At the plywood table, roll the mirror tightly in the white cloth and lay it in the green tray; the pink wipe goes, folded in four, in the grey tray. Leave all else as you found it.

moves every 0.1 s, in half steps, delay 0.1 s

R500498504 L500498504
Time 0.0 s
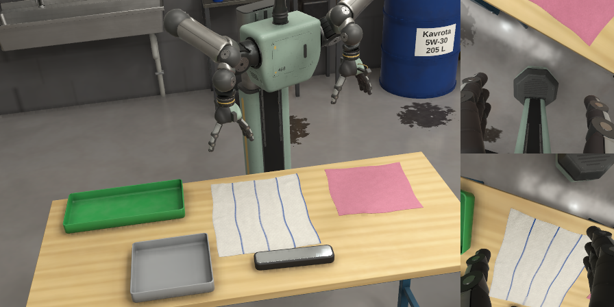C531 R481764700500600501587500549126t500425645i523574647m500574647r477574647e442674762 L595751748500600500413500451126t500576645i523426647m500426647r477426647e628668817

R499494503 L502496503
R501486502e504490495 L501488502e498492497
R502476503e504478495 L499478503e498480497
R502468503e502468496 L500468504e500470496
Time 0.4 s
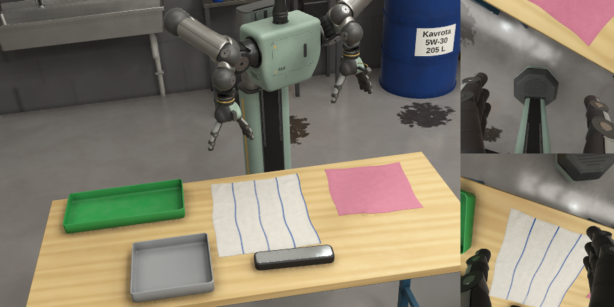C531 R481762699500600501587499549126t500425645i523574647m500574647r477574647e442673762 L595749748500600500413500451126t500576645i523426647m500426647r477426647e628667817

R500460504e502462496 L500460504e498464497
R499450503e503456498 L502452503e496458498
R499446503e506454499 L502448503e493454500
R502452503e506456499 L502452503e496458498
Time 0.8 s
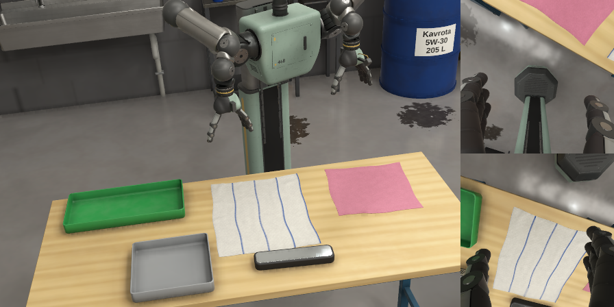C531 R481753699500600501587499549126t500425645i523574647m500574647r477574647e442665762 L595740748500600500413500451126t500576645i523426647m500426647r477426647e627659817

R502458503e504460495 L499458503e498462497
R500458504e502460496 L499460503e498462497
R499456503e503460498 L502458503e498460497
R499456503e505458497 L500456504e498460497
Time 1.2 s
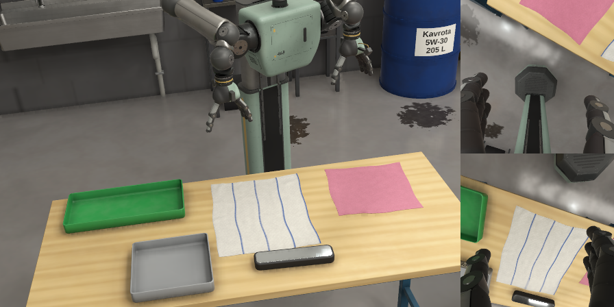C531 R481742700500600501587499549126t500425645i523574647m500574647r477574647e442653763 L595729748500600500413500451126t500576645i523426647m500426647r477426647e627647817

R502458503e504460495 L500458504e498460497
R502458503e504460495 L500458504e498462497
R500458504e502460496 L502460503e498462497
R499456503e502460496 L501458502e498460497
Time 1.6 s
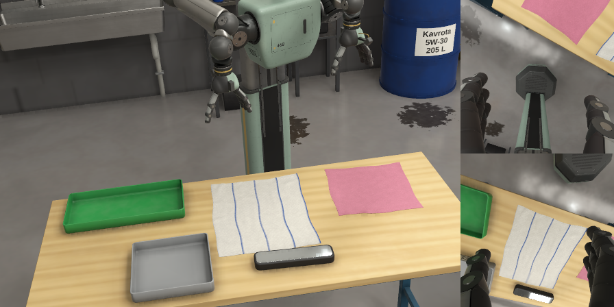C531 R481734700500600501587499549126t500425645i523574647m500574647r477574647e442646763 L595721748500600500413500451126t500576645i523426647m500426647r477426647e627641817

R500460504e504460495 L499460503e500462496
R502458503e504460495 L500460504e498462497
R502458503e504460495 L502460503e498460497
R502458503e504460495 L502458503e498460497
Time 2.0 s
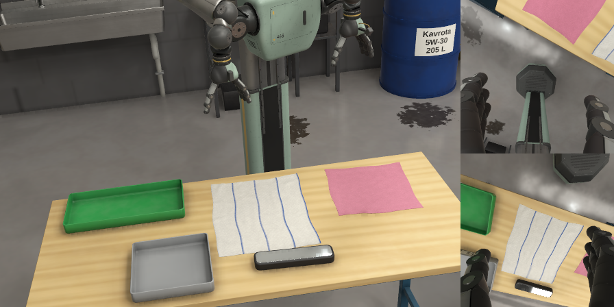C531 R481725700500600501587499549126t500425645i523574647m500574647r477574647e442637763 L595713748500600500413500451126t500576645i523426647m500426647r477426647e627632817

R499456503e502458496 L500458504e498460497
R499456503e502458496 L500458504e498460497
R500454504e505458497 L500456504e498460497
R500458504e504460495 L500458504e498462497
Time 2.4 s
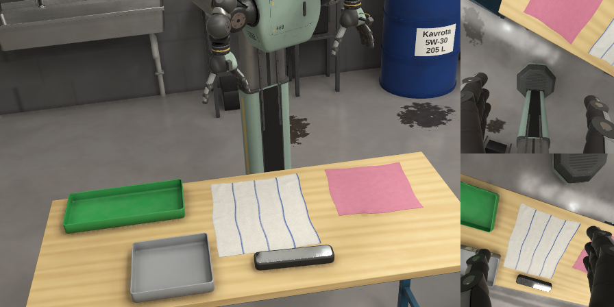C531 R481716699500600501587499549126t500425645i523574647m500574647r477574647e442628763 L595704748500600500413500451126t500576645i523426647m500426647r477426647e627623817

R502460503e504462495 L502460503e500462496
R502466503e503464493 L502466503e500464493
R502474503e500470493 L502476503e502470492
R500486504e501482494 L500486504e501484494
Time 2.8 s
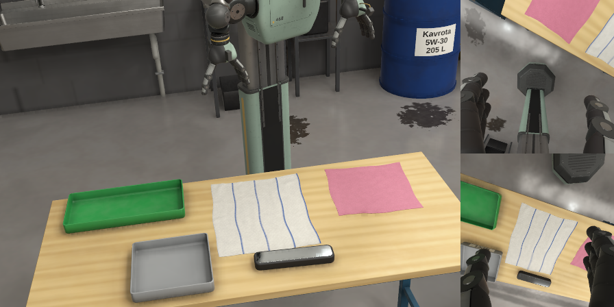C531 R481708700500600501587499549126t500425645i523574647m500574647r477574647e442618762 L595695748500600500413500451126t500576645i523426647m500426647r477426647e628612817

hold
hold
hold
hold
hold
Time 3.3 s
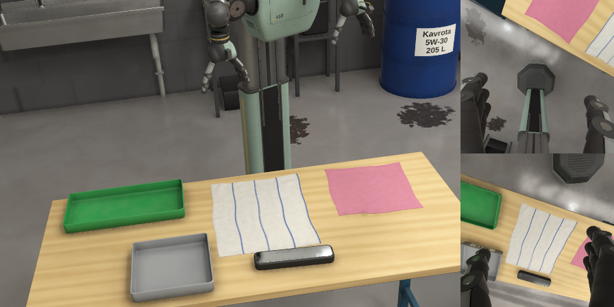C531 R481708700500600501587499549126t500425645i523574647m500574647r477574647e441618762 L595695748500600500413500451126t500576645i523426647m500426647r477426647e628612817

B501499499
B506495495
B514489490
R498500497 B522483485
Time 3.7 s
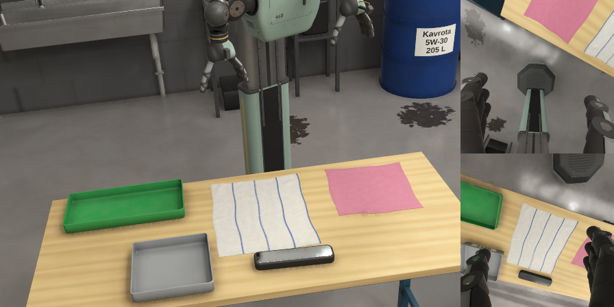C531 R479707698500600500588500547126t500425645i523574647m500574647r477574647e440618760 L593694745500600499412499453126t500576645i523426647m500426647r477426647e627612812

B529478479
L496502490 B535473474
B539468470
B544463466
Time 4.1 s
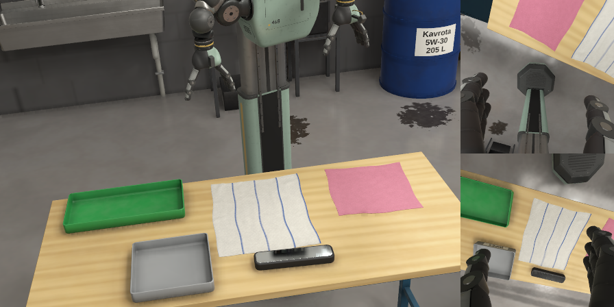C531 R467708685500600501591500542126t500425645i523574647m500574647r477574647e434618752 L584695725500600500409500458126t500576645i523426647m500426647r477426647e622612794

B548460464
B551459462
B552457460
B553456459
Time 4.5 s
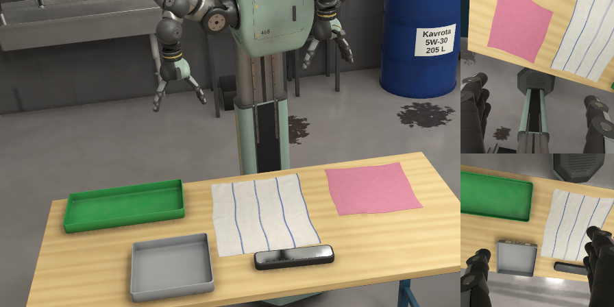C531 R442708667500600501595499531126t500425645i523574647m500574647r477574647e418618738 L563695693500600500405500469126t500576645i523426647m500426647r477426647e610612759

B553457460
B552458461
B548460464
B545463466
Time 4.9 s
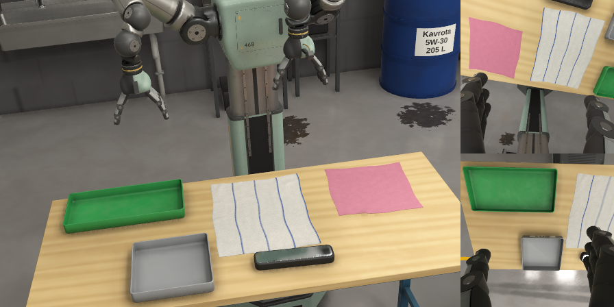C531 R414708649501600501598499520126t500425645i523574647m500574647r477574647e398618723 L537695661500600500402500480126t500576645i523426647m500426647r477426647e592612721

B540467469
B535472473
B529477478
B522483483
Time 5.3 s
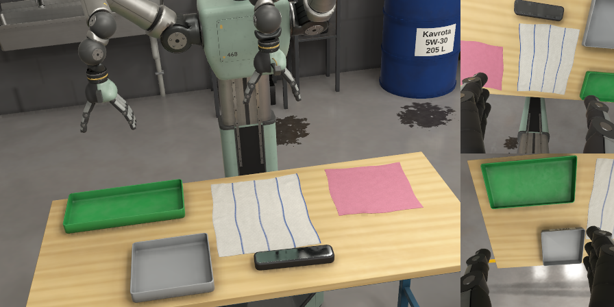C531 R392708640501600501599499511126t500425645i523574647m500574647r477574647e382618714 L516695640500600500401500489126t500576645i523426647m500426647r477426647e575612693

B516488489
B508494495
hold
hold
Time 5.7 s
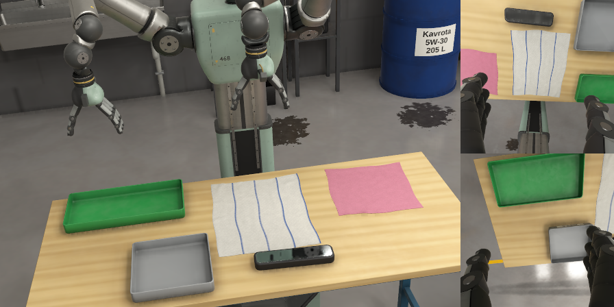C531 R385708636501600501600499508126t500425645i523574647m500574647r477574647e375617711 L509695633500600500400500492126t500576645i523426647m500426647r477426647e568612683

hold
hold
hold
hold
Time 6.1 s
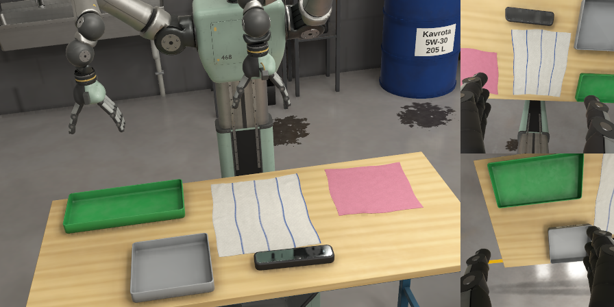C531 R386708637500600501600500508126t500425645i523574647m500574647r477574647e376618710 L509695634500600500400500492126t500576645i523426647m500426647r477426647e568612683

hold
hold
hold
hold
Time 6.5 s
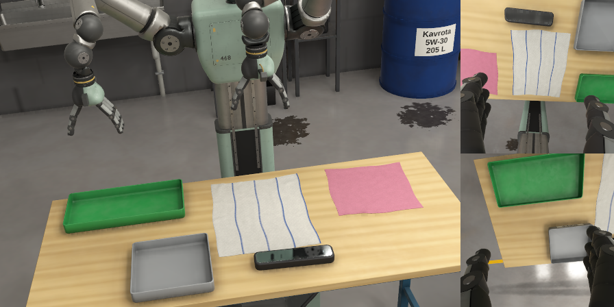C531 R386708637500600501600499508126t500425645i523574647m500574647r477574647e376618710 L509695634500600500400500492126t500576645i523426647m500426647r477426647e568612683

Ri500503499r500503499
Ri500511495r500511495
Ri500517491r500517491
Ri500519489r500519489
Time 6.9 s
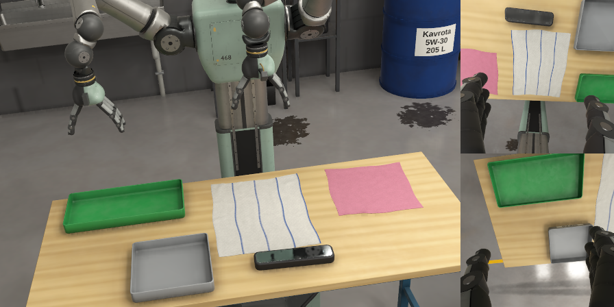C531 R386708637501600501600499508126t500425645i523579644m500574647r477579644e376618710 L509695634500600500400500492126t500576645i523426647m500426647r477426647e568612683

Ri500517489r500517489
Ri500512491r500512491
Ri500509493r500509493
hold
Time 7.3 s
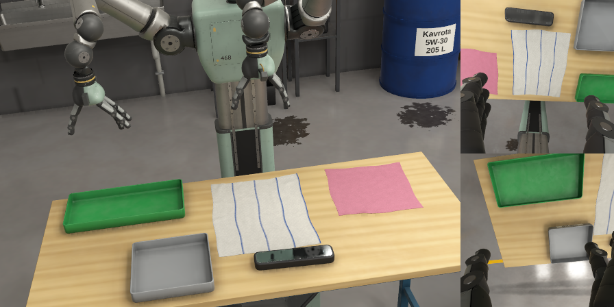C531 R386708637500600501600499508126t500424645i523598633m500574647r477598633e376618710 L509695634500600500400500492126t500576645i523426647m500426647r477426647e568612683

hold
hold
R497500507500502500500
R490502511500504500500
R483506515497508499500
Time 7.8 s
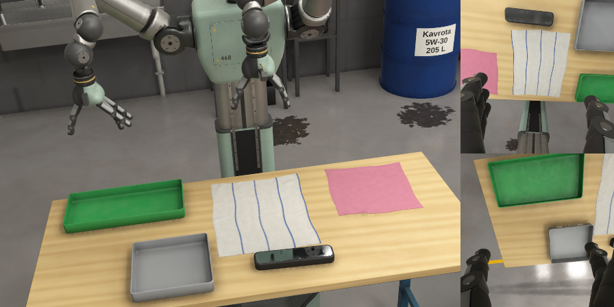C531 R385708637501600501600499507126t500424645i523603629m500574647r477603629e375618711 L509695634500600500400500492126t500576645i523426647m500426647r477426647e568612683

R477512519497512499500
R473516524499514498500e483514518
R469522529498514497500e480518522
R468528532498516497500e475526528
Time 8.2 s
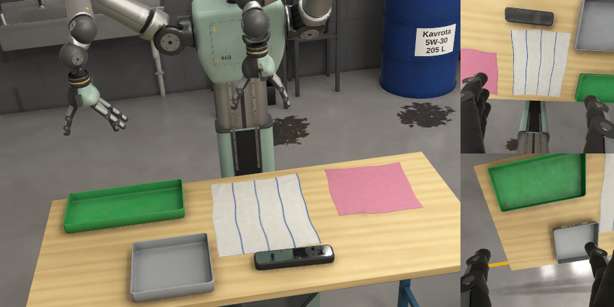C531 R379711641502600499600498498126t500424645i523603629m500574647r477603629e370622717 L509695634500600500400500492126t500576645i523426647m500426647r477426647e568612683

R468534536500520496500e469534529
R471542540499522494500e467540530
R478552540500520493500e467546530
R486560542502520492500e467554526 L502500503
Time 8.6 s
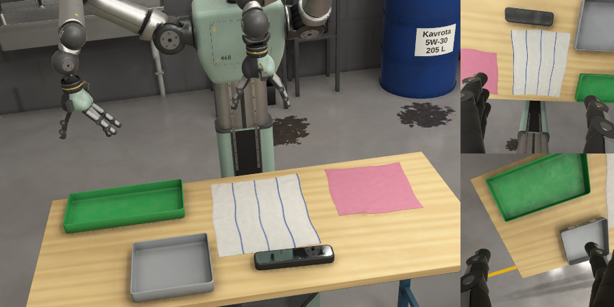C531 R373719647505600498599494485126t500424645i523603629m500574647r477603629e365628723 L509695634500600500400500492126t500576645i523426647m500426647r477426647e568612683

R497566540501518490500e469558522
R511572536503516489500e468566520
R523578533503514489500e470574512
R537582529504512488500e471580506
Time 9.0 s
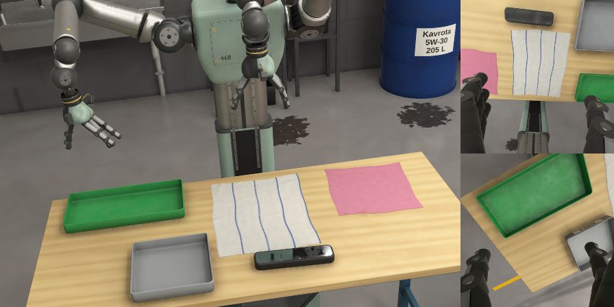C531 R372736656514599498594486470126t500424645i523603629m500574647r477603629e356645730 L509695634500600500400500492126t500576645i523426647m500426647r477426647e568612683

R551580525504510488500e478582495
R564578519505506490500e482584486
R577574513505502490500e487584475
R586568510505498490500e492580468
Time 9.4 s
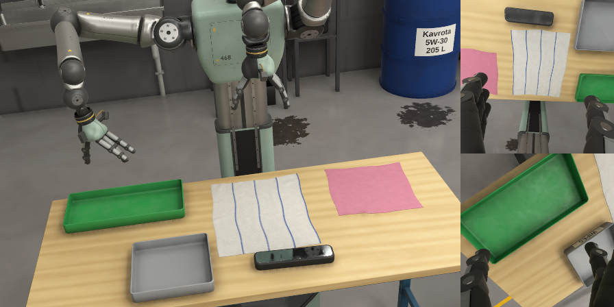C531 R382752660522598500591480464126t500424645i523603629m500574647r477603629e352658729 L509695634500600500400500492126t500576645i523426647m500426647r477426647e568612683

R593562506505494492500e495574458
R594552503504492495500e501566450
R595546504502490496500e507564446
R594538503502486499500e511558441
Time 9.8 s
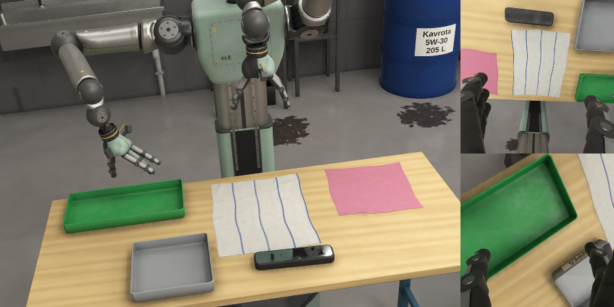C531 R402766661527596505591476466126t500424645i523603629m500574647r477603629e352673721 L509695634500600500400500492126t500576645i523426647m500426647r477426647e568612683

R586528503499484503500e515540434
R580520500498482504500e520524431
R577518502497482507500e524520429
R566512504496482509500e526510429
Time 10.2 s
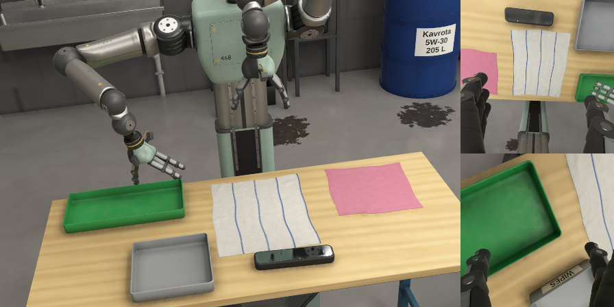C531 R420773662526596508594477477126t500424645i523603629m500574647r477603629e355683708 L509695634500600500400500492126t500576645i523426647m500426647r477426647e568612683

R553508505496484509500e526502436
R542504502495484510500e527494441
R530502503493484511500e529490444
R523500502493486511500e528486450
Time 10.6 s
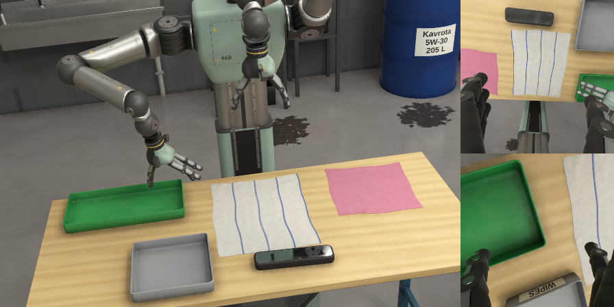C531 R432775662518598508598483490126t500424645i523603629m500574647r477603629e361683693 L509695634500600500400500492126t500576645i523426647m500426647r477426647e568612683

R516498499493488511500e526484455
R511498498493488511500e527484460
R506498499493490511500e523480465
R504496500495492510500
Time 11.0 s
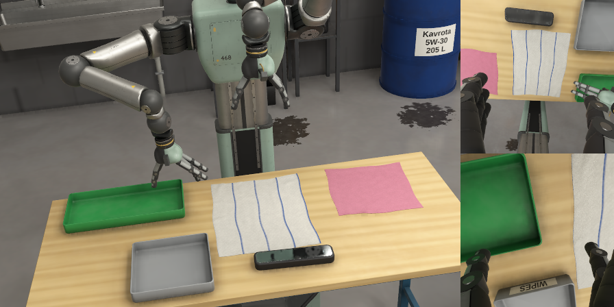C531 R435776661508600504600492501126t500424645i523603629m500574647r477603629e366680684 L509695634500600500400500492126t500576645i523426647m500426647r477426647e568612682

R502494499494492509500e518488477
R502496499495494508500
R500496500498496504500e510486486
R500498500499498503500
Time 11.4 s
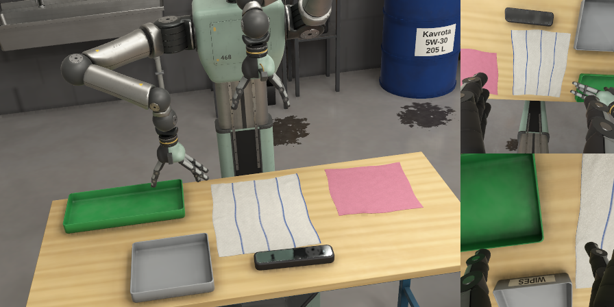C531 R435775660501600501600499507126t500424645i523603629m500574647r477603629e369677679 L509695634500600500400500492126t500576645i523426647m500426647r477426647e568612682

hold
R502498503
hold
hold
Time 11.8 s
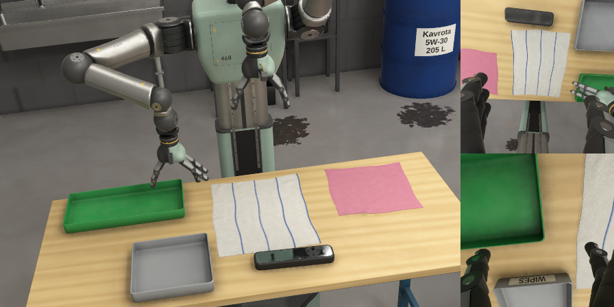C531 R435775660500600500600500508126t500424645i523603629m500574647r477603629e370675678 L509695634500600500400500492126t500576645i523426647m500426647r477426647e568612683

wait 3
R502496503
hold
hold
R504498502
hold
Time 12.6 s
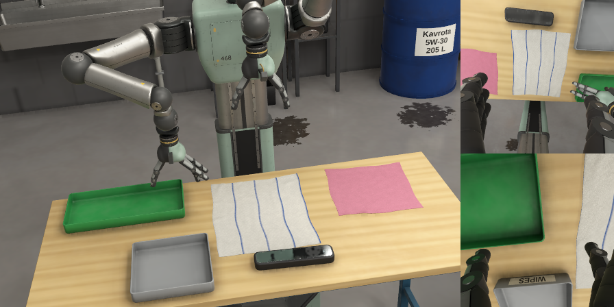C531 R435775660500600500600500508126t500424645i523603629m500574647r477603629e370675678 L509695634500600500400500492126t500576645i523426647m500426647r477426647e568612683

Rt500503500m500497500 L503504501500498500500t500497500i500503500m500503500r500503500
R501500502t500507500m500494500 L506514494500492500500t500493500i500507500m500507500r500507500
R501502502t500509500m500491500 L509532487498484501500t500490500i500510500m500510500r500510500
R502504503t500511500m500490500 L512552478499474503500t500489500i500510500m500510500r500510500
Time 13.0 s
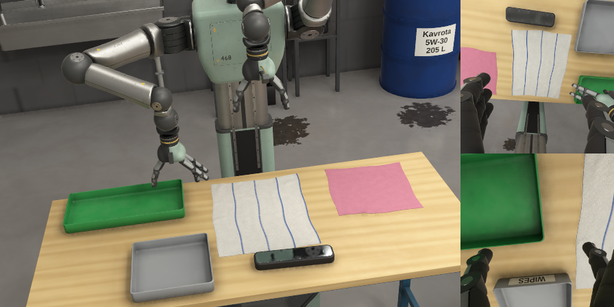C531 R435775660500600500600500508123t500429645i523603629m500569647r477603629e370675678 L510697633500600500401500488123t500571645i523431647m500431647r477431647e568613682

R502506503t500510500m500489500 L516566469499466503500t500490500i500510500m500510500r500510500
R503506501t500508500m500489500 L518572465499462503500t500492500i500511500m500511500r500511500
R501506502t500506499m500489499 L518576465499462503500t500494500i500504500m500504500r500504500
R502506503t500505499m500489499 L517576466499462503500t500494500i500504500m500504500r500504500
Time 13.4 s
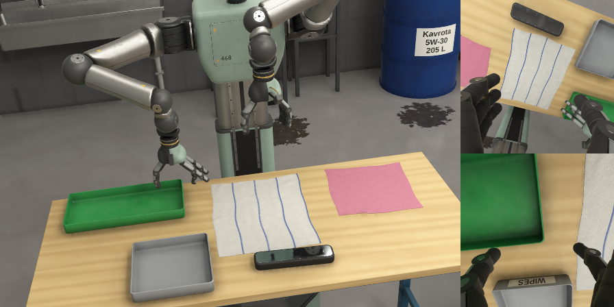C531 R435777660500600501600500508096t500440646i523603629m500554647r477603629e371676678 L513714624498600500408498460098t500560646i523444647m500444647r477444647e571625673

R502506503t500506500m500489500 L517576466499460503500t500502500i500501500m500501500r500501500
R502504503t500507500m500489500 L517574466498460504500t500493501i500507500m500507500r500507500
R502504503t500509500m500489500 L517574466497462502500t500502499i500501500m500501500r500501500
R502506503t500509500m500488500 L518576465498462501500t500497499i500501500m500501500r500501500
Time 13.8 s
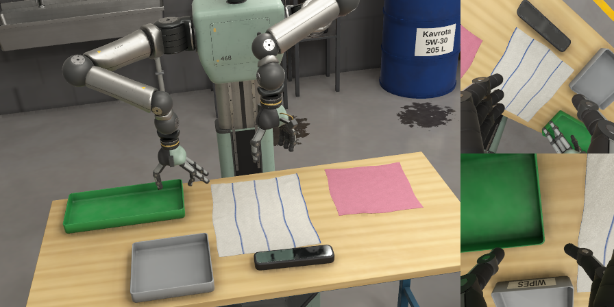C531 R435778660500600500600500508077t500447645i523603629m500542646r477603629e371677677 L516731616497600499424496435091t500556646i523448647m500448647r477448647e572637666

R501506502498500501500t500509499m500488500 L517574466499462503500t500495500i500502500m500502500r500502500
R501506502t500509499m500488500 L515574464498462504500t500484500i500508500m500508500r500508500
R502506503t500509500m500495500 L517576466497462502500t500499500i500499500m500499500r500499500e492554479
R504506502t500509500m500495500 L517574466497462502500r500497500
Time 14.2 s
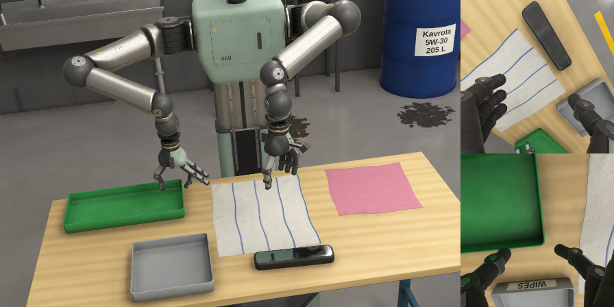C531 R435780660500600500600500508055t500457645i523603629m500529647r477603629e371678677 L520748608496600497446495416079t500548646i523452647m500452647r477452647e572649661

R502506503t500510500 L517574466497462502500
R502504503t500511500 L515574464497462502500
R501504502t500502500m500497500 L517574466498462501500
R501506502t500510498i500498502m500483495r500498502 L517576466498460501500
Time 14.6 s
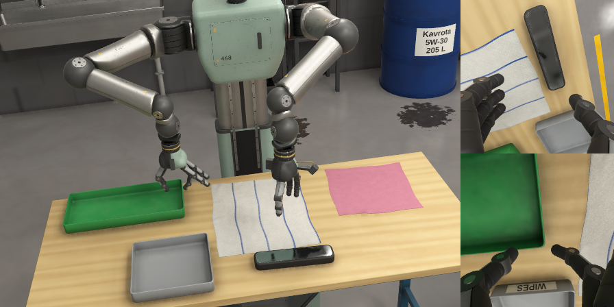C531 R435781661500600500600500508044t500466645i523603629m500527646r477603629e371679677 L522763600496600495470493405089t500554645i523447647m500447647r477447647e570658658

R502506503t500502500i500499500m500500501r500499500 L514574465497462502500
R504506502t500505500m500503501 L515570467496464500500
R504504502i500501499r500501499 L514560473496470500500
R501502502i500504496r500504496 L510542482497478502500
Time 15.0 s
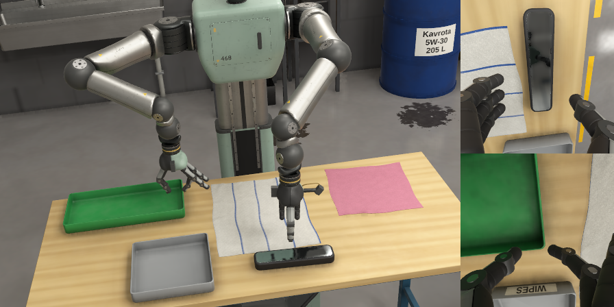C531 R435783660500600500600500508036t500470645i523599632m500524647r477599632e372680677 L525779593497600492497492400090t500554645i523447647m500447647r477447647e565673656

Ri500504496r500504496 L506522491498486501500
Ri500504496r500504496 L503506498
R502498503
L502498503
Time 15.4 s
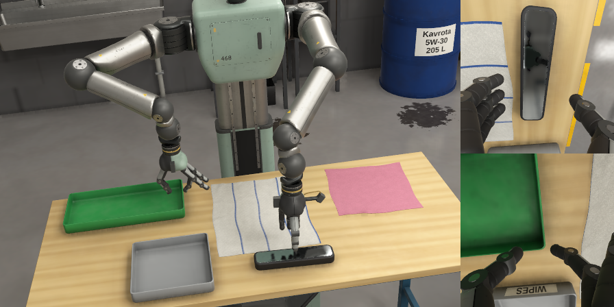C531 R435784661500600500600500508037t500471645i523599632m500526647r477599632e372680677 L526784590497600491506491401090t500554645i523447647m500447647r477447647e562679655

hold
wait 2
L503496505
L504496507
hold
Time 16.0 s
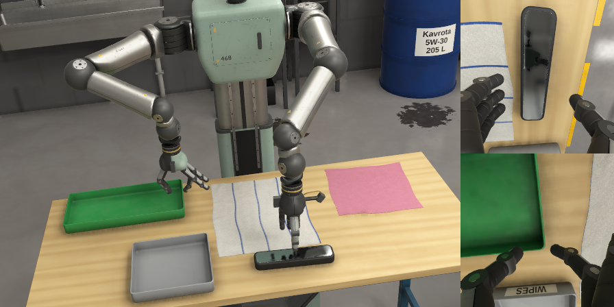C531 R435784660500600500600500508037t500471645i523599632m500526647r477599632e372680677 L527783590497600491506491401090t500554645i523447647m500447647r477447647e563678655

hold
hold
L501512502t500498500i500502500m500502500r500502500
L500530500t500496500i500501500m500501500r500501500
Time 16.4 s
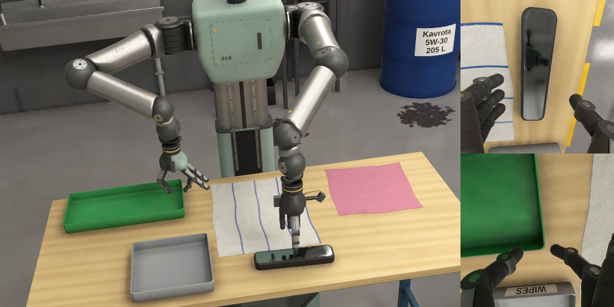C531 R435784661500600500600500508037t500471645i523599632m500526647r477599632e372680677 L527784590497600491506491401090t500554645i523447647m500447647r477447647e562679655

L501552497t500491500i500503500m500503500r500503500
L502564496t500499500i500502500m500502500r500502500
L502564499t500497500
L500552500t500503500
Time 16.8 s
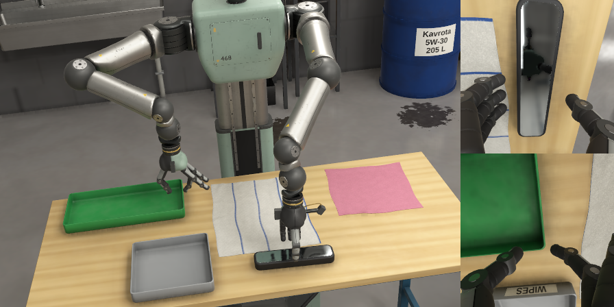C531 R435784660500600500600500508037t500471645i523599632m500526647r477599632e372680677 L526797589497600491506492401083t500550645i523449647m500449647r477449647e556689656

L502536503t500499500i500504500m500504500r500504500
L502520503t500496500i500507500m500507500r500507500
L502508503t500492500i500510500m500510500r500510500
L502500503t500490500i500511500m500511500r500511500
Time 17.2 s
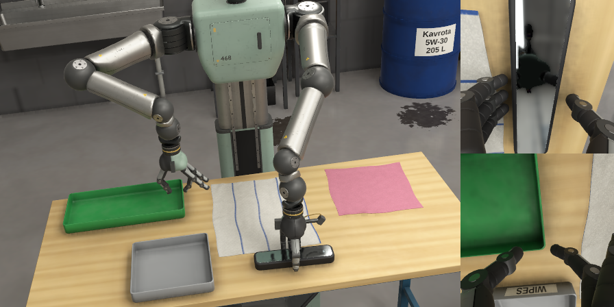C531 R435784661500600500600500508037t500471645i523599632m500526647r477599632e372680677 L526803589497600491506491401075t500547645i523455647m500455647r477455647e553694657

Li500512500m500512500r500512500
Lt500501500i500505500m500505500r500505500
Lt500501500i500505500m500505500r500505500
Lt500498500i500505500m500505500r500505500
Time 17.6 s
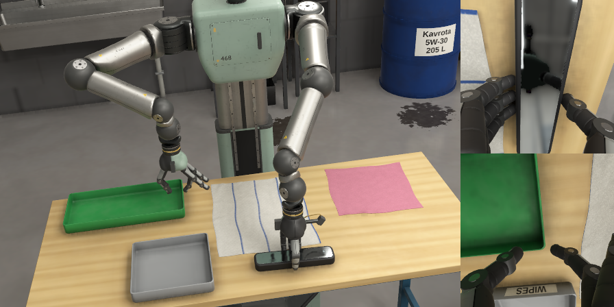C531 R435784661500600500600500508037t500471645i523599632m500526647r477599632e372680677 L526803589497600491506491401061t500543646i523464647m500464647r477464647e553694657

hold
Lt500495500i500505500m500505500r500505500
Lt500497499i500502499m500502499r500502499
Lt500490498i500504499m500504499r500504499
Lt500484497i500507498m500507498r500507498
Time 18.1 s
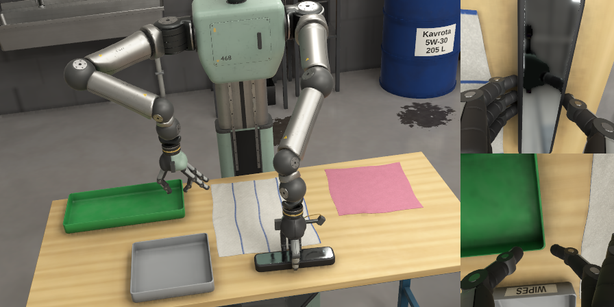C531 R435784660500600500600500508037t500471645i523599632m500526647r477599632e372680677 L526803589497600491506491401057t500542645i523467647m500467647r477467647e553694657

Lt500482497i500508498m500508498r500508498
Lt500482497i500510498m500510498r500510498
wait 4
L503494505
hold
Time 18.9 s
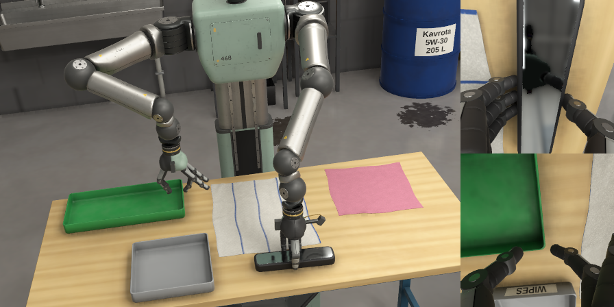C531 R435784660500600500600500508037t500471645i523599632m500526647r477599632e372680677 L526803589497600491506491401056t500541645i523467646m500468646r477468646e553694657

hold
hold
L499484513
L496466524
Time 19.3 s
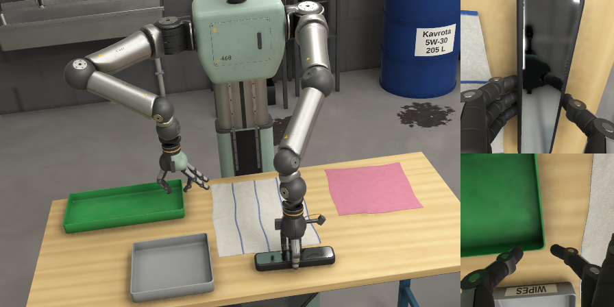C531 R435784660500600500600500508037t500471645i523599632m500526647r477599632e372680677 L526802590498600491506491401056t500541645i523467646m500468646r477468646e554693657

L491448539
L487440555
L481448575e554452499
L475468591e543468501
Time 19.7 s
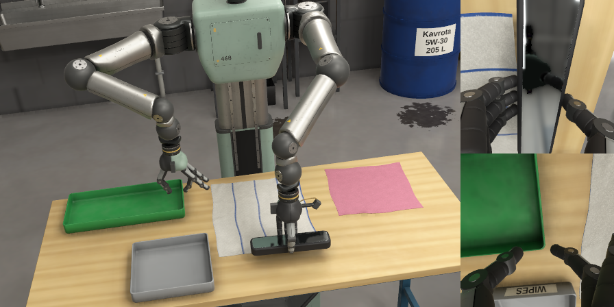C531 R435784660500600500600500508037t500471645i523599632m500526647r477599632e372680677 L523791601497600490506491401056t500541645i523467646m500468646r477468646e568681656

L470488599501498502500e533486503
L468498603
L470502606
L470502606502500499500
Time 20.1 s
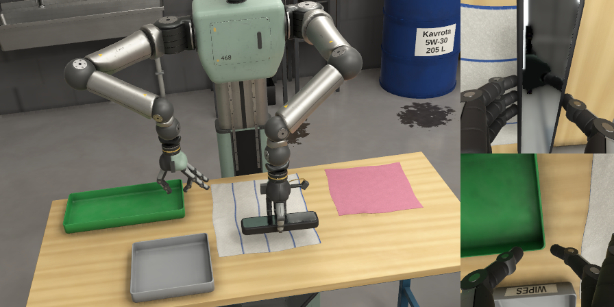C531 R435784661500600500600500508037t500471645i523599632m500526647r477599632e372680677 L517790620497599490507491401056t500541645i523467646m500468646r477468646e573679657

L470502606
L468502607
L469502605501498502500e485510498
L470506599
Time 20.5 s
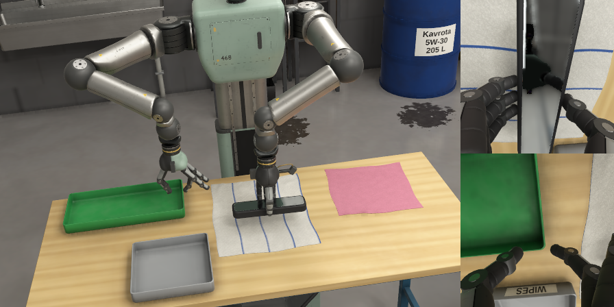C531 R435784661500600500600500508037t500471645i523599632m500526647r477599632e372680677 L508792645497600491508491401056t500541645i523467646m500468646r477468646e573682657

L473518592
L476530583
L484538562
L491540539
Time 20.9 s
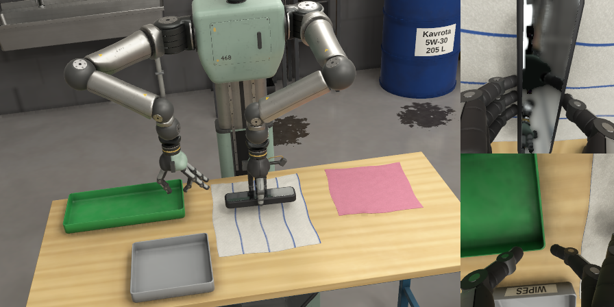C531 R435784661500600500600500508037t500471645i523599632m500526647r477599632e372680676 L503797661497600491508491401056t500541645i523467646m500468646r477468646e569687657

L496530519
L500516507500498500500
hold
L501500502500500500500
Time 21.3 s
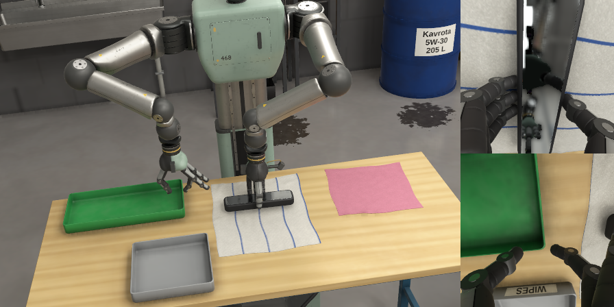C531 R435784660500600500600500508037t500471645i523599632m500526647r477599632e372680676 L502803664497600491509491401056t500541645i523467646m500468646r477468646e566693658

hold
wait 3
L503498501
hold
hold
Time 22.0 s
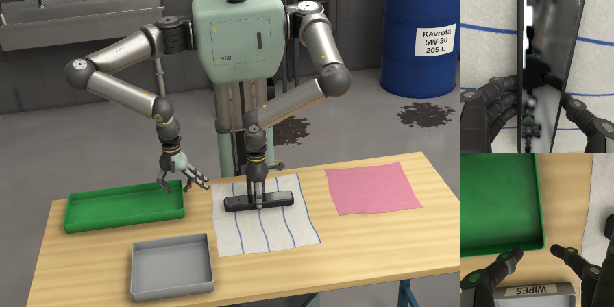C531 R435784660500600500600500508037t500471645i523599632m500526647r477599632e372680676 L502803664497600491508491401056t500541645i523467646m500468646r477468646e566693658

L501498502
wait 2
Lt500491499i500505499m500505499r500505499
Lt500501500i500501500m500501500r500501500
Li500499500m500499500r500499500
hold
Lt500500499i500498500m500498500r500498500
Lt500501500
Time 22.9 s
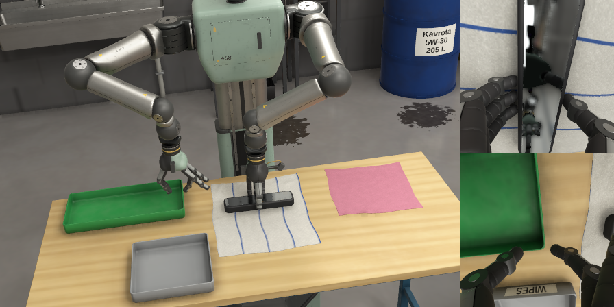C531 R435784660500600500600500508037t500471645i523599632m500526647r477599632e372680676 L502803664497600491508491401059t500543645i523466647m500466647r477467647e566693658

Lt500504500i500495500m500495500r500495500
Lt500505500i500493500m500492500r500492500
Lt500503500i500493500m500493500
Lt500501500
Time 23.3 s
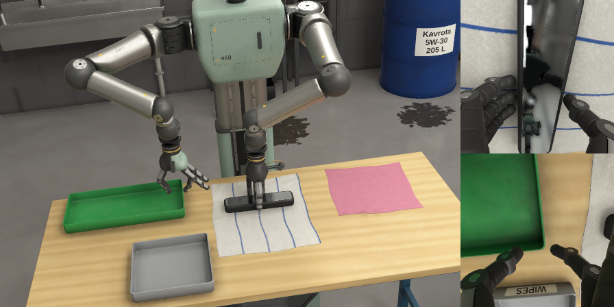C531 R435784661500600500600500508037t500471645i523599632m500526647r477599632e372680676 L502803664497600491508491401069t500547645i523460647m500460647r477460647e566693658

L501494502t500501500i500496500m500496500r500496500
L503484501t500505500i500493500m500494500r500494500
L503468501t500508500i500491500m500491500r500491500
L502452503t500509500i500491500m500491500r500490500
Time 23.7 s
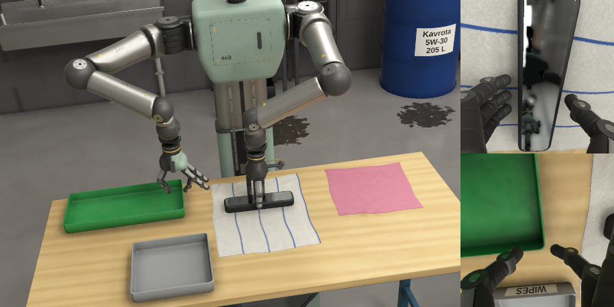C531 R435784660500600500600500508037t500471645i523599632m500526647r477599632e372680676 L502799664497600491508491401078t500550645i523453647m500454647r477454647e567691657

L502452503t500506500m500493500r500493500e501464494
L501462502t500502500i500496500
L501476502i500498500
hold
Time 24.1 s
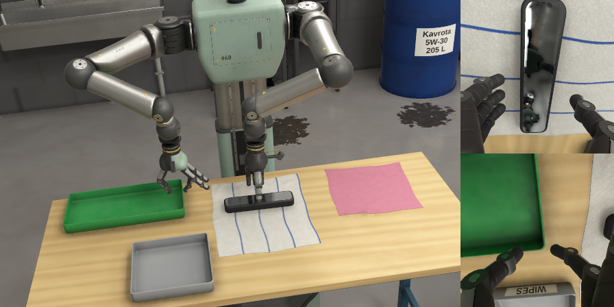C531 R435784661500600500600500508037t500471645i523599632m500526647r477599632e372680676 L502792664497600491508491401090t500555645i523448647m500447647r477447647e567686657

hold
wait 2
Lt500504501i500492500m500497501r500492500
Lt500510502i500480498m500490501r500480498
Lt500514502i500463491m500483501r500463491
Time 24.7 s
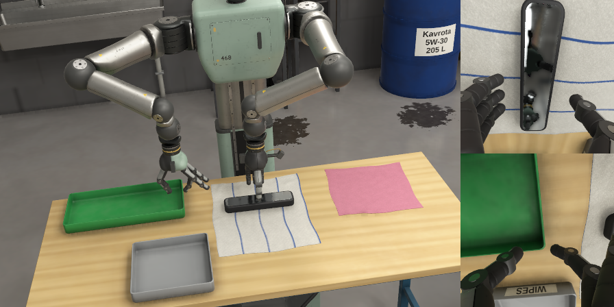C531 R435784660500600500600500508037t500471645i523599632m500526647r477599632e372680676 L502791664497600491508491401091t500555645i523446647m500446647r477446647e567685656

Lt500516500i500463486m500483499r500463486
Lt500511499r500474488
Lt500508498i500486491m500495499r500486491
Lt500505499i500493495r500493495
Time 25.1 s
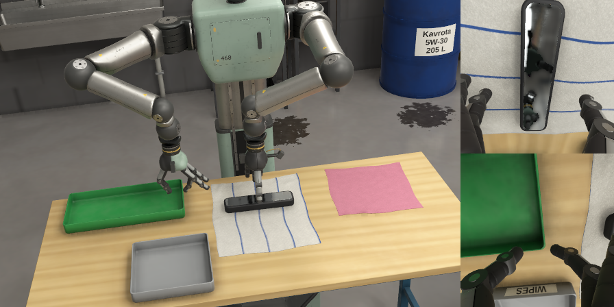C531 R435784660500600500600500508037t500471645i523599632m500526647r477599632e372680676 L502791664497600491508491401126t500572646i523405635m500428647r477405635e567685656

Li500495496r500494495
L502498503t500499500i500496497m500502500
R506500506 L506498506500506500500t500494500m500506500
R512502511 L509500511500512500500t500490500m500509500
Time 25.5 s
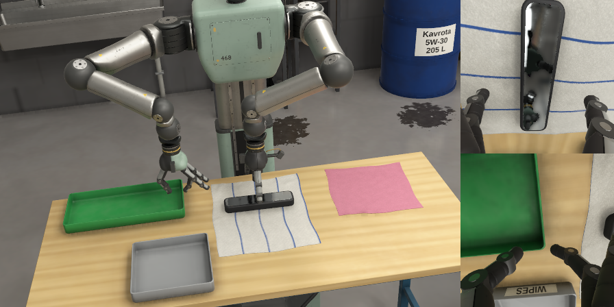C531 R435784661500600500600500508037t500471645i523599632m500526647r477599632e372680676 L502791664497600491508491401126t500575645i523399630m500426647r477398630e567685656

R519504519 L516500518499520498500t500489500m500510500
R523504526 L521502527501530497500t500490499m500510499
R527506528 L522502528502534499500t500492499m500510499
R528508530 L524502530502536499500t500494499m500511500
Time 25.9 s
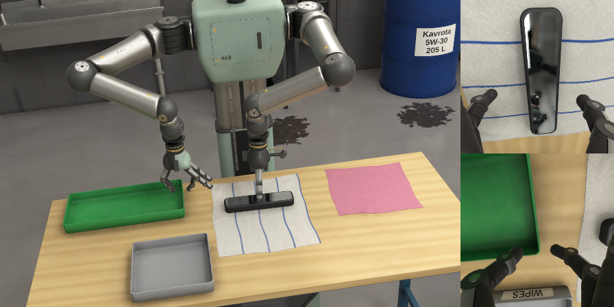C531 R439785665500600500600500508037t500471645i523599632m500526647r477599632e375682673 L506792668497600492490492401104t500562645i523397629m500440647r477397629e570684657

R528508530 L525500529501536497500t500495499m500511500
R528506530 L526502531501536497500t500494500m500512500
R528506530 L525502532502536499500t500493500m500512500
R528508530 L524502530502536499500t500492500m500512500
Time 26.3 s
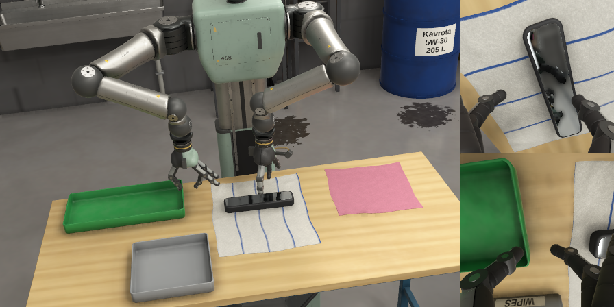C531 R444787670500600500600500508037t500471645i523599632m500526647r477599632e378684670 L510792673497600494466493406088t500557645i523397629m500451646r477397629e572683657

R531508530e527510476 L525502529501536497500t500491500m500512500e509494499
R530508529e530510476 L524502530501536497500t500491500m500512500e506494499
R528508530e529514479 L524502530502536499500t500491500m500512500e510496501
R528508530e529516479 L524502530502536499500t500491500m500505500e513498501
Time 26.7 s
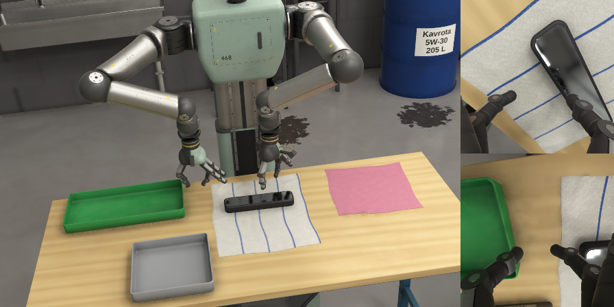C531 R450789676500600500600500508037t500471645i523599632m500526647r477599632e385687665 L515793680497600495442495419066t500548645i523397629m500465646r477397629e575683658

R528506530e532518480 L526502531501536497500t500491500m500505500e510498501
R528506530e534516479 L525500529499534498500t500490500e510498501
R528508530e535516480 L524500530502534499500t500489500e510500501
R528508530e538520481 L524502530502536499500t500496500
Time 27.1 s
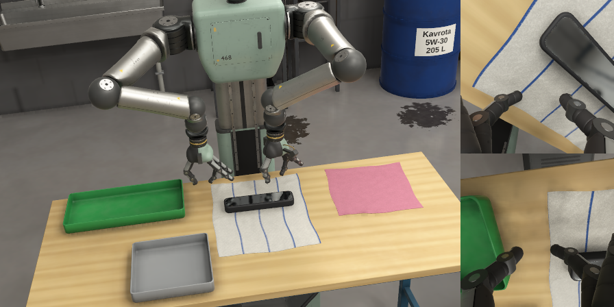C531 R456790682500600500600500508037t500471645i523599632m500526647r477599632e392691660 L520793686497600497422496438049t500539645i523397629m500472647r477397629e577682658

R528508530e539518483 L524502530502536499500t500496499i500501501m500508498r500502501e519514504
R530508529499502498500e540518485 L524502530501536497500t500499500i500501500m500501500r500499500e525524510
R529508531e543518485 L524502530501536497500t500495500m500499500e521522508
R528506530500500500500e551508480 L524502530501536497500t500499500i500499499m500498501r500499499e524522508
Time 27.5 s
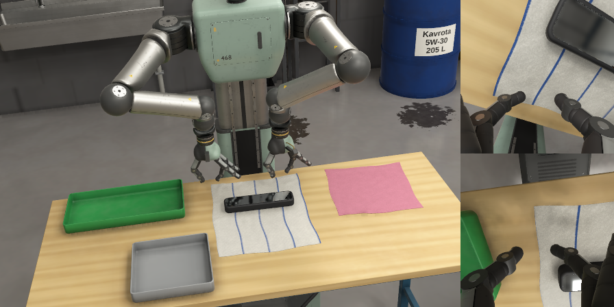C531 R462792688500600500600500507037t500471645i523599632m500526647r477599632e401695657 L525794692498600499408498461038t500533645i523398630m500477646r477399630e580684659

R527506528e556498477 L522502528502534499500t500494499i500499499m500508498r500503503e527526514
R523506526e550500483 L520502528502530499500t500499500i500496497m500499500r500500501e524522511
R517506520 L515502521499524498500t500498500m500501500e516516507
R511504514 L510500515499516498500m500495501e513514506
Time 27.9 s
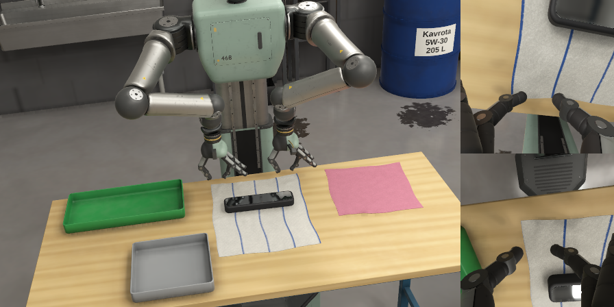C531 R468794694500600500600500507037t500471645i523599632m500526647r477599632e415697652 L531795699499600500401499488034t500529645i523400631m500478646r477398629e586690662

R505500508 L503500508500508500500t500499500
Lr500498498
Lr500498498
hold
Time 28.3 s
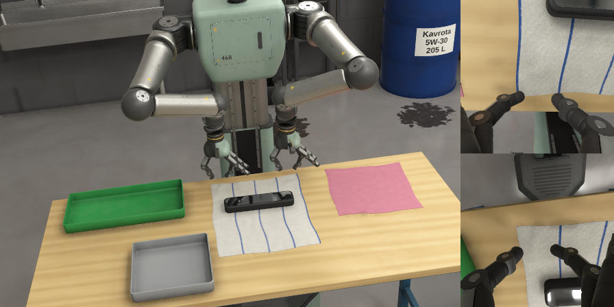C531 R469795695500600500600500507037t500471645i523599632m500526647r477599632e417698652 L531795700499600500400499494037t500529645i523397629m500474646r477399631e587692663

hold
hold
R498500501
hold
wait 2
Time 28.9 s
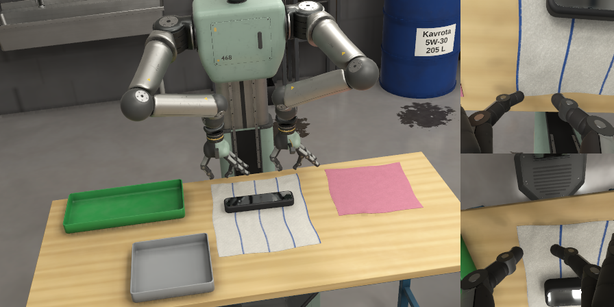C531 R469795695500600500600500507037t500471645i523599632m500526647r477599632e416698652 L531795700499600500400499494037t500529645i523397629m500474646r477399631e587692663

R500504504 L498504504
R500514507 L498514508
R498526508 L500524512501498497500
R498532508 L502532511
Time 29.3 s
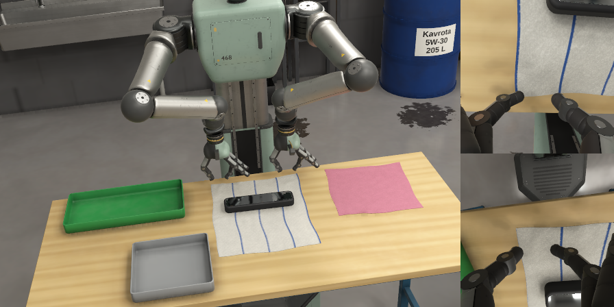C531 R469797696500600500600500507037t500471645i523599632m500526647r477599632e416699652 L531797701500600500400500493037t500529645i523397629m500474646r477399631e586693663

R499530506 L500532507
R500520504 L499526503
R501512502 L499516503
R499506503 L499508503
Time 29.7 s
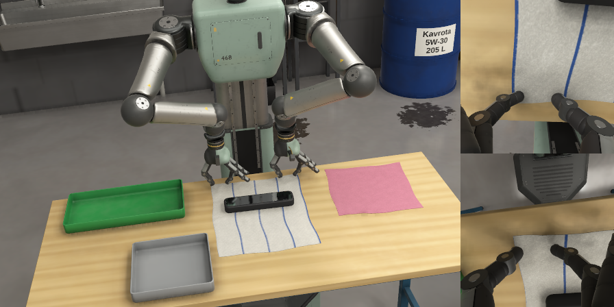C531 R469803697500600500600500507037t500471645i523599632m500526647r477599632e415704654 L531804701501600500400501493037t500529645i523397629m500474646r477399631e586698664

L499504503
R498502501 L501502502
L501502502
R501502502 L501502502
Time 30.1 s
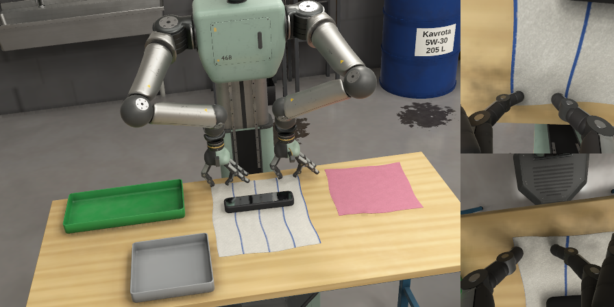C531 R468804697500600500600500507037t500471645i523599632m500526647r477599632e414705655 L531805702501600500400501493037t500529645i523397629m500474646r477399631e586700665

R501502502 L499504503
R501504502
R501502502t500503500i500503497m500496500r500503497 L499502503t500497500m500503500r500498498
R504500502t500504500m500495500 L497502502t500496500m500504500
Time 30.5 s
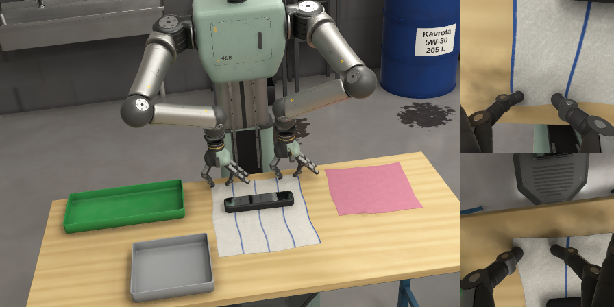C531 R469805697500600500600500507037t500471645i523599632m500526647r477599632e414705655 L531805702500600500400500493037t500528644i523397629m500474646r477399631e586700665

R507502503t500504500m500495500 L494502501
R507502503t500504500m500495500 L494502501t500496501m500504501
R506502501t500504500m500495500 L494502501t500496501m500504501
R506502501t500504500m500495500 L494502501t500496501
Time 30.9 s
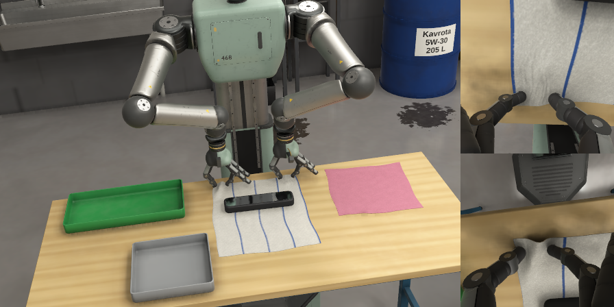C531 R470805697500600500600500507028t500475645i523599633m500521647r477599633e415705655 L530805701500600500400500493029t500524645i523397629m500478646r477400631e585700664

R507502503t500504500m500495500 L494504501t500495500m500505500
R505502504t500504500m500495500 L494504501t500495500m500505500
R505502504t500504500m500495500 L494502501t500495500m500505500
R507502503t500504500m500495500 L494502501t500496500m500505500
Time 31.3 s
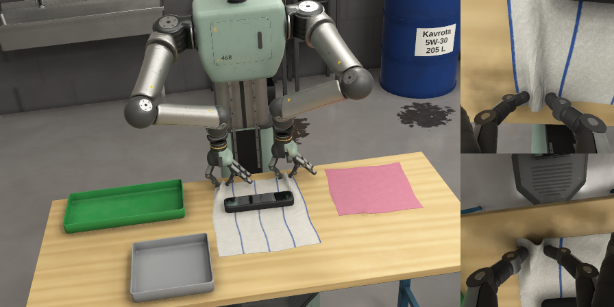C531 R471805697500600500600500507019t500479644i523599633m500516646r477599633e417706654 L529805701500600500400500493019t500519645i523397629m500483646r477400631e584700664

R507502503m500495500 L494502501t500496500m500505500
R505502504t500504500m500496500 L494502501t500496500m500504500
R505502504m500496500 L494502501t500496500m500504500
R507502503t500503500m500496500 L494502501t500496500m500504500
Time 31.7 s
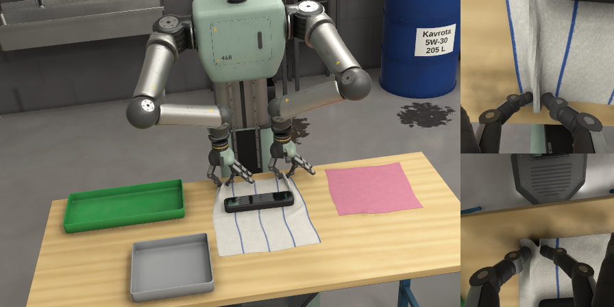C531 R473805697500600500600500507009t500483644i523599633m500510646r477599633e419706654 L527805701501600500400501493008t500514644i523397629m500488646r477400631e582701663

Rt500503500m500496500 L495502503t500496501m500504501
Rt500503501m500496501 Lt500496501m500504501
Rt500503501m500496501 Lm500504500
R499504503t500504501m500495500 Lt500495500m500505500
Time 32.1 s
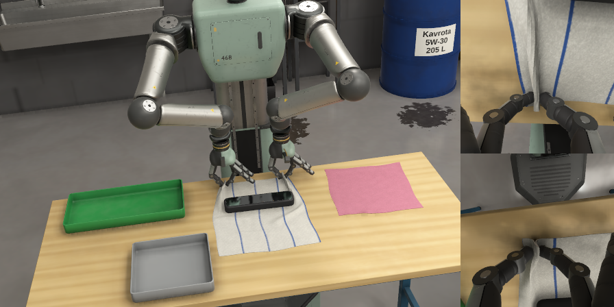C531 R473805697500600500600500507004t500486645i523599633m500507647r477599633e420706654 L527805701500600500400500493003t500511645i523397629m500491647r477400631e581701663

Rt500505500m500494499 Lt500494497i500501500m500509496r500498498
Rt500506500m500499500 Lt500483491i500504503m500525486r500501500
Rt500507497i500503497m500489495r500503497 Lt500473484i500506505m500538474r500503503
Rt500517491i500501499m500473484r500501499 Lt500471482i500506505m500541470r500506504
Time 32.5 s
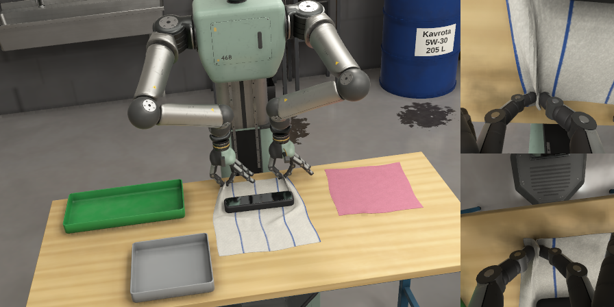C531 R473804697500600500600500507000t500488646i523599633m500506647r477599633e420706654 L526805701500600500400500493000t500510645i523401632m500493647r477403634e581701663

Rt500526484i500498502m500460471r500498502 Li500506505r500505504
R500500500t500528483i500495504m500458468r500495504 L502498499i500506505r500506504
R500490496i500495504r500495504 L503488493i500507505r500507504
R500474488i500494504r500495504 L502470485i500507504r500505503
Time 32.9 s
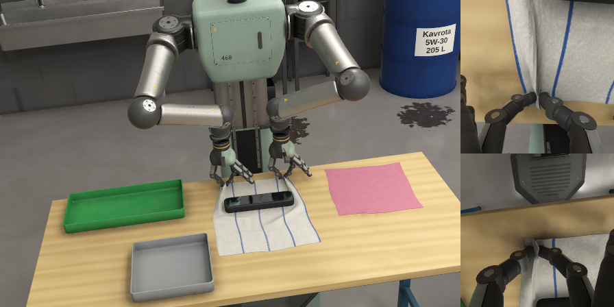C531 R473804696500600500600500507000t500489645i523595636m500505647r477595636e420706654 L527804701500600500400500493000t500510645i523406637m500493646r477408638e581701663

R501452476502502499500r500495503 L504448472i500507504r500506504
R502438466503500501500i500497502 L502434458501502502500i500507504r500507504
R501438457503500501500i500495503r500497502e488420481 L503432448503502501500i500507504r500506503
R503440448506500501500i500495503r500495503e489408483 L505436440504500500500i500507504r500502501
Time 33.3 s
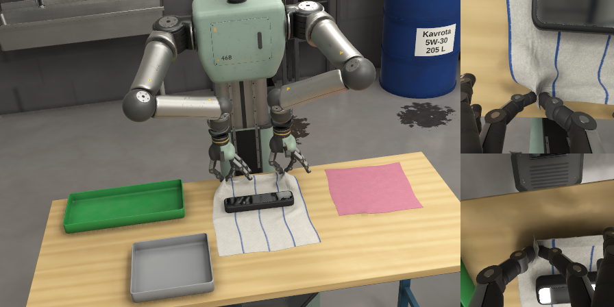C531 R474794690500600501600500507000t500489645i523590639m500505647r477589640e417699652 L527793693500600501400500493000t500510645i523415642m500493646r477416643e584691662

R505446440506500501500r500494503e479424492 L505444436504500500500r500502501
R505456433506500501500i500497502r500497502e472448501 L505454429504500500500i500503501r500503501
R504470427506500501500i500497502r500497501e474464504 L505468421507500500500r500502501
R503486425507500500500r500497502e482474504 L505484417507500500500i500501500r500502501
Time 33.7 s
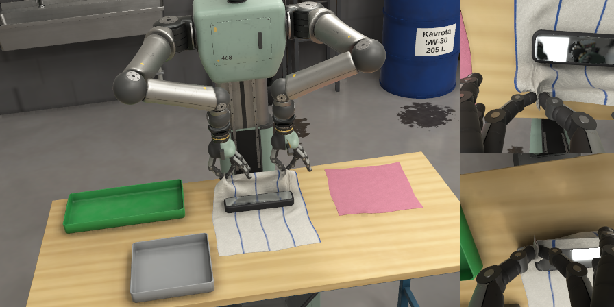C531 R475783674499600506600500507000t500489645i523585643m500505647r477585642e412681650 L528781676500600506400500493000t500510645i523421645m500493646r477420644e592675663

R504504427507500500500i500499500r500498501 L505504417506500501500i500501500r500502501
R505522429507500500500i500501499r500497501 L505526421507500500500
R504538439507500500500i500501499r500499500 L505544433507500500500r500501500
R503548448507500500500i500498501r500499500 L504556443507500500500r500501500
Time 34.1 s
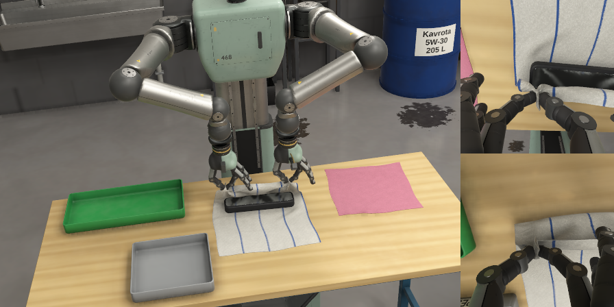C531 R476787659499599512600500507000t500489645i523584643m500505647r477581644e412681650 L530786659499599511400500493000t500510645i523422645m500493646r477422645e592677663

R501550464507500500500r500497501e516540499 L502558458507500500500
R501542478507500500500 L502550473507500500500
R500526488i500498501 L501534487
R501512494501500502500 L500518496503500501500
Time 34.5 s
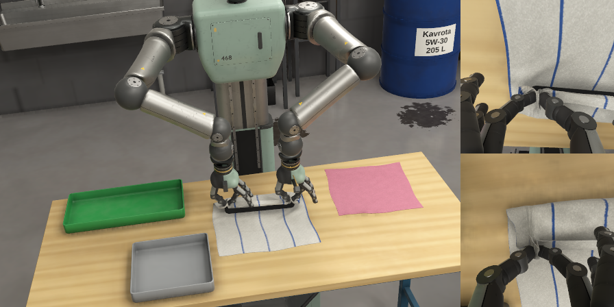C531 R476796653499598517600500507000t500489645i523582644m500505647r477578645e414687650 L530796652499599517400500493000t500510645i523422645m500493646r477423645e588683662

R501504502 L501506502
R499500503500500500500i500499500 L501500502
hold
Ri500499500
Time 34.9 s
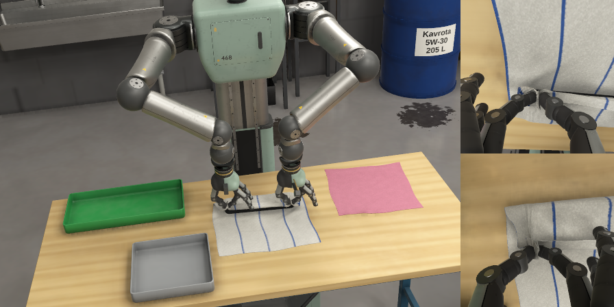C531 R476797652499598518600500507000t500489645i523580644m500505647r477578645e415688650 L530798652499598518400500493000t500510645i523422645m500493646r477423645e587684661

Rt500526484m500461471r500501500 Lt500473484i500499500m500539473r500499499
Rt500516491i500508496m500475484r500509495 Lt500484491i500491496m500525485r500490495
Rt500501498i500514492m500498496r500514492 Lt500499498i500482490m500503497r500484491
Rt500494500i500517489m500510500r500518489 Lt500507500m500492500r500479487
Rt500493500i500514490m500512500r500517489 Lt500508500i500487491m500490500r500487491
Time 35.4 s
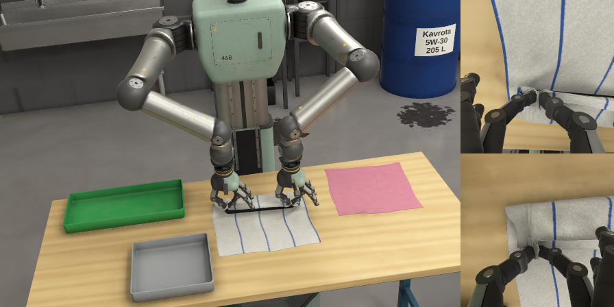C531 R476797652499598518600500507000t500488644i523588640m500506646r477587640e415688650 L530798651499598518400500493000t500511644i523411639m500492646r477412640e587684661

Rt500492501i500512491m500512501r500512491 Lt500509501i500489491m500489501r500489492
Rt500496501m500506501 Lt500505501m500495501r500494495
Rt500499501m500501501r500503497 Lt500502500i500495496m500499500
R501496502t500497500m500503500 L500496500t500503500m500498500
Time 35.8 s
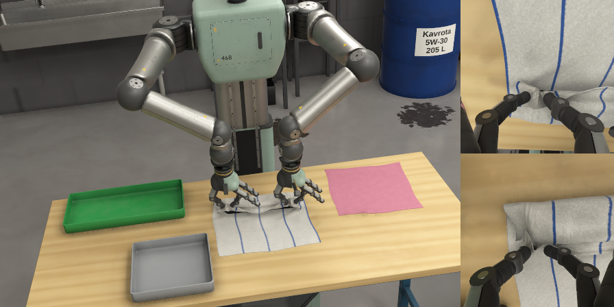C531 R476797652499598518600500507018t500482645i523602630m500517646r477601630e415688650 L530798651499598518400500493018t500518645i523399631m500483647r477398630e587684661

R502488499t500494500m500506500 L501486497t500506500m500495500r500498498
R502476492t500491500m500509500 L500476493t500509500m500491500
R500466481t500492500 L501466483497500499500t500508500
R499466465497500499500 L506466468
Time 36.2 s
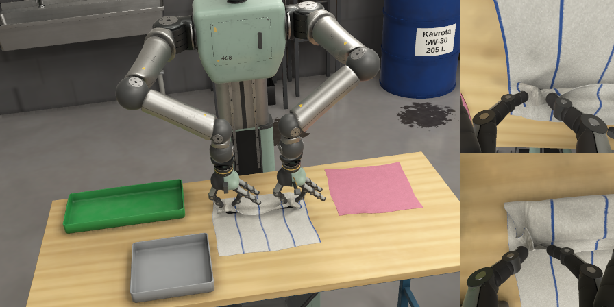C531 R477794651499598518600500507030t500476645i523603629m500524647r477602629e415685650 L530794650499598517400500493029t500524645i523397629m500477647r477399631e587681661

R499478442494500499500 L509478447494500499500
R497492424493500500500 L510494433491500501500e483486492
R498504409490500499500 L511504420488500500500
R497512405488500500500e531498493 L514508413490500499500
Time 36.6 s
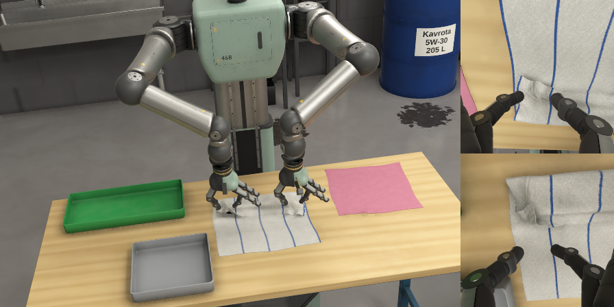C531 R476790639499599514600500507037t500472645i523603629m500526647r477602629e416683649 L532791639499599513400500493036t500528645i523397629m500474647r477399631e586678661

R498514402488500500500e538498493 L516512412487500499500
R497512405487500499500 L516512417487500499500
R496510411487500499500 L514510421488500500500
R497510424488500500500 L510508430490500499500
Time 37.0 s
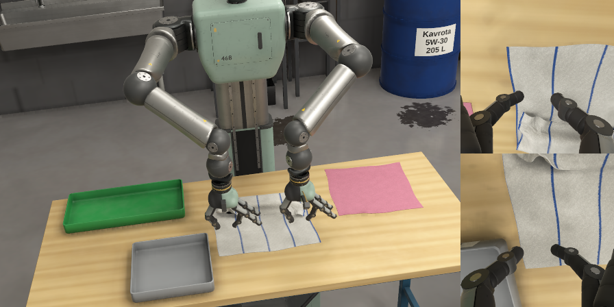C531 R476793614500600505600500507037t500472645i523603629m500526647r477602629e424683647 L536794617500600505400500493036t500528645i523397629m500474647r477399631e578680658

R497506443491500501500 L509506447492500498500
R500504467 L505504471494500499500
R499500487497500499500 L504500491
hold
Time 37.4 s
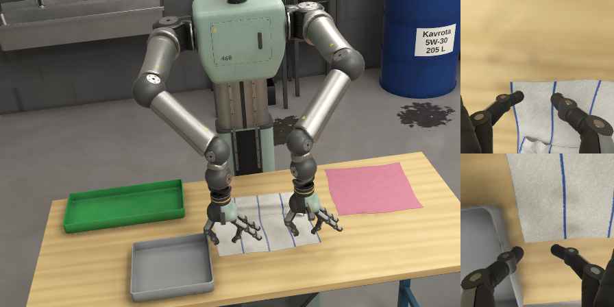C531 R475795603500600501600500507037t500472645i523603629m500526647r477602629e428685647 L537795607500600500400500493036t500528645i523397629m500474647r477399631e575681657

hold
hold
R502500503 L502502503
R508508509 L506510510
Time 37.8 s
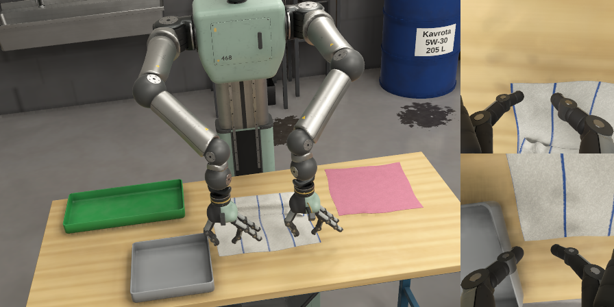C531 R475795603500600500600500507037t500472645i523603629m500526647r477602629e428685647 L537795607500600500400500493036t500528645i523397629m500474647r477399631e575681657

R514518515 L512520519
R515528517 L514530522499500503500
R513532513 L512534519
R507528507 L507530512
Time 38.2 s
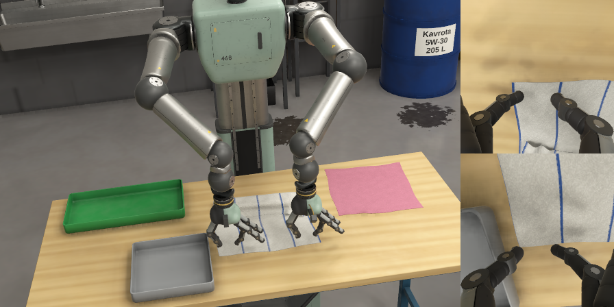C531 R477799605500600500600500507037t500472645i523603629m500526647r477602629e430687647 L539799610500600500400500493036t500528645i523397629m500474647r477399631e577683658

R500522504 L500520504
R497512502 L498512501
R498502504 L499506503
L499504503
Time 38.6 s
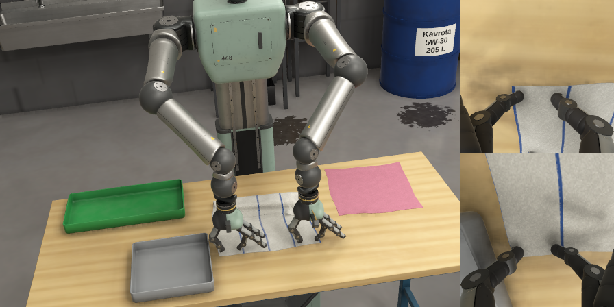C531 R478804605500600500600500507037t500472645i523603629m500526647r477602629e432691647 L540804611499600500400499493036t500528645i523397629m500474646r477399631e577687659

R501500502
R501502502 L500502504m500499501
R499504503 Lt500501500
R498504501 L499504503
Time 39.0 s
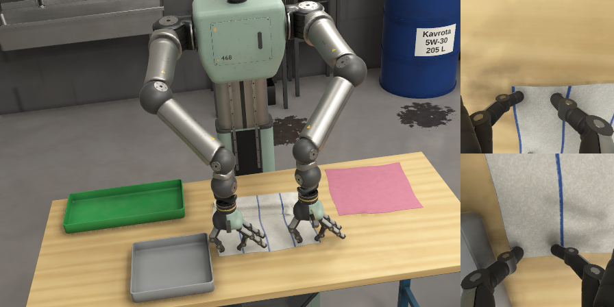C531 R479804606500600500600500507037t500472645i523603629m500526647r477602629e432691648 L540804611499600499400499493036t500528645i523397629m500474646r477399631e577687659

R501502502t500503500m500497500 Lt500497500m500502500r500498498
R504502502t500505500m500495500 L496502505t500495500m500504500
R504502502m500495500 L495502503
R505502504t500505500m500495500 L494504501t500495500m500504500
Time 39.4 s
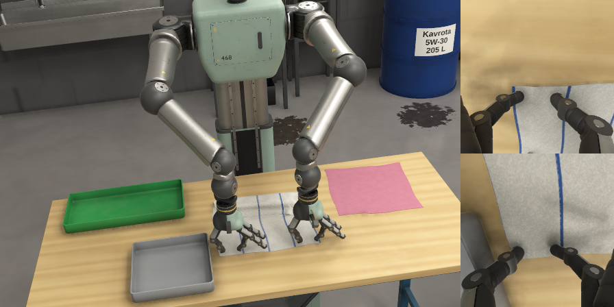C531 R479805606500600500600500507034t500473645i523603629m500525647r477602629e433692648 L540804611500600499400500493034t500526645i523397629m500475646r477399631e577687659

R505502504t500505500m500495500 L494504501t500495500m500504500
R507504503t500505500m500495500 L495502503
R507504503t500505500m500495500 L495502503t500496500m500504500
R505502504t500505500m500495500 L494504501t500496501m500503501
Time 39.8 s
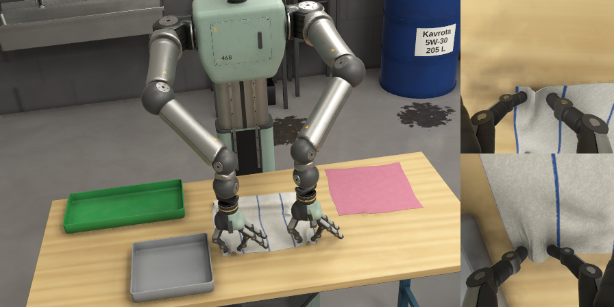C531 R480805606500600500600500507023t500479645i523603629m500519647r477602629e434692648 L538805611499600499400499493024t500521645i523397629m500479646r477400631e576687658

R505502504t500505500m500495500 L494502501t500496501m500503501
R505504504t500505500m500495500 L495502503t500496501m500503501
R507504503t500505500m500495500 L494504501t500495500m500504500
R507502503t500504500m500495500 L494504501t500495500m500505500
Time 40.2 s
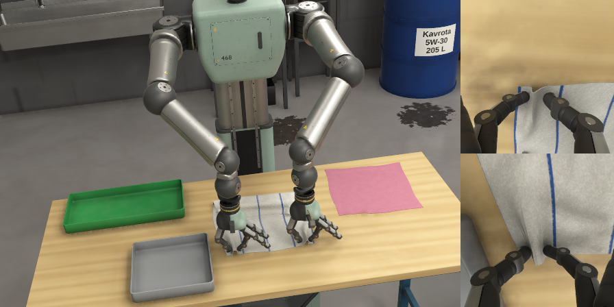C531 R482805606500600500600500507013t500484645i523603629m500514647r477602629e435692648 L537804610499600499400499493016t500516645i523397629m500483647r477400631e575687658

R505502504t500504500m500495500 L495502503t500495500m500505500
R505504504t500504500m500495500 L495502503t500496500m500504500
R505502504t500504500m500495500 L495502503t500495500m500504500
R502502503t500504500m500495500 Lt500496500m500504500
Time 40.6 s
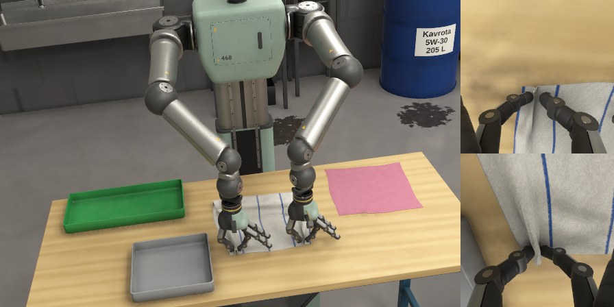C531 R483805606500600500600500507005t500488644i523603629m500510647r477602629e436692648 L536804610499600499400499493006t500511645i523397629m500488646r477400631e574687658

Rt500504500m500495500 Lt500496500m500504500
Rt500501500m500499500 L502504503t500496500m500504500
R499504503t500509496i500498501m500485493r500498502 Lt500495500m500505500
Rt500520490i500496504m500470482r500496504 Lt500501500
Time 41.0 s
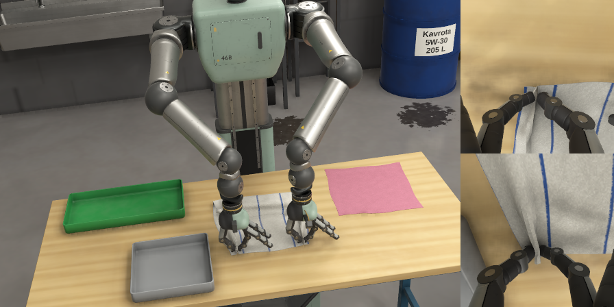C531 R483805606500600500600500507002t500489645i523603629m500508647r477602629e436692648 L535804610499600499400499493000t500508645i523397629m500490647r477400631e574688658

Rt500528483i500494505m500459469r500494505 Lt500496498m500506497r500498498
Ri500494505r500494505 Lt500484492i500502502m500523488r500501500
Ri500494505m500460470r500494505 Lt500474485i500505505m500535476r500503503
R498498504i500494505r500494505 L503500505t500470482i500508506m500541471r500505504
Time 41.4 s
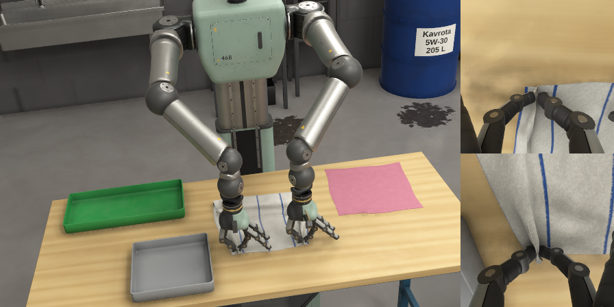C531 R483805606500600500600500507000t500491644i523597634m500507646r477597634e436692648 L535804610499600499400499493000t500508645i523398630m500491647r477402633e574688658

R498484508i500493505r500493505 L504486510502498499500i500507506r500505504
R499462517 L501466516i500506505r500506504
R499436529 L498438523501500497500i500507505r500506504
R496420538i500497502r500496502 L497422533
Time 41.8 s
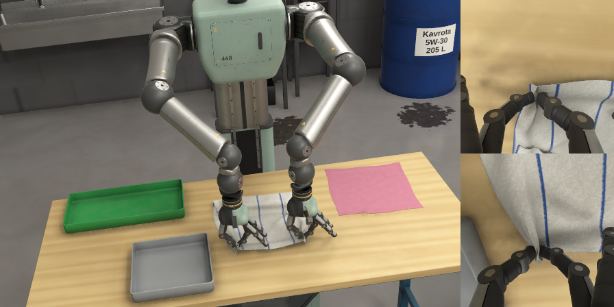C531 R483798609500600500600500507000t500491644i523589640m500507646r477589640e431688647 L535798613500600500400500493000t500508645i523407637m500491647r477409639e577683658

R496414547497500499500i500496502r500496503 L498416542r500505503
R496418554r500495503e459452502 L499422550i500504502r500505503
R495422560e463452504 L498426558i500505503r500505503
R496426566500500500500i500496502r500500499 L497430563500500500500i500505503r500504502
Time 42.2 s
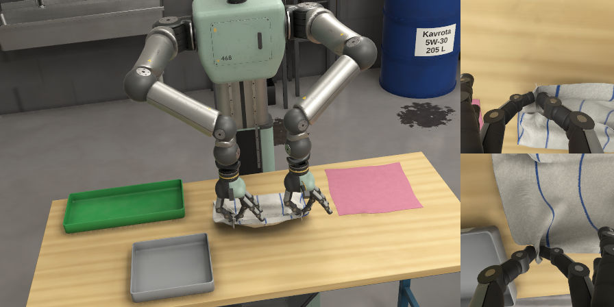C531 R482782618500600498600500507000t500491644i523585642m500507646r477585642e423679647 L535782621500600500400500493000t500508645i523413641m500491647r477414641e584674660

R497430570i500496502r500500499e469456507 L496432569499500498500i500505503r500503502
R496436576498500501500i500496502r500499500e481444507 L496438573499500498500i500503501r500503501
R494446584i500497501r500495502e488442507 L495448579
R494454589500500500500i500497501r500494503e489444509 L495458586498500501500i500501500
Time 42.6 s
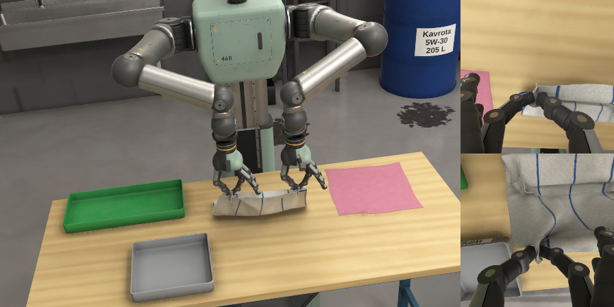C531 R481767634500600497600500507000t500491644i523581644m500507646r477584642e415669649 L534768636501600498400501493000t500508645i523418644m500491647r477418644e592665664

R494464593500500500500i500497501e491460508 L494466589i500503501r500503501
R494474593e496482505 L494474589500500500500i500504502r500504502
R493490594498500501500e507484500 L496488588499500498500
R494502596497500499500e521476499 L493502591r500502501
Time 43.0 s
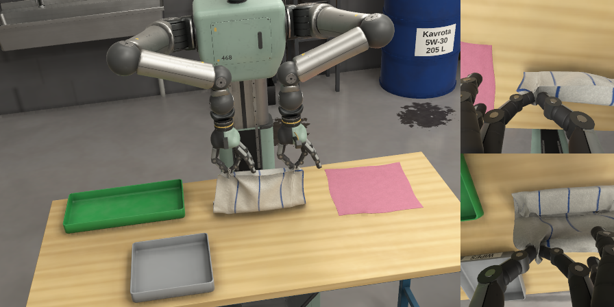C531 R480761654500600496600500507000t500491644i523578645m500507646r477578645e413660651 L533762655501600497400500493000t500508645i523421645m500491647r477421645e597660667

R494516596e529492494 L493516591498500501500
R494528593500500500500e535518488 L494526589497500499500
R494542589498500501500e548538482 L495538583
R494554581e559550482 L495550579
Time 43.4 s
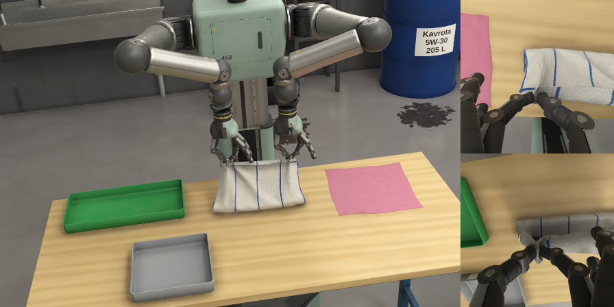C531 R479765674501600494600500507000t500491644i523578645m500507646r477578645e419658649 L531766674501600495400501493000t500508645i523422645m500491647r477423645e595662666

R494562574497500499500e559566485 L494558570498500501500
R496570566e556578488 L496566561
R497576552497500499500 L496570550497500499500
R497576540 L498572539
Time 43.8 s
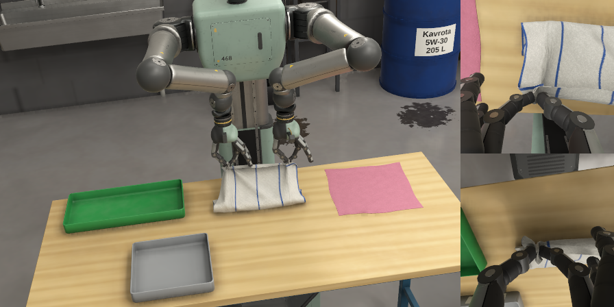C531 R478780689501600492600500507000t500491644i523578645m500507646r477578645e433672646 L530780688501600494400500493000t500508645i523422645m500491647r477423645e587675661

R497570530497500499500 L498566527497500499500
R498560520e500570512 L497556518496500500500
R497552514497500499500 L499550513
R496544509 L499542510
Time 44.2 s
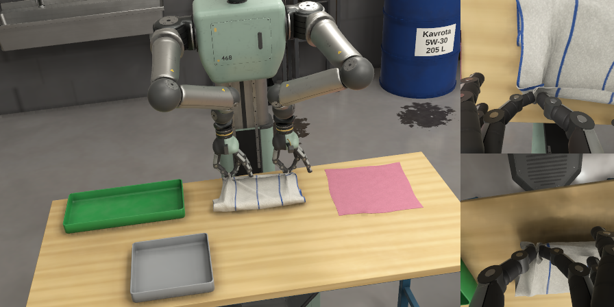C531 R477796694501600490600500506000t500491644i523578645m500507646r477578645e438692648 L530795693501600491400500493000t500508645i523422645m500491647r477423645e583692661

R499530506 L500528507
R500516504 L499516506
L499506503
R499500503 L499500503497500499500
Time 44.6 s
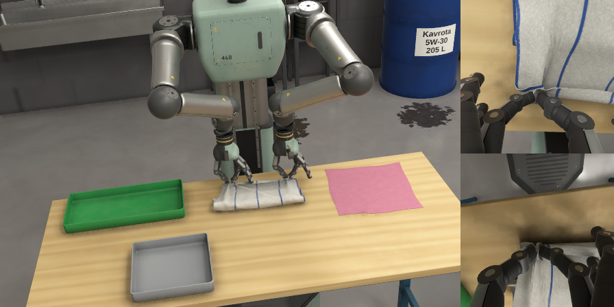C531 R477801695501599490600500506000t500491644i523578645m500507646r477578645e437696648 L530800694501600491400500493000t500508645i523422645m500491647r477423645e583696662

R499498503498500501500
hold
R499500503
Rt500525485i500501500m500462473r500501499 Lt500473484i500499499m500539473r500499499
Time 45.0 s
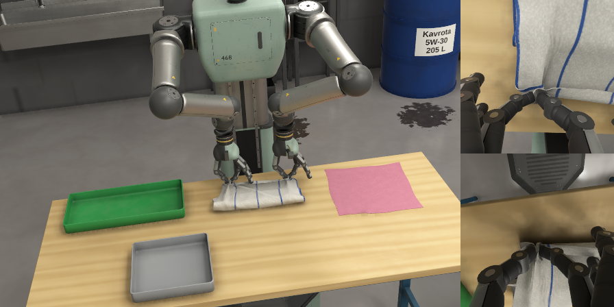C531 R477801695501599489600500506000t500491644i523578645m500507646r477578645e438696649 L530800694501599490400501493000t500508645i523422645m500491647r477423645e582696662

Rt500515492i500509495m500475485r500509495 Lt500484491i500490495m500526485r500490495
Rt500500498i500514492m500497496r500514492 Lt500501498i500480488m500505497r500486492
Rt500492501i500518489m500508500r500519488 Lt500510500m500493500r500481489
Rt500491501i500517489m500510501r500517489 Lt500510500i500484489m500492500r500484489
Rt500490501i500512491m500511501r500513491 Lt500510501i500491492m500490501r500488491
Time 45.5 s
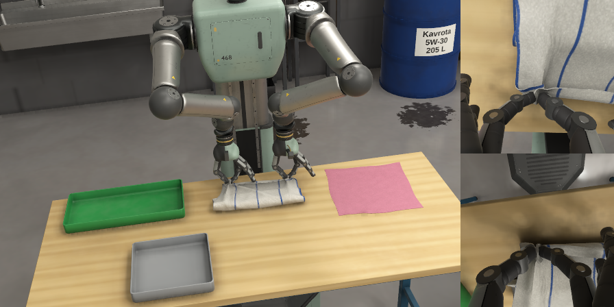C531 R477801695501599489600500506001t500489644i523590638m500508645r477590638e438697649 L530800694501599490400501493001t500510644i523407637m500491646r477410638e582696662

Rt500495501m500505501 Lt500505500i500494495m500496500r500494495
Rt500499500m500501500 Lt500501500m500499500
R499494503t500498500m500502500 L498496501t500502500m500498500
R499486503t500495500m500505500 L498486501t500505500m500495500e499484494
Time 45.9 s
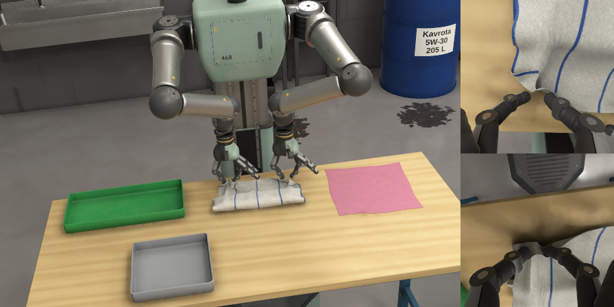C531 R477801695501599489600500506018t500481645i523602630m500517647r477601630e438696649 L530800694501599490400501493017t500518645i523397629m500483646r477398630e582696662

R501476502500498500500t500491500m500509500 L500474500500498500500t500509500m500491500
R502464499500496500500t500489500m500511500 L503464498500496500500t500509500m500492500
R506462494500490500500t500488500m500512500 L506462494500490500500t500506500
R511470488500480500500t500487500m500512500 L512470485501480502500
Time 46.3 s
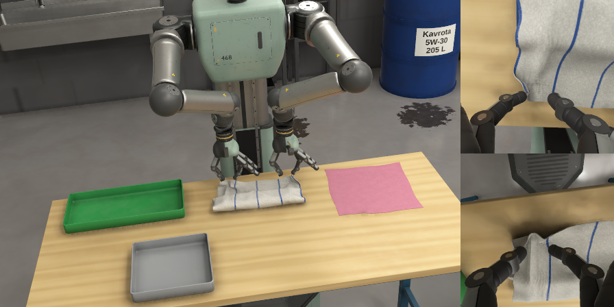C531 R477795695501599490600500509036t500473645i523602629m500526647r477601630e439691647 L530794694501600490400500490033t500526645i523397629m500475646r477397629e582690661

R515484483501472502500t500487500m500512500 L517482478501472502500
R520492478502466503500t500487500m500512500 L521490473501466502500
R521496477502464503500t500487500m500512500 L521494470501464502500
R520496476501464502500t500487500m500512500 L523494469501462502500
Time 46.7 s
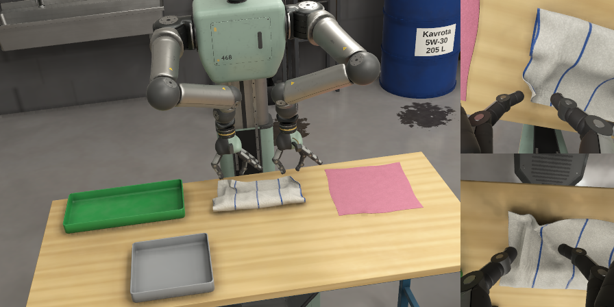C531 R481792690502600491595501531063t500459645i523602629m500540647r477601630e437687647 L534790688502600491405499469036t500528645i523397629m500474647r477397629e591686664

R520496478501464502500t500487500m500512500e492480495 L521494470501464502500
R518498477501464502500t500487500m500512500e496480498 L520494471502464503500
R520498476501462502500t500490500m500509500 L521494470502462503500
R520498476502462503500 L523494469501464502500
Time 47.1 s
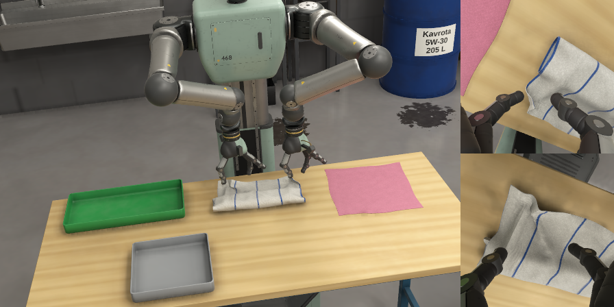C531 R485791685503600492585502552088t500447645i523602629m500552647r477601630e437684646 L539790682502600493415498447036t500528645i523397629m500474647r477397629e598684667

R520496478502464503500 L521496470503464501500
R518496477501464502500 L521496470501464502500e524484516
R518498477503464501500 L521494470501464502500e524484516
R521498477503464501500 L521494470501464502500
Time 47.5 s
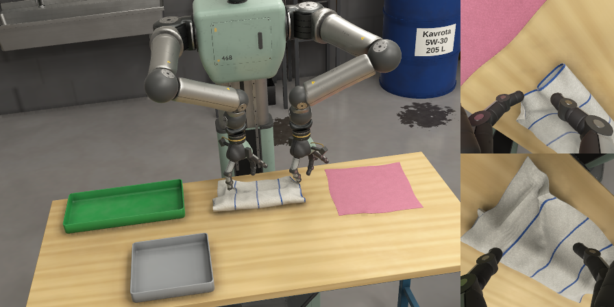C531 R490791679502600495564502576098t500441645i523602629m500557647r477601630e437680646 L544789674502600495436498423036t500528645i523397629m500474647r477397629e606680672

R520496476501464502500 L521494470501464502500
R518496477501464502500 L521494470501464502500
R520498478501464502500 L521494470501464502500
R520498478501464502500e516484499 L521494470501464502500
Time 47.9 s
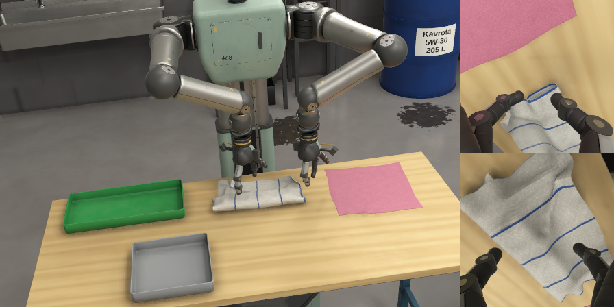C531 R495790674502600497541501591099t500441645i523602629m500557647r477601630e439678646 L550788667502600497460498408036t500528645i523397629m500474647r477397629e612679676

R518496477501464502500 L521494470501464502500
R518496477502462503500 L521494470501462502500
R518498477502464503500 L521496470501464502500
R517498478501466502500 L521496473501466502500
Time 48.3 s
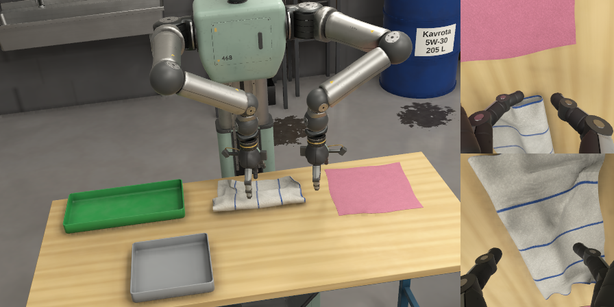C531 R499790668501600499514500599099t500441645i523602629m500557647r477601630e444674646 L555787660501600499487499401036t500528645i523397629m500474647r477397629e615679679

R514496482501470502500 L516494476501470502500
R510496486500480500500 L511494484501478502500
R506498494500488500500 L505496490500488500500
R502500499500494500500 L501498497
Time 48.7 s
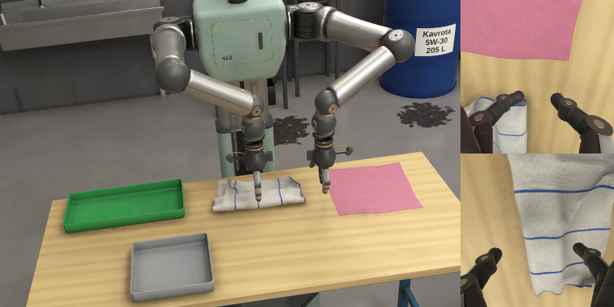C531 R503790664500600500495500600099t500441645i523602629m500557647r477601630e446673646 L558786655500600500507500400036t500528645i523397629m500474647r477397629e617678681

hold
L498498504500500500500
hold
L498498501
hold
R497498502
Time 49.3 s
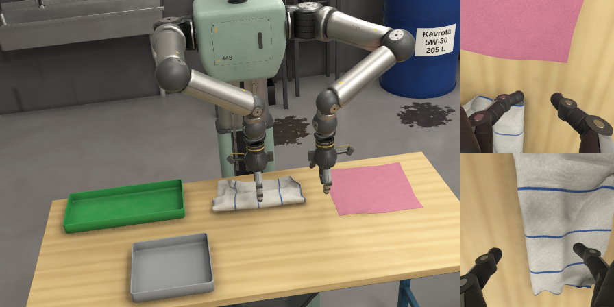C531 R503790664500600500493500600099t500441645i523602629m500557647r477601630e447673646 L559786655500600500508500400036t500528645i523397629m500474647r477397629e617679681

R495498503
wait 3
Rt500499500m500501500r500501499
Rt500495500i500494505m500504500r500496503
Rt500490500i500484511m500510500r500489508
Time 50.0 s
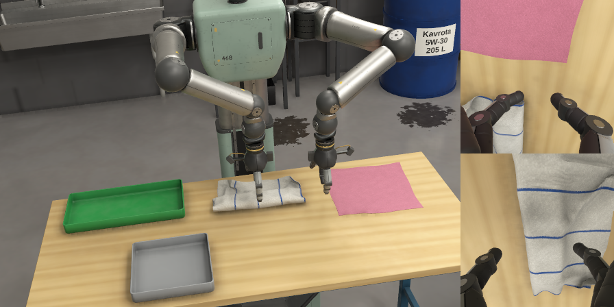C531 R502790664500600500493500600099t500441645i523602629m500557647r477601631e446673646 L559786655500600500508500400036t500528645i523397629m500474647r477397629e617678681

Rt500488500i500477515m500512500r500482512
Rt500489500i500477513m500513500r500479511
hold
Rt500495500
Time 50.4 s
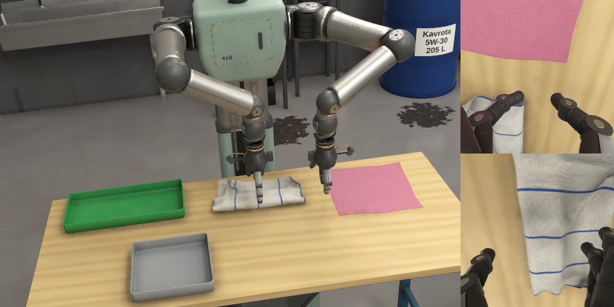C531 R502790664500600500493500600126t500428645i523579644m500572647r477578646e446673646 L559786655500600500508500400036t500528645i523397629m500474647r477397629e617678681

hold
hold
R498502504t500502500i500496501m500497500r500497500
R495504508t500507500i500493500m500493500r500494500
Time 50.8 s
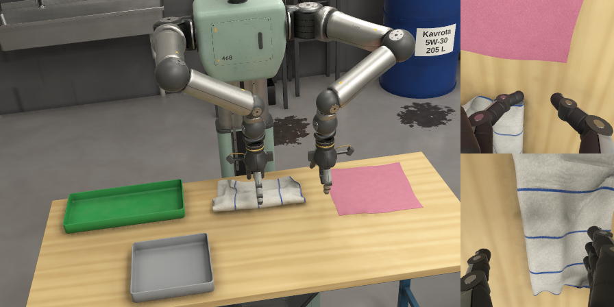C531 R503790664500600500493500600126t500424645i523575646m500574647r477574647e446673646 L559786655500600500508500400036t500528645i523397629m500474647r477397629e617678681

R493510511t500510499i500490500m500491499r500491500
R491514515t500510499i500490499m500490499r500490499
R492516517t500509499i500490499m500490499r500489499
R492518517t500507500i500490500m500490500r500489500
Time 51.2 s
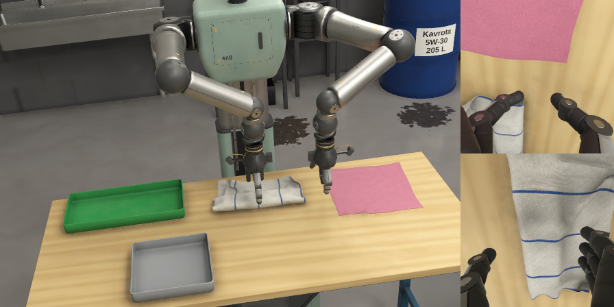C531 R501793667500600500493500600110t500435645i523563647m500563647r477563647e446676646 L559786655500600500508500400036t500528645i523397629m500474647r477397629e617678681

R492522514t500506500i500495500m500495500r500495500e503516501
R494528509t500506499i500495500m500495500r500495500e506518501
R496530505t500499500i500498500m500499500r500498500e503520501
R498532504t500502501i500494500m500495500r500494500e503522501
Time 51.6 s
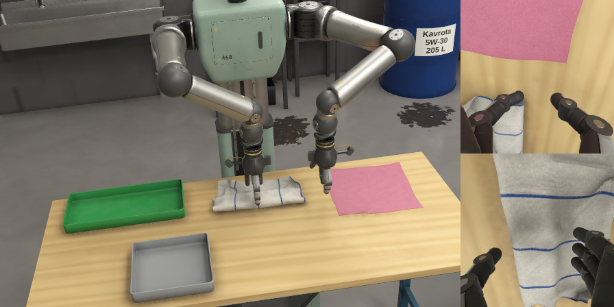C531 R500798669500600500493500600095t500442645i523555646m500555647r477554646e447680646 L559786655500600500508500400036t500528645i523397629m500474647r477397629e617679681

R498524501t500499500i500499500m500498500r500499500
R498516501t500504499i500499500
Rt500504499i500498500m500498500r500498500
Rt500510500i500494500m500495500r500494500
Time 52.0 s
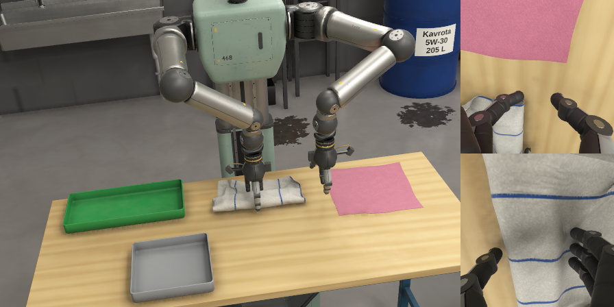C531 R500803669500600500493500600093t500442645i523552646m500553647r477552646e448682647 L559786655500600500508500400036t500528645i523397629m500474647r477397629e617678681

Rt500501500i500498500m500498500r500498500
Rt500503500i500496500m500496500r500496500
Rt500504500i500494500m500494500r500495500
R497500502t500508500i500491500m500491500r500491500
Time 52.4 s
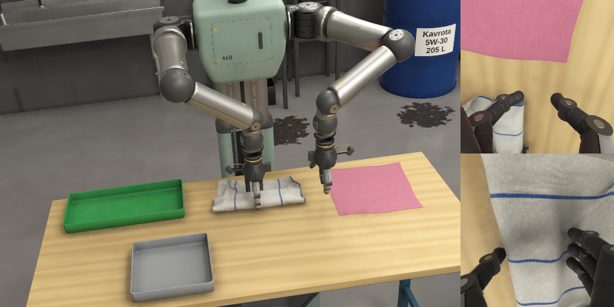C531 R500803669500600500493500600085t500447645i523549646m500550647r477549646e448683647 L559786655500600500508500400036t500528645i523397629m500474647r477397629e617678681

Rt500511500i500489500m500489500r500489500
Rt500510500i500489500m500488500r500488500
Rt500508500i500495500m500495500r500495500
Rt500508500i500495500m500495500r500495500
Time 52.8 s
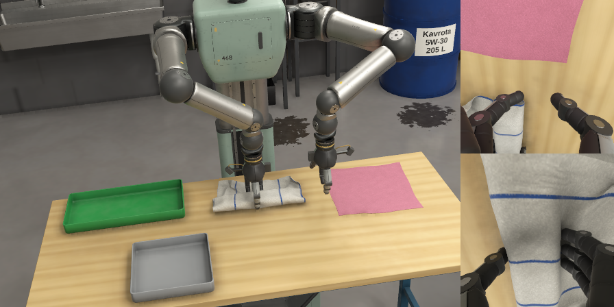C531 R500803669500600500493500600064t500456645i523537646m500537647r477536646e448683647 L559786655500600500508500400036t500528645i523397629m500474647r477397629e617678681

Rt500500499i500499500m500499500r500499500
Rt500506499i500496500m500496500r500496500
Rt500513498i500493499m500493499r500493499
Rt500518498i500490499m500490499r500490499
Rt500518498
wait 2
R498486501
R498472501
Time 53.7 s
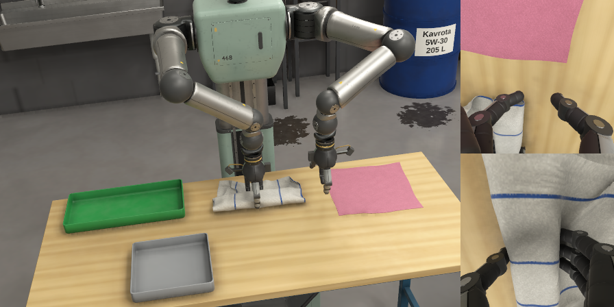C531 R500803669500600500493500600061t500457645i523536647m500535647r477535647e448683647 L559786655500600500508500400036t500528645i523397629m500474647r477397629e617678681

R494450501t500518497i500490498r500490498
R487432501m500490498
R470422497
R453422496e443438500
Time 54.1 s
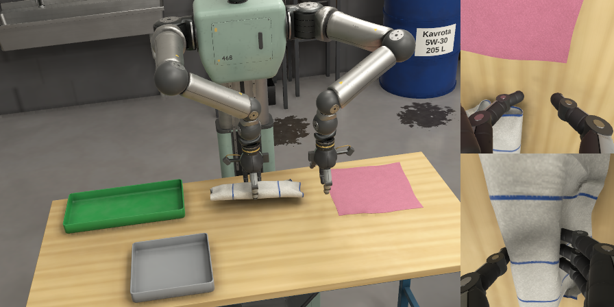C531 R497789668500600500493500600061t500457645i523535647m500535647r477535647e443672646 L559786655500600500508500400036t500528645i523397629m500474647r477397629e617678681

R435424494e428432505 Le492494495
R425426493e418434511 L497498502
R416434491e406442519
R412446491e398454526
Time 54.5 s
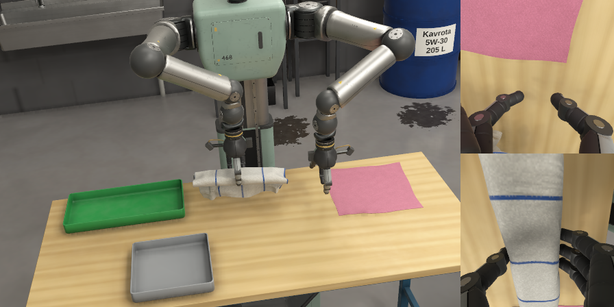C531 R484775667500600500493500600061t500457645i523535647m500535647r477535647e430661647 L558786655500600500508500400036t500528645i523397629m500474647r477397629e617677680

R404464489500500500500
R397482489e373506542
R391494488500498500500e366534553
R387498488e365538568
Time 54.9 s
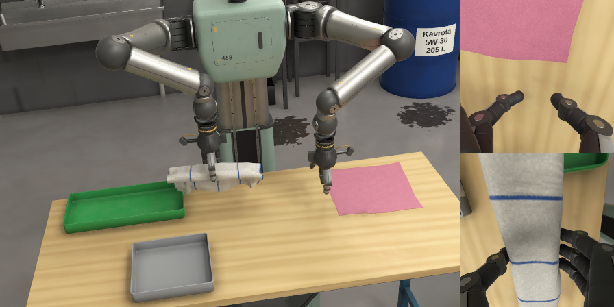C531 R460769663501600500492500600061t500457645i523535647m500535647r477535647e397658657 L559786655500600500508500400036t500528645i523397629m500474647r477397629e617678681

R386500487
R388500487e390530588
R391500488498498501500e403534594
R392500490e418524596
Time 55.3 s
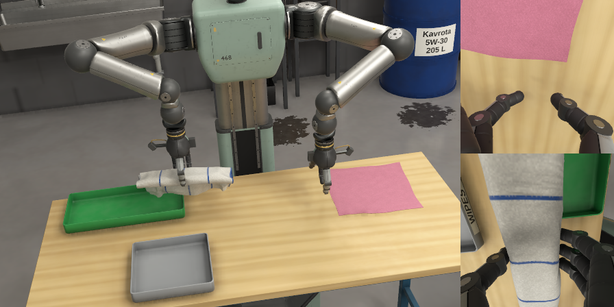C531 R436770660501600500491500600061t500457645i523535647m500535647r477535647e372665677 L558786655500600500508500400036t500528645i523397629m500474647r477397629e617678681

R388498487e431518597
R388498487e442516595
R391498488
R393500487499498503500
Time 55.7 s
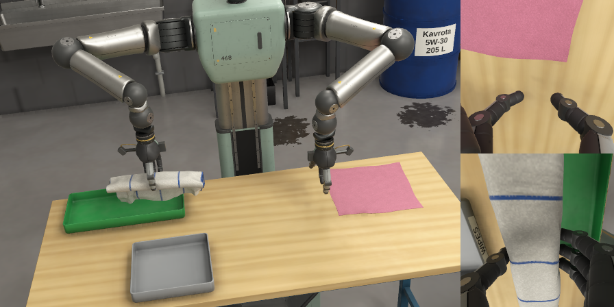C531 R414770657501600500491500600061t500457645i523535647m500535647r477535647e360668694 L558786655500600500508500400036t500528645i523397629m500474647r477397629e617678681

R397502489
R401506489498498501500
R422520492
R447538498
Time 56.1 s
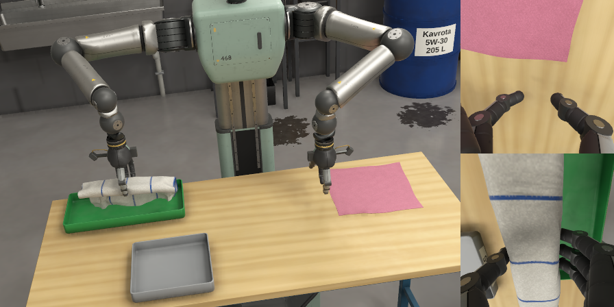C531 R390773654501600499490501599061t500457645i523535647m500535647r477535647e353675712 L558786655500600500508500400036t500528645i523397629m500474647r477397629e617678681

R475552506
R493558516
R499556529
R498548539
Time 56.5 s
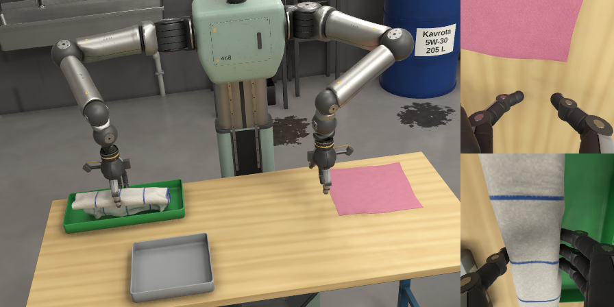C531 R386784656500600499490501599061t500457645i523535647m500535647r477535647e353676712 L558786655500600500508500400036t500528645i523397629m500474647r477397629e617678681

R499542543500500500500
R499538543
R498536539
R499534536
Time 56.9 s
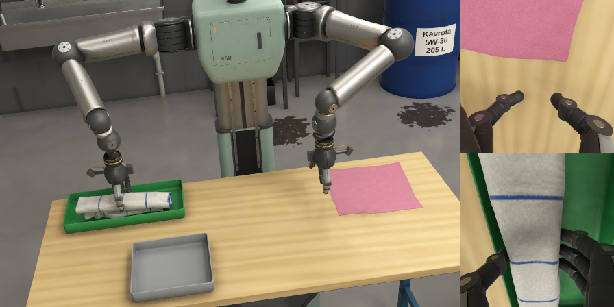C531 R385795666500600500490500599061t500457645i523535647m500535647r477535647e352679716 L558786655500600500508500400036t500528645i523397629m500474647r477397629e617678681

R497530530
R499524524
R501514516
R501508509
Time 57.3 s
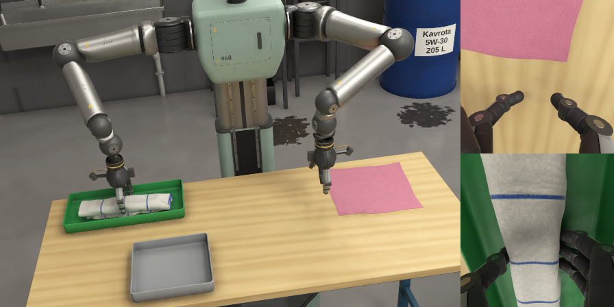C531 R385801671501600499490501599061t500457645i523535647m500535647r477535646e352679717 L558786655500600500508500400036t500528645i523397629m500474647r477397629e617678681

hold
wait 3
R502500503t500519498m500491499
Rt500515498i500494499m500495499r500495499
Rt500506500i500502500m500503500r500503500
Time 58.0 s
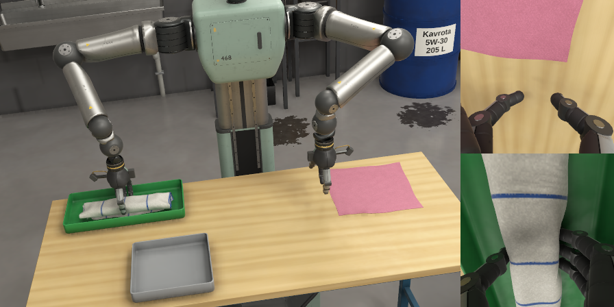C531 R385802671500600500490500599061t500456645i523535646m500535646r477535646e352680717 L558786655500600500508500400036t500528645i523397629m500474647r477397629e617678681

Rt500499500i500508500m500509500r500508500
Rt500497500i500509500m500509500r500509500
Ri500508500m500508500r500508500
Ri500504500m500504500r500504500
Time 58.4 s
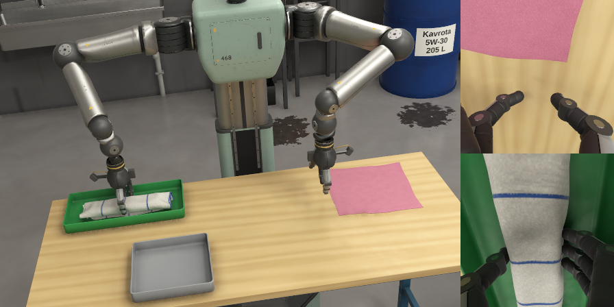C531 R385802671500600500490500599071t500455645i523543646m500543646r477543646e352680717 L558786655500600500508500400036t500528645i523397629m500474647r477397629e617678681

Ri500501500m500501500
R501496502i500501500m500501500
R501488502t500496500i500504500m500504500r500504500
R501474502t500494500i500506500m500506500r500506500
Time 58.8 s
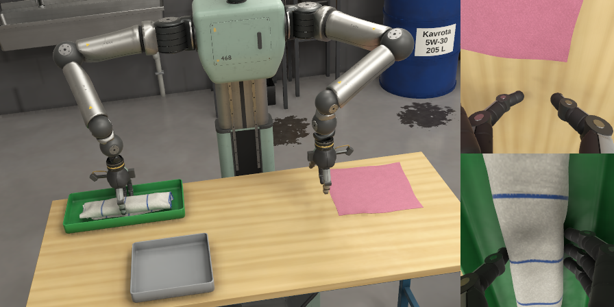C531 R385801671500600500490500599073t500454645i523545646m500545646r477545646e352680717 L558786655500600500508500400036t500528645i523397629m500474647r477397629e617678681

R501456502
R503444501
R502450503
R501464502
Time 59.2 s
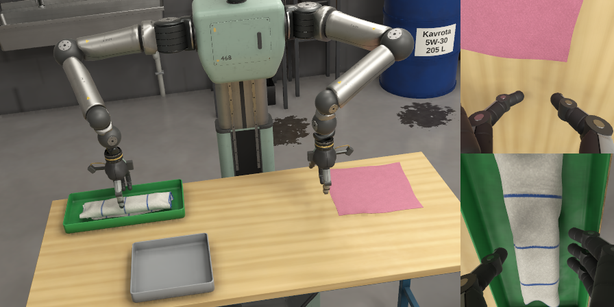C531 R385791671501600499490501599084t500449645i523550646m500550647r477550646e351679725 L558786655500600500508500400036t500528645i523397629m500474647r477397629e617678681

R501482502
R501494502
hold
hold
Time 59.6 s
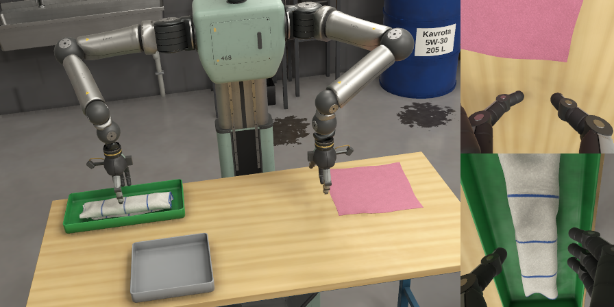C531 R385789671500600499490501599084t500448645i523550646m500550646r477550646e351679726 L558786655500600500508500400036t500528645i523397629m500474647r477397629e617678681

hold
hold
R504498502
R506498501
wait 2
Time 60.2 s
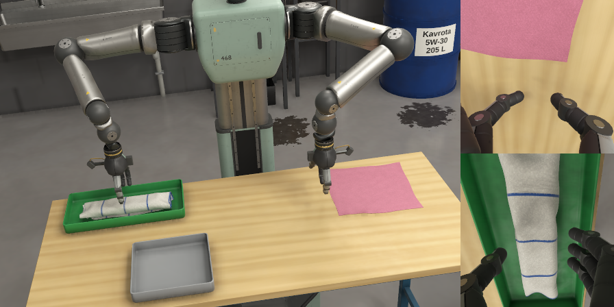C531 R385789671500600499490501599084t500448645i523550646m500550646r477550646e351679725 L558786655500600500508500400036t500528645i523397629m500474647r477397629e617678681

hold
Rt500498500i500502500m500501500r500503500
Rt500493502i500515500m500506501r500515500
Rt500485502i500530496m500515501r500530496
Rt500482501i500540489m500520500r500540489
Rt500484500i500535486m500518499r500535486
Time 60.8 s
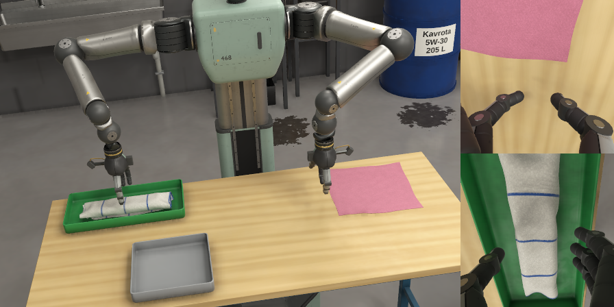C531 R385789671500600499490501599096t500442646i523564647m500556647r477564647e351679725 L558786655500600500508500400036t500528645i523397629m500474647r477397629e617678681

Rt500490499i500524486r500524487
Rt500492498r500513491
Rt500496499i500507495r500506495
Rt500497499
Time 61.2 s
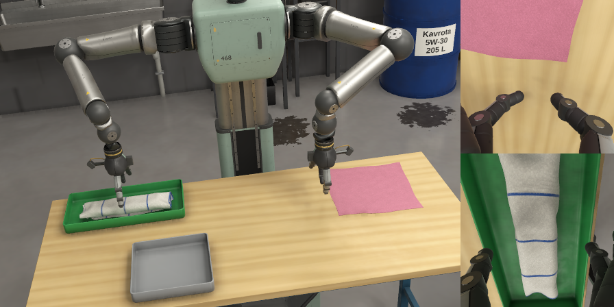C531 R385789671500600500490501599126t500427646i523599632m500574646r477600632e351679725 L558786655500600500508500400036t500528645i523397629m500474647r477397629e617678681

R508498502t500503499m500496500 Lt500503500m500497500
R522498498t500507500m500493500 L499500503t500505500m500495500
R543498494t500510500m500490500 L497502502
R569498490t500511500m500490500 L494502501
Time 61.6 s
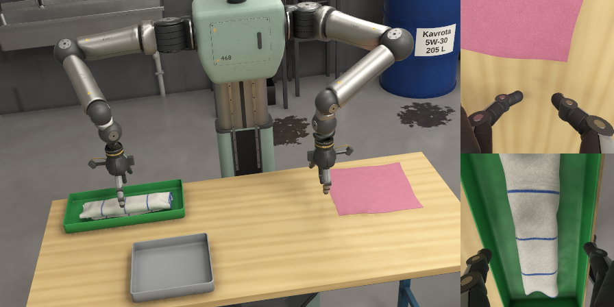C531 R387789671501600499490501599125t500428645i523603629m500570647r477602629e351679724 L558786655500600500508500400040t500530645i523397629m500472647r477397629e617678680

R588500485500502500500t500510500m500489500 L494502501
R598500483t500508500m500489500e527502403 L495504503
R602500486t500506500m500489500 L493504504500502500500
R600500487500502500500t500505500m500489500 L490504504
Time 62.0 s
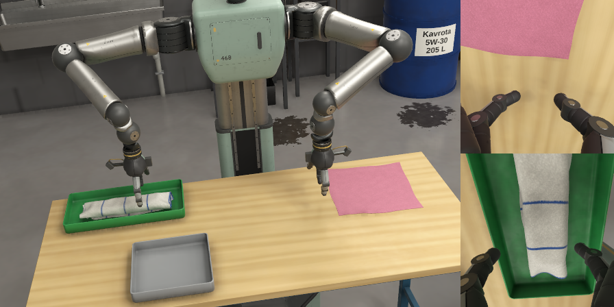C531 R405789667500600499491501600100t500440646i523603629m500557647r477602629e355678707 L556787655500600500508500400046t500532645i523397629m500469647r477397629e615679679

R601498484t500506499m500488500 L490502504
R601498484t500507499m500488500 L492502503
R599500485t500508499m500488500 L492502503
R601500484500502500500t500508500m500488500e576506403 L490504504
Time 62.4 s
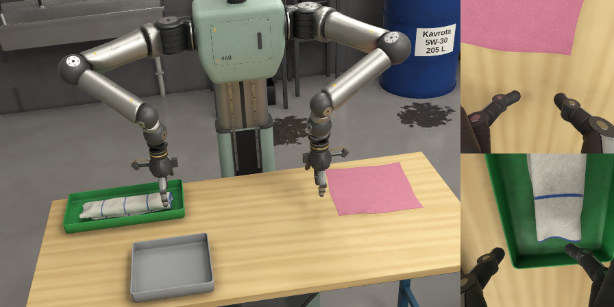C531 R429790663500600500492500600078t500447645i523603629m500542647r477602629e370681679 L554788655500600500507500400046t500533645i523397629m500469647r477397629e613679677

R601500484t500509500m500495500e586506408 L490504504500502500500
R601498484500502500500t500509500m500495500e591510419 L492504503
R599500485t500509500m500496500e591514431 L493502504
R599500485t500509500e594514439 L492502505
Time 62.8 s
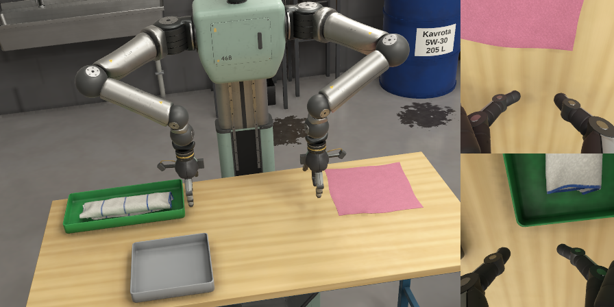C531 R448790660500600500493500600063t500455645i523603629m500535647r477602629e384683665 L552789655500600500506500400046t500533645i523397629m500469647r477397629e612680676

R599500485500502500500t500510500e594510446 L490502504
R598500486t500503500i500499501m500494499e596508454 L489502502500502500500
R598500486i500500499m500499500 L489504502
R590500486499502498500t500502500i500500499 L490504504
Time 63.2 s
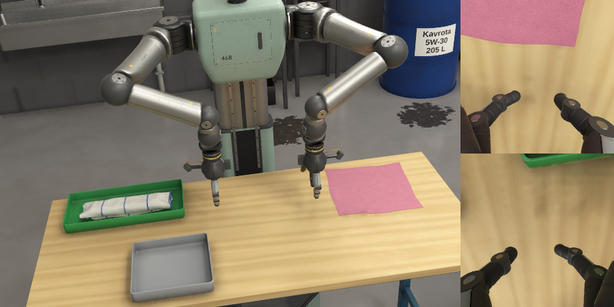C531 R470790656499600500494500600049t500464645i523603629m500531647r477602629e405685653 L550790656500600500506500400046t500533645i523397629m500469647r477397629e610681675

R577498487i500501500m500499500 L492502503
R556498491t500508499i500499502m500490498r500498502 L492500503
R531498497500500500500t500502500i500501500m500501500r500500499
R512500500t500502500
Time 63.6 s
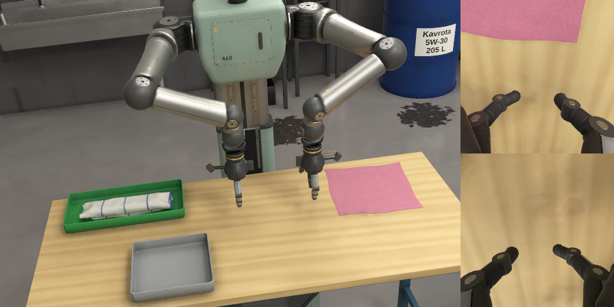C531 R487790653500600500495500600045t500465645i523603629m500528646r477602630e421687648 L549791656500600500505500400046t500533645i523397629m500469647r477397629e609682674

R501500502
Rr500504496
Rr500504496
Rr500504496
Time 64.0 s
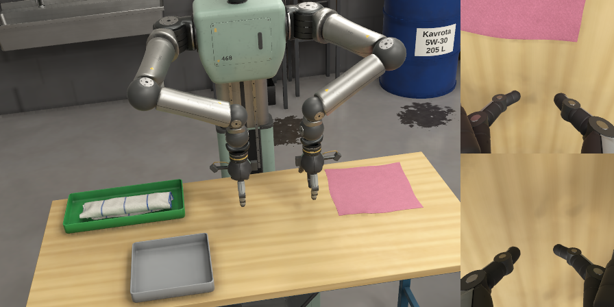C531 R489790653500600500495500600045t500467645i523603629m500530647r477599633e423687648 L548791656500600500505500400046t500533645i523397629m500469647r477397629e609682674

hold
R496498500
hold
Rr500504496
hold
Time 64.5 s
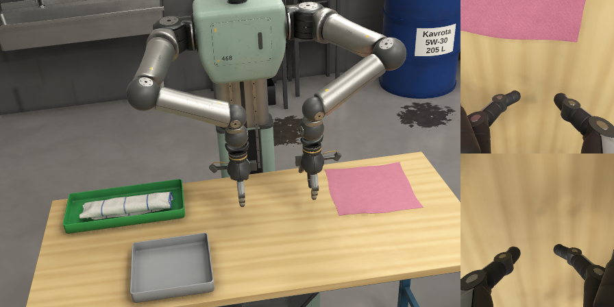C531 R489790653500600500495500600045t500467645i523603629m500530647r477599633e423687648 L548791656500600500505500400046t500533645i523397629m500469647r477397629e609682674

hold
Rr500504496 B500502500
B499508500
B496518500
B494529500
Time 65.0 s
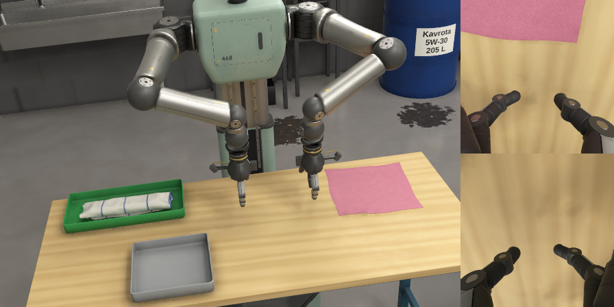C531 R489790653500600500495500600045t500467645i523603629m500530647r477598633e424687648 L549791656500600500505500400046t500533645i523397629m500469647r477397629e610682674

Rr500504496 B493539500
B491548500
B490554500
B489559500
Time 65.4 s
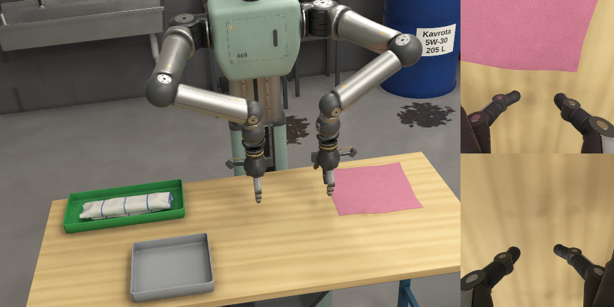C531 R508790658500600500495500600045t500467645i523603629m500530647r477598633e446687654 L568791661500600500505500400046t500533645i523397629m500469647r477397629e632682680

Rr500504496 B488562500
R497500502 B488564500
B488564500
B488562500
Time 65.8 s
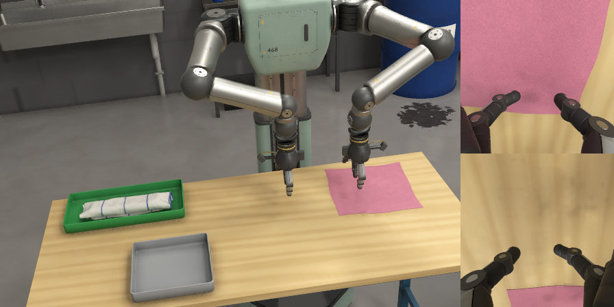C531 R531791665500600500495500600045t500467645i523603629m500530647r477598633e466687660 L591791668500600500505500400046t500533645i523397629m500469647r477397629e652682686

Rr500504496 B489558500
B490554500
B491546500
B493539500
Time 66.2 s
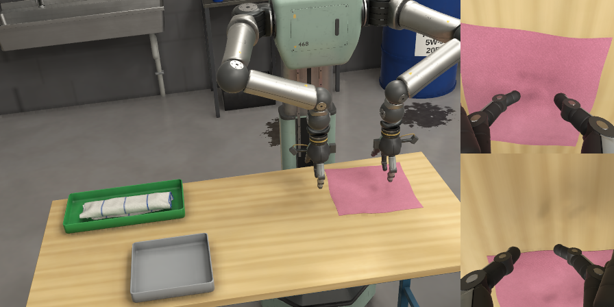C531 R560790672499600500495500600045t500467645i523603629m500530647r477597634e496687668 L620791675500600500505500400046t500533645i523397629m500469647r477397629e682682694

B495530500
Rr500504497 B496520500
B498510500
hold
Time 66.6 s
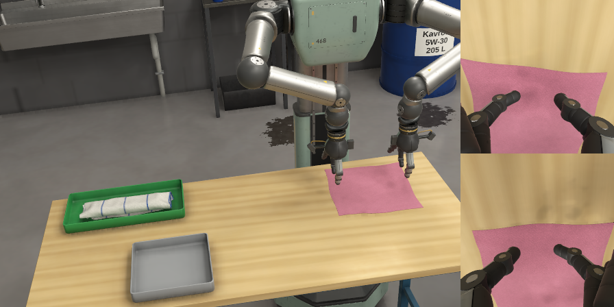C531 R571791675499600500495500600045t500467645i523603629m500530647r477597634e504687670 L631791678500600500505500400046t500533645i523397629m500469647r477397629e691682696

Rr500504496
hold
Rr500504497
hold
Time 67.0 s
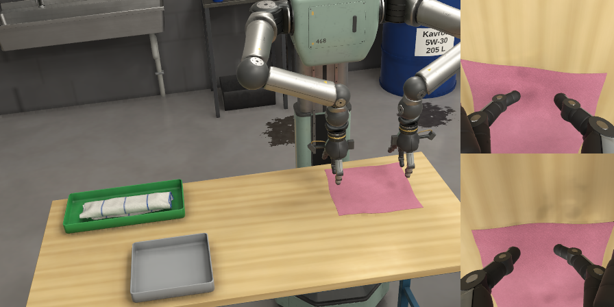C531 R570791675500600500495500600045t500467645i523603629m500530647r477599632e505687670 L630791678500600500505500400046t500533645i523397629m500469647r477397629e691682696

hold
Rr500501499
hold
hold
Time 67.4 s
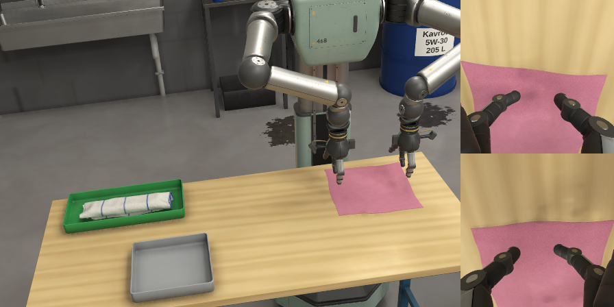C531 R571790675500600500495500600045t500467645i523603629m500530647r477603629e505687670 L631791678500600500505500400046t500533645i523397629m500469647r477397629e692682696

R498504504 L498502501
R499518506500502500500 L499516503500502500500
R498534508 L499530506500504500500
R498548508499504498500 L500544507500504500500
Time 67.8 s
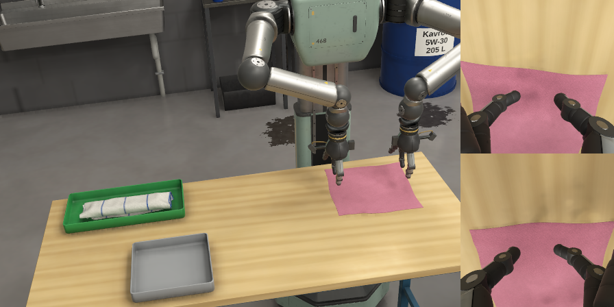C531 R571792676500600500495500600045t500467645i523603629m500530647r477602629e506689671 L631792678500600500505500400046t500533645i523397629m500469647r477397629e692683696

R495554508 L500548504
R497546507500502500500 L498540504500502500500
R498528504 L498526504
R499514503 L501514502
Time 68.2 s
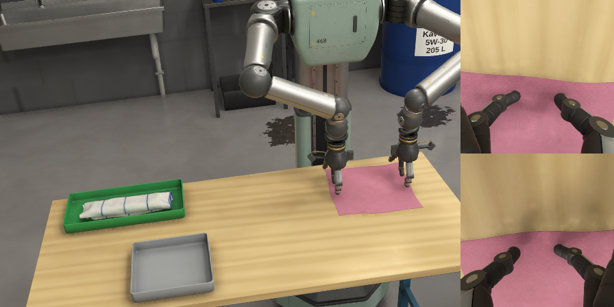C531 R571804677500600500498500600045t500467645i523603629m500530647r477602629e507696672 L631803679500600501502501400046t500533645i523397629m500469647r477397629e690689696

R499506503 L499506503
R499502503 L498502501
L498502501
R498502501m500502501 L498504501
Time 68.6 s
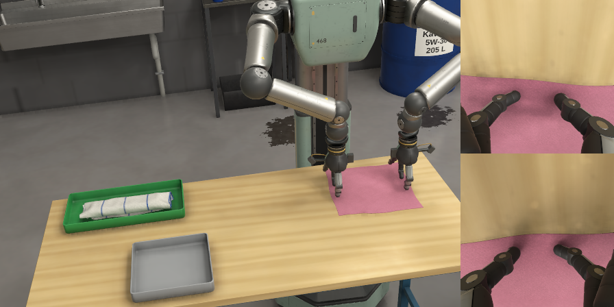C531 R571805677500600500498500600045t500467645i523603629m500530646r477602629e507697672 L631804679500600500502500400046t500533645i523397629m500469647r477397629e689690696

hold
L499504503
Rt500502500m500499501 Lt500498500m500502500
Rt500505500m500496501 L499502503t500495500m500505500
hold
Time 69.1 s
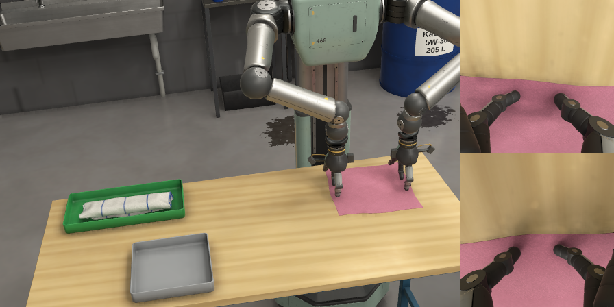C531 R571805677500600500498500600044t500468645i523603629m500530646r477602629e507697672 L631805679500600500502500400046t500532645i523397629m500469646r477397629e689690696

R498504501t500505500m500496500 Lt500495500
Rt500505500m500495500 Lt500495500m500504500
R498502501t500505500 Lt500495500m500504500
Rt500505500 Lt500495500m500504500
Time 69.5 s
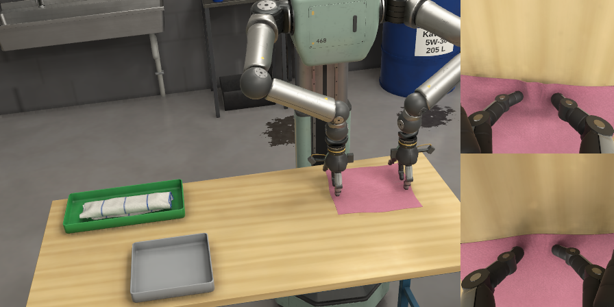C531 R571805677500600501498499600037t500473645i523603629m500527646r477602629e507697672 L631805679500600500502500400037t500528645i523397629m500474646r477397629e689690696

Rt500505500m500496501 Lt500495500m500504500
Rt500505500m500496501 Lt500495500m500504500
Rt500505500m500496500 Lt500495500m500504500
Rt500505500m500495500 Lt500495500m500504500
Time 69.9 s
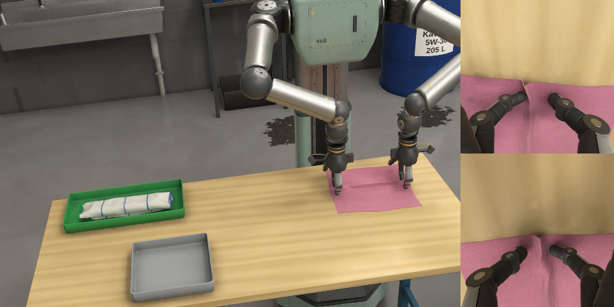C531 R571805677500600500498500600028t500478645i523603629m500523646r477602629e507697672 L631805679500600500502500400028t500523645i523397629m500478646r477397629e689690696

R497502499t500505500m500495500 Lm500504500
Rt500505500 Lt500496500m500504500
Rt500505500m500496501 Lt500496500m500504500
Rt500505500m500496501 Lt500496500m500504500
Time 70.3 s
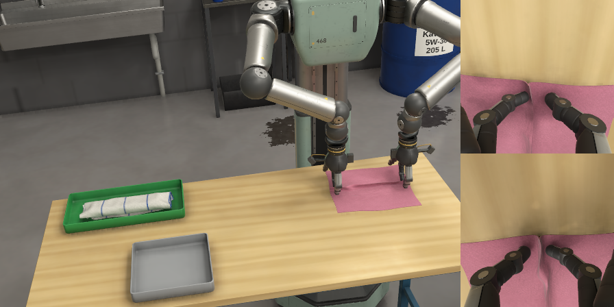C531 R571805677500600500498500600018t500483645i523603629m500518646r477602629e507697672 L631805679500600500502500400019t500519645i523397629m500482646r477397629e689690696

Rt500505500m500496500 Lt500496500m500504500
Rt500505500m500495500 Lt500496500m500504500
R498502501t500505500m500495500 Lt500496500m500504500
Rt500506500 Lt500496500m500504500
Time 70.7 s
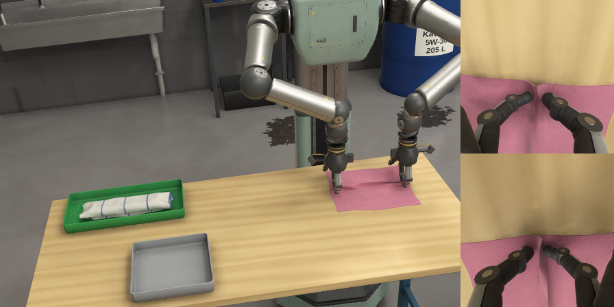C531 R571805677500600500498500600011t500487645i523603629m500515646r477602629e507697672 L631805679500600500502500400011t500515644i523397629m500486646r477397629e689690696

Rm500495500 L499504503t500496501m500504501
Rt500506499m500495500 Lm500504501
Rt500506499m500495500 L500502504t500496501m500504501
Rt500506500m500495500 Lt500495500m500505500
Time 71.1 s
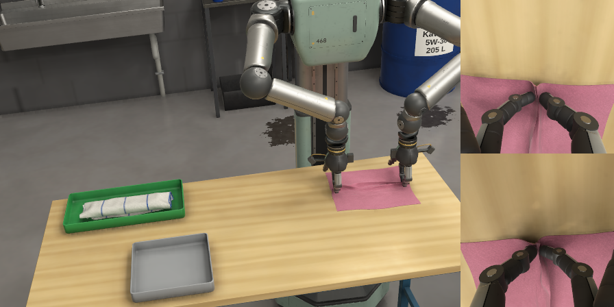C531 R571805677500600500498500600001t500491645i523603629m500510647r477602629e507697672 L631804679500600500502500400003t500511645i523397629m500490647r477397629e689690696

Rm500499500 Lt500495500m500506500
Rt500509496i500499501m500488495r500499501 Lt500497499m500505498
Rt500520489i500496503m500471484r500495504 L501502502t500486493i500503502m500522489r500502502
Rt500529481i500493506m500458471r500494505 Lt500476486i500506505m500536477r500505504
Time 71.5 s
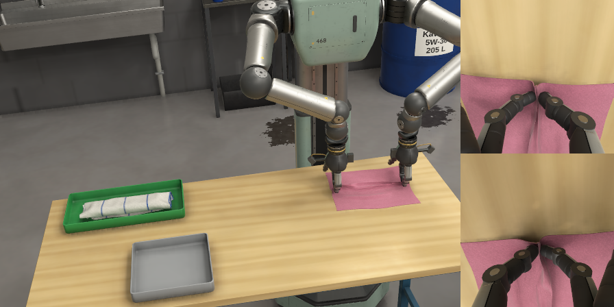C531 R571805677500600500498500600000t500493646i523603629m500511647r477602630e507697672 L631804679500600500502500400001t500510646i523397629m500491647r477397629e689690696

Rt500529481m500457470r500494505 Lt500471482i500506505m500542469r500508507
R498502504i500494505r500494505 Li500506505
Ri500494505r500494505 Li500506505r500506505
Ri500493505r500493505 L499502503i500507505r500506505
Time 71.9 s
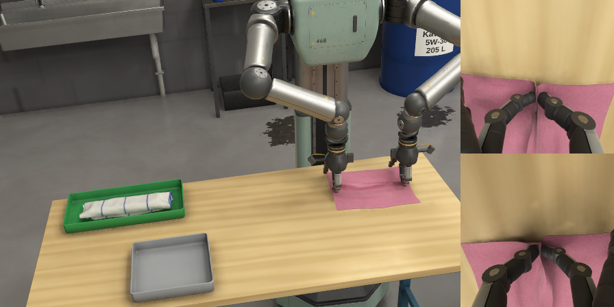C531 R571805677500600500498500600000t500493645i523595636m500510647r477594636e507697672 L631804679500600500502500400000t500509645i523405635m500492647r477405636e689690696

Ri500494504r500494504 Li500507505
Li500507504r500504503
Rr500496502 Li500506504r500503502
Rr500496502 Li500505503
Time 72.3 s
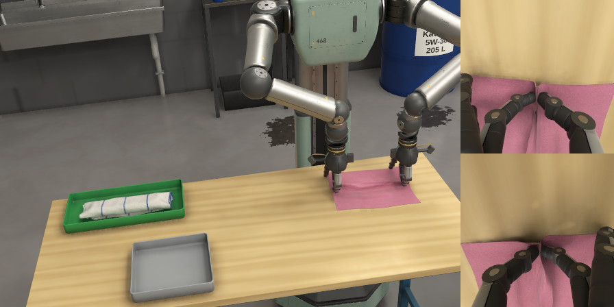C531 R571805677500600500498500600000t500493645i523585642m500510647r477588640e507697672 L631804679500600500502500400000t500509645i523412640m500492647r477410639e689690696

Rr500496502 L502504503i500505503
Rr500495502 Li500503501
Rr500495502 Li500502501r500501500
Rr500495502 Li500502501
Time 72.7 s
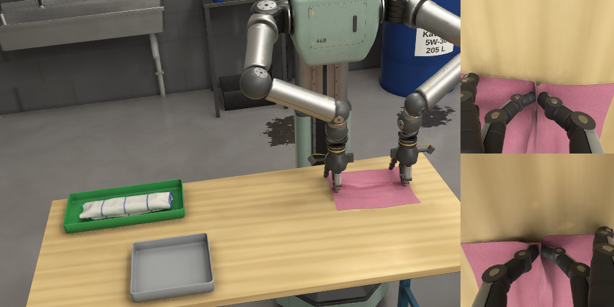C531 R571805677500600500498500600000t500493645i523584643m500510647r477583643e507697672 L631804679500600500502500400000t500509645i523417643m500492647r477412641e689690696

R498500504500502500500r500496502 L501500502499502498500i500503501r500502501
R498492508500506500500 L501492497499506498500r500504502
R500478514500512500500 L499478491500512500500r500505503
R502458522500520500500 L497456483500520500500i500502501
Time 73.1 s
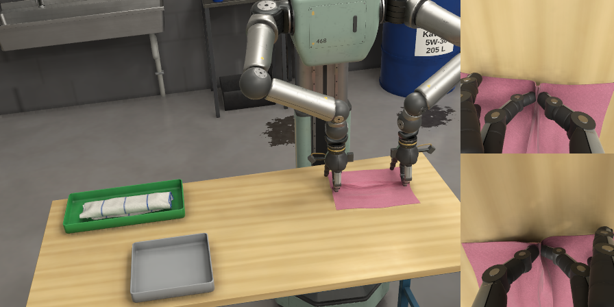C531 R571804678500600500501500600000t500493645i523584643m500510647r477578645e506697672 L631803678500600500499500400000t500509645i523420644m500492647r477415642e689690696

R507444531500526500500 L494444480499526498500r500503502
R513442539500530500500e515468490 L494442480499530498500
R520444544500530500500e535448485 L498444482500532500500r500501500
R525448548500532500500e547440485 L500448486500532500500r500499499
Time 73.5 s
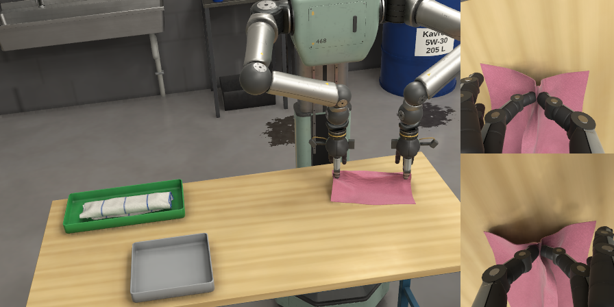C531 R573792685501600500521500598000t500493645i523584643m500510647r477578645e507692671 L630792674501600499479500402000t500509645i523422645m500492647r477418644e689683694

R529450550500532500500e547452489 L501450490500532500500r500499499
R529452550501532502500e554452492 L502452492500532500500r500501500
R529452550500534500500e556452496 L502452492500532500500r500503501
R527454551500534500500 L500452493500532500500
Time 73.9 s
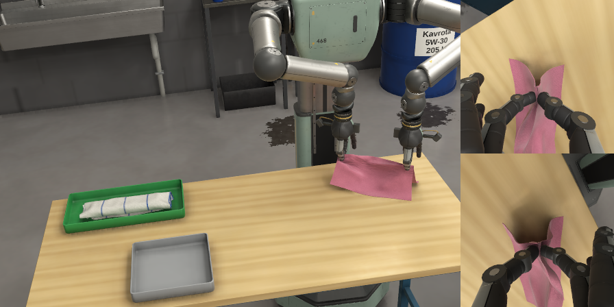C531 R579782695500600500543500590000t500493645i523584643m500510647r477578645e518680668 L631782671500600500456500410000t500509645i523422645m500492647r477419644e690675695

R524456546502532499500e546454502 L497454488500530500500r500503501e498482501
R513464532502526499500e526462500 L491462482500526500500e487474494
R499474510500520500500e494492499 L482476476500520500500
R479492485500512500500e466510498 L468492464501512497500
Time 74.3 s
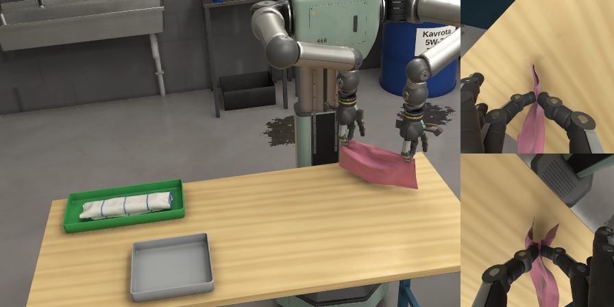C531 R584773703500600500561500579000t500494645i523584643m500510647r477578645e527671668 L630773667500600499438499421000t500509645i523422645m500492647r477422645e690669695

R461508463502506499500 L457508454
R452522450503502498500 L451522448502502499500
R451532448503500498500 L451532448502500499500
R454538449502500496500 L453536451502500496500
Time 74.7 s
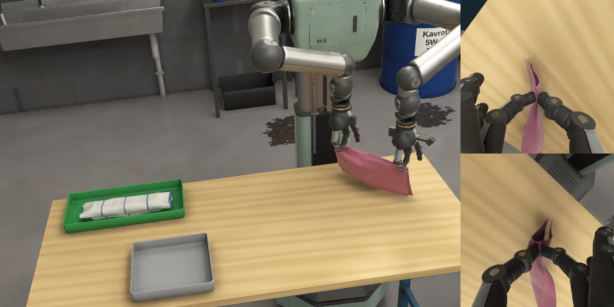C531 R576776694501600502565498576000t500494645i523584643m500510647r477578645e516674668 L621776657501600501435501424000t500509645i523422645m500492647r477423645e679669688

R456542452 L456540452
R456546452502500499500 L457544454502500499500
R458546455502500499500 L460548454502500499500
R461548456501500497500 L461550456
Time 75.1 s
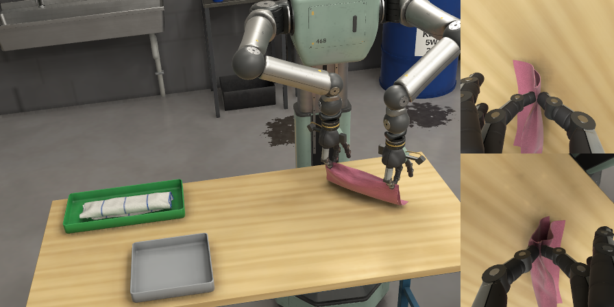C531 R566786683502600503565496576000t500494645i523584643m500510647r477578645e502679670 L612785646503600504435504424000t500509645i523422645m500492647r477423645e664675681

R462550458501500497500e467522511 L462550458501500497500
R462550458502500499500e475516509 L463548460
R463544460502500499500 L463544460
R466538465 L468540464499500498500
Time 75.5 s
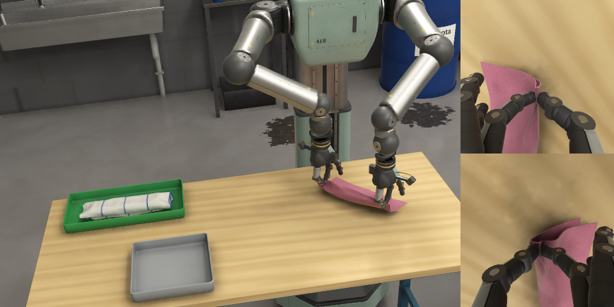C531 R558797673504600505565494576000t500494645i523584643m500510647r477578645e495683673 L603796636504600505435506424000t500509645i523422645m500492647r477423645e646684678

R474528469 L473530472
R482518478499500498500 L483516480
R491508489 L491506489
R499502498 L499502498
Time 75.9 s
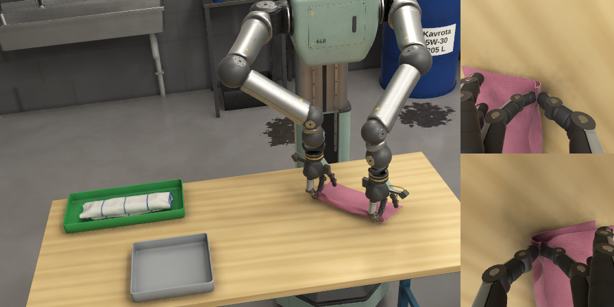C531 R552803667505600505565493576000t500494645i523584643m500510647r477578645e490686674 L598802629505600505435507424000t500509645i523422645m500492647r477423645e630692680

hold
hold
hold
hold
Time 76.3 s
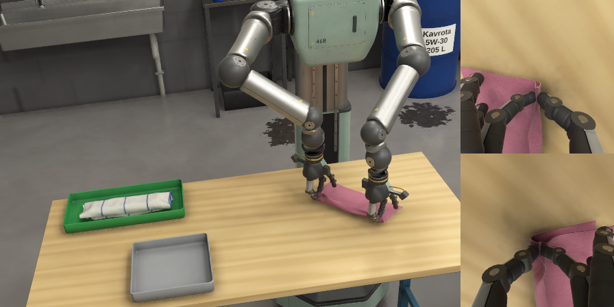C531 R552803667505600505565493576000t500494645i523584643m500510647r477578645e490686674 L598803629505600504435507424000t500509645i523422645m500492647r477423645e630692680

hold
R504498502
L503496505
hold
R502498503
hold
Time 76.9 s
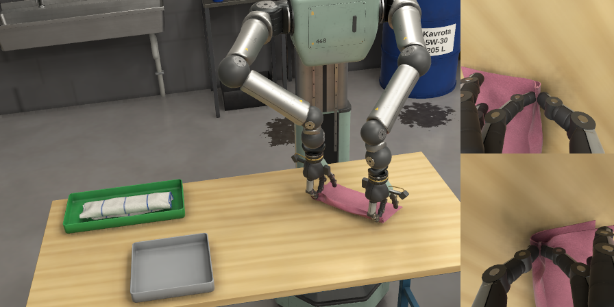C531 R553803667505600505565493576000t500494645i523584643m500510647r477578645e491686674 L598802629505600504435507424000t500509645i523422645m500492647r477423645e630692679

hold
Rt500525484i500506496m500461474r500502499 Lt500475485i500498499m500538474r500497499
Rt500512492i500507495m500477487r500512494 Lt500488493i500488494m500522487r500489494
Rt500495498i500513491m500497497r500518490 Lt500503499i500480488m500500498r500482490
Rt500489500i500512491m500506500 Lt500509500i500483490m500492500r500484490
Rt500489500m500508500r500512491 Lt500510500i500489492m500491500r500487491
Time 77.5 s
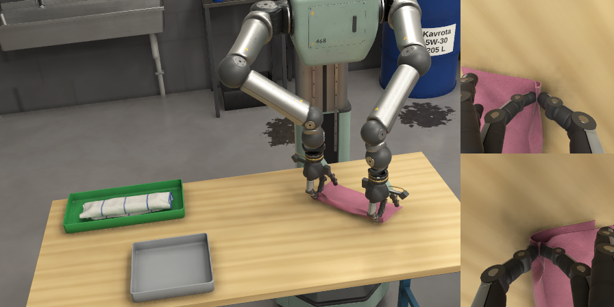C531 R553803667505600505565493576001t500491644i523590639m500509646r477591639e491686674 L598802629505600504435507424001t500510644i523409638m500491646r477410639e630692680

Rt500490500i500505496 Lt500509501i500493494m500491501r500490492
Rt500496500i500505496m500503500 Lt500504500m500496500
Lt500501500i500493494m500499500
R501496502t500497500m500503500 L501498502t500503500m500497500
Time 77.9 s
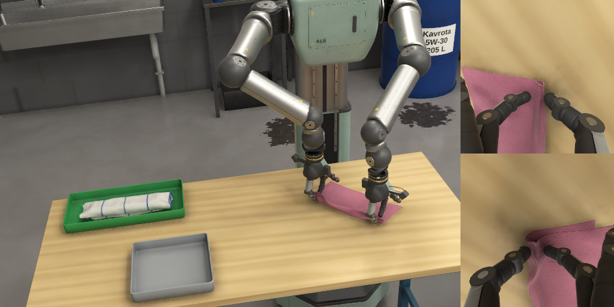C531 R553803667505600505565493576017t500482645i523595636m500516646r477595635e491686674 L598802629505600504435507424018t500519645i523402634m500483647r477399630e630692680

R499494498501500502500t500494500i500504497m500507500 L500496500501500502500t500506500i500496496m500494500
R494494494t500490500i500504497m500510500 L496494498t500509500m500491500
R491492489t500488500i500504497m500512500 L492492491502498499500t500511500m500489500
R486492485t500490500i500504496 L487492487502498499500t500510500m500491500
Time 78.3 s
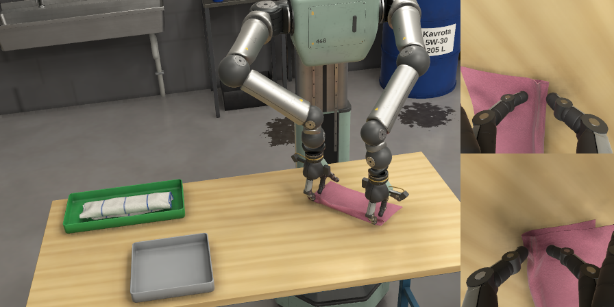C531 R552802666504600506565493576030t500476645i523599633m500523646r477595635e490685674 L597802628504600505435507424030t500524645i523398630m500477647r477398629e626693680

R482492483 L485490483
R481486481500496500500 L486484485498498501500m500497500
R483472480498492501500 L490472492498494501500
R488464481498488501500 L498466504498488501500
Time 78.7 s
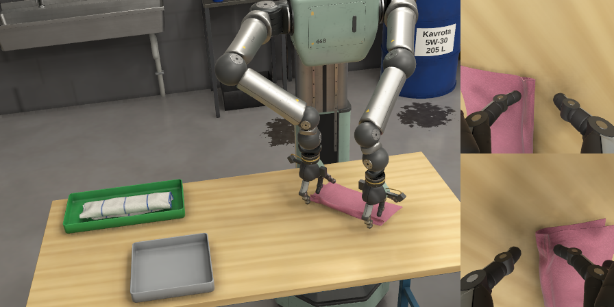C531 R548800662504600506564493577045t500468645i523602630m500530646r477595635e488684675 L594800624505600506436507423045t500532645i523398629m500470647r477398629e619694682

R498462485498482501500 L506466517498480504500
R509470487497476499500 L513472532498474504500
R521482492497468499500 L514482545498468504500
R525492494497464499500e529488486 L512490554498466504500
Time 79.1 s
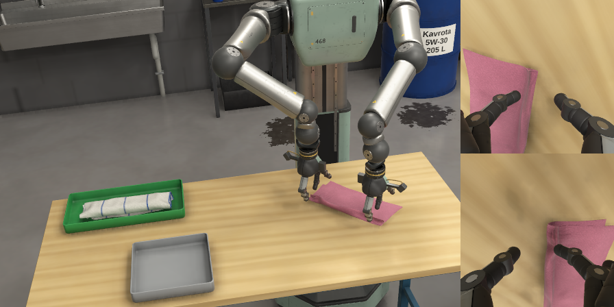C531 R547793658504600505553494585046t500467645i523602629m500530646r477595635e487678675 L594794627502600505447505415046t500533645i523398629m500469647r477398629e630689679

R527496495496464498500e529490489 L513494555499464503500
R529496494498464497500e529494489 L513496555499464503500
R529498494498464497500e530494491 L512496556499462506500
R528502496498464497500 L514500560500462504500
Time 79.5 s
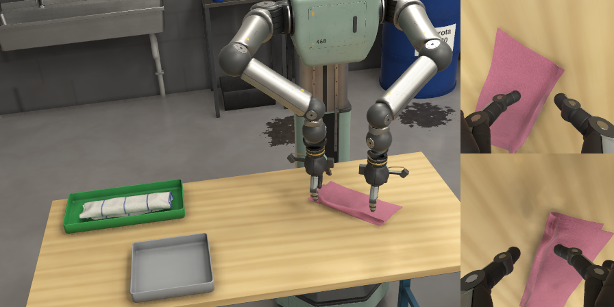C531 R554792656504600504525495597046t500467645i523602629m500531646r477595635e494676672 L596793639498600503475502403046t500533645i523398629m500469647r477398629e652690680

R530496495496464498500 L514496557499462503500
R528498496496462498500 L514500560499464503500
R529498494498462497500 L513498555499464506500
R527498495498464497500 L513500555499464506500
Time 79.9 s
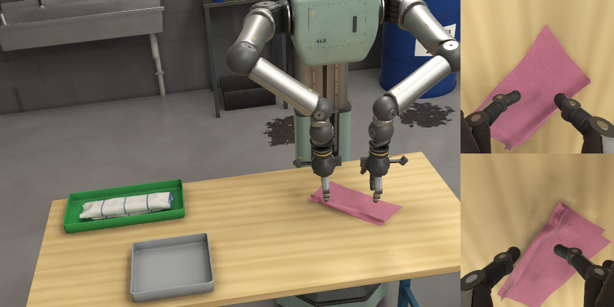C531 R559792655505600503500497600046t500467645i523602629m500531646r477595635e499675671 L599792650495600501500501400046t500533645i523398629m500469647r477398629e661692682

R527498495496464498500 L512500556499462503500
R527498495498464497500 L511498555499462503500
R527498495498464497500 L506498548498462504500
R527498495498462497500 L498498539498462504500
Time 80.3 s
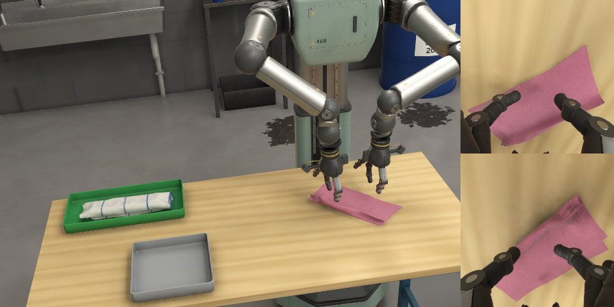C531 R565792653507600503473499596046t500467645i523602629m500531646r477595635e504674670 L601792662492600498528500404046t500533645i523398629m500469647r477398629e671696687

R526498496501464497500e533490493 L489498528499464503500
R526498496502464496500 L482498516499464503500
R525498494502464496500 L476500510498464504500
R523498495502464496500 L476500510498464504500e485506495
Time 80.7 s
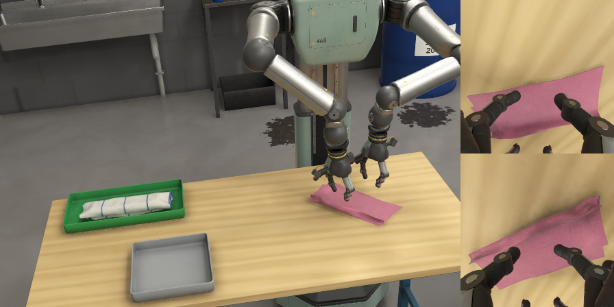C531 R571792652508599506447499585046t500467645i523602629m500531646r477595635e511672669 L599792667491599494553500415046t500533645i523398629m500469647r477398629e673699688

R523498495502464496500 L475498509498466504500e482506494
R520498497501472497500e522508498 L479498508499472503500
R513498499501480497500e509518499 L485498507499480503500
R507500500500488500500e507516496 L492498505498488501500
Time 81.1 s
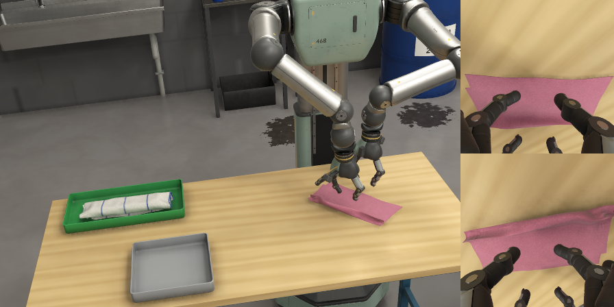C531 R577792650509599510426500567046t500467645i523602629m500531646r477595635e517673668 L594792669490599490574500433046t500533645i523398629m500469647r477398629e670700688

R501500502500496500500
hold
hold
hold
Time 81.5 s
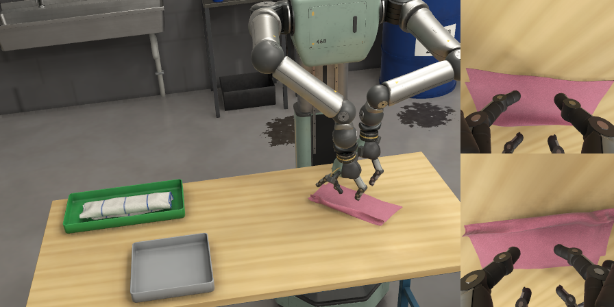C531 R577792650509599510424500565046t500467645i523602629m500531646r477595635e517674668 L593792669491599489576500435046t500533645i523398629m500469647r477398629e669701688

hold
hold
L498500501
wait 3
R497506502 L495504496
R493518500 L492516486
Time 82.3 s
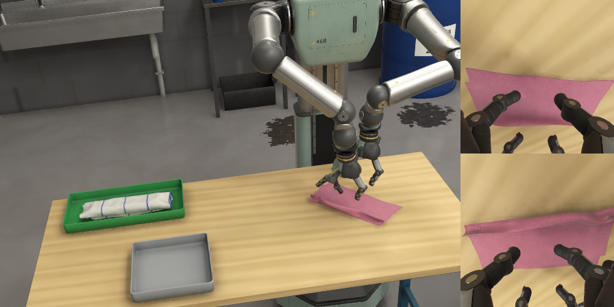C531 R577792650509599510424500565046t500467645i523602629m500531646r477595635e517674668 L593793669491599489576500435046t500533645i523398629m500469647r477398629e669701688

R488532496 L486528478
R487544494 L483538473
R491546496 L485540479
R496536500 L492536491
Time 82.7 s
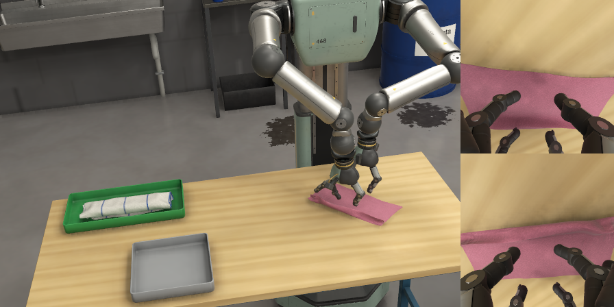C531 R575801649509599511424500565046t500467645i523602629m500531646r477595635e518681668 L590800664491599490576500435046t500533645i523398629m500469647r477398629e664706687

R499522503 L497522499
R500512504 L501510502
R502504503 L501502502500500500500
R499504503 L501502502
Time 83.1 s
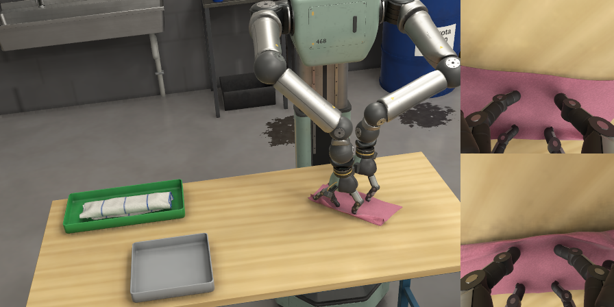C531 R574805649509599510424500565046t500467645i523602629m500531646r477595635e518683669 L590804663491599489576500435046t500533645i523398629m500469647r477398629e663707688

R499504503m500501501 L498504501
L500504500
L501504502
R499502503
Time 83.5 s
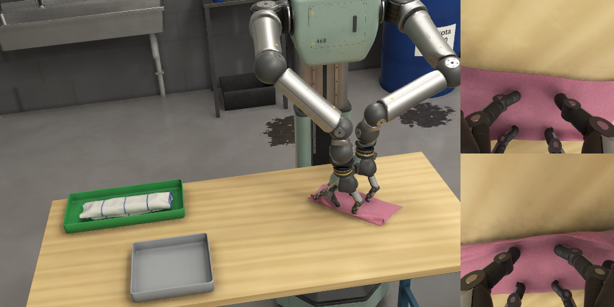C531 R575805649509599510424500565046t500467645i523602629m500531646r477595635e519683669 L589805663491599489576500435046t500533645i523398629m500470646r477398629e663707688

Rt500503500m500498501r500507494 Lt500497500m500503500
Rt500504500m500496500 Lt500495500m500504500
hold
Rt500505500m500496500 L501502502t500495500m500504500
Rm500496500 Lt500495500m500504500
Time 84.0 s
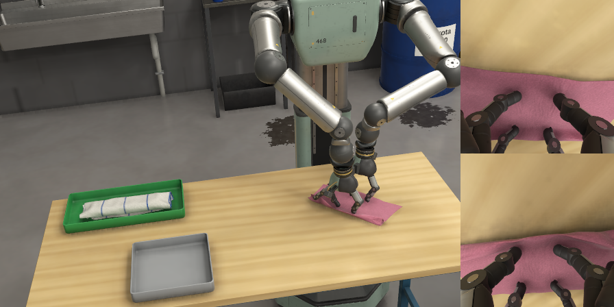C531 R574805649509599511424500565041t500470645i523602629m500529646r477599632e519683669 L589805663491599489576500435041t500530645i523398629m500472646r477398629e663707688

Rt500504500 Lt500495500m500504500
Rt500504500m500496500 Lt500495500m500504500
Rt500504500 Lt500495500m500504500
Rt500504501m500496501 Lt500495500m500504500
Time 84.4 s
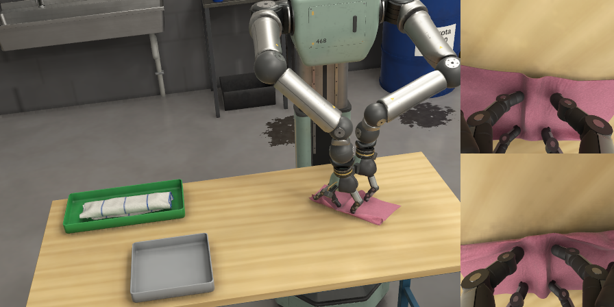C531 R575805649509599510424500565036t500473645i523602629m500526646r477600632e518683669 L590805663491599489576500435034t500526645i523398629m500475646r477398629e663707688

Rt500504501 Lt500495500m500504500
Rt500505500m500496501 L499504503t500495500m500504500
Rt500506500m500495500 Lt500495500m500504500
Rt500506500m500495500
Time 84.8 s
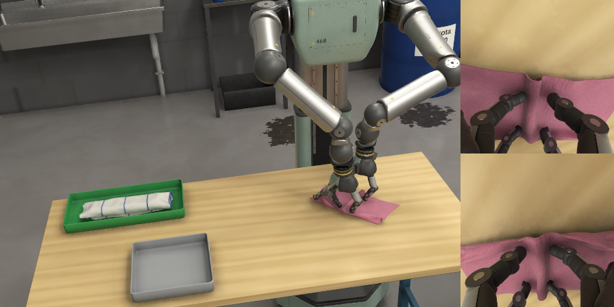C531 R575805649509599510424500565028t500477645i523602629m500523647r477600632e518683669 L589805663491599489576500435025t500521645i523398629m500479646r477398629e662707688

Rt500506500m500495500 Lt500496500m500504500
Rt500506500m500495500 L501502502t500496500
Rt500506500m500495500 Lt500496500m500504500
Rt500506500m500495500 Lt500496500
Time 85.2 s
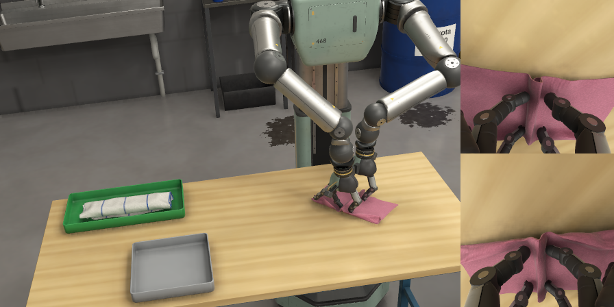C531 R575805649509599510424500565019t500482645i523602629m500518646r477600631e518683669 L590805663491599489576500435018t500518645i523398629m500482646r477398629e662707688

R498502504t500506500m500495500 Lt500496501m500504501
Rt500506500m500495500 L499504503t500496501
Rt500506500m500495500 Lt500495500m500504500
Rt500506500m500495500 L500504504t500499500m500505500
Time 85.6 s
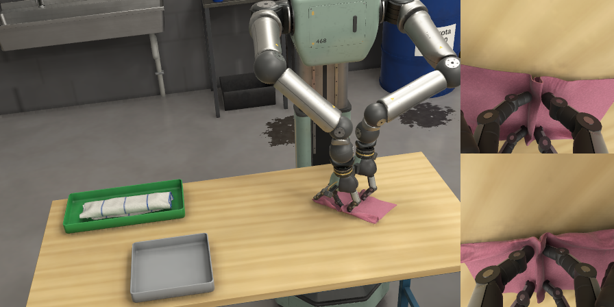C531 R575805649509599510424500565009t500487645i523602629m500514647r477600631e518683669 L590804662491599489576500435012t500515645i523398629m500485647r477398629e663707687

R498504504t500506499m500495500 Lm500505500
Rt500502499m500494500 Lm500505500
Rm500494499 L500502504m500506500
R498504504t500508497i500499501m500490496 Lm500506499
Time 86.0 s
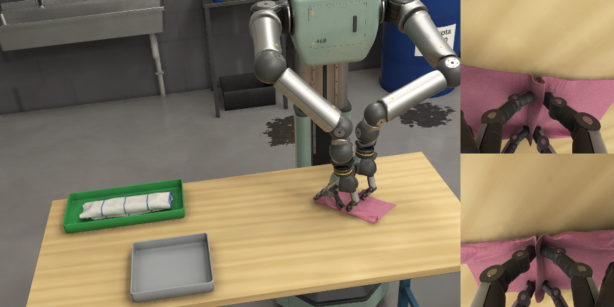C531 R575805649509599510424500565003t500490646i523602629m500510647r477600631e518683669 L589804663491599489576500435008t500515645i523398629m500489647r477398629e663707687

Rt500519491i500496503m500476487r500499500 L501504502m500507499
R499502503t500528484i500494505m500463475r500496503 Lm500507499
R499502503t500529482i500494505m500460471r500494505 L503504501t500493497i500500501m500509496
Rt500529482i500494505r500495504 Lt500482492i500503503m500524486r500505504
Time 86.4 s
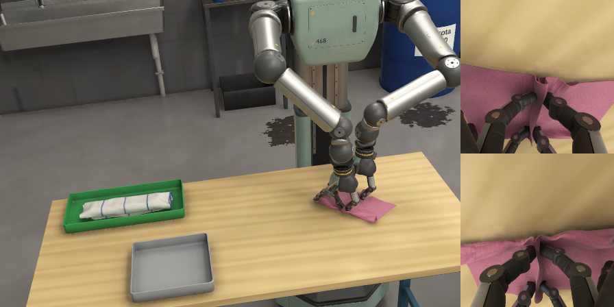C531 R575805649509599510424500565000t500492645i523598633m500510647r477594636e518683669 L589804663491599489576500435004t500514645i523397629m500493647r477398629e662707688

Ri500494505r500496503 Lt500473485i500506505m500536474r500506505
Ri500493505 Lt500472484i500506505m500539471r500506505
Ri500493504r500497502 Li500506505r500506505
R499504503i500493504 Li500506505r500506505
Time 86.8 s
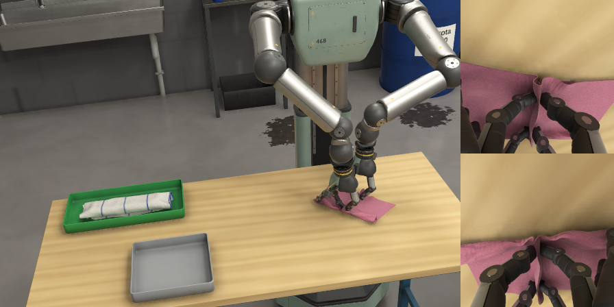C531 R575805649509599510424500565000t500492645i523591638m500510647r477591639e518683669 L589805663491599489576500435000t500512644i523403633m500494646r477403634e662708688

Ri500493504 Li500507505r500507505
Ri500493504r500499501 Li500507505r500507504
R499500503500502500500i500493504 L503498501500502500500i500507504r500507504
R498490504500506500500i500494503 L504490500499506498500i500507504r500507504
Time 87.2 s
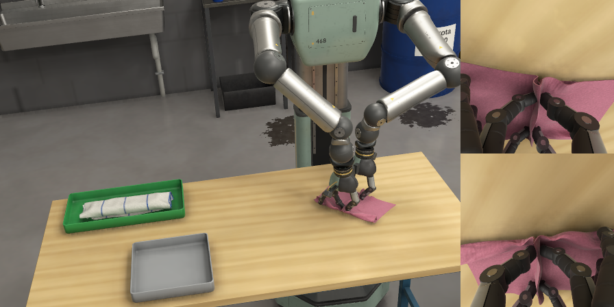C531 R575805649509599510424500565000t500492645i523583642m500510647r477589640e518683669 L589805663491599489576500435000t500511644i523410639m500494646r477412640e663708688

R497476507500510500500i500495502 L504476500499510498500r500507504
R496456509500516500500 L503456498500516500500i500506503r500507503
R497440514500524500500r500501499 L505438497500524500500
R501430516500528500500 L507430500499528498500i500505502r500504502
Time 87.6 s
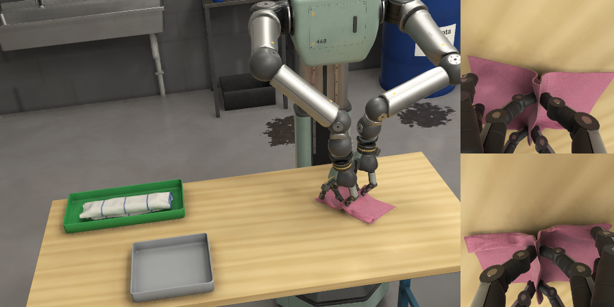C531 R574796650510599509433500574000t500492645i523577645m500510647r477587641e513678669 L590796662490599490567500426000t500512644i523418643m500494646r477420644e665702686

R501424521503530501500 L511424503499530498500i500504502e514444489
R505422523502532499500 L512422504500532500500e516426488
R507420526500532500500 L515420505502532499500i500502501e518426491
R508420528500532500500 L516420507502532499500e518428496
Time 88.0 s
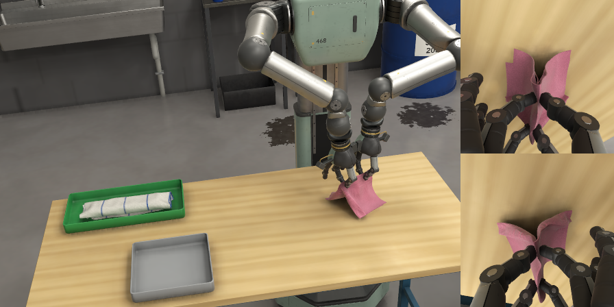C531 R575780655512599507452500588000t500492645i523577645m500510647r477584643e505669670 L593779662488599493548499412000t500511644i523422645m500494646r477422645e669688684

R508418528500534500500 L513418506500534500500e515424498
R508418528500534500500 L513418506500534500500e516426499
R508418528500532500500 L516420507500532500500e514422508
R507422526501530502500 L513424506502532499500e510420508
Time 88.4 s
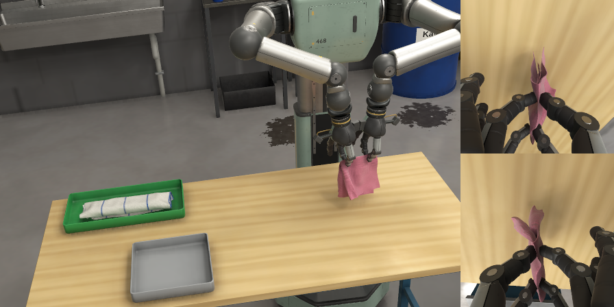C531 R577764659514599503473500596000t500492645i523577645m500509647r477584643e501663671 L596764663487599495528499404000t500511644i523422645m500494646r477422645e672676684

R506434525503528501500 L511432507502528499500e506426510
R506450517502522499500 L509448504500520500500e502438511
R503470512500512500500 L505470504500512500500
R501486506500506500500 L504486502
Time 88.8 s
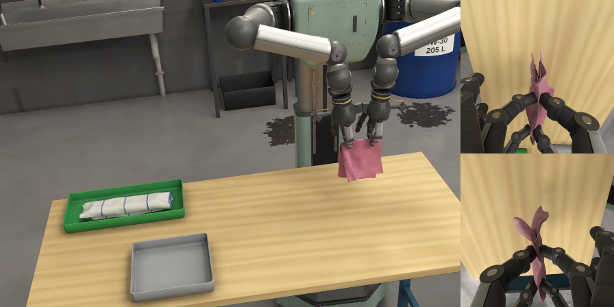C531 R578751663514599501491500600000t500492645i523577645m500509647r477584643e499656673 L598751664486599498510499400000t500511644i523422645m500494646r477422645e674659687

hold
hold
hold
hold
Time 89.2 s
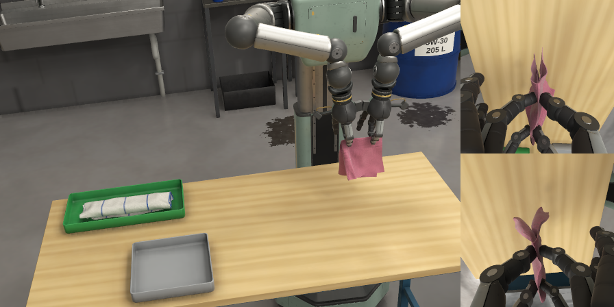C531 R578751663514599501492500600000t500492645i523577645m500509647r477584643e499655673 L598750664486599498509500400000t500511644i523422645m500494646r477422645e674658687

L498498504500502500500
R499498503 B500498500
B501492500
B501485501
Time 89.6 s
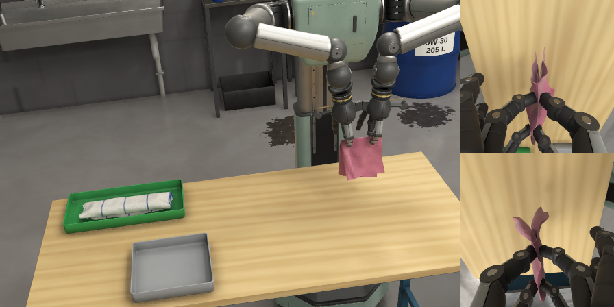C531 R578751664514599501492500600000t500492645i523577645m500509647r477584643e498655673 L598750664486599499508500400000t500511644i523422645m500494646r477422645e674658687

B502479501
B502473501
B503466501
B503461501
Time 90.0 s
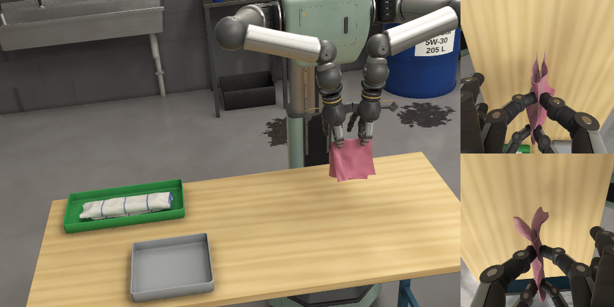C531 R568751662514599502492500600000t500492645i523577645m500509647r477584643e490655672 L588750662486599499508500400000t500511644i523422645m500494646r477422645e666658686

B504455501
B504451501
B505446502
B505443502
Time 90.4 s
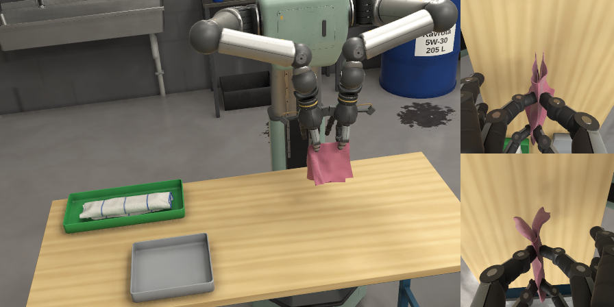C531 R545750658514599502491500600000t500492645i523577645m500509647r477584643e466655667 L565750658486599498508500400000t500511644i523422645m500494646r477422645e641658682

B506439501
B506434501
B506433502
B506431502
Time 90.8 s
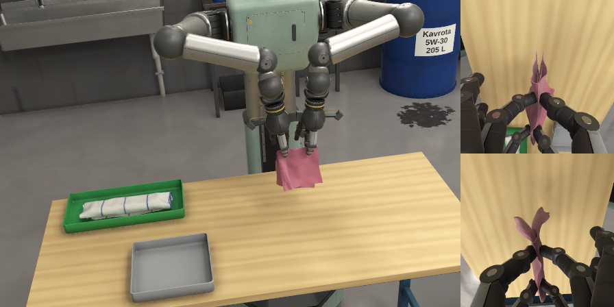C531 R522751654514599502491500600000t500492645i523577645m500509647r477584643e446655663 L542750654486599498509500400000t500511644i523422645m500494646r477422645e621658679

B506429502
B506428502
B506429502
B506429502
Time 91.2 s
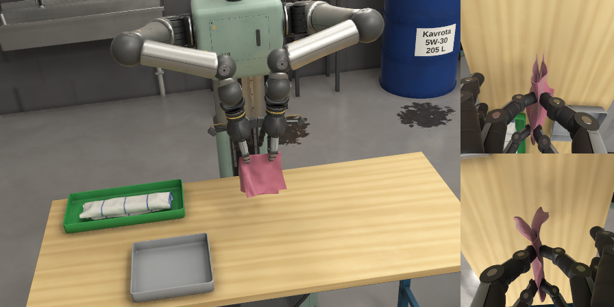C531 R492751648514599502490500600000t500492645i523577645m500509647r477584643e416655657 L511750649486599498510500400000t500511644i523422645m500494646r477422645e591658674

B506431502
B506432502
B506434502
B506437502
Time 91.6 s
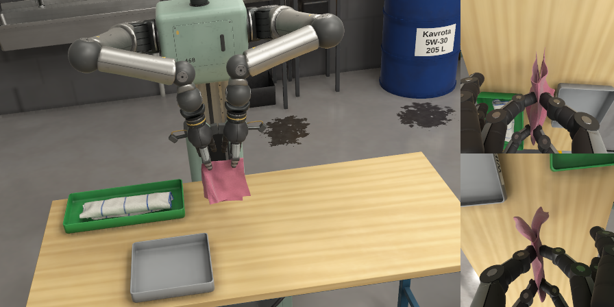C531 R462751642514599502490500599000t500492645i523577645m500509647r477584643e386655651 L482750643486599498510500401000t500511644i523422645m500494646r477422645e562658669

B505442502
B505446502
B505449501
B504454501
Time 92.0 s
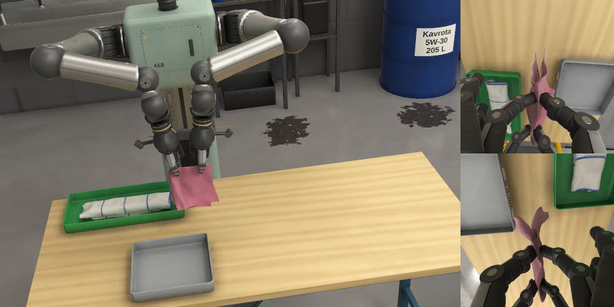C531 R435751637514599502489500599000t500492645i523577645m500509647r477584643e356655644 L455750638487599498511500401000t500511644i523422645m500494646r477422645e531658663

L504500502 B503459501
B503465501
B503470501
B502477501
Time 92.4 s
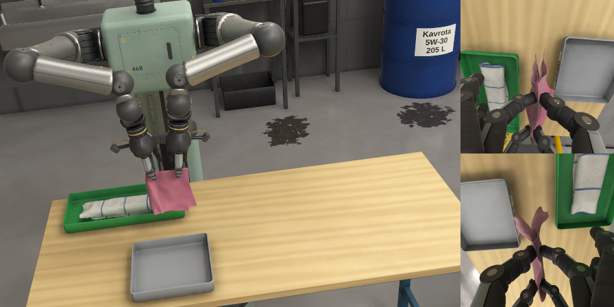C531 R421751634514599502489500599000t500492645i523577645m500509647r477584643e343655642 L441750635487599498511500401000t500511644i523422645m500494646r477422645e518658661

B501483500
B501490500
hold
hold
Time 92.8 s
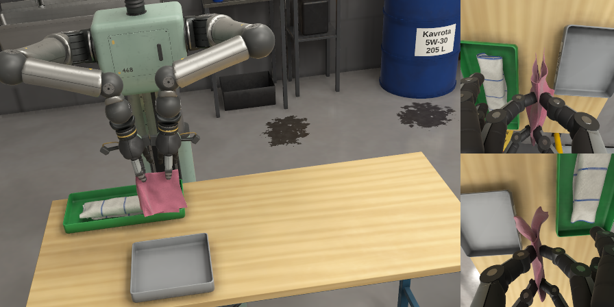C531 R415751633514599502489500599000t500492645i523577645m500509647r477584643e336655640 L435750634487599498511500401000t500511644i523422645m500494646r477422645e511658660

hold
hold
hold
hold
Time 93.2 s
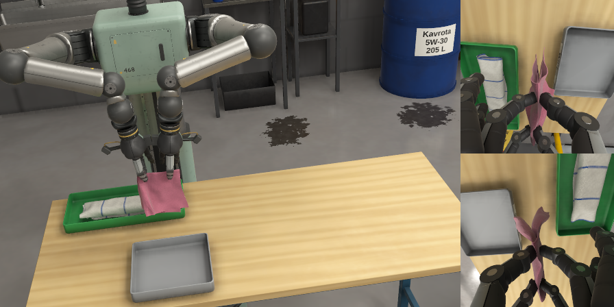C531 R416751633514599502489500599000t500492645i523577645m500509647r477584643e336655640 L436750634486599498511500401000t500511644i523422645m500494646r477422645e511658660

hold
hold
hold
hold
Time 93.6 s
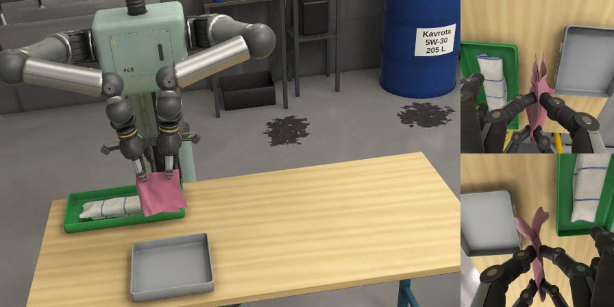C531 R415751633514599502489500599000t500492645i523577645m500509647r477584643e336655640 L435750634486599498511500401000t500511644i523422645m500494646r477422645e511658660

R499508503e502512499 L499508503e499510498
R499524503e502526499 L499524503e499526498
R499538503e502540499 L499538503e499540498
R500548500e503548498 L500548500e499548498
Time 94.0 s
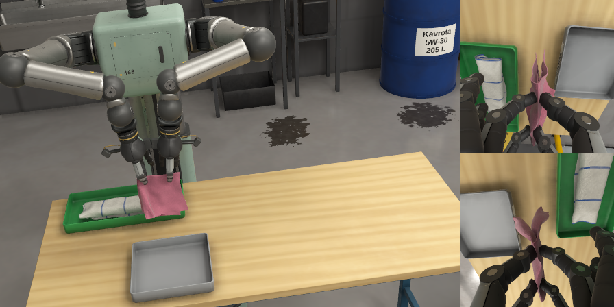C531 R415756633514599502489500599000t500492645i523577645m500509647r477584643e336660640 L435755634486599498511500401000t500511644i523422645m500494646r477422645e511663660

R500548500e502548499 L501548502e499548498
R499542503e502544499 L499542503e499544498
R499538506e502540499 L499536503e499540498
R500532504e502536499 L499530503e499536498
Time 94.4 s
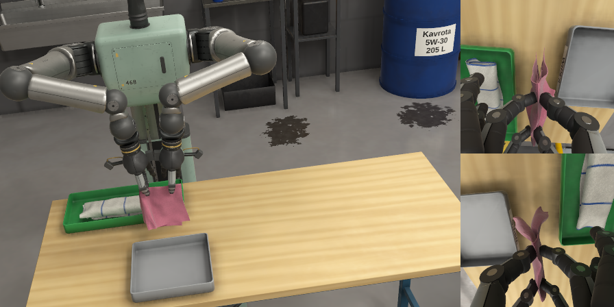C531 R415765633514599502489500599000t500492645i523577645m500509647r477584643e336667640 L435765634486599498511500401000t500511644i523422645m500494646r477422645e511670659

R499528503e500534500 L499528503e500534500
R499520503e499530503 L499522503e498530501
hold
hold
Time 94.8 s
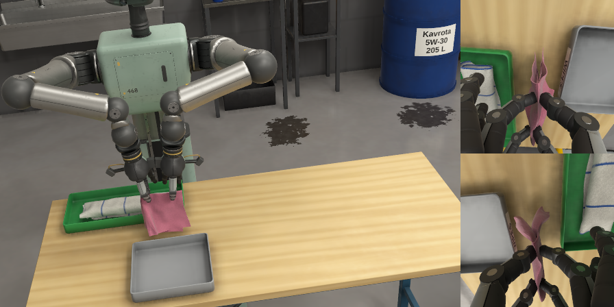C531 R415770633514599502489500599000t500492645i523577645m500509647r477584643e336675640 L435770634486599498511500401000t500511644i523422645m500494646r477422645e511678660

hold
R499502503
hold
hold
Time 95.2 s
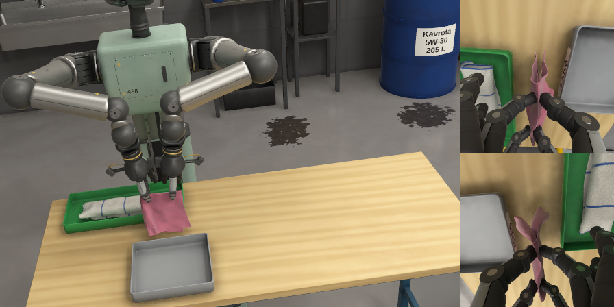C531 R415770633514599502489500599000t500492645i523577645m500509647r477584643e336675640 L435770634486599498511500401000t500511644i523422645m500494646r477422645e511678660

hold
hold
L499498503
hold
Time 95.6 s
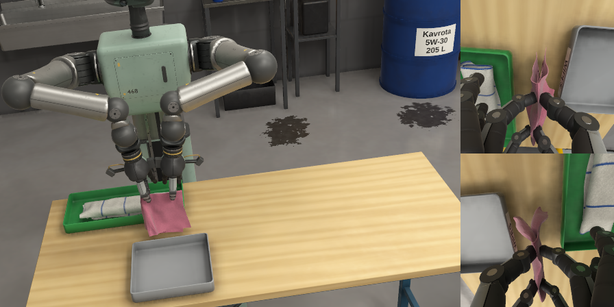C531 R415770633514599502489500599000t500492645i523577645m500509647r477584643e336675640 L435770634486599498511500401000t500511644i523422645m500494646r477422645e511678660

hold
hold
Le501516497
Le505530497
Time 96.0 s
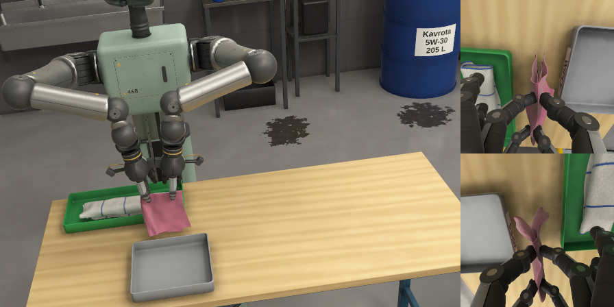C531 R415770633514599502489500599000t500492645i523577645m500509647r477584643e336675640 L435770634486599498511500401000t500511644i523422645m500494646r477422645e511679660

R501498502 Le507540496
R508498495 L507498493
R517500485500502500500 L517500482500502500500
R522506467500504500500 L524508464
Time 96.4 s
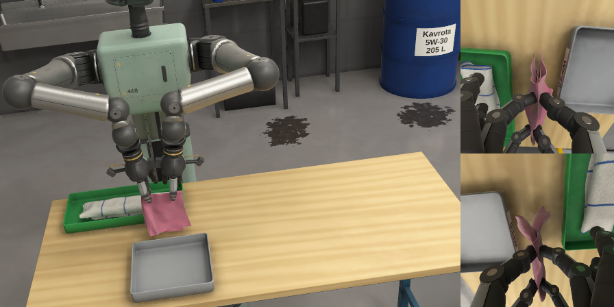C531 R417770631514599502489500599000t500492645i523577645m500509647r477584643e338675639 L437770632486599498510500401000t500511644i523422645m500494646r477422645e513684660

R528514450 L527514445500502500500
R524526436498502501500 L524526433500502500500
R514536428 L514536428
R509538424 L507538425
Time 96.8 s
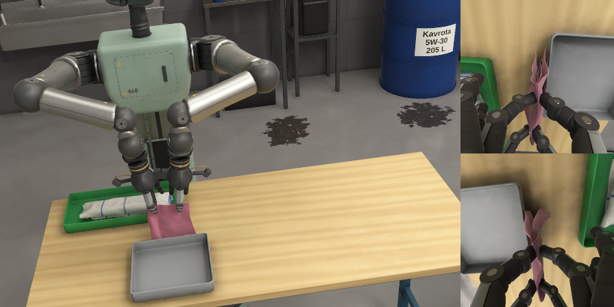C531 R422775620513599501491500600000t500492645i523577645m500509647r477584643e343677638 L442775620486599499509500400000t500511644i523422645m500494646r477422645e512685659

R506536426 L506534426
R505532429 L505532429
R506530430 L505530429
R506530430 L506530430
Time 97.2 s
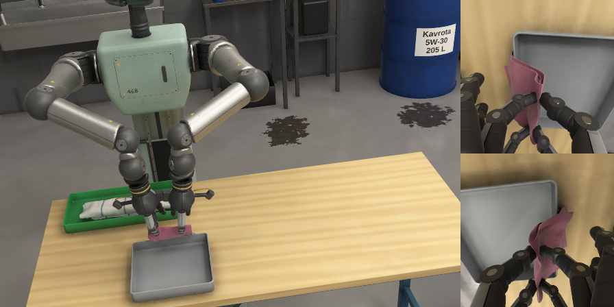C531 R423783603513599502491500600000t500492645i523577645m500509647r477584643e351683636 L443782603486599499509501400000t500511644i523422645m500494646r477422645e504690655

R505532433497502499500 L505532433496500500500
R504530439 L504532439
R504532443494500499500 L504532443
R506532449 L503532448497500499500
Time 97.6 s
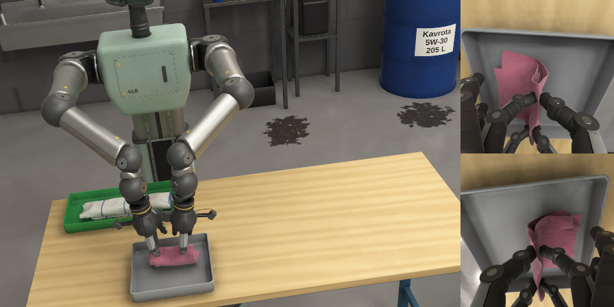C531 R425791586514599500491501600000t500492645i523577645m500509647r477584643e364691636 L445791587486599498509500400000t500511644i523422645m500494646r477422645e489696650

R502536454 L504534453
R503534460 L503536460
R502532466 L503532467
R501524476498502501500 L502526477497498499500
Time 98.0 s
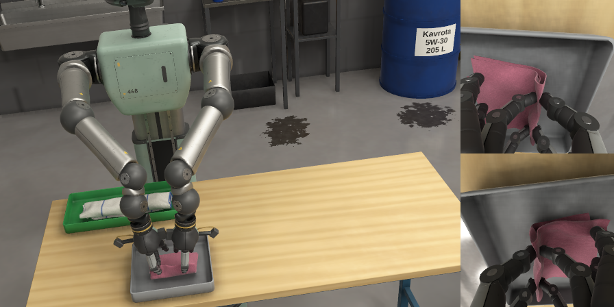C531 R426799577514599499491502600000t500492645i523577645m500509647r477584643e377700639 L446799577486599498509499400000t500511644i523422645m500494646r477422645e472703649

R500514486 L502514485
R500506496 L502504496497500499500
Re509506504
L501496506
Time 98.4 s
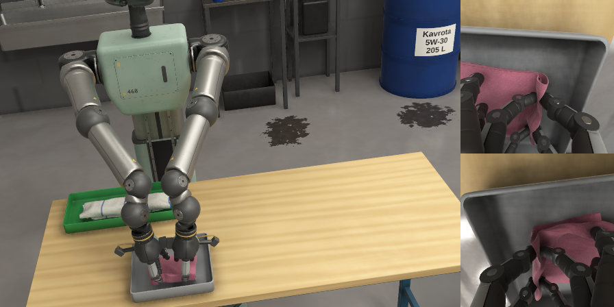C531 R426801574514599499491502600000t500492645i523577645m500509647r477584643e383703641 L446801574486599496509498400000t500511644i523422645m500494646r477422645e465707650

hold
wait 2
L501498509
Rt500527483i500502499m500462473r500503498 Lt500475486i500499499m500537474r500499499
Rt500516491i500510495m500475485r500507495 Lt500484492i500490495m500523485r500490495
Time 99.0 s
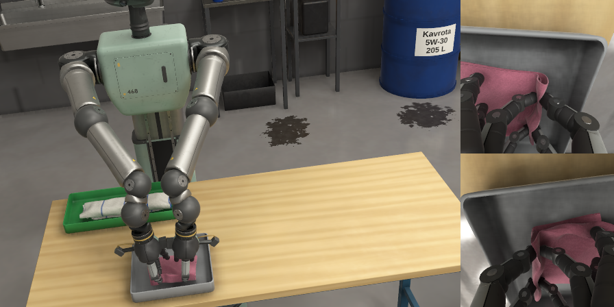C531 R426801574514599499492503600000t500492645i523577645m500509647r477584643e382703640 L446801574486599496509498400000t500511644i523422645m500494646r477422645e464707650

Rt500499498i500519490m500495497r500515489 Lt500499499i500486492m500502497r500486492
Rt500491500i500518489m500506500r500514490 Lt500506501i500481489m500490501r500482489
Rt500490500i500513491m500507500r500511492 Lt500507501i500484489m500489501r500485490
Rt500490501i500508493m500509501 Lt500508501i500488491m500489501r500488491
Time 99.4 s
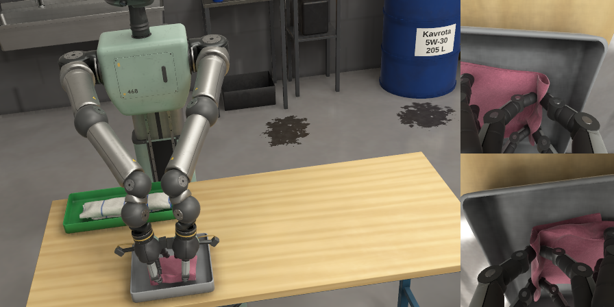C531 R426801574514599499492502600005t500488644i523595636m500511646r477593637e382703640 L446801574486599496509498400005t500513644i523406636m500490646r477407637e464707650

Rt500495501i500509492m500504501r500504497 Lt500504501m500495501r500493494
Rt500499500r500504497 Lt500501500m500499500
R499494506t500498500m500502500r500504497 L501494509t500503500i500498498m500498500r500497497
R499484506t500494500i500504496m500506500r500504496 L501484509t500506500m500495500
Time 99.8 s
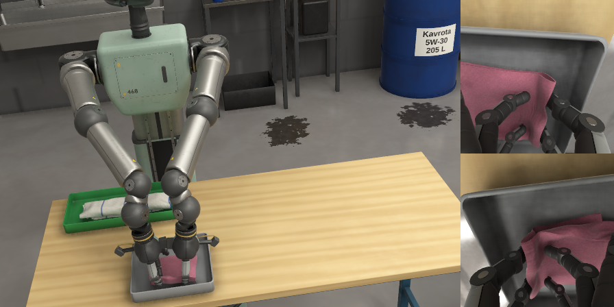C531 R426801574514599499492503600018t500482645i523600632m500517647r477597634e382703640 L446801574486599496509498400018t500518645i523398630m500483647r477401632e465707650

R497470507r500504496 L502470511m500494500
R492454510i500504497r500504496 L506454513i500498498
R483442518t500499500m500501500 L514442522t500501500m500499500
R465434531t500497500i500503497m500503500 L524434539t500504500m500497500r500496496
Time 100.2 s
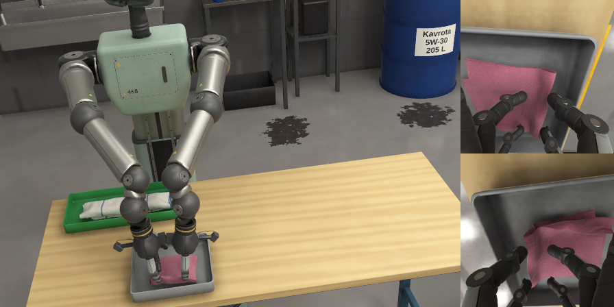C531 R425794574514599498492503600028t500476645i523601630m500522647r477602630e376695638 L446794575486599496509497400029t500524645i523399631m500478647r477400632e474700649

R451432542t500494500i500501499m500506500 L537432555t500507500m500494500
R442430550t500490500m500509500 L545430564t500510500m500490500
R437432554t500488500m500511500 L548432569t500512500m500489500e601450529
R437436554t500488500m500512500 L547436567t500512500m500488500e585442534
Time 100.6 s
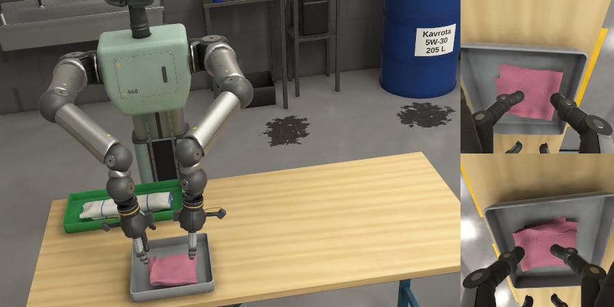C531 R416782581514599498492503600038t500472645i523603629m500527647r477603629e358684636 L454781584487599495510497401039t500529645i523399631m500473647r477400631e495692652

R444446547502498499500t500487500m500512500 L540446560t500513500m500488500e561452530
R460460534t500487500m500512500 L529460543t500513500m500488500e540470522
R477478519t500487500m500512500 L516476525t500513500m500488500e516482511
R491490508t500487500m500512500 L506490510t500513500m500488500e502490503
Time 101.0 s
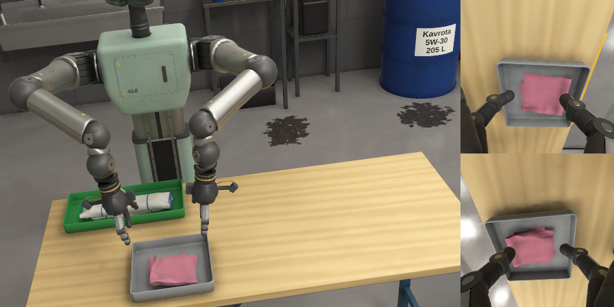C531 R404769591514599498491503600068t500457645i523603629m500542647r477603629e339675639 L463769596486599496510497401069t500544645i523399631m500457647r477400631e512680660

Rt500487499m500512499 L502498503t500513500m500488500
Rt500487499m500512499 Lt500513500m500488500
Rt500487499m500512499 Lt500514499m500488499
Rt500488500m500512500 Lt500513499m500488499
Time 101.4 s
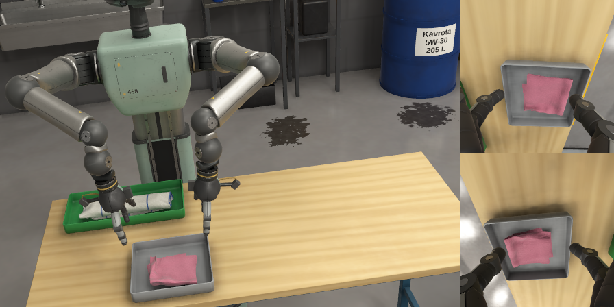C531 R404769592514599499491503600093t500444645i523603629m500554647r477603629e338674639 L463769597486599496509498400094t500556646i523399631m500445647r477400631e512680660

Rt500489500m500512500 Lt500512500m500488500
Rt500489501m500512500 L499498503t500513500m500488500
Rt500490500 L499498503t500509500
hold
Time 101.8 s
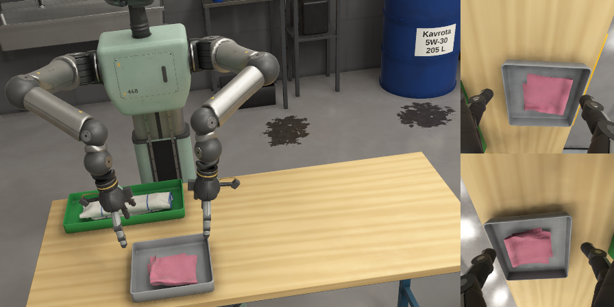C531 R404769592514599499491503600121t500431645i523603629m500570646r477603629e339674639 L463768597486599496509498400124t500571645i523399631m500429647r477400631e512680660

hold
hold
hold
hold
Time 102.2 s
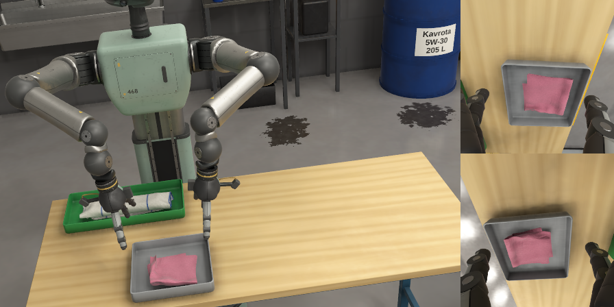C531 R404769592514599499491503600126t500424645i523603629m500574646r477603629e339674639 L463768597486599496509498400126t500576645i523399631m500426647r477400631e512680660

L499498503
hold
hold
hold
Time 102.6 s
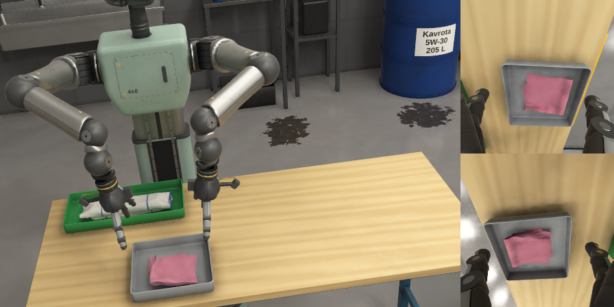C531 R404769592514599499491503600126t500424645i523603629m500574646r477603629e339674639 L463768597486599496509498400126t500576645i523399630m500426647r477400631e512680660

hold
hold
hold
hold
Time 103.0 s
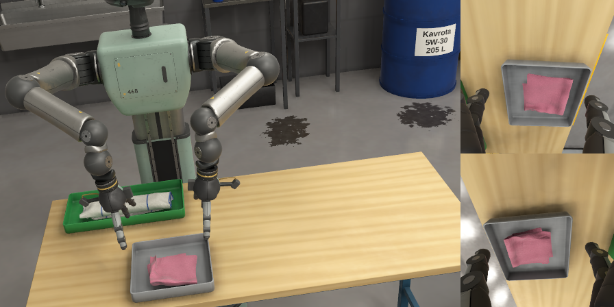C531 R404769592514599499491503600126t500424645i523603629m500574646r477603629e339674639 L463768597486599496509498400126t500576645i523399630m500426647r477400631e512680660

done
